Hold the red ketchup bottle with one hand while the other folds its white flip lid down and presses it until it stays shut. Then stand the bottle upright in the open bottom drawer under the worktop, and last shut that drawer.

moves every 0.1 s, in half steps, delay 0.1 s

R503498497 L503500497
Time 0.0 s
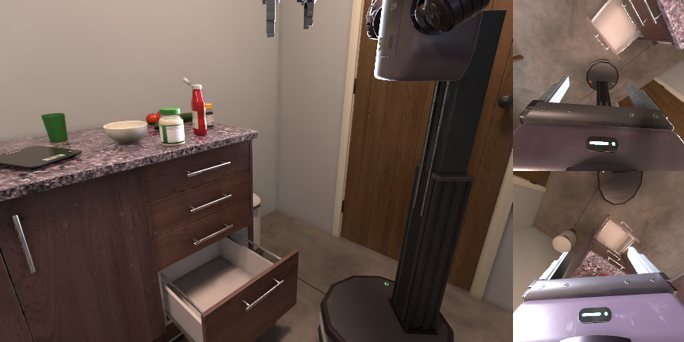C520 R552468569500600500495500400110e625405592 L511482474500600500505500600110e570408425

R503502497 L503502497
R503512497e494512500 L503512497e497514503
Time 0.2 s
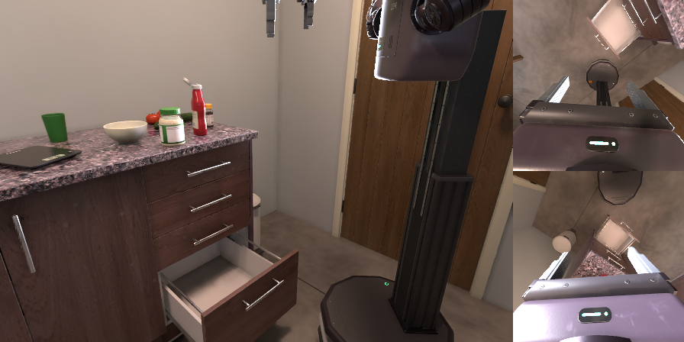C520 R552468569500600500495500400110e625405592 L511482474500600500505500600110e570408425

R503526497e494526497 L503526497e498530504
R503536497e494538497 L503538497e498540504
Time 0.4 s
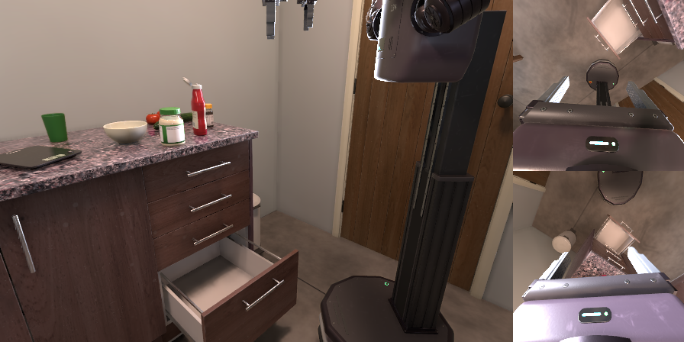C520 R552470569500600500495500400110e625406592 L511484474500600500505500600110e570409424

R501544499e494542503 L501546499e496544501
R501548499e494544506 L501548499e492546500
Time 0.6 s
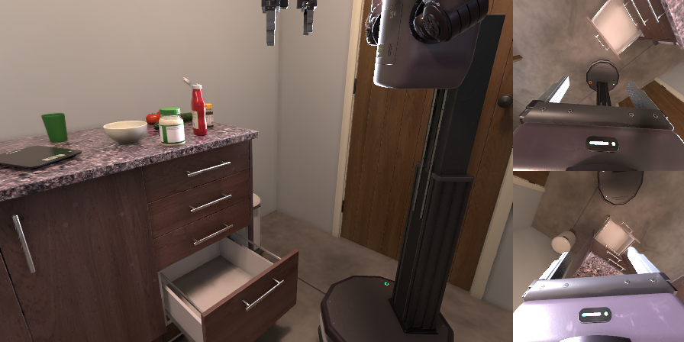C520 R551475569500600500495500400110e624410592 L511489474500600500505500600110e570414424

R504546499e494542503 L504546499e494544500
R504542499e494540500 L504540499e497542503
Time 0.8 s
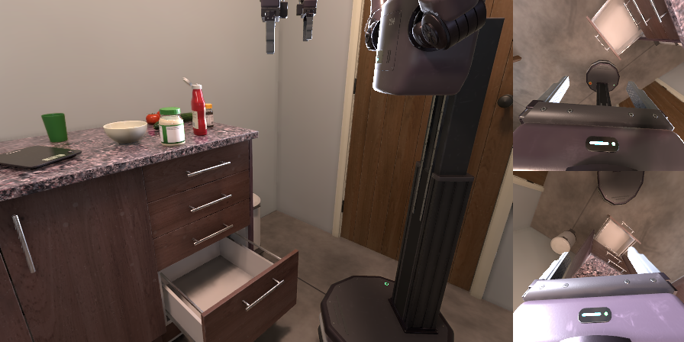C520 R551481569500600500495500400110e624415593 L511495474500600500505500600110e570419424

R503538497e496538498 L503538497e497542503
R503534497e496536496 L503534497e498540504
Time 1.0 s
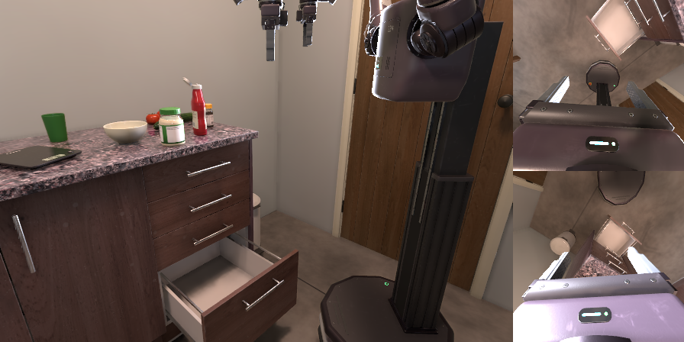C520 R551486569500600500495500400110e624420593 L511499474500600500505500600110e570423424

R503534497e496538496 L503536497e498540504
R503538497e494540500 L501540499e497542503
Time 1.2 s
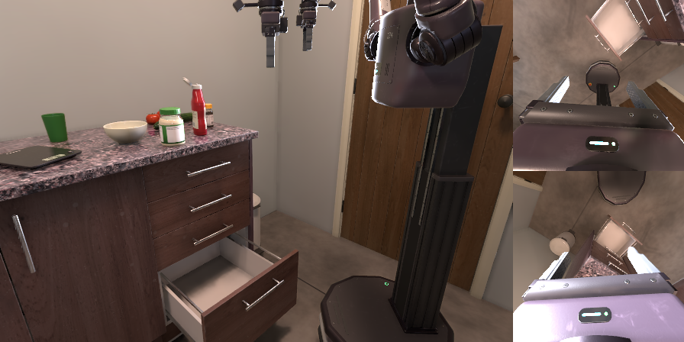C520 R552490569500600500495500400110e624424593 L511504474500600500505500600110e570428424

R501540499e494540500 L503540500e497542503
R501538499e494538497 L503538500e498540504
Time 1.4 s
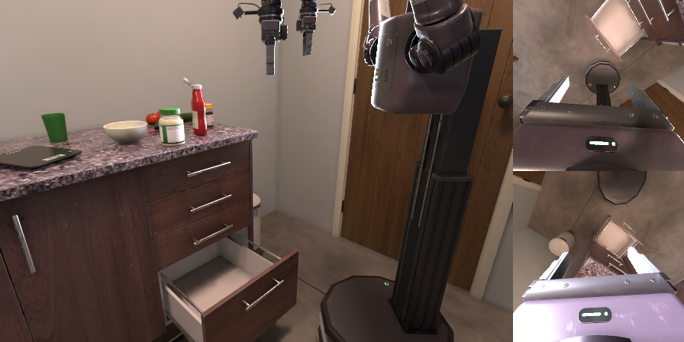C520 R552494569500600500495500400110e624429593 L511508474500600500505500600110e569432424

R504538499e497538497 L503538497e498540504
R504538499e496538498 L503538497e497542503
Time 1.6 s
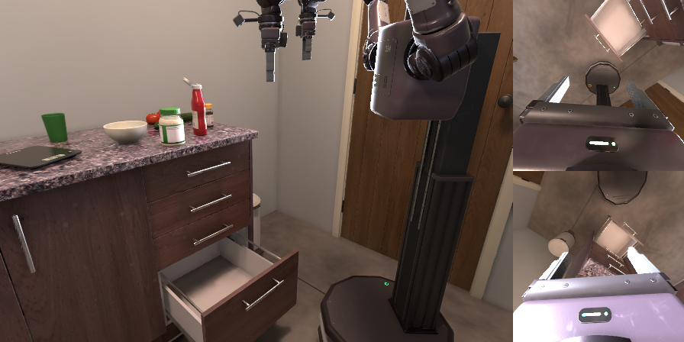C520 R551499569500600500495500400110e624433593 L511513475500600500505500600110e570437424

R503534497e496536496 L503534497e498540504
R503524497e497532489 L503526497e503536509
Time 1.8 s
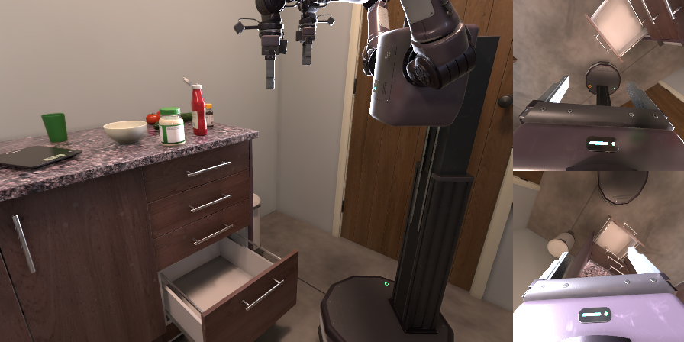C520 R552503569500600500495500400110e624438593 L511517474500600500505500600110e570441424

R503512497e496518490 L503512497e501522507
R503502497 Le498506504
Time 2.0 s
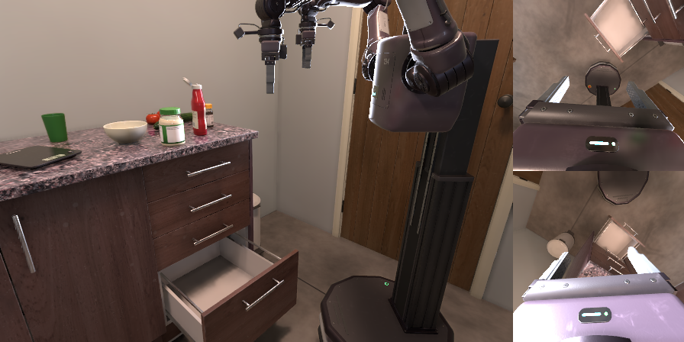C520 R552506569500600500495500400110e625441592 L511520474500600500505500600110e570445424

hold
hold
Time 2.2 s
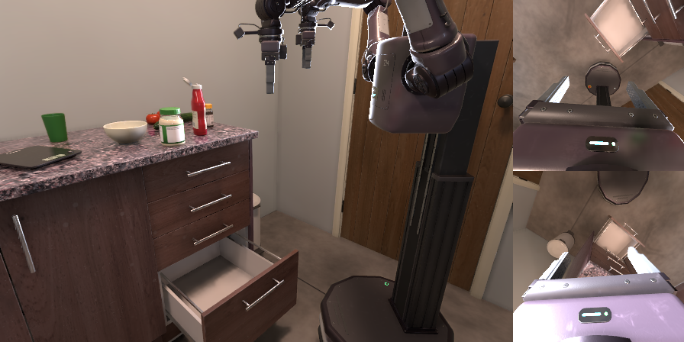C520 R552505569500600500495500400110e625442592 L511519474500600500505500600110e570446425

hold
hold
R501498499
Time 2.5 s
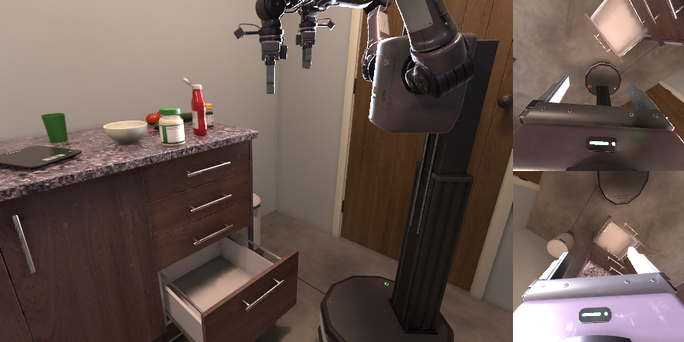C520 R552505569500600500495500400110e625442592 L511520474500600500505500600110e570446425

R501498504500500503500
R500496511498500504500
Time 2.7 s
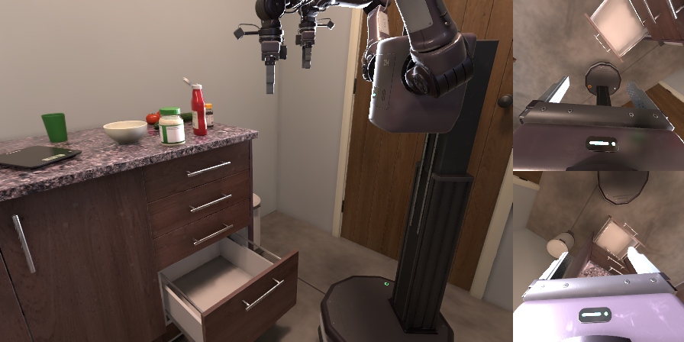C520 R551505569500600500495500400110e625442592 L511520474500600500505500600110e570446425

R498494518497498506500
R497492528496498510500
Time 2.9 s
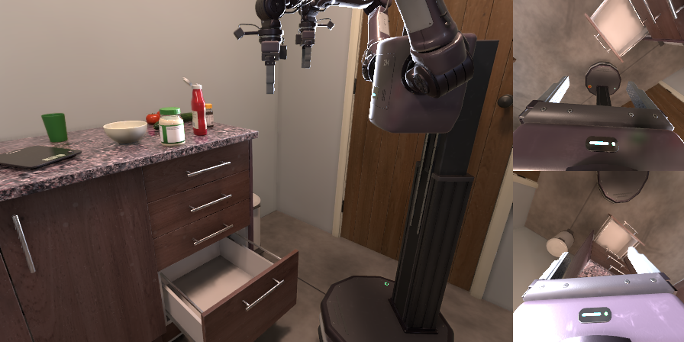C520 R551505571498600499495499400110e626443593 L511520474500600500505500600110e570446425

R496492537495498513500
R495492544495498515500
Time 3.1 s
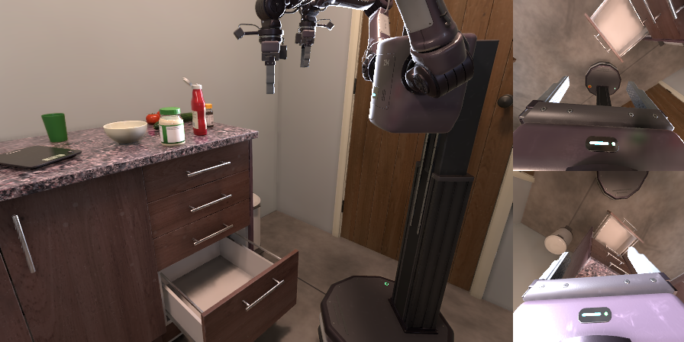C520 R550504574494600497496497400110e627444595 L511520474500600500505500600110e570446425

R493494551494498517500
R495496555495496518500
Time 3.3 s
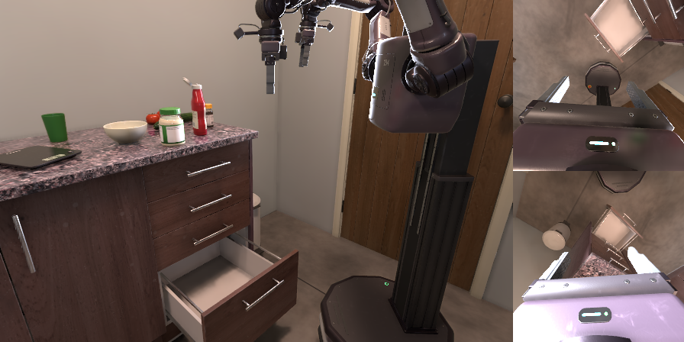C520 R549503580488599495497494400110e631447598 L511520474500600500505500600110e570446425

R494500561495496518500
R494506564494494520500
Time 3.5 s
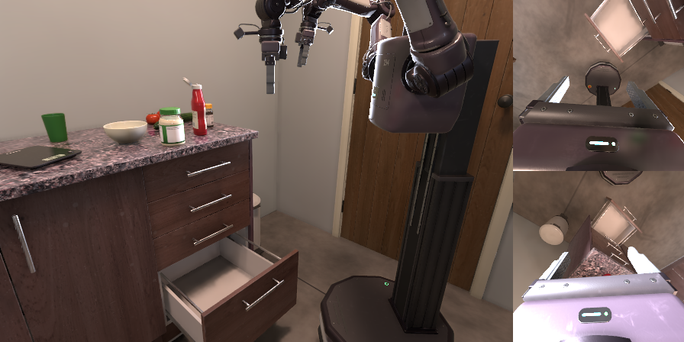C520 R549503586481598492499492400110e634451602 L511520474500600500505500600110e570446425

R492512563495492521500
R490520562495490521500
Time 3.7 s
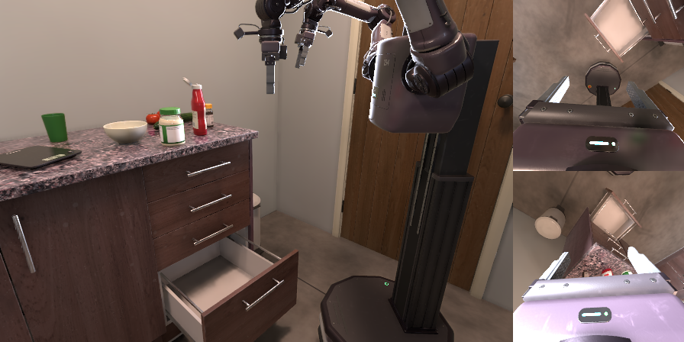C520 R548504594474596489503489401110e637457606 L511520474500600500505500600110e570446425

R489528558497488520500
R483538552500486520500e508572540
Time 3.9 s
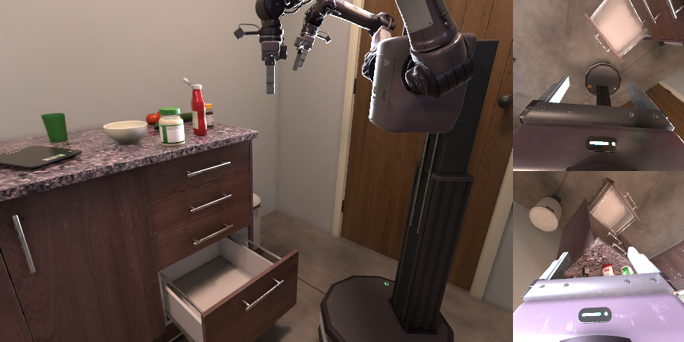C520 R546507601467593485508487401110e640464611 L511520475500600500505500600110e570446425

R476546545500482520500e496580542
R470554535501480518500e485580539
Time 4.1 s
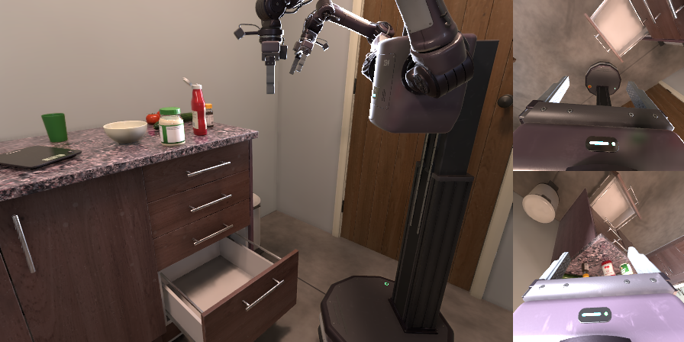C520 R544512607460590483515488402110e642472615 L511520474500600500505500600110e570446425

R463558522505476517500e474580536
R453560506508472517500e461578532
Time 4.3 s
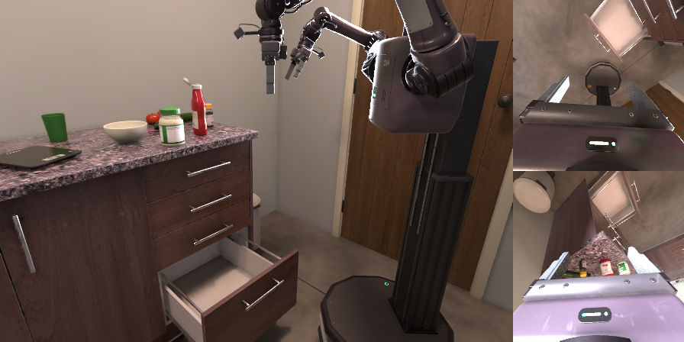C520 R540518611456587479524489404110e641481619 L511520475500600500505500600110e570446425

R445560492510468516500e451572527
R437558477514466514500e439566523
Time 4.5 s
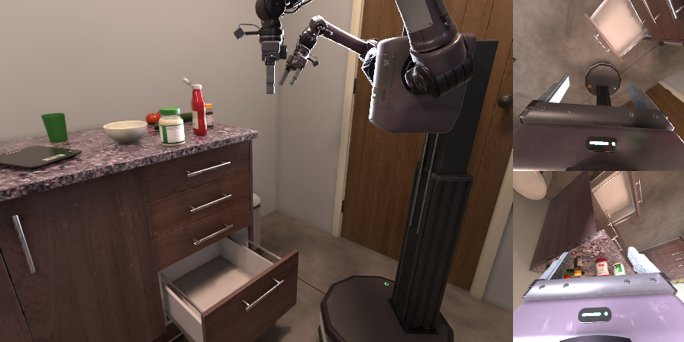C520 R534525611453585477536494407110e637490623 L511520475500600500505500600110e570446425

R431552466519462515500e427556517
R429546455525460515500e421546510
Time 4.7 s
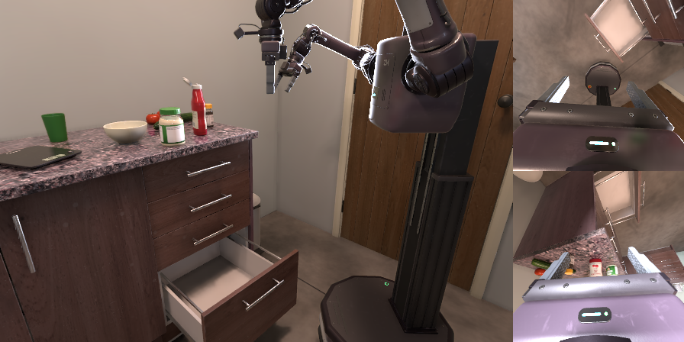C520 R526532608452584475549502413110e631497625 L511520474500600500505500600110e570446424

R426536446529458513500e415538504
R426528440535456513500e408524497 Le496500504
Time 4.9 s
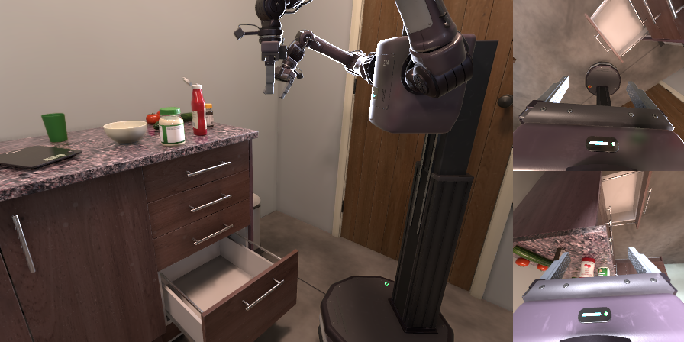C520 R518537603452584476562513423110e623502627 L511520474500600500505500600110e570446424

R426518438538454514500e408506491 Le497502506
R426504438545454515500e408492485 Le497502508
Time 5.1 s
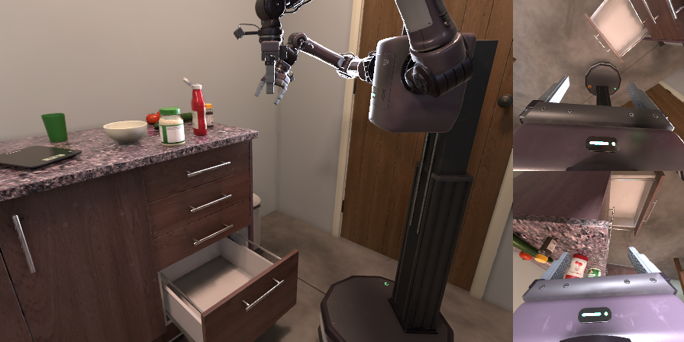C520 R509540597452585478573526437110e613505626 L511520474500600500505500600110e570446424

R432496441549454514500e411480477
R440490446552456514500e419470473
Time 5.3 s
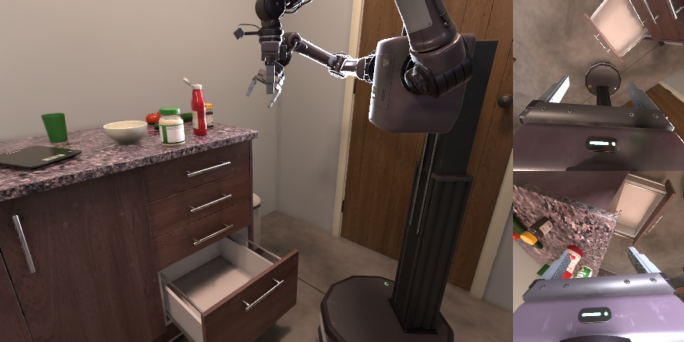C520 R501540590450585485581540457110e603504625 L511520474500600500505500600110e570446424

R446482452556458513500e427462470
R451476458559460510500e429452463
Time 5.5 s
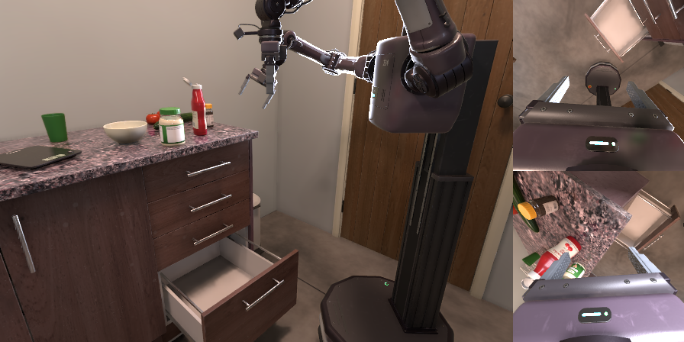C520 R494539585448585494584550481110e594501622 L511520474500600500505500600110e570446424

R457474464561462508500e441444462
R465476470561464508500e451444461
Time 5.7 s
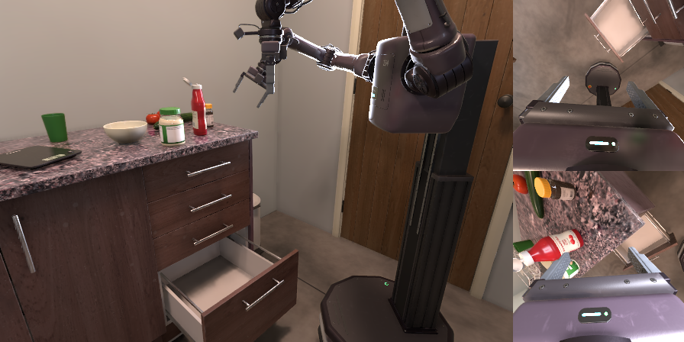C520 R488537581445584505584554506110e586496618 L511520474500600500505500600110e570446424

R474476475559466507500e458446459
R482478481558470505500e464450460
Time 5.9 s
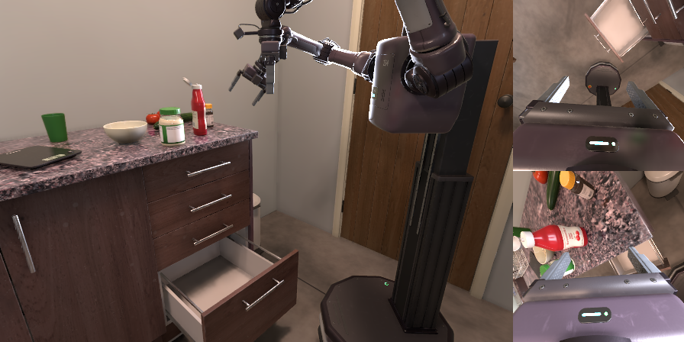C520 R484534578441579517580552531110e581489614 L511520474500600500505500600110e570446424

R488480487555474503500e471454461
R492484491552476500500e475458463
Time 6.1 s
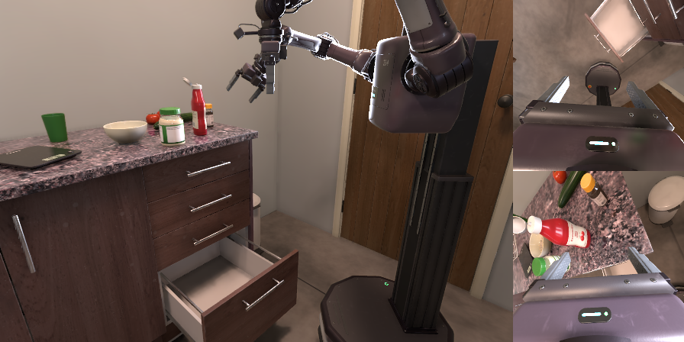C520 R482532576438574527574545550110e578483610 L511520474500600500505500600110e570446424

R494484494547480500500e480462464
R496484498542482501500e485464467
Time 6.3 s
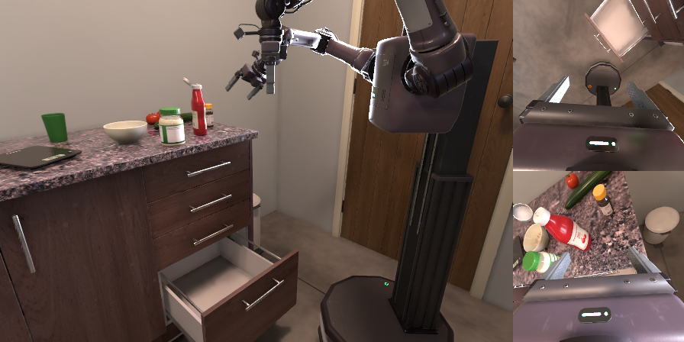C520 R481530575435568535569533564110e575479606 L511520474500600500505500600110e570446424

R499484501538486499500e488468470
R500484503533488499500e491474473
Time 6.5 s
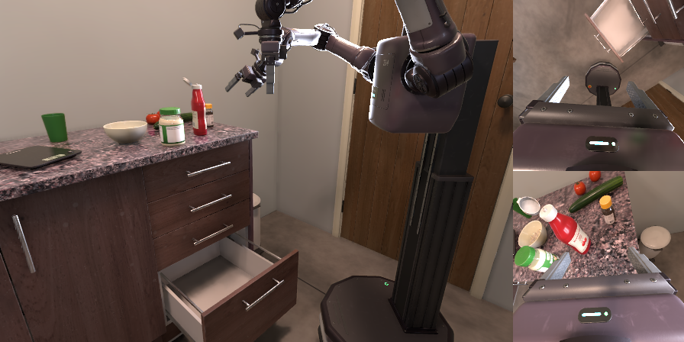C520 R480529576433562541565522573110e574474603 L511520474500600500505500600110e570446424

R501486501527490499500e492480477
R501488501521494499500e493484481
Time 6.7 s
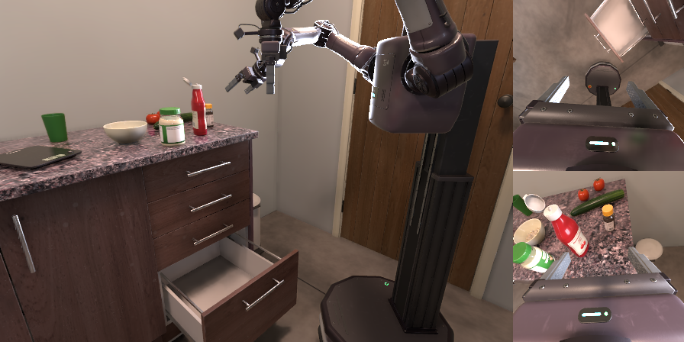C520 R480527576431557545562513578110e573471600 L511520474500600500505500600110e570446424

R503490503516496499500e495490486
R501492501510498502500e495494491
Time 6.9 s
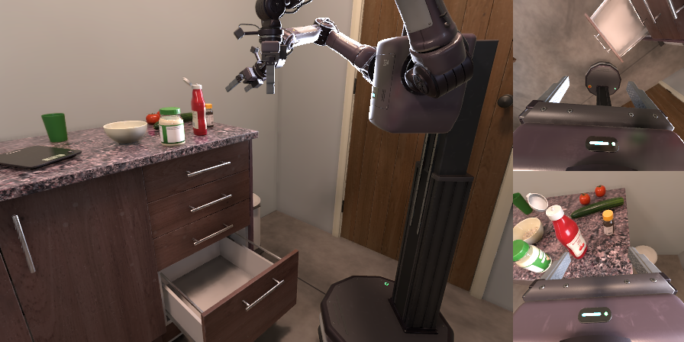C520 R480526576431554548560507580110e573469598 L511520474500600500505500600110e570446424

hold
R503500497500500500500
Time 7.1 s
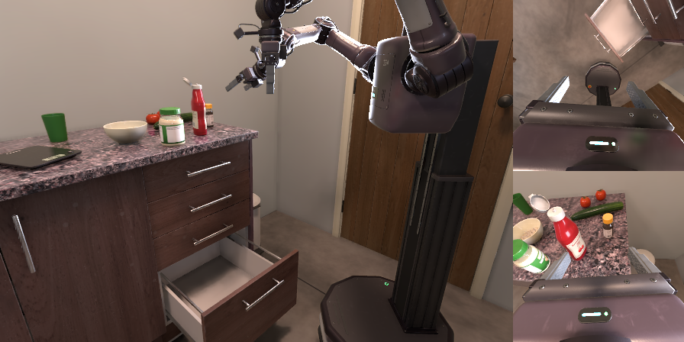C520 R480526577430552549559505580110e573468597 L511519474500600500505500600110e570446424

hold
hold
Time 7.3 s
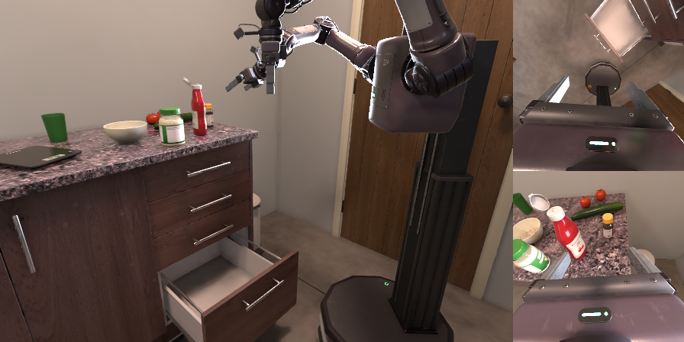C520 R480526577430552549559504580110e573468597 L511520474500600500505500600110e570446424

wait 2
R504496499
R506496497
hold
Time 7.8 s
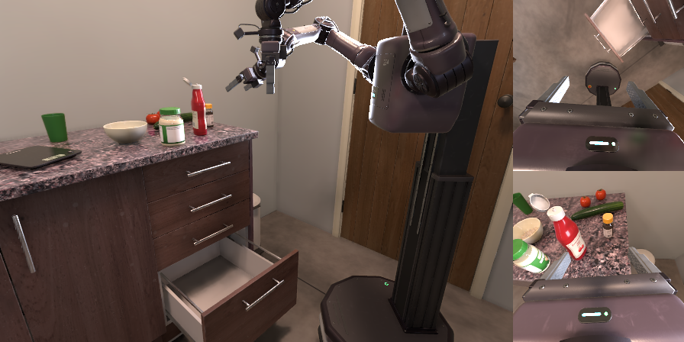C520 R480526577430552549559505580110e573468597 L511520474500600500505500600110e570446424

hold
R496498496
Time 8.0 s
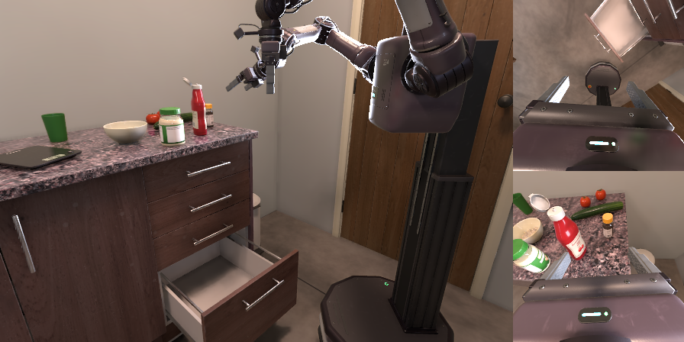C520 R480526577430552549559505580110e573468597 L511520474500600500505500600110e570446424

R485500493500502497500e485490473
R469504485497506494500e473482451
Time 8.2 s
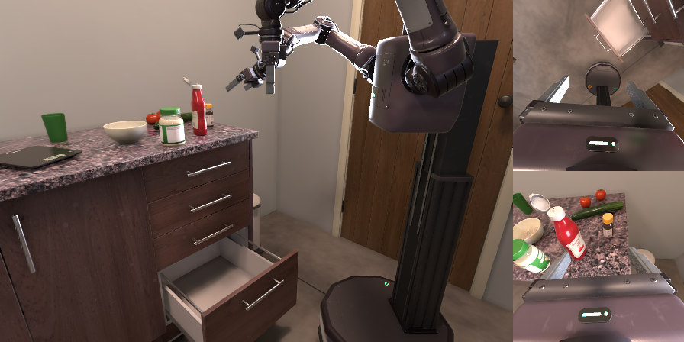C520 R480525576430552549559505580110e573468597 L511520474500600500505500600110e570446424

R455502479497510494500e460492441
R441506473496512493500e446508430
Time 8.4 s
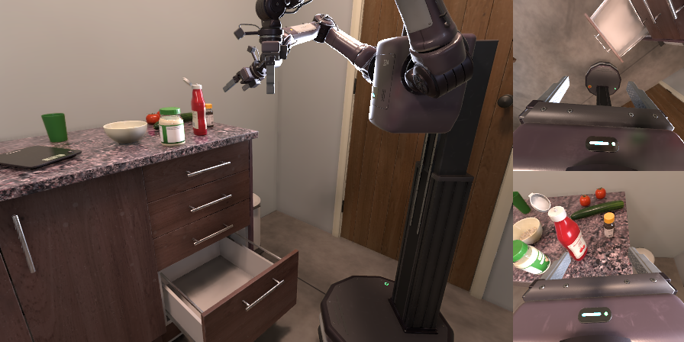C520 R476526575432554550561504579110e570466592 L511520475500600500505500600110e570446425

R431508469496514490500
R424508467495514489500
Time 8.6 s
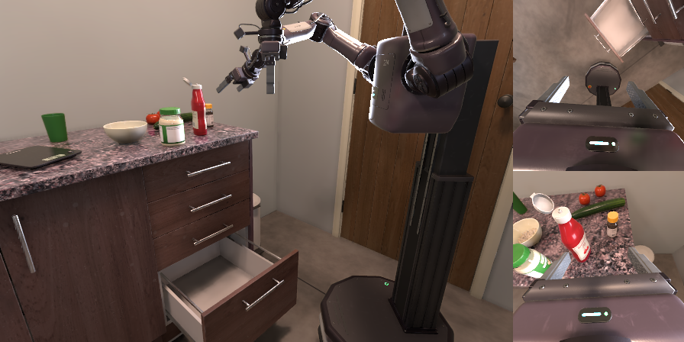C520 R467527572438558553566503575110e561467580 L511520474500600500505500600110e570446425

R426506469493514490500
R438504473496512493500
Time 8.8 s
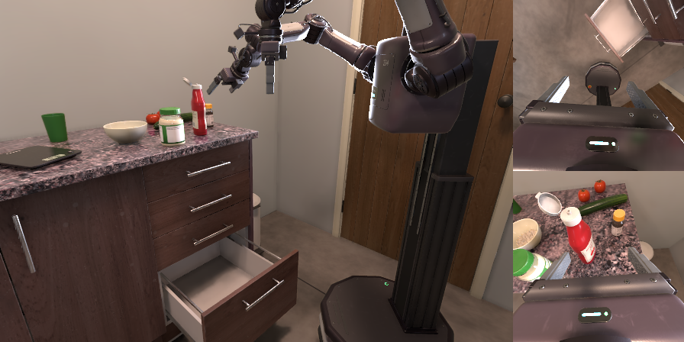C520 R461528569442561555569502572110e558469574 L511520474500600500505500600110e570446424

R454502478497510494500
R469502485497506497500
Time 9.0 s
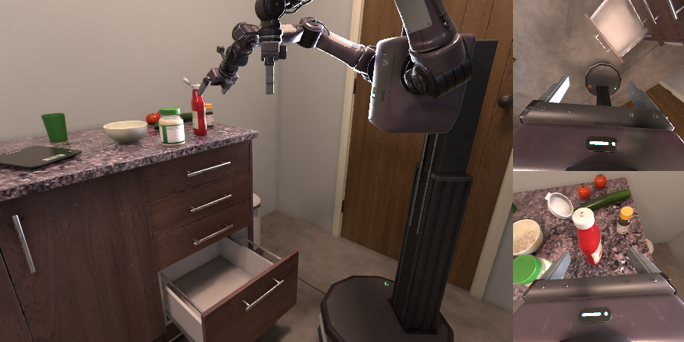C520 R453529566447564556573500568110e553473564 L511520474500600500505500600110e571446424

R483500491499504499500
R494498500
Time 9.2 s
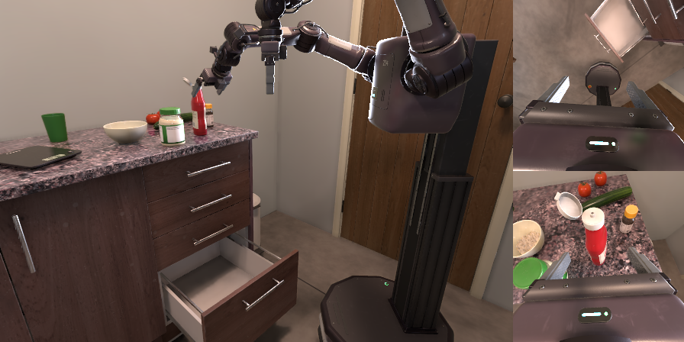C520 R449530564450565557575500566110e550477556 L511520474500600500505500600110e571446424

hold
hold
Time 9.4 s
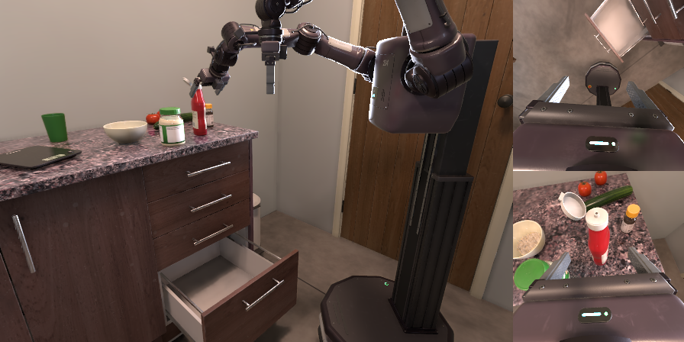C520 R448530563451566557576500565110e549479553 L511520474500600500505500600110e571446424

R504498502
R504500502
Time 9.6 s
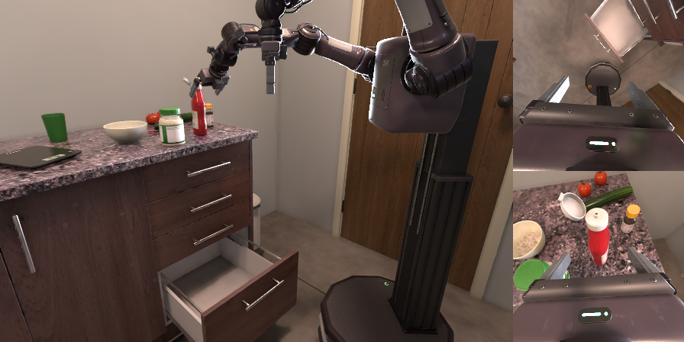C520 R448530564451566557576500565110e549479553 L511520474500600500505500600110e571446424

R500506506500498500500 L503500500
R494514514500496500500
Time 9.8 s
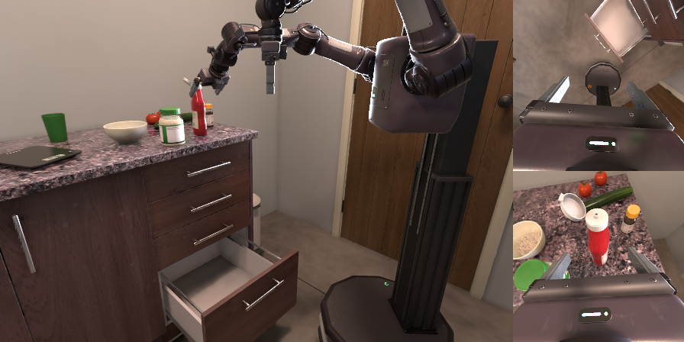C520 R447530564451565557576500565110e549479553 L511520474500600500505500600110e571446424

R485528528500494500500
R478540538499492501500
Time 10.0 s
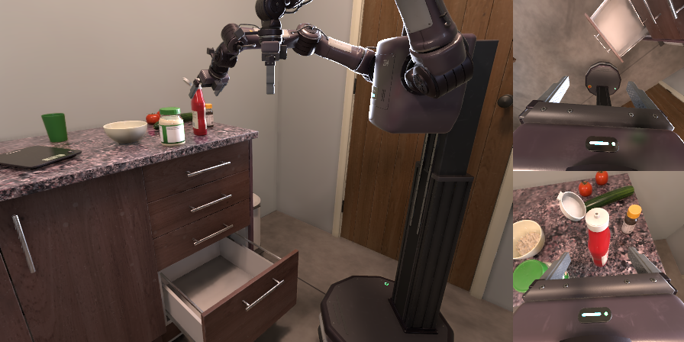C520 R446531565450566557575500567110e549480554 L511520474500600500505500600110e570446424

R471544542
R468542539500496500500e483558488
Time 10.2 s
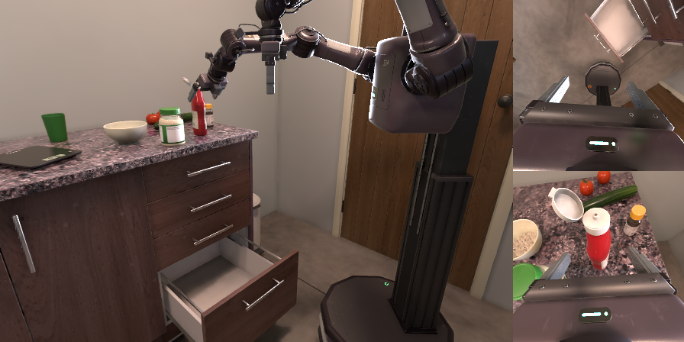C520 R444536569448566555573500569110e548482557 L511520474500600500505500600110e570446424

R474538531e483560480
R480532525500500500460e488560467
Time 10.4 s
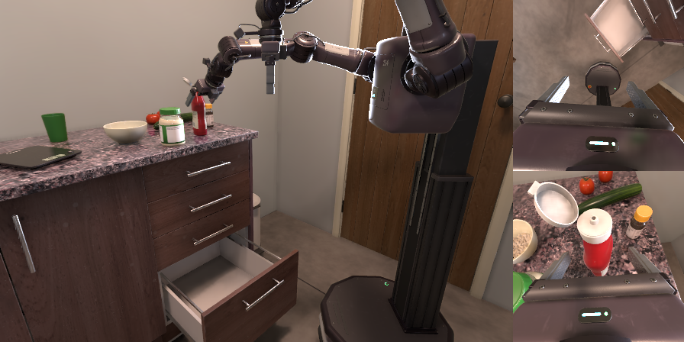C520 R439541574448566554572500570110e547487557 L511520474500600500505500600110e570446424

R488518517500500503460e489546469
R500510511501500501460e495530477
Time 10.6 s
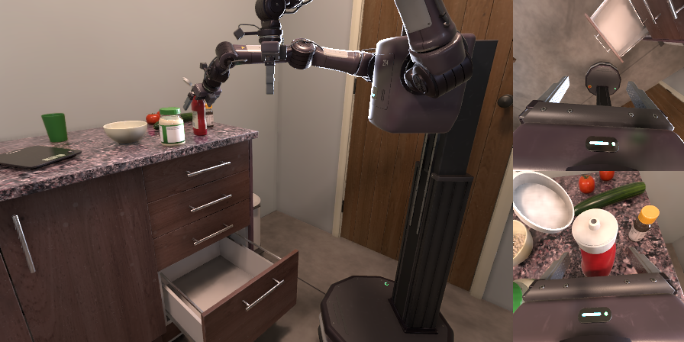C520 R436544576448566554572500570110e545493554 L511520474500600500505500600110e570446424

hold
R510500502
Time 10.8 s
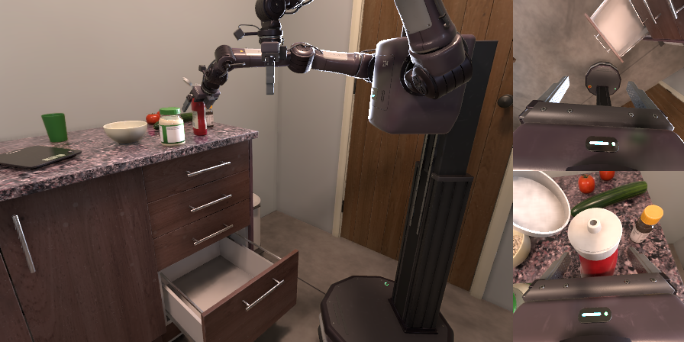C520 R435546578447565554572500570110e545495553 L511520474500600500505500600110e571446424

R510502499500500500460
R508498500500500500460
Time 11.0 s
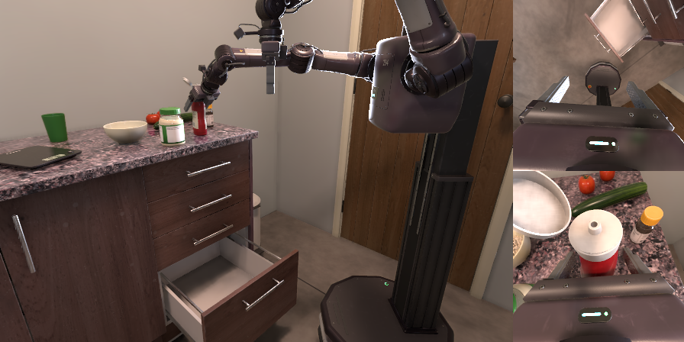C520 R435546578447565554572500570083e545495553 L511520474500600500505500600110e571446424

R508498500500500500460
R508498500499500501460
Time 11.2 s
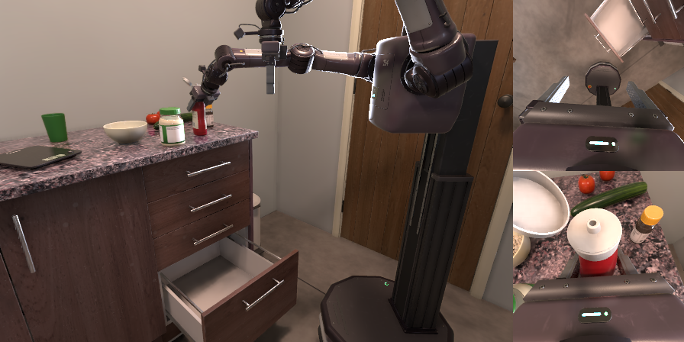C520 R435546578447565554572499570056e545496552 L511520474500600500505500600110e571446424

R508498500499500501490
R508498500500500500490
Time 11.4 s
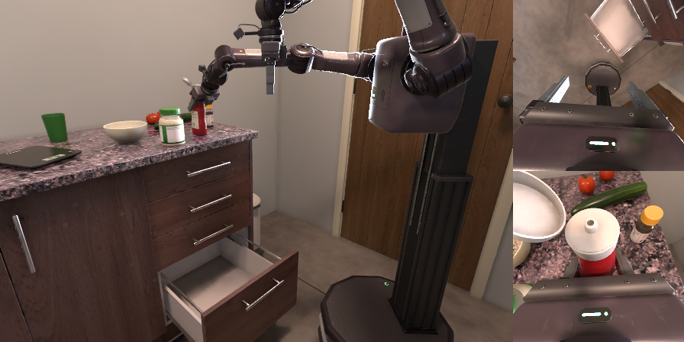C520 R435546578447565554572500570054e545495553 L511520474500600500505500600110e570446424

R508498500500500500490
hold
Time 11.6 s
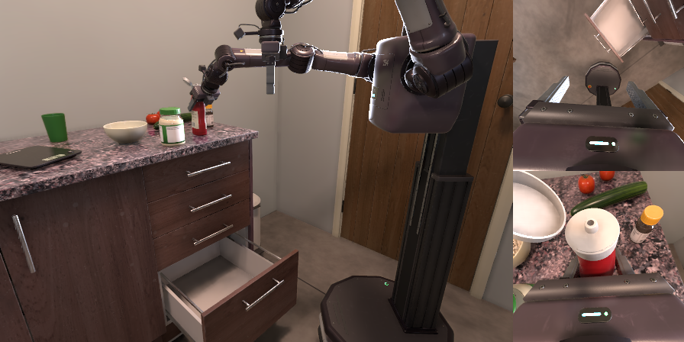C520 R435546578447565554572500570054e545496552 L511520474500600500505500600110e570446424

hold
hold
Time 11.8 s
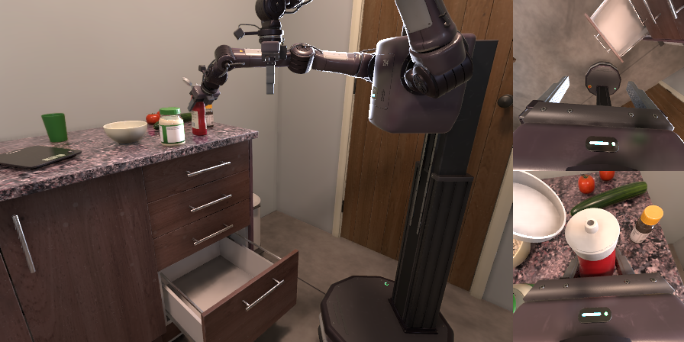C520 R435546578447565554572500570054e545496553 L511520474500600500505500600110e570446424

hold
R508492500
R510484496500498500500
R514464489500492500500
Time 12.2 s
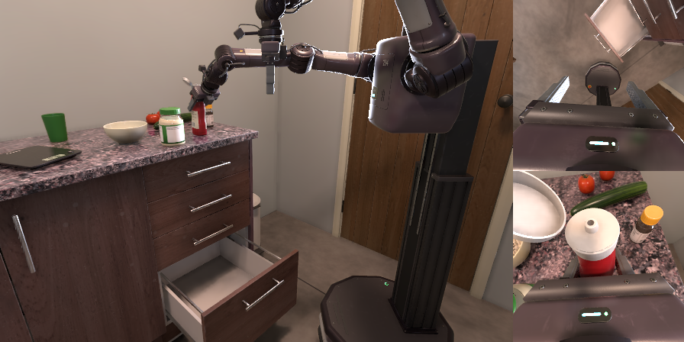C520 R435545578447566554572500570054e545495553 L511520474500600500505500600110e571446424

R523448481500486500500
R533442465500480500500
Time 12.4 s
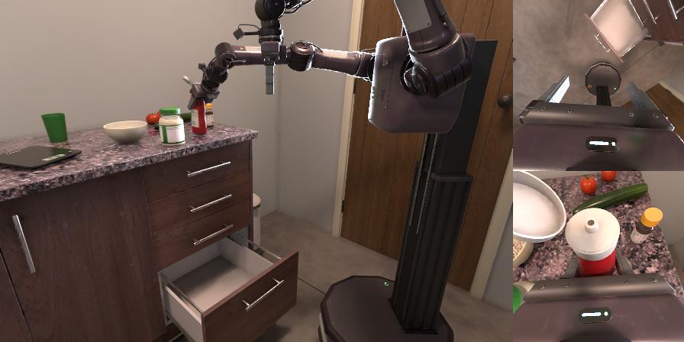C520 R435543576446566553570500572054e546492556 L511520474500600500505500600110e571446424

R541448450499472501500
R545466437500466500500 L501502501503500500500
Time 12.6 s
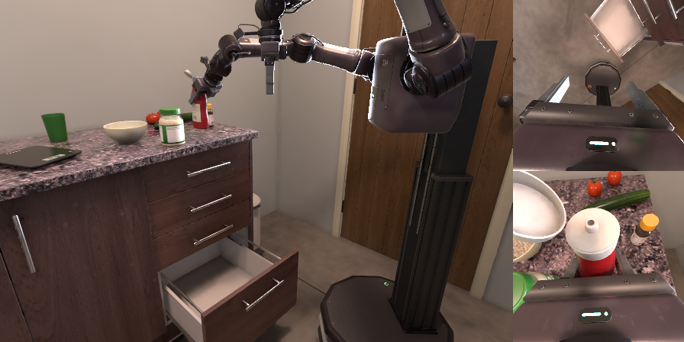C520 R438536573442566549564500577054e549484564 L511520474500600500505500600110e571446424

R547484430500464500500 L494506506508502500460
R550496425499462499500 L486512511517502498460
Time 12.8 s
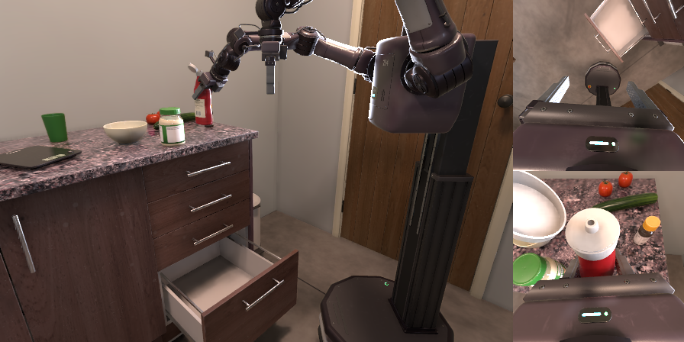C520 R443532567436565541554500584054e553478573 L511520475500600501505499600110e570446424

R551502423499462499500 L478520515524504496460
R553506422500462500500 L474524519530506496460
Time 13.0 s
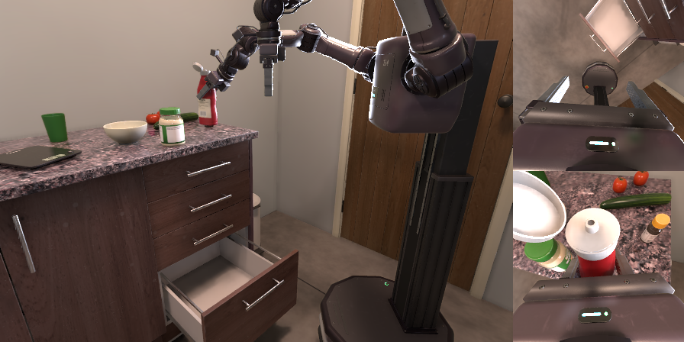C520 R448532559431565531541500591054e556476580 L509521476501600507506493600108e569448421

R553510422500462500500 L473526523535506497460e460558455
R553518422500462500500 L471528525537504498460e460566455
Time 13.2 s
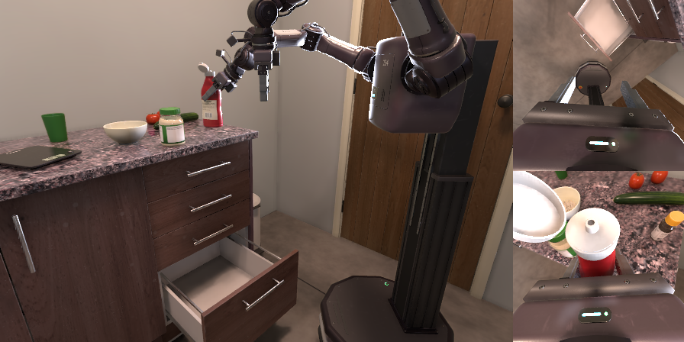C520 R455533548427565518524500597054e561475587 L505525479504598521509479597072e563456414

R551530423500462500500 L468528525535504497460
R551548426500462500500 L468526525537506495460
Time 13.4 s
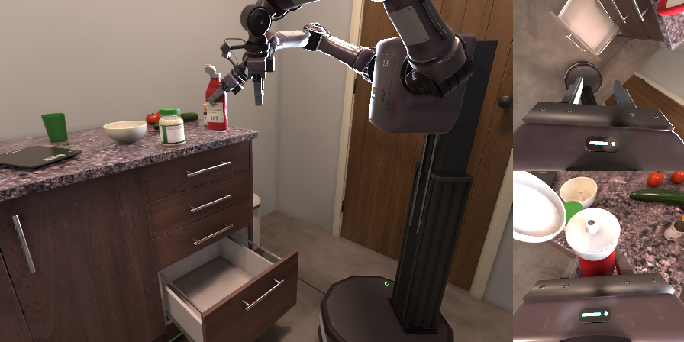C520 R459535542425565510514500599054e562475589 L502527481505595531510469594050e561459411

R552560430499464499500e500522517 L470524526538506497464
R552568430500464500500e497522511 L470524526538506497500
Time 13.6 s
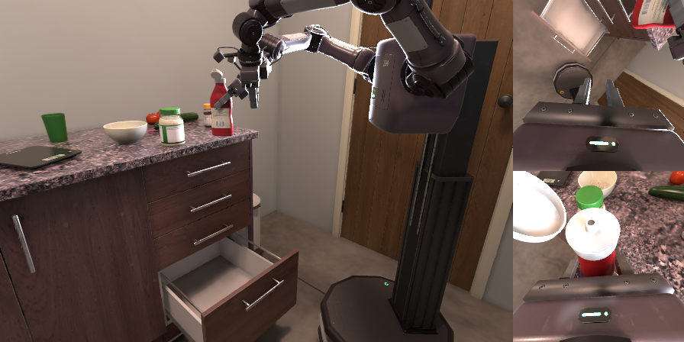C520 R466542531424565497496500600054e563478593 L498531485508588547511452587014e557469406

R552570430500464500500e494526508 L471524525535506497500
R549564436500466500500 L474520522533504496500
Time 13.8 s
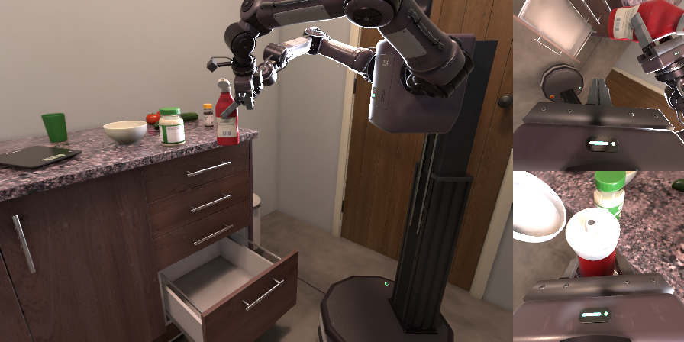C520 R470547526425565489486500599054e563479593 L495533487510582556512443581000e556472405

R541552447500472500500 L478516518528504498500
R530536465499480499500 L486512514520504498500
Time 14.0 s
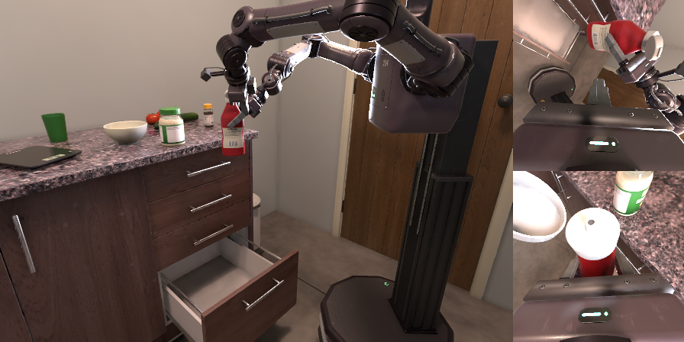C520 R475555518427565480473500596054e562482594 L492536489513574566513433573000e553478403

R520520478500488500500 L494506508513502499500
R511508492500494500500 L500500506
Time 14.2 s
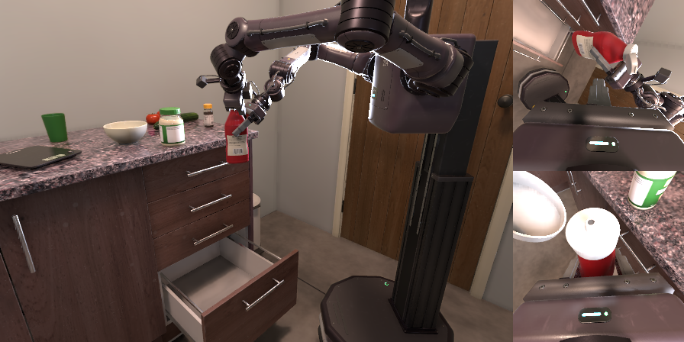C520 R479560514429566474465500594054e562484595 L489537491515569571513427567000e552482403

hold
L503498500
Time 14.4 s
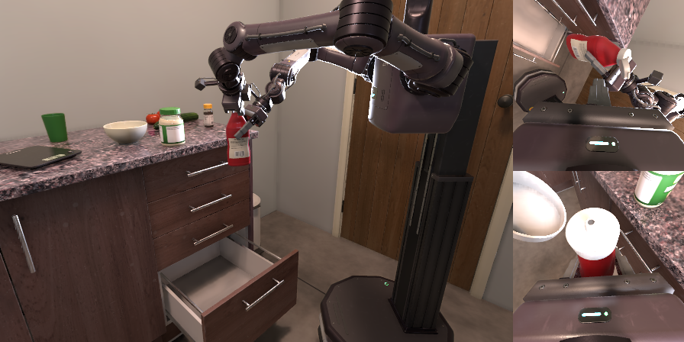C520 R480561513430566472463500593054e561485594 L489538492515567573513426565000e552484403

R503498500
hold
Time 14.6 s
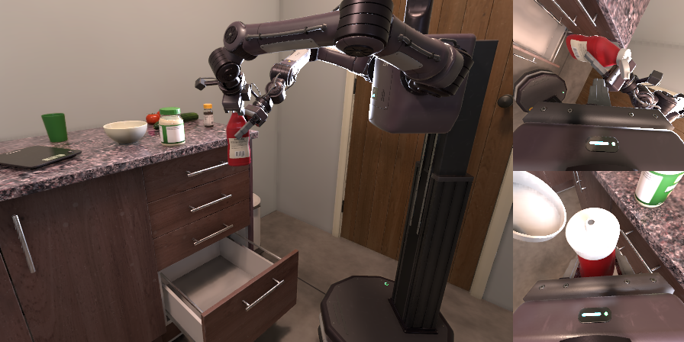C520 R480561513430566472462500593054e561485595 L489538492515567573513426565000e551484403

hold
R501496501 L506498500
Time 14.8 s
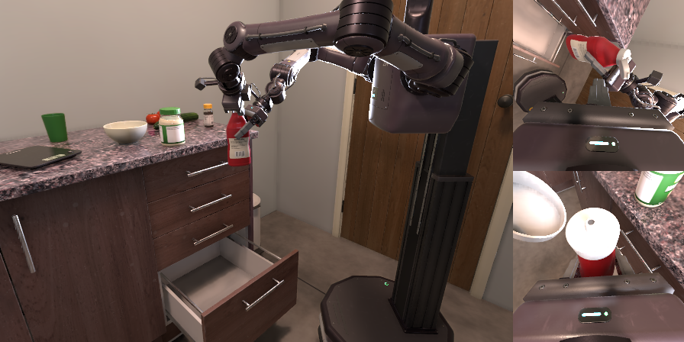C520 R480561513430566472462500593054e561485595 L489538492515567573513426566000e551484403

hold
hold
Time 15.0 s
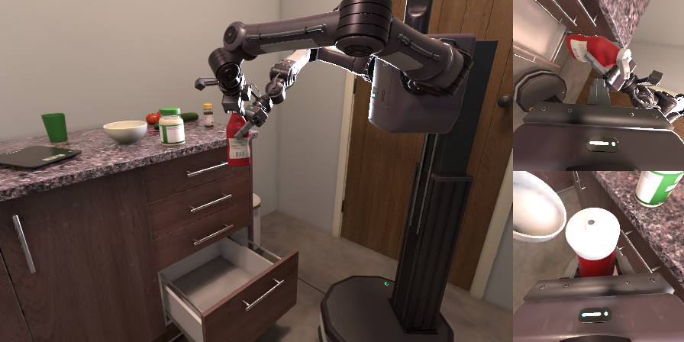C520 R480561513430566472462500593054e561485595 L489538492515567573513426566000e552484403

hold
L503498511
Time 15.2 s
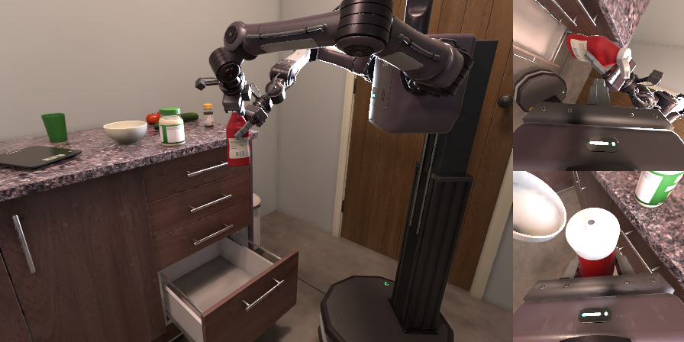C520 R480561513430566472463500593054e561485595 L489538492515567573513426566000e552484403

L500498523
L496494531
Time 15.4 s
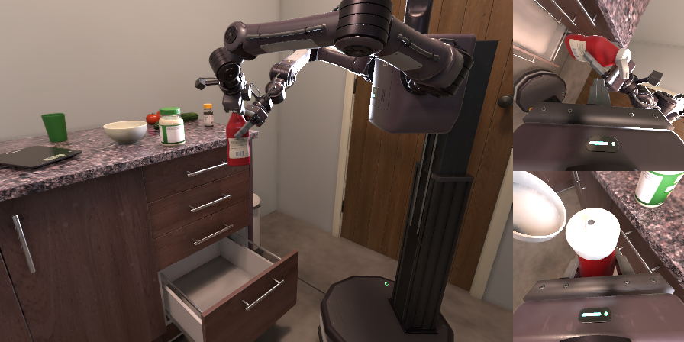C520 R480561513430566472463500593054e561485595 L489538493515567573513426566000e551484403

L495486538
L495474535
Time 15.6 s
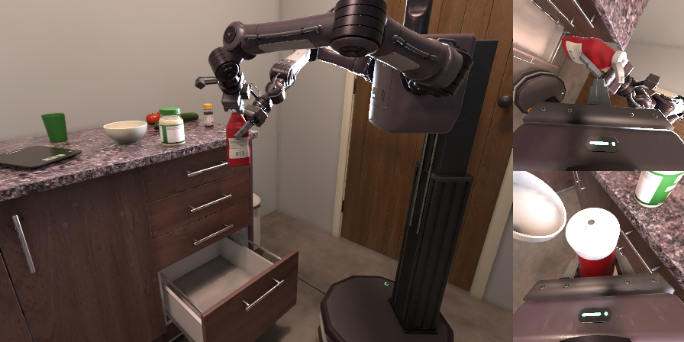C520 R480561513430566472463500593054e561485595 L488537497515567573513426566000e550484406

L498466530
R503498500 L499464531
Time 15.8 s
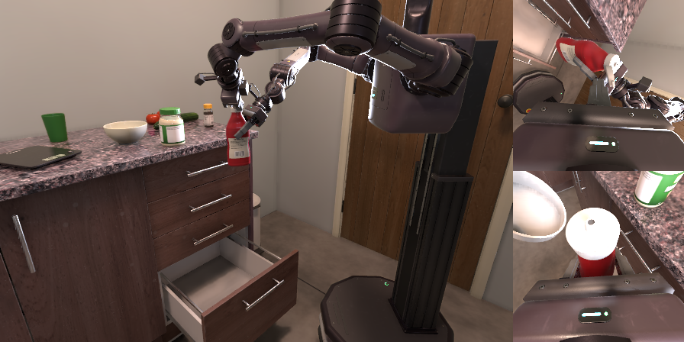C520 R480561513430566472463500593054e561485595 L487534501515567573513426566000e549483409

L496470537
L493480542
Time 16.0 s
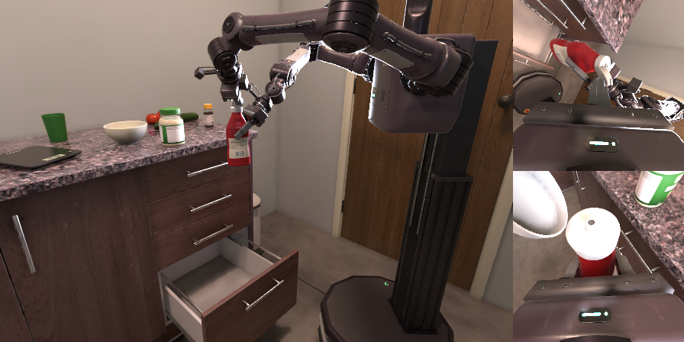C520 R480561513430566472463500593054e561485595 L487530504515567573513426566000e548482411

L493488545
L495496547
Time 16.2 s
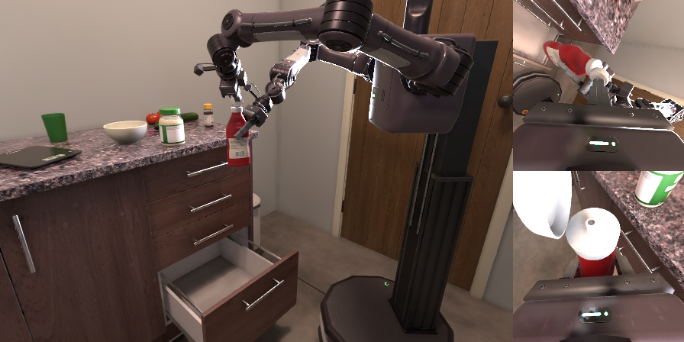C520 R480561513430566472463500593054e561485595 L485528509515567573513426566000e547481416

L495502544
L496510531
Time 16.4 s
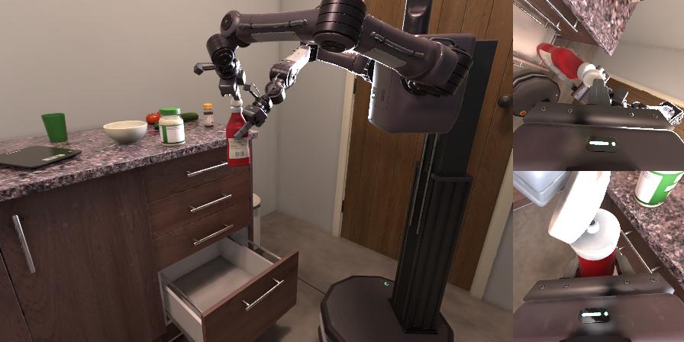C520 R479561513430566472463500593054e561485595 L484528514515567573513426566000e545481420

L500518517
L501522507
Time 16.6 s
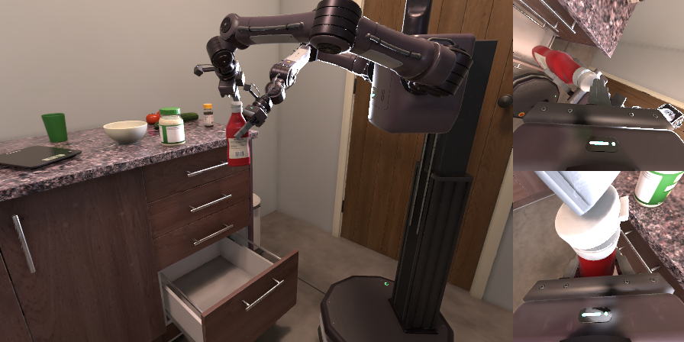C520 R480561513430566472463500593054e561485595 L484530518515567573513426566000e544482424

L503524500
L504528499
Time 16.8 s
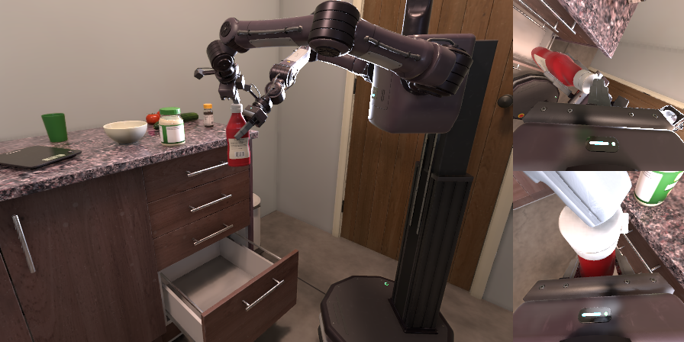C520 R480562513431566472463501593054e561485595 L484532518515567573513426565000e543483424

L504534499
L506538497
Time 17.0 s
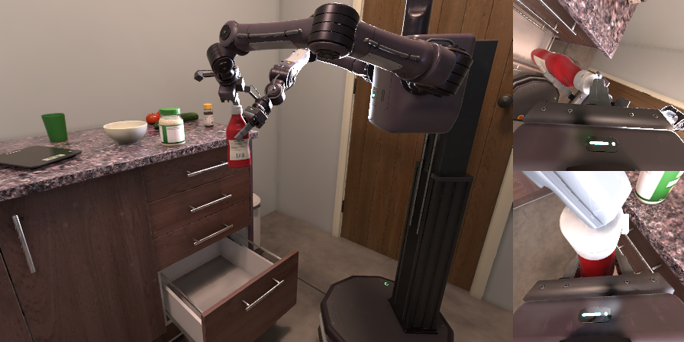C520 R480563513431567472463501593054e561486594 L483533518514566574514425565000e543484424

L506544497
R503482500500500503490 L506542497
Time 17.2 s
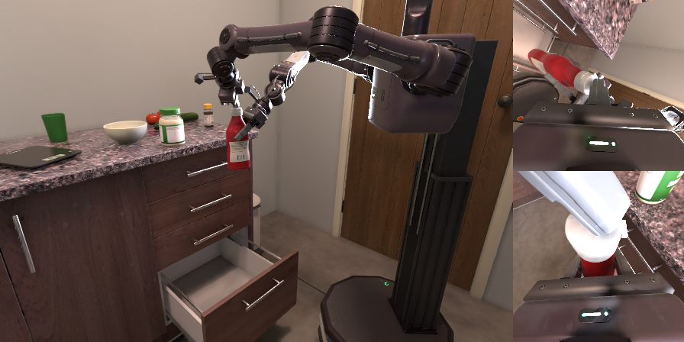C520 R480563513431567472463501593052e561486594 L483536518514566574514425564000e543486423

R504482499500500503490 L507540496
R504484499500500503490
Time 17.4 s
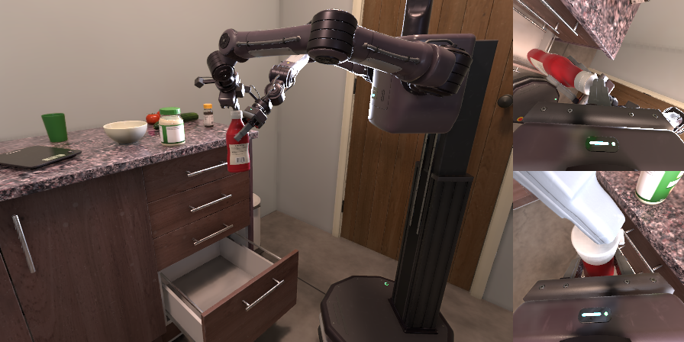C520 R480563513431566472463501593052e561486594 L483538519514566574514425564000e542487423

L507518496
L507500496
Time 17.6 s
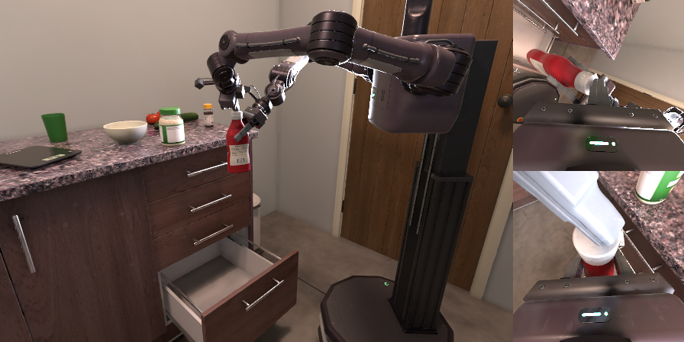C520 R479563513430566472463501593052e561486594 L483538519514565574514424564000e542488423

L506480494
L504460490
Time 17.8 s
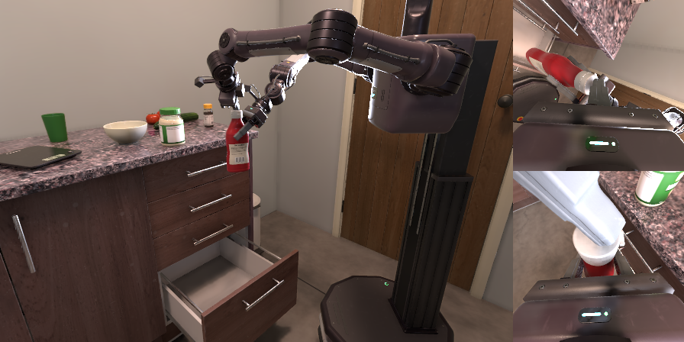C520 R479561512430565471463501593052e561486594 L483537518514566574513425565000e543487423

L502446479
L495444452
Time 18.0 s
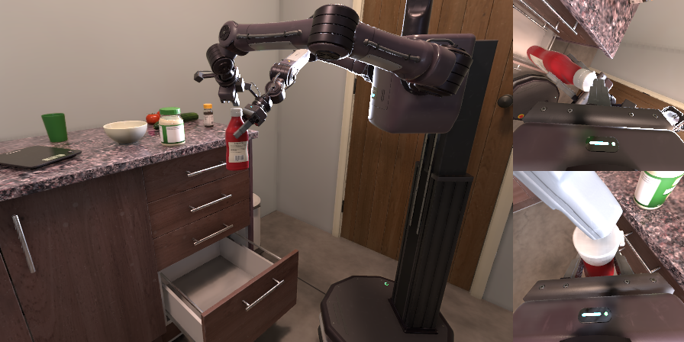C520 R479560513429565471463501593052e561485595 L483532517515567573513425565000e543485424

R506504500 L489454422
L485458403
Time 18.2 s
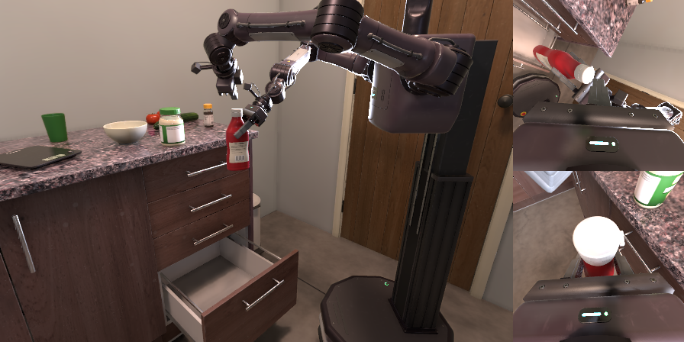C520 R479561513430565471463501593052e562485595 L482526511514567573513426566000e544481422

L484460399
L485460401e517470489
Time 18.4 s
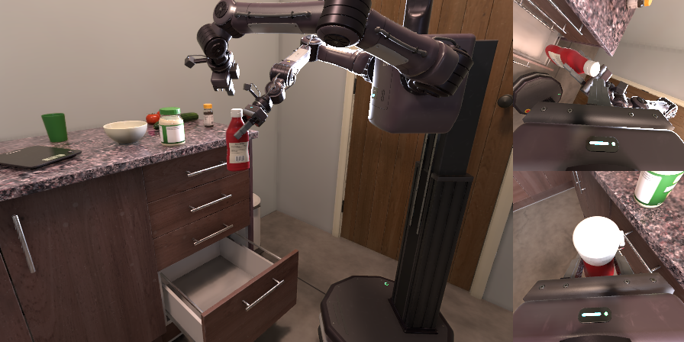C520 R479561513430565471463501593052e562485595 L480522500514567573513426566000e546479419

L486462405e516470493
L490470423
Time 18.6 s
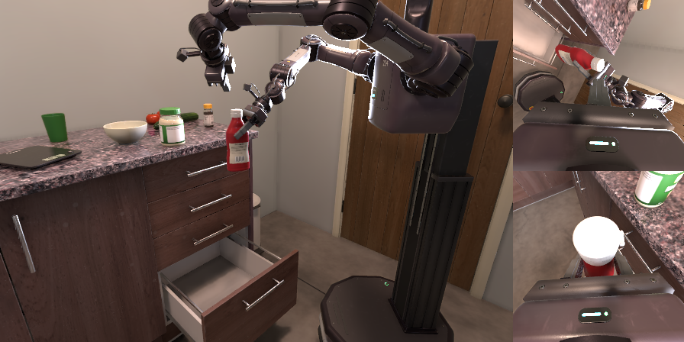C520 R479561513430565472463500593052e561485595 L478518489514567573513426565000e549475416

L493478446
L498488474
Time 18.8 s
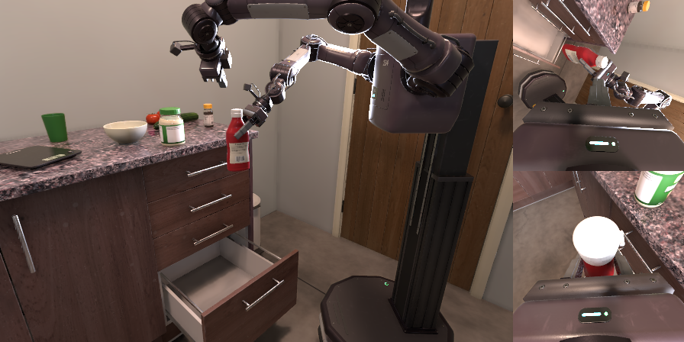C520 R480561513430565472463500593052e561485595 L476515481514567573513426565000e551472415

L503496494
L504500502
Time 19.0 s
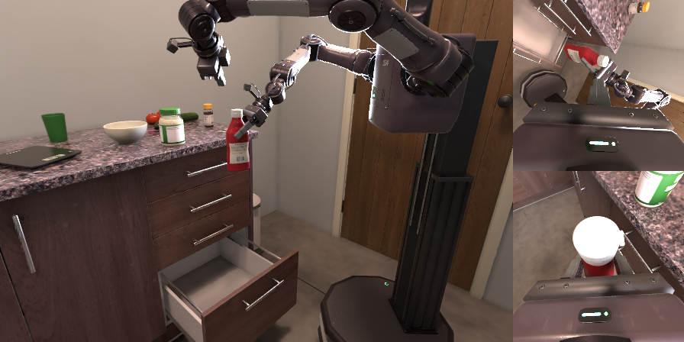C520 R480561513430566472463500593052e561485595 L476514479515567573513426565000e551471415

hold
hold
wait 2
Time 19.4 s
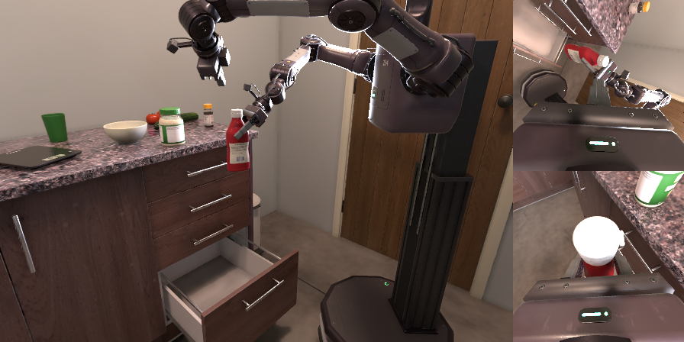C520 R480561513430566472463500593052e561485595 L476514479515567573513426566000e551471415

L506500500
hold
hold
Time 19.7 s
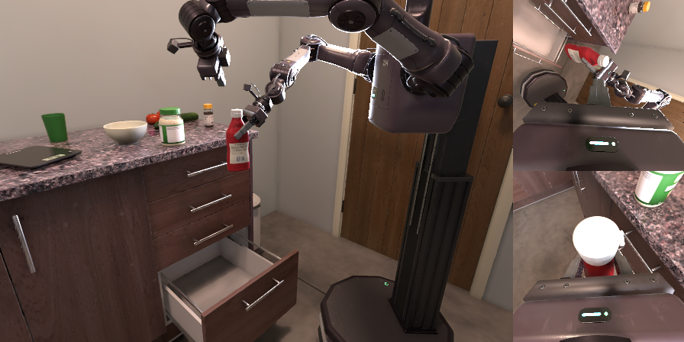C520 R480561513430566472463500593052e561485595 L476514479515567573513426566000e551471415

hold
R503498500 L503500500
R503502500e497504494 L503506500e494512508
R503510500e497512494 L504512502e494518508
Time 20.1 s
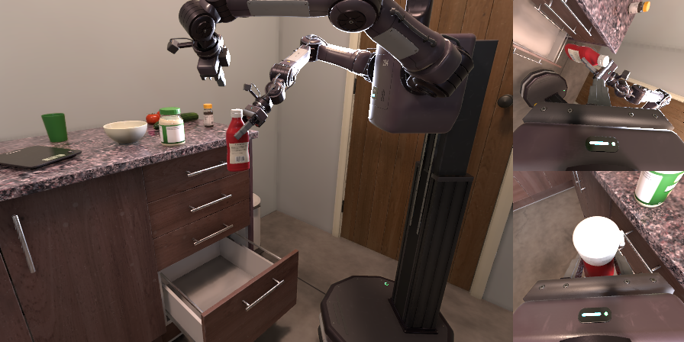C520 R480561513430566472463500593052e561485595 L476514479515567573513426566000e551471415

R503516500e497522497 L506518500e494524508
R503522500e497528497 L504522502e493530510
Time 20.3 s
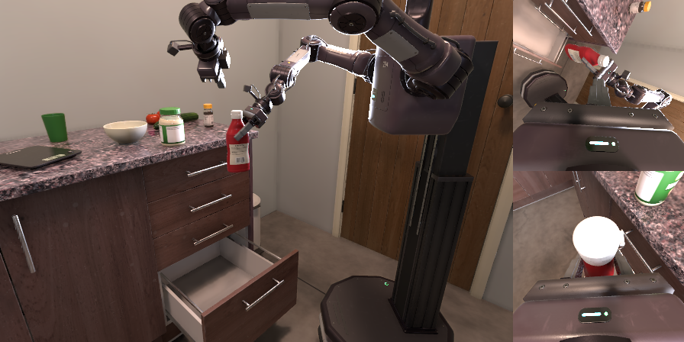C520 R480563513430566472463500593052e561486594 L476516479515567573513426566000e551473415

R503528503e497534497 L503530500e493536510
R503532500e497538497 L503536500e493542510
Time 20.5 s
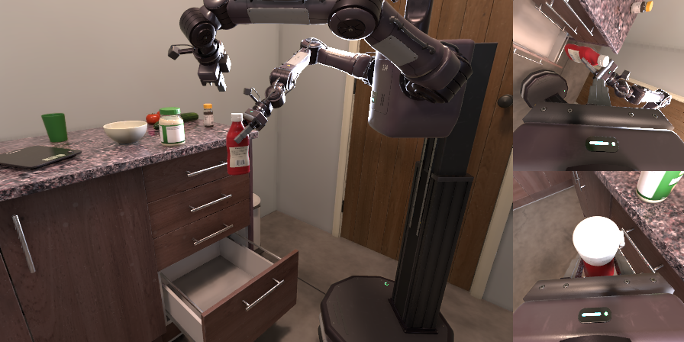C520 R480566513430566472463500593052e561489594 L476518479515567573513426566000e551476415

R503538500e496544496 L506540500e494546508
R503544500e496548496 L506546500e493550507
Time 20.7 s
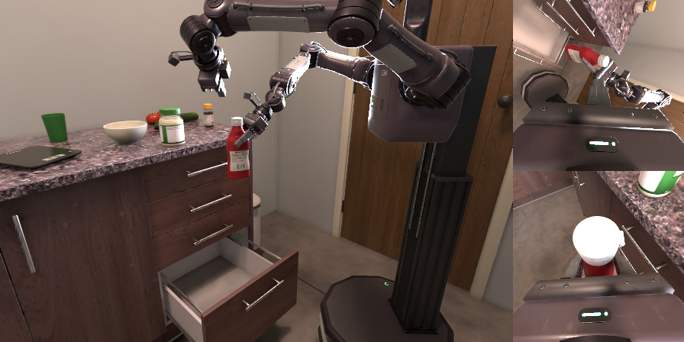C520 R480570513430566472463500593052e561493594 L476523479515567573513426566000e551480415

R503550500e494550497 L503552500e493552507
R503546500e494548497 L503548500e493548507
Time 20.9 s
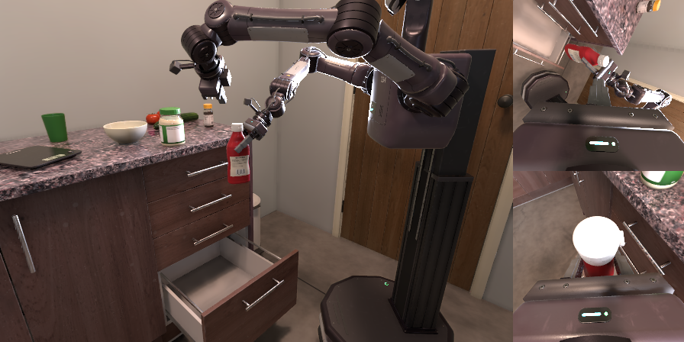C520 R480575513430566472463500593052e561498594 L476528479515567573513426566000e551485415

R503538500e497542497 L506540500e494544508
R503534500e497540497 L506536500e496542510
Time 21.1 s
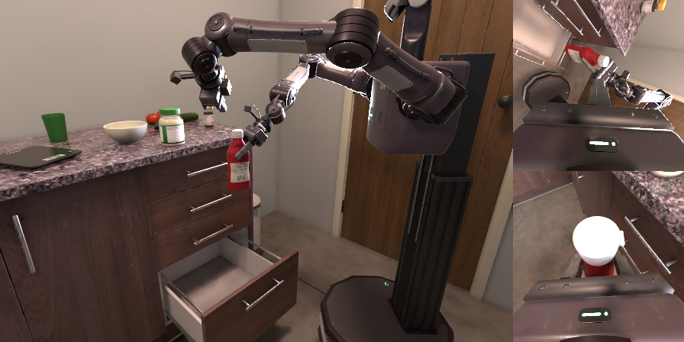C520 R480581513430566471463500593052e561504594 L476534479515567573513426566000e551490415

R504536502e497542497 L504536502e496544510
R504536502e497544497 L504538502e496544510
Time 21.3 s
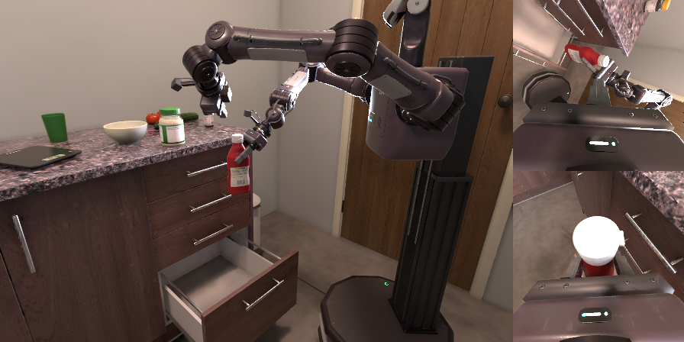C520 R480586513430566472463500593052e561510594 L476539479515567573513426566000e551496415

R501538501e497544497 L504540502e493546510
R501540501e496544496 L503540500e494546508
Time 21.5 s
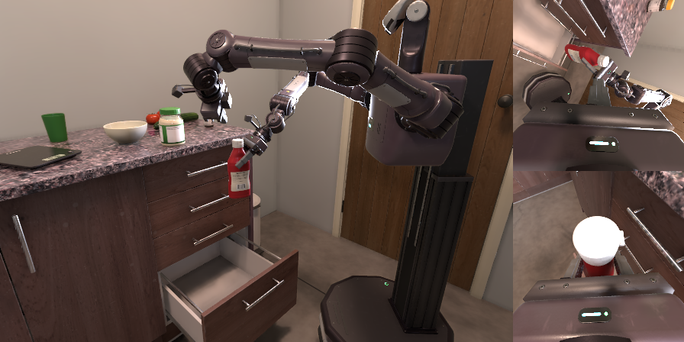C520 R480589513430566472463500593052e561512594 L476542479515567573513426566000e551499415

R503540500e496546496 L503542500e494546508
R503538500e497544497 L504540499e494546508
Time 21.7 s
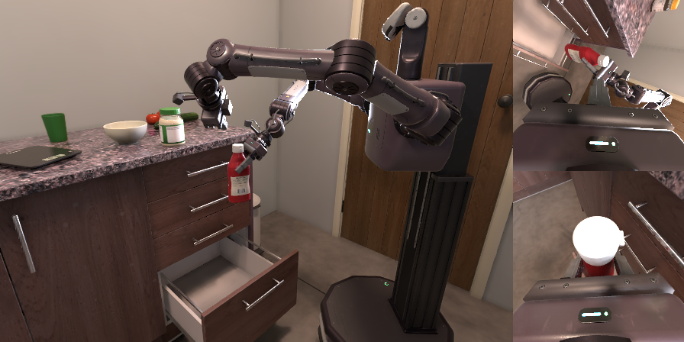C520 R480594513430566472463500593052e561517594 L476547479515567573513426566000e551503415

R503538500e497544497 L506540500e494546508
R503538500e497544497 L504538502e494546508
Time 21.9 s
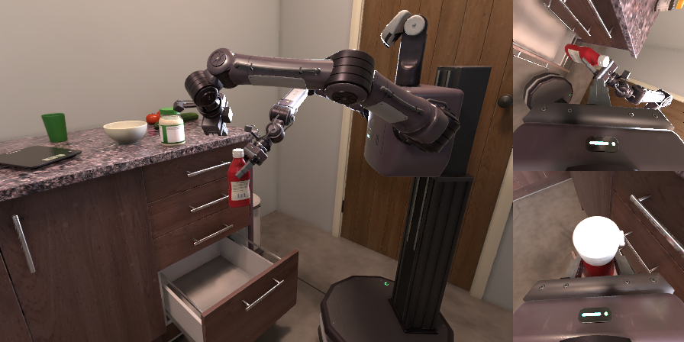C520 R480599513430566472463500593052e561522594 L476552479515567573513426566000e551508415

R503540500e497544497 L503540500e494546508
R503538500e497544497 L503540500e494546508
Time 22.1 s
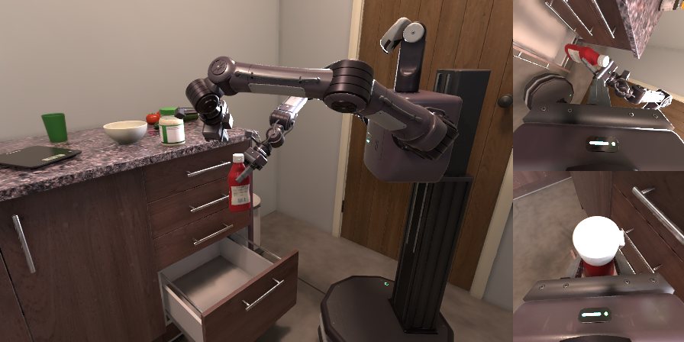C520 R480604513430566472463500593052e561527594 L476557479515567573513426566000e551513415

R503538500e497544497 L503542500e494546508
R503538500e497544497 L506540500e494546508
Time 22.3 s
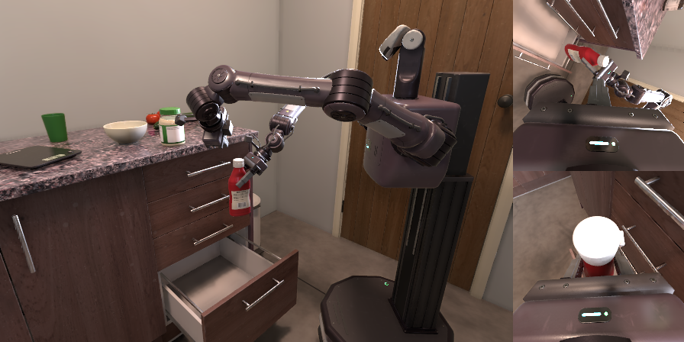C520 R480608513430566472463500593052e561531594 L476561479515567573513426566000e551518415

R501538501e497544497 L506538500e494546508
R501538501e497544497 L503540500e494546508
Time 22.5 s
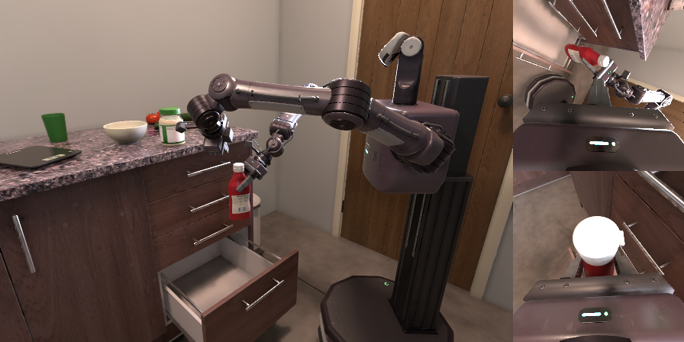C520 R480614513430566472463500593052e561538594 L476567479515567573513426566000e551525415

R503538500e497544497 L503540500e494544508
R503536500e497542497 L503538500e494542508
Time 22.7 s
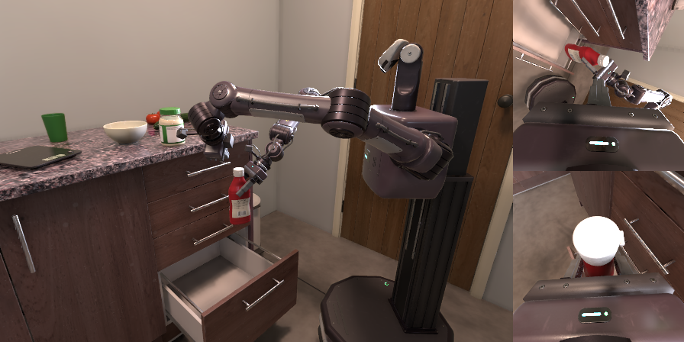C520 R480618513430566472463500593052e561541594 L476571479515567573513426566000e551527415

R503534500e497540497 L503536500e496542507
R503536500e497542497 L504538502e496544507
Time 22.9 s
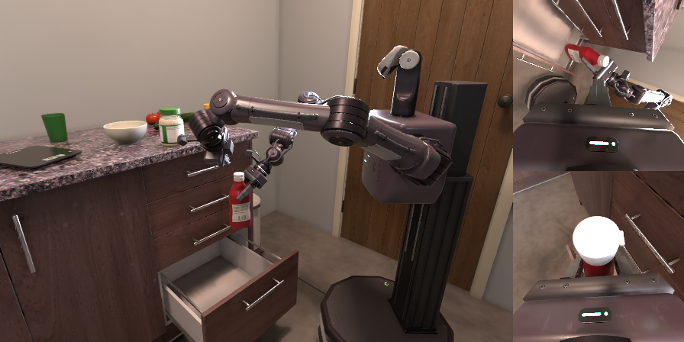C520 R480622513430566472463500593052e561545594 L476575479515567573513426566000e551531415

R503540500e497544497 L504540502e496546507
R503542500e497544497 L503542500e494548508
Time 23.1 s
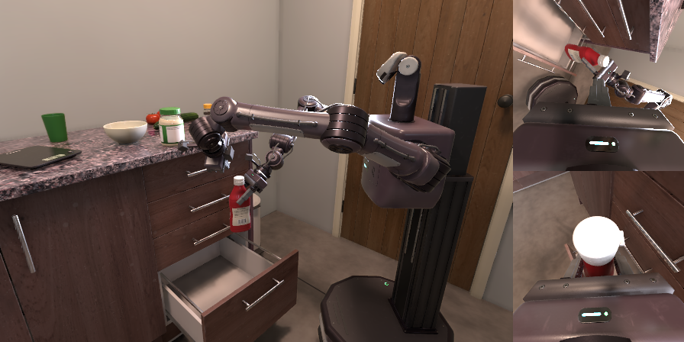C520 R480626513430566472463500593052e561549594 L476579479515567573513426566000e551536415

R501540501e497544497 L504542499e494548508
R501538501e497544497 L503540500e494546508
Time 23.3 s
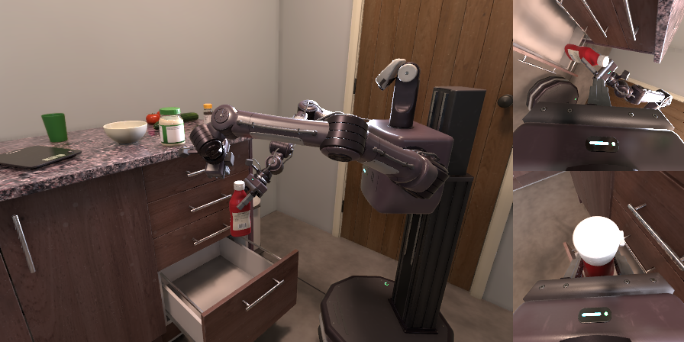C520 R480631513430566472463500593052e561554594 L476584479515567573513426566000e551541415

R501536501e497544497 L503538500e496544507
R503538500e497544497 L503540500e496544507
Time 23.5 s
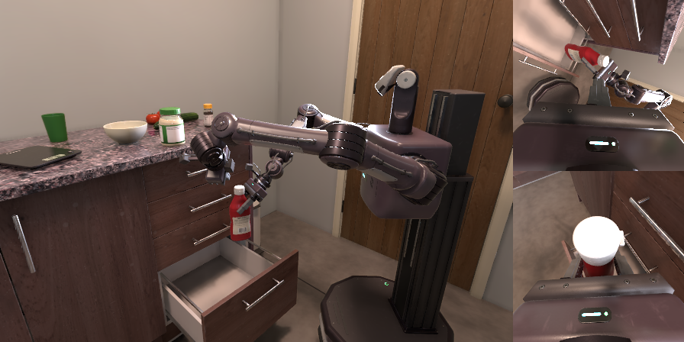C520 R480637513430566472463500593052e561561594 L476590479515567573513426566000e551548415

R503540500e497544497 L503540500e496546507
R503538500e497544497 L503540500e496546507
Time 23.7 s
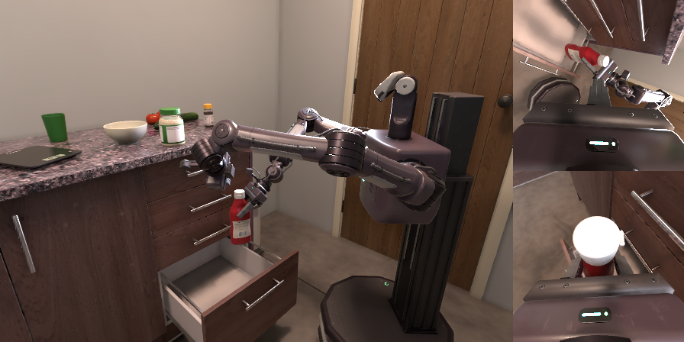C520 R480641513430566472463500593052e561563594 L476594479515567573513426566000e551550415

R503538500e497544497 L503540500e496546507
R503540500e497546497 L503542500e496546507
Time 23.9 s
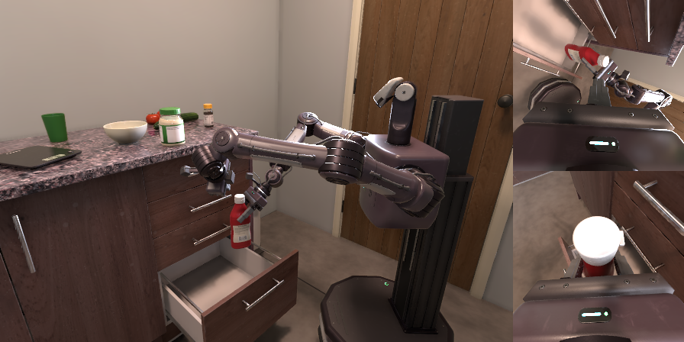C520 R480645513430566472463500593052e561568594 L476598479515567573513426566000e551555415

R503540500e497546497 L503542500e496546507
R500536500e497544497 L503540500e494546508
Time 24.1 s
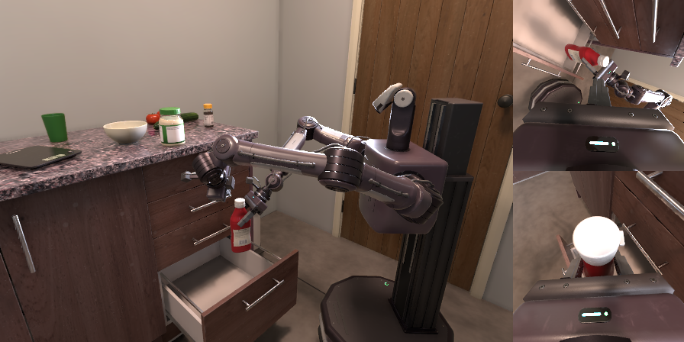C520 R480650513430566472463500593052e561573594 L476603479515567573513426566000e551559415

R501532501e499540499 L504534502e494544508
R503528500e499538499 L504528502e497540508
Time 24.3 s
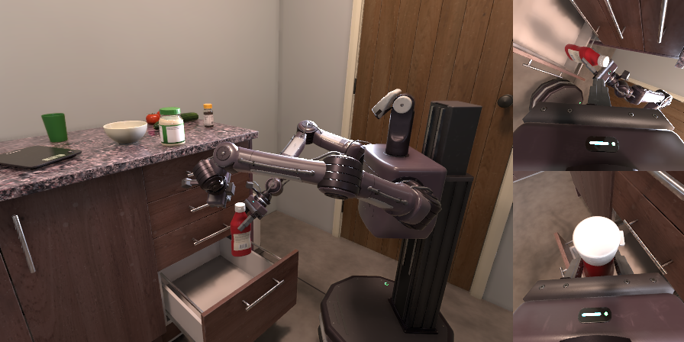C520 R480655513430566472463500593052e561578594 L476608479515567573513426566000e551564415

R503522500e499532499 L503522500e497534508
R501514499e497522497 L501518499e496526507
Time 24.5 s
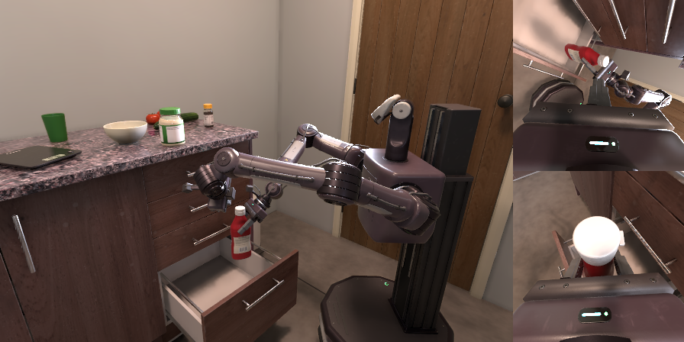C520 R480658513430566472463500593052e561582594 L476611479515567573513426566000e551568415

R501508499e497514497 L503512500e496516507
R503504500 Le494510506
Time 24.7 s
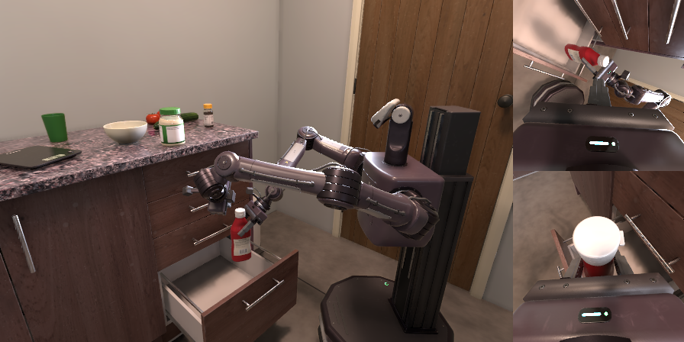C520 R480660513430566472463501593052e561584594 L476613479515567573513426566000e551571415

hold
hold
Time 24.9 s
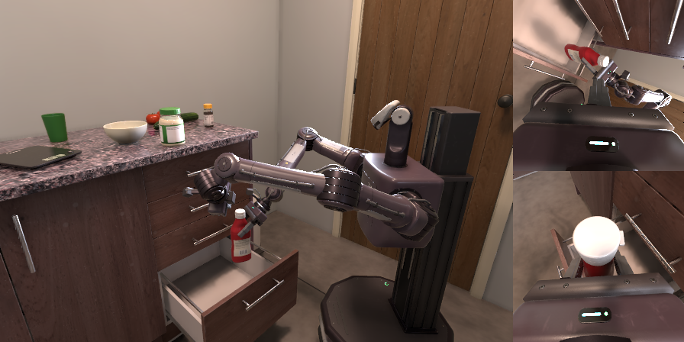C520 R480661513430565472463500593052e561585594 L476614479515567573513426566000e551571415

hold
R487498493500496500500
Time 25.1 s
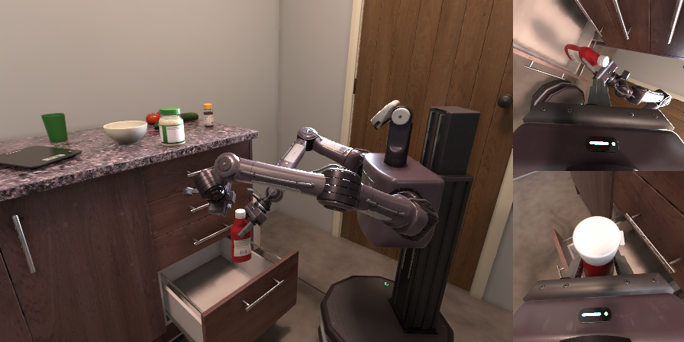C520 R480661513430566472463500593052e561585594 L476614479515567573513426566000e551571415

R468494484500492500500
R445492472501488501500
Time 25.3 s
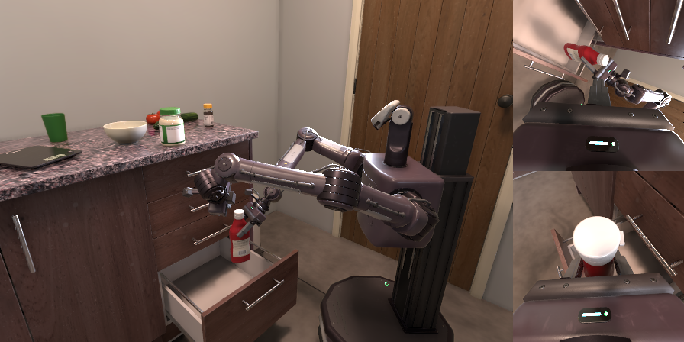C520 R477661512431566470461501592052e561585594 L476614479515567573513426566000e551571415

R431496466501484501500
R433514476500486500500
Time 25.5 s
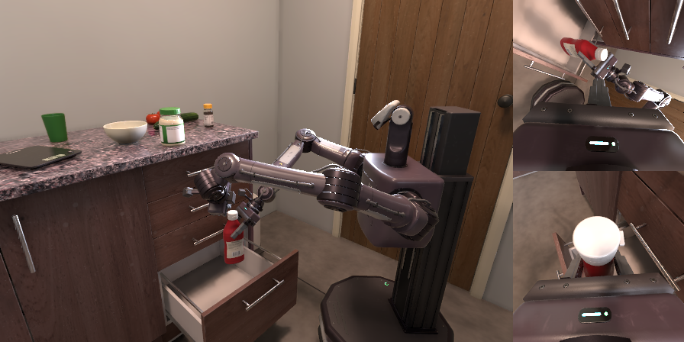C520 R470660508432566467456500590052e558586591 L476614479515567573513426566000e551571416

R442534495500490500500
R460558510499494501500
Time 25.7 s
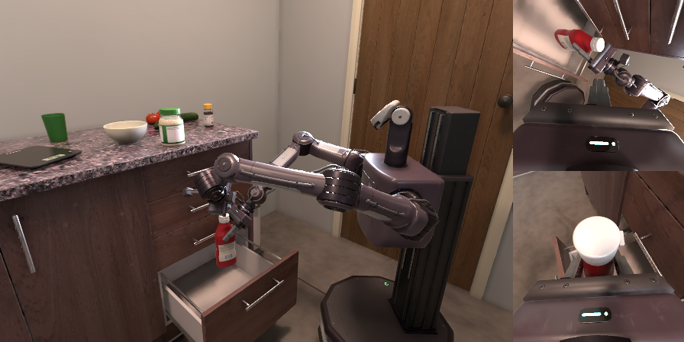C520 R463663506434566464452500588052e555588586 L476614479515567573513426566000e551571415

R476574518
R488588517e483550483
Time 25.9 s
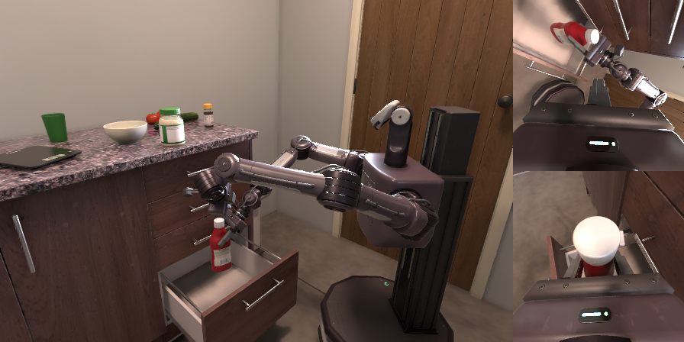C520 R459670507435566462450500587052e553592584 L476614479515567573513426566000e551571415

R497592508e482550476
R503596503
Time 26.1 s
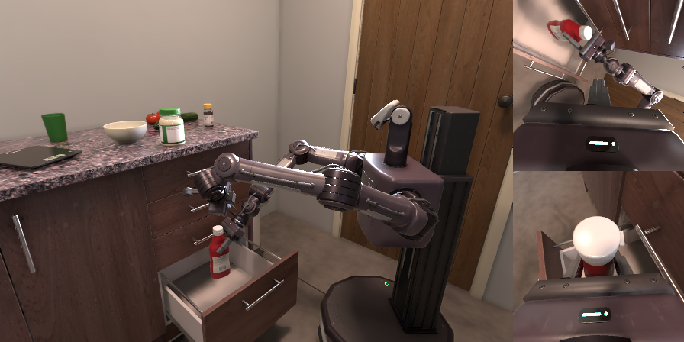C520 R457680509435565462450500587052e552597583 L476614479515567573513426566000e551571415

R503596503
R503598503e493582479
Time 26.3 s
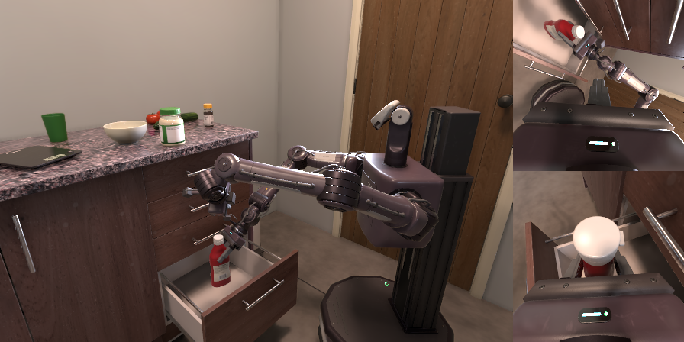C520 R457691509435565462450500587052e550603580 L476614479515567573513426566000e551571415

R503596500e498580474
R504596502e498576466
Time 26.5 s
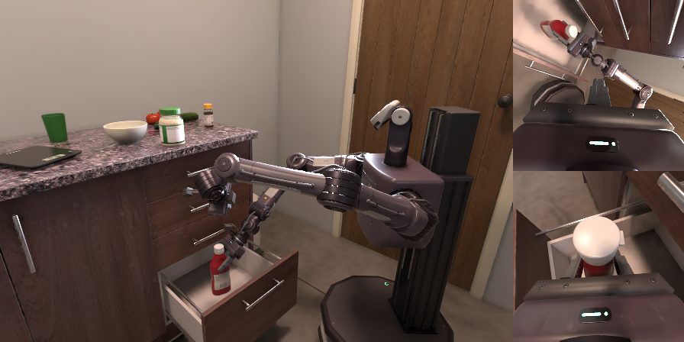C520 R457703509435566462450500587052e550611578 L476614479515567573513426566000e551571415

R503594500
R504592502
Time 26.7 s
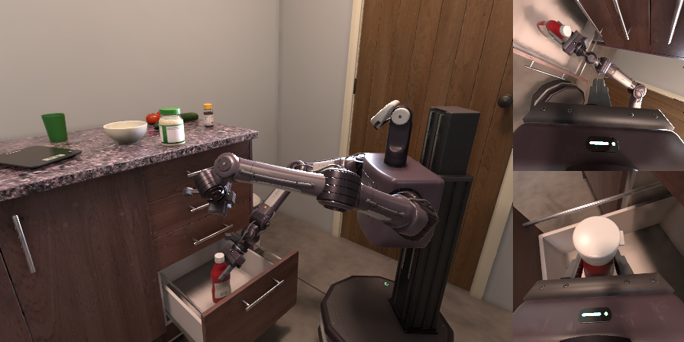C520 R457714509434565462450500587052e549619575 L476614479515567573513426566000e551571415

R504582502
R504564502
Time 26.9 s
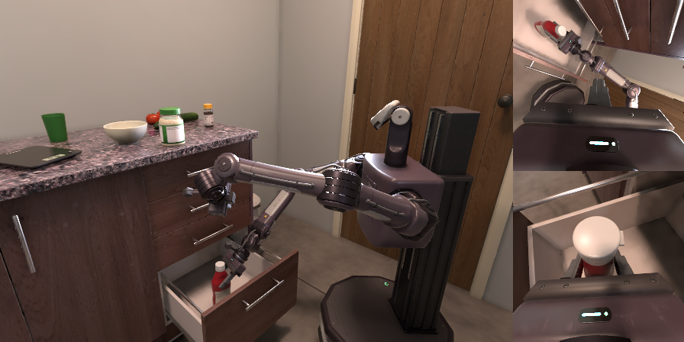C520 R457724509435565462450500587052e550627571 L476614479515567573513426566000e551571415

R503544500
R501526501
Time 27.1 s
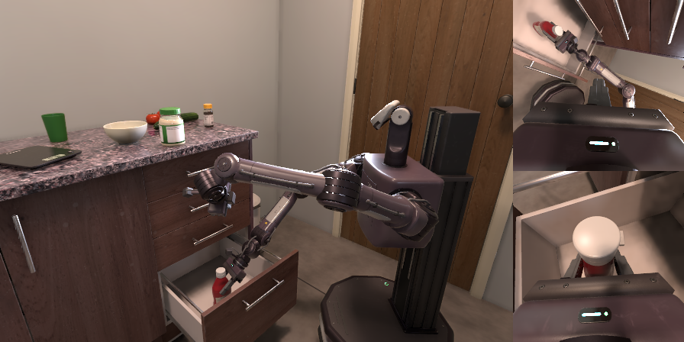C520 R457731509435565462450500587052e551633567 L476614479515567573513426566000e551571415

R501518501
R503512500
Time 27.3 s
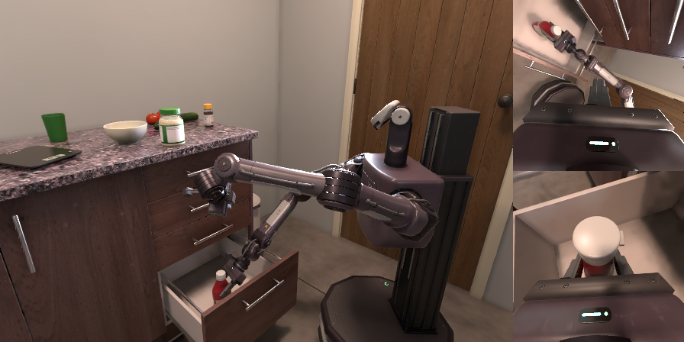C520 R457734509434565462450500587052e552636564 L476614479515567573513426566000e551571415

R501506501
R501502501
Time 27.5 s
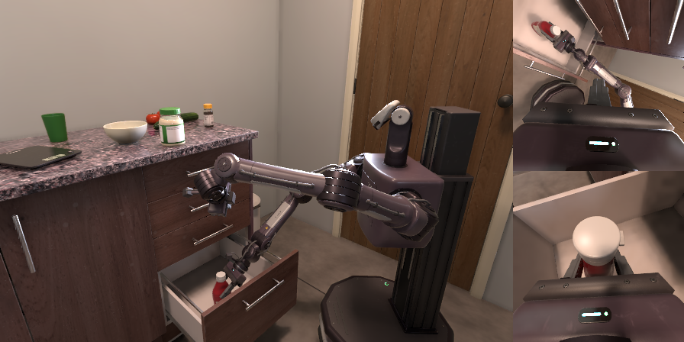C520 R457735509434565462450500587052e553638563 L476614479515567573513426566000e551571415

hold
hold
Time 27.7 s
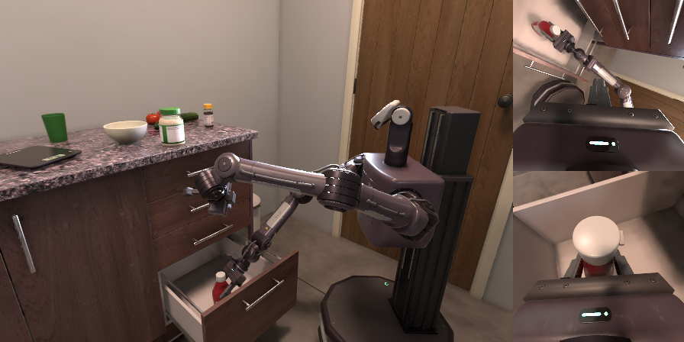C520 R457735509435565462450500587052e553638562 L476614479515567573513426566000e551571415

R503506500
R503508500
hold
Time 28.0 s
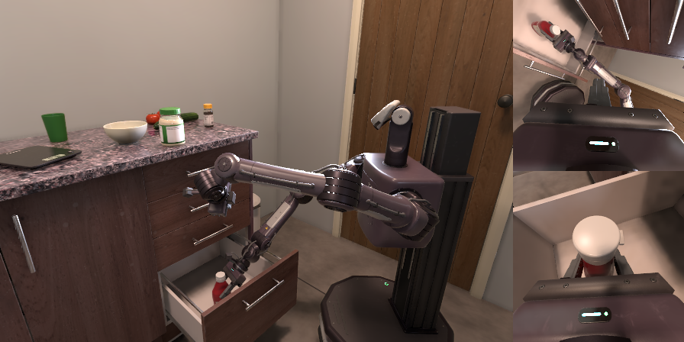C520 R457735509434565462450500587052e553639562 L476614479515567573513426566000e551571416

R506508503501500499500
hold
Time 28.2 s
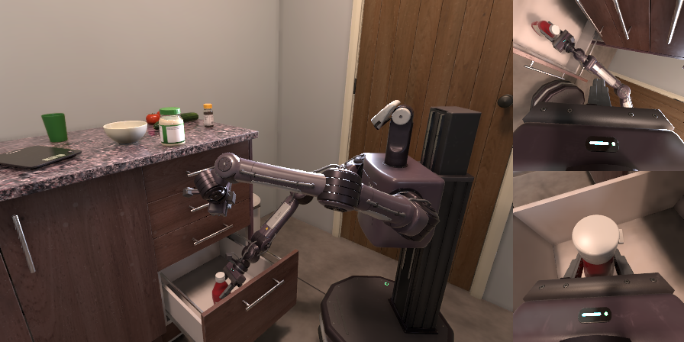C520 R457735508434565462450500587052e553639562 L476614479515567573513426566000e551571416

hold
R504506504501500499528
R504504504
hold
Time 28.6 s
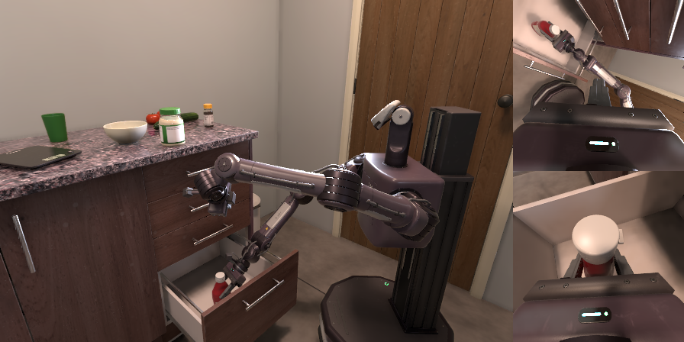C520 R457735508434565462450500587052e553639562 L476614479515567573513426566000e551572416

R504502504 L503498500
R508496506
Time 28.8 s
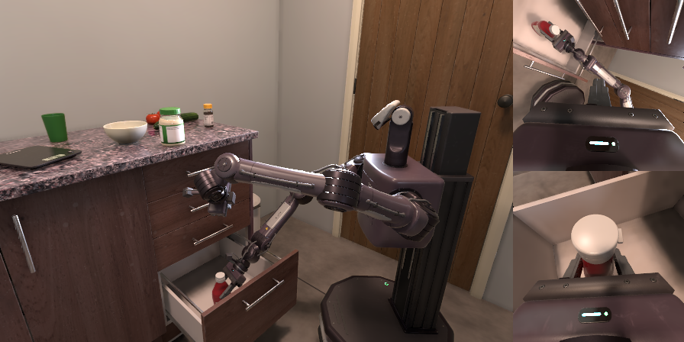C520 R457736509434565462450500587061e553639562 L476614479515567573513426566000e551572416

R511482506
R515468510e501480538
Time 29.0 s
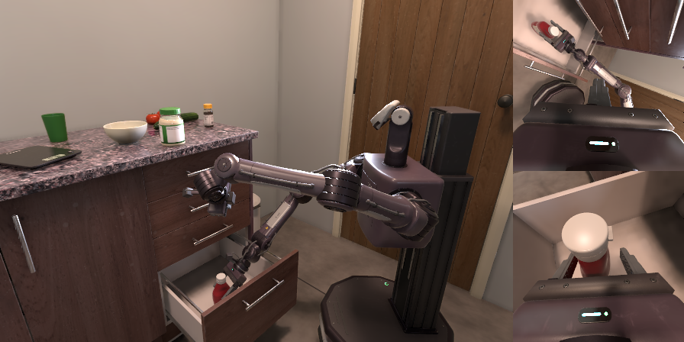C520 R458735509434566463450500587080e553638563 L476614479515567573513426566000e551571416

R521454513
R524436513
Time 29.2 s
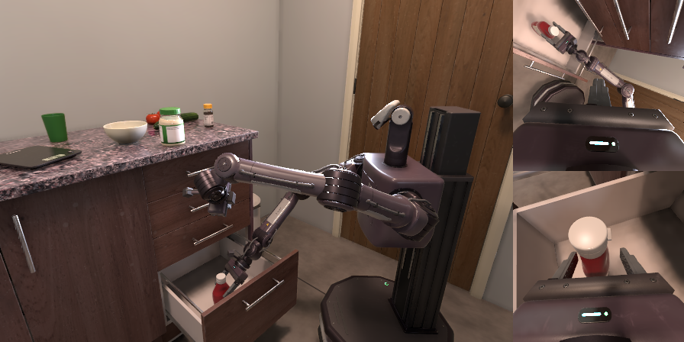C520 R460731511434566463450500587080e552636568 L476614479515567573513426566000e551571415

R521424510
R515412507
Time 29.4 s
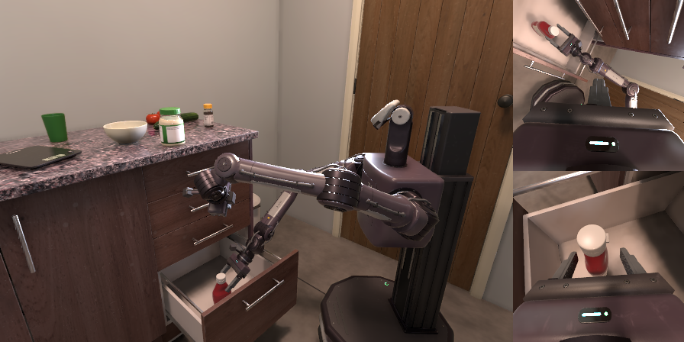C520 R462723512434566463450500587080e552630575 L476614479515567573513426566000e551571415

R510402504
R510400499
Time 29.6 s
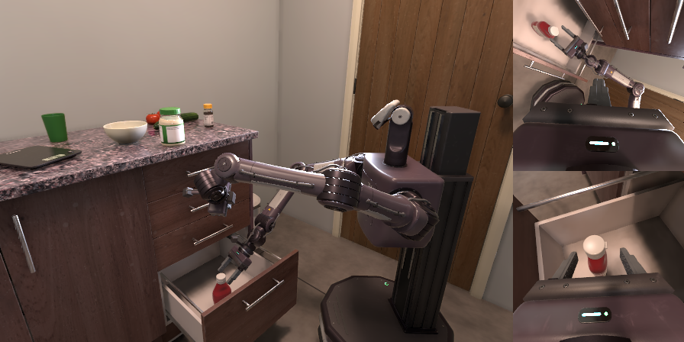C520 R464713513434565463450500587080e553623581 L476614479515567573513426566000e551571415

R514406492499504499460
R529424481500510500460
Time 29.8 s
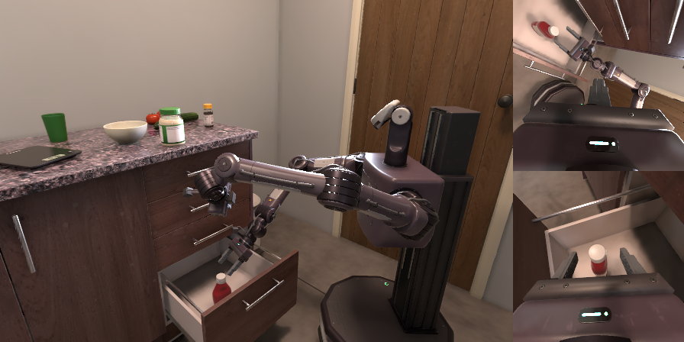C520 R465700512434566463451500587080e554614587 L476614479515567573513426566000e551571415

R546448470500516500460e497470500
R565472455501520499500e492488489
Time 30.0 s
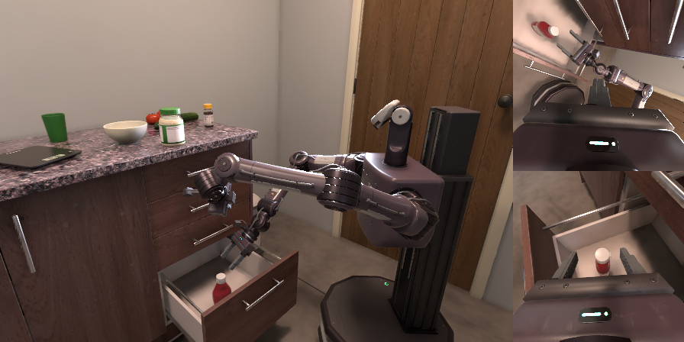C520 R469695510432565466455500589075e554612588 L476614479515567573513426566000e551571415

R578488445501524499460e488510476
R588498441500528497460e484526460
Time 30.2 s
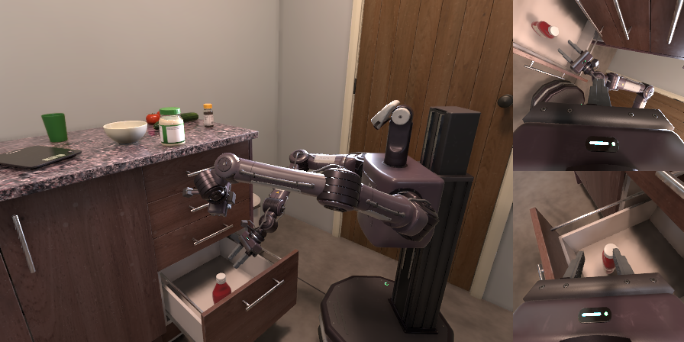C520 R476693504430566472463500593046e554610587 L476614479515567573513426566000e551571415

R588500441499530499460
R588502441500528500500
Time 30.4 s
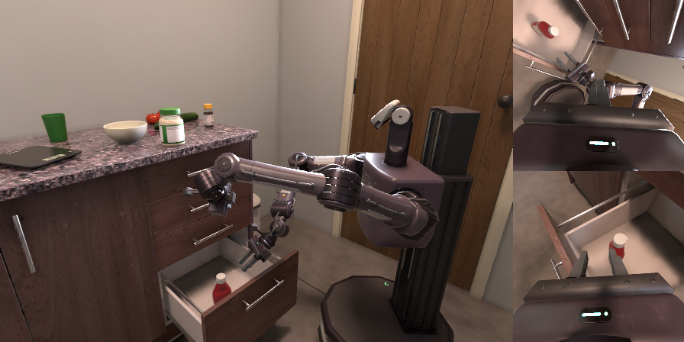C520 R486693498428567480473500596040e552612584 L476614479515567573513426566000e551571415

R585506444501526499500
R572518453501524499500
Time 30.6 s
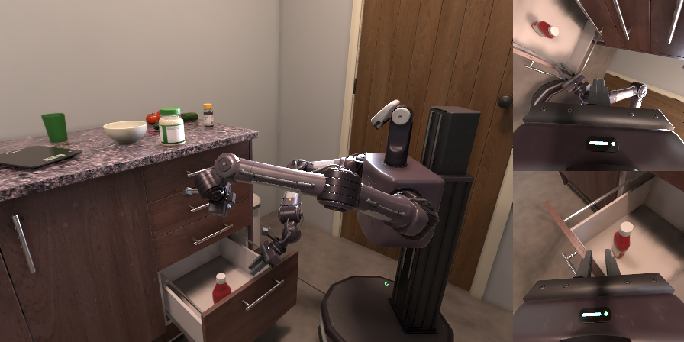C520 R496693491426567487483500599016e550618577 L476614479515567573513426566000e551571415

R556532466500522500500
R537546478500518500500
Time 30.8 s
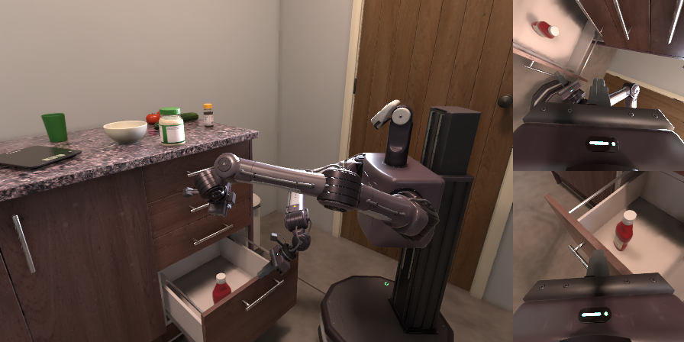C520 R503695486426567494492500600000e550628570 L476614479515567573513426566000e551571415

R521552488500512500500
R510542496500506500500
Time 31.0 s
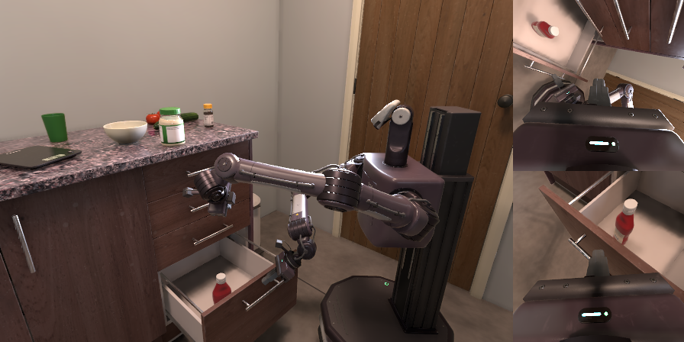C520 R506701484426567498498500600000e552635564 L476614479515567573513426566000e551571415

R503526500
R500512500500502500500
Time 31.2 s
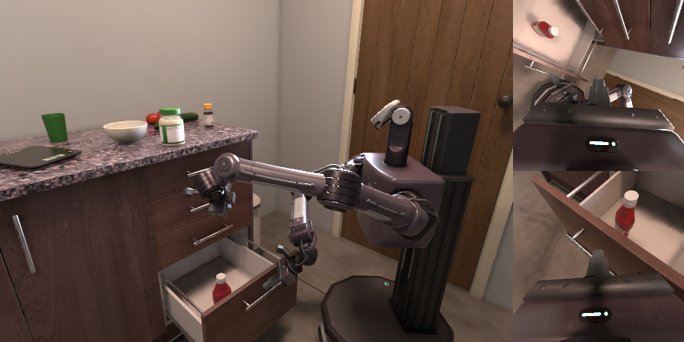C520 R507705484426567499500500600000e552637562 L476614479515567573513426566000e551571415

hold
hold
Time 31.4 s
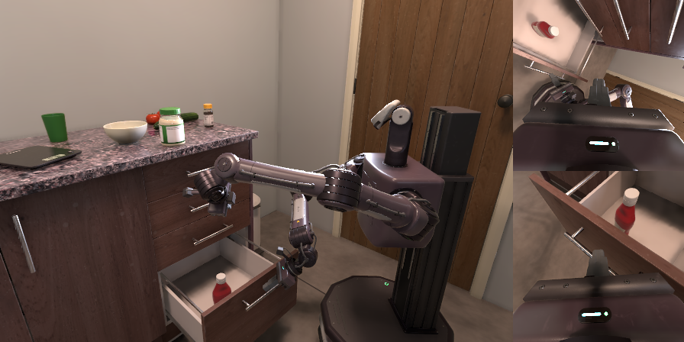C520 R507706484426567500500500600000e552637561 L476614479515567573513426566000e551571415

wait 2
R500498503
R496498507
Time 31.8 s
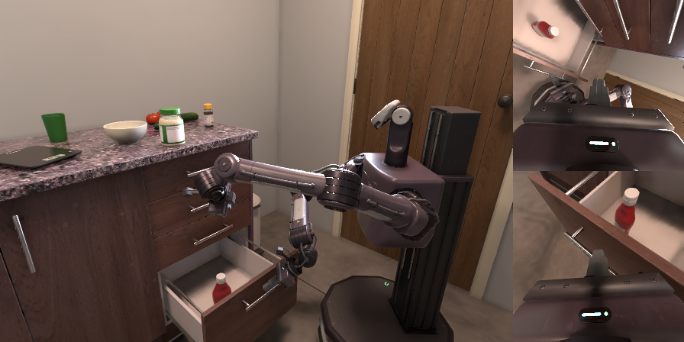C520 R507706484426567500500500600000e552637561 L476614479515567573513426566000e551571415

R491498511
R487498515
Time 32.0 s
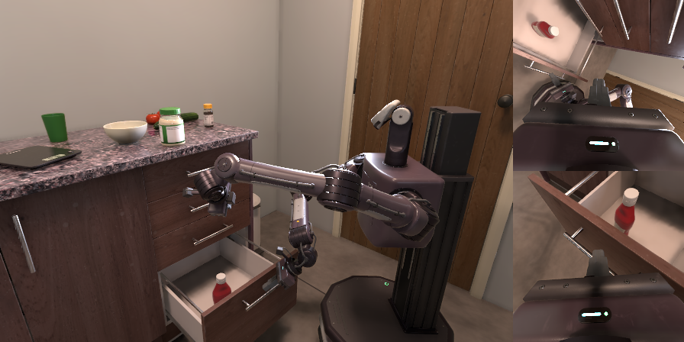C520 R506706484426567500500500600000e552637561 L476614479515567573513426566000e551571415

R481498521
R475498526
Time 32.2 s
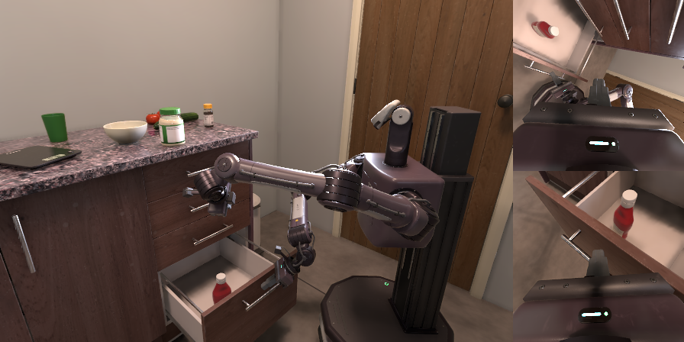C520 R505706486426567500500500600000e551635562 L476614479515567573513426566000e551571415

R468498536500504503500
R454498550503510506500
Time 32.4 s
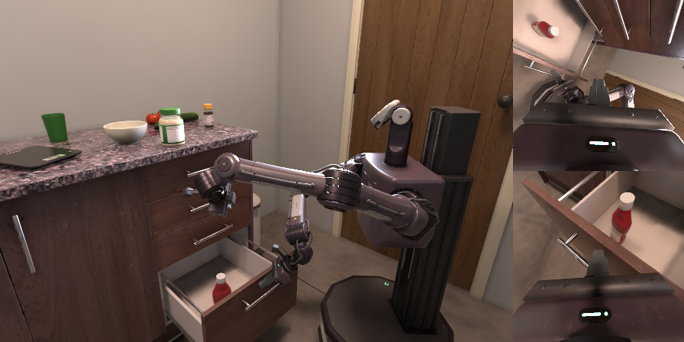C520 R503706488426567500500501600000e551633564 L476614479515567573513426566000e551571415

R442498561503512506500
R438498565501514507500
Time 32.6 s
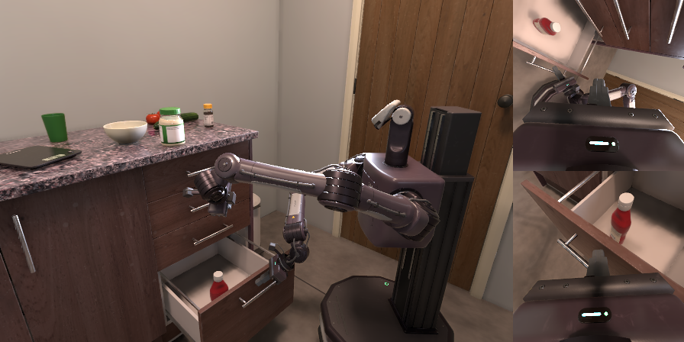C520 R498706492425566502503500600000e550631566 L476614478515567573513426566000e551571415

R435498568503516509500
R435498568503516509500
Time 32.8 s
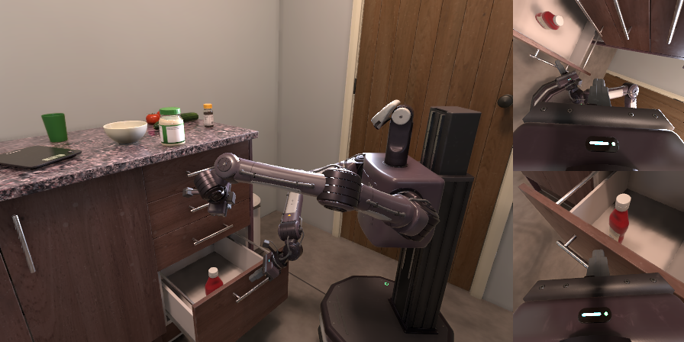C520 R491706499424564506507500600000e550628569 L476614479515567573513426566000e551571416

R436498569503516509500
R436498569503516509500
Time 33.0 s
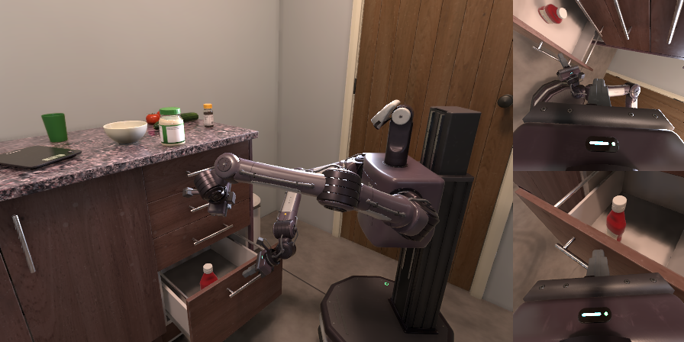C520 R484706506422562510513500599000e550626570 L476614479515567573513426566000e551571416

R435498571503516509500
R435498571503516509500
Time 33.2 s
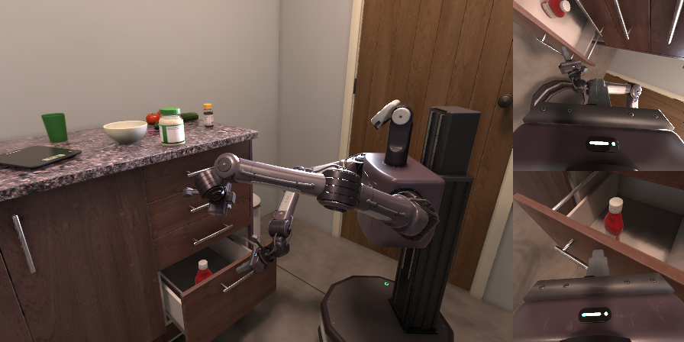C520 R478706512421560515518499598000e550625571 L476614479515567573513426566000e551571415

R438498571503518509500
R438498571503518509500
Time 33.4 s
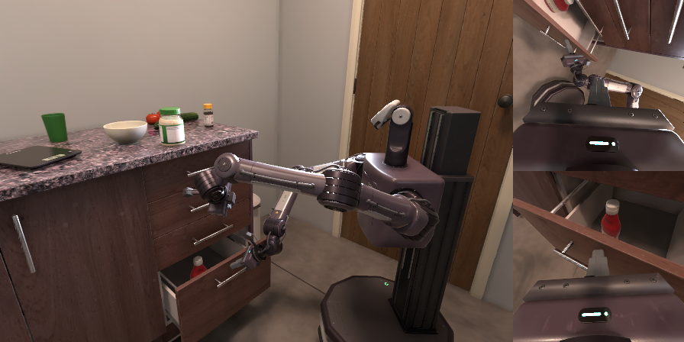C520 R470706519420557519523499597000e550624571 L476614479515567573513426566000e551571415

R439498569503516509500
R441498568503514509500
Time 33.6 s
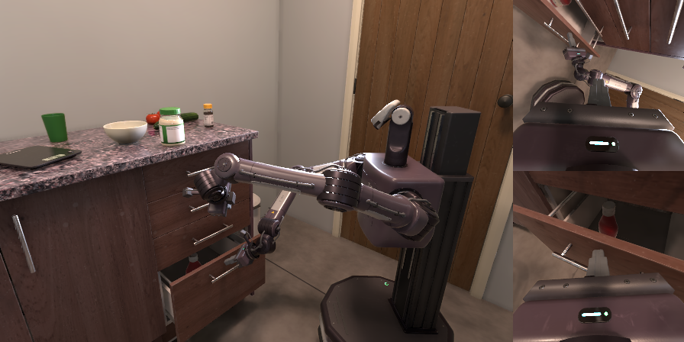C520 R464706526420555525529500596000e549624571 L476614479515567573513426566000e551571415

R446498562501512507500
R455498554501510504500
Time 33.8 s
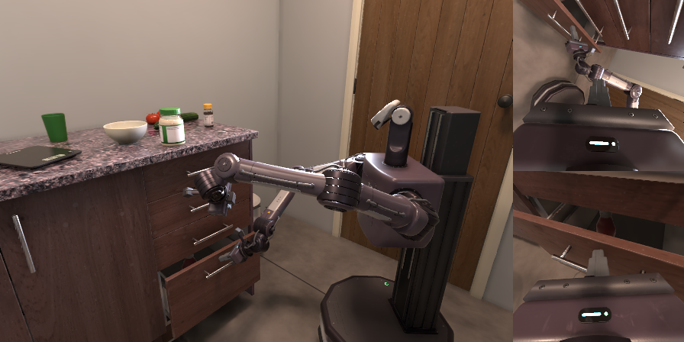C520 R457706533420552529534500594000e549625570 L476614479515567573513426566000e551571415

R465498542503508503500
R475498532
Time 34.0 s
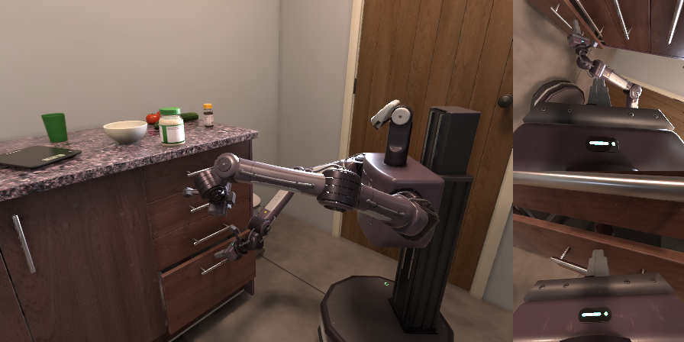C520 R452706538420551532537500593000e549625569 L476614479515567573513426566000e551571415

R482498525
R485498519
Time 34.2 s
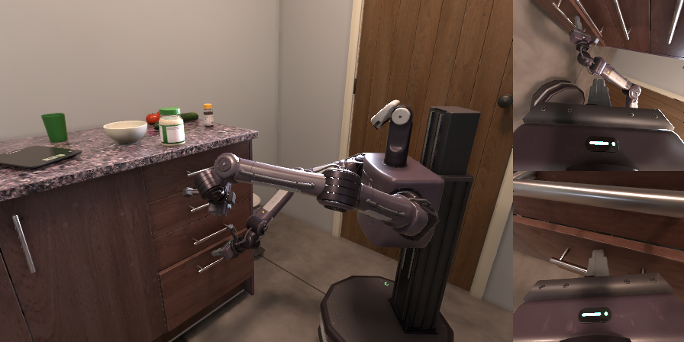C520 R449706542420550533539500592000e549626568 L476614479515567573513426566000e551571415

R493498510
R497498506
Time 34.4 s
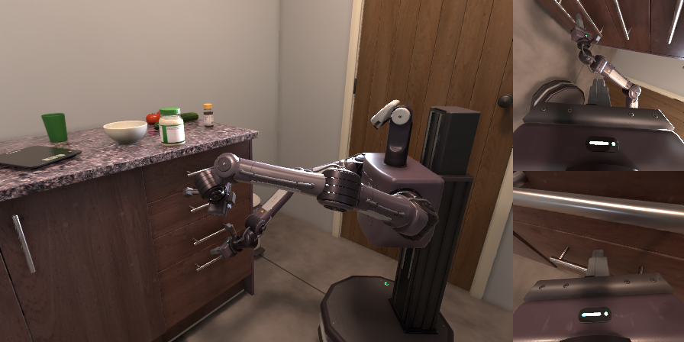C520 R447706544420550534539500592000e549626568 L476614479515567573513426566000e551571415

hold
hold
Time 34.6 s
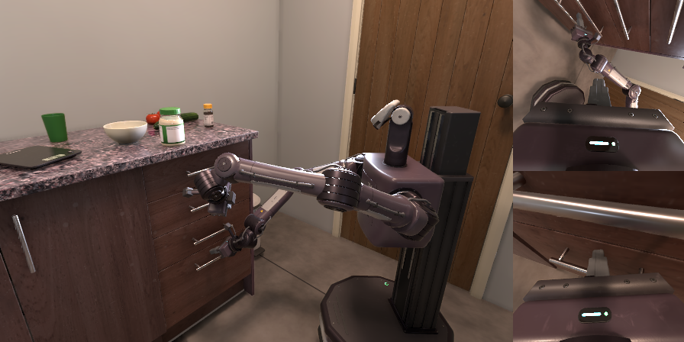C520 R446706544420550534539500592000e549626568 L476614479515567573513426566000e551571415

hold
hold
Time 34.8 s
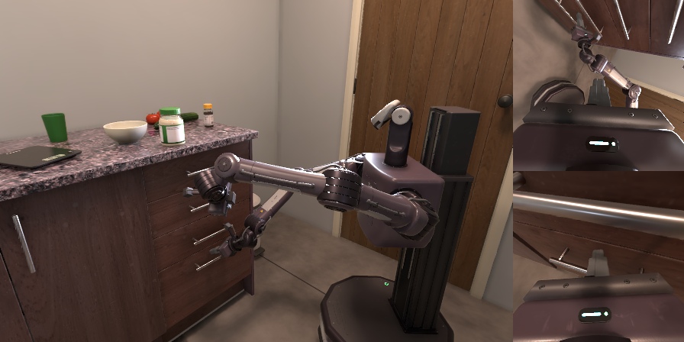C520 R446706544420550534539499592000e549626568 L476614479515567573513426566000e551571415

R507498493 L503500503500500500540
R519496482499500501540 L503500503500500500540
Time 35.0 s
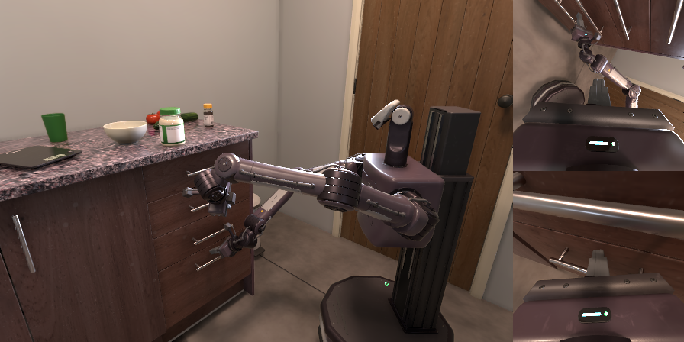C520 R446706544420550534539499592000e549626568 L476614479515567573513426566000e551571415

R536492465499500501540 L503498500500500500540
R548484454500500500540e499496499 L503498500500500500540
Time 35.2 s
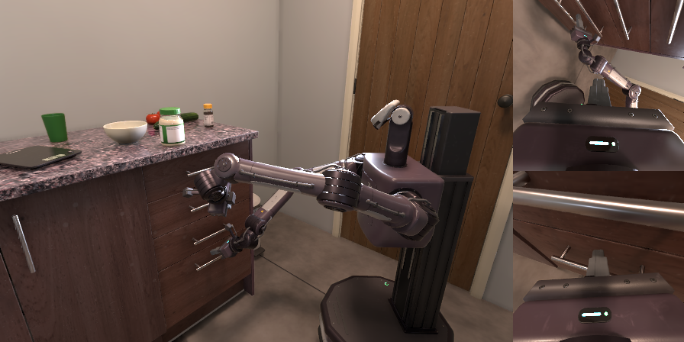C520 R448706542420550534539500592000e549625568 L476614479515567573513426566003e551571415

R553480449500500500540 L503498500500500500540
R551480452500500500540 L503498500500500500540
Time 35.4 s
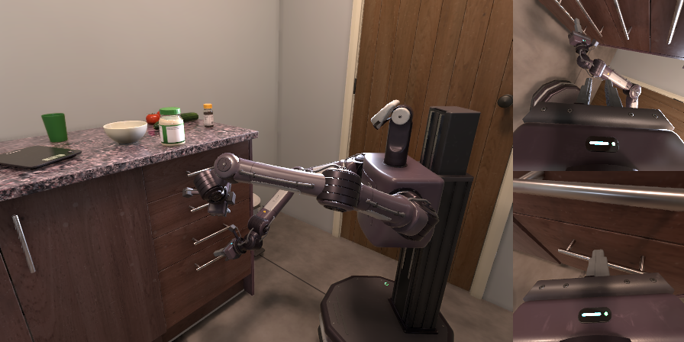C520 R455704536420550533539500592001e549624569 L476614479515567573513426566039e551571415

R538484464500502500540 L503498500500500500540
R525490476500502500540 L504498502500500500540
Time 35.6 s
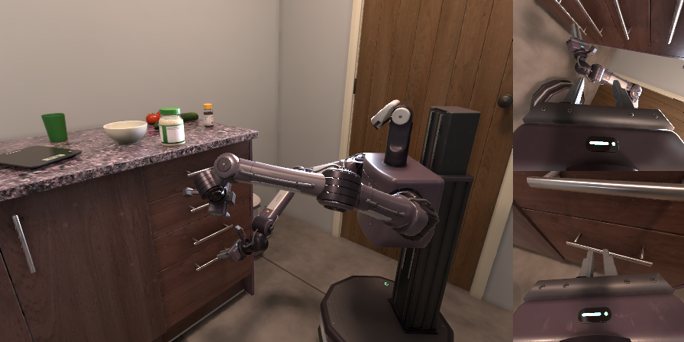C520 R459703532420550533539500592023e549625569 L476614479515567573513426566061e551571415

R514496489500500500540 L503500503500500500535
R506496497500500500540
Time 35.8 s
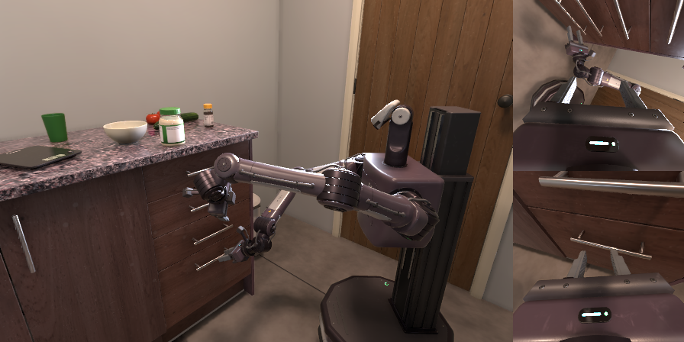C520 R462701529420550534539500592052e549626569 L476614479515567573513426565089e551571415

R501498501500500500540
R500498500500500500529 L503498500
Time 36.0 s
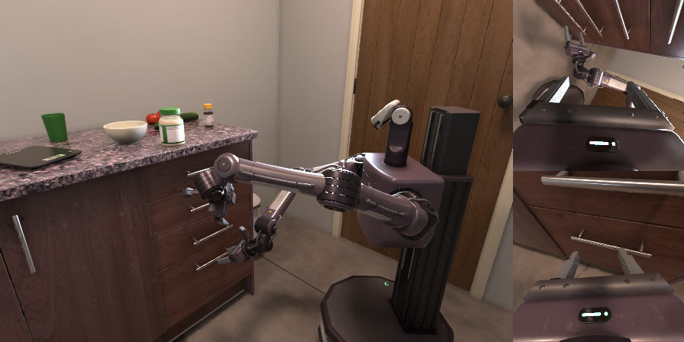C520 R462701529420550534539500592081e549626569 L476614479515567573513426565110e551571416

hold
hold
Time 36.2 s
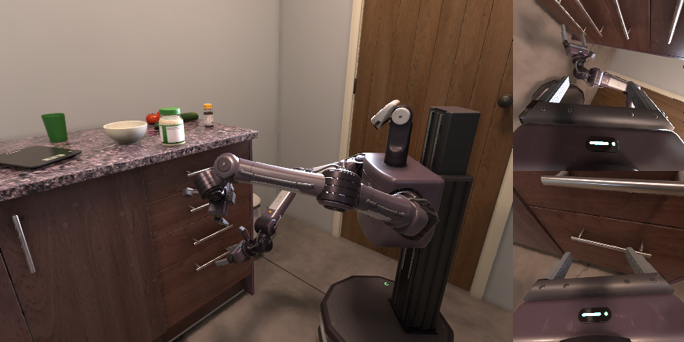C520 R462701529420550534539500592109e549626569 L476614479515567573513426565110e551571416

hold
L501496501
hold
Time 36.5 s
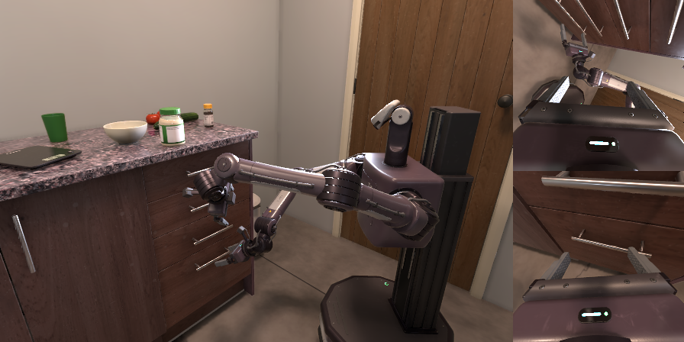C520 R462701529420550534539500592110e549626569 L476614479515567573513426565110e551571416

hold
hold
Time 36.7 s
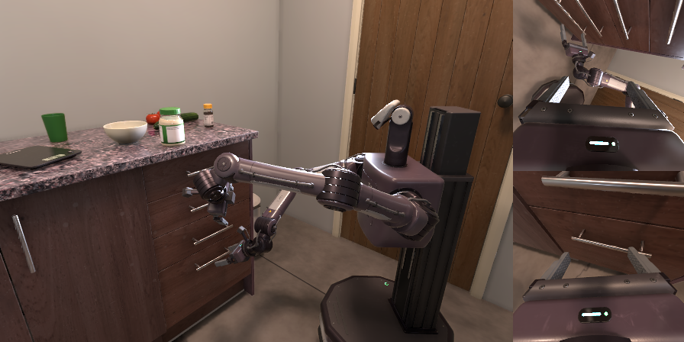C520 R462701529420550534539500592110e549626569 L476614479515567573513426565110e551571416

hold
hold
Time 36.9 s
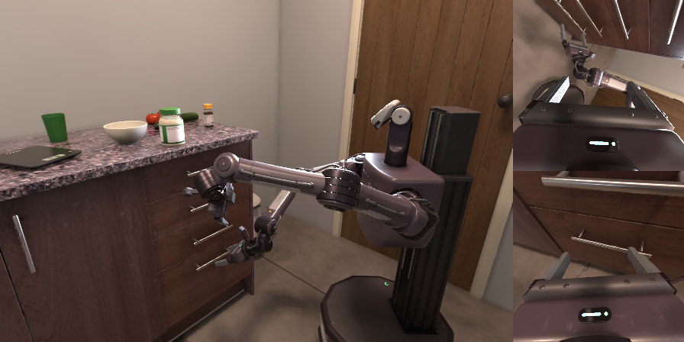C520 R462701529420550534539500592110e549626569 L476614479515567573513426565110e551571416

hold
hold
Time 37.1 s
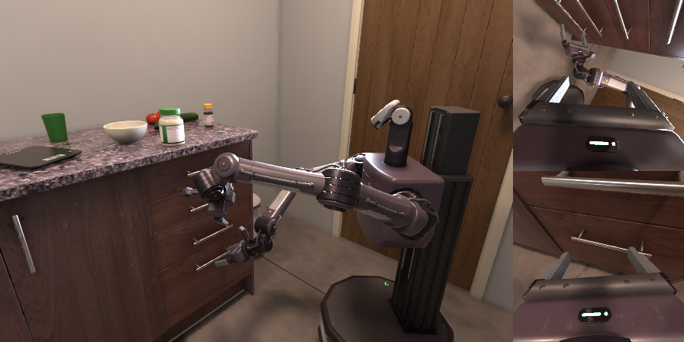C520 R462701529420550534539500592110e549626569 L476614479515567573513426565110e551571416

hold
hold
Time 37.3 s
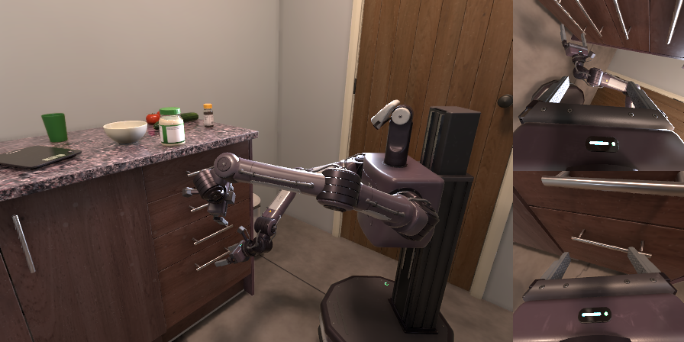C520 R462701529420550534539500592110e549626569 L476614479515567573513426565110e551571416

done
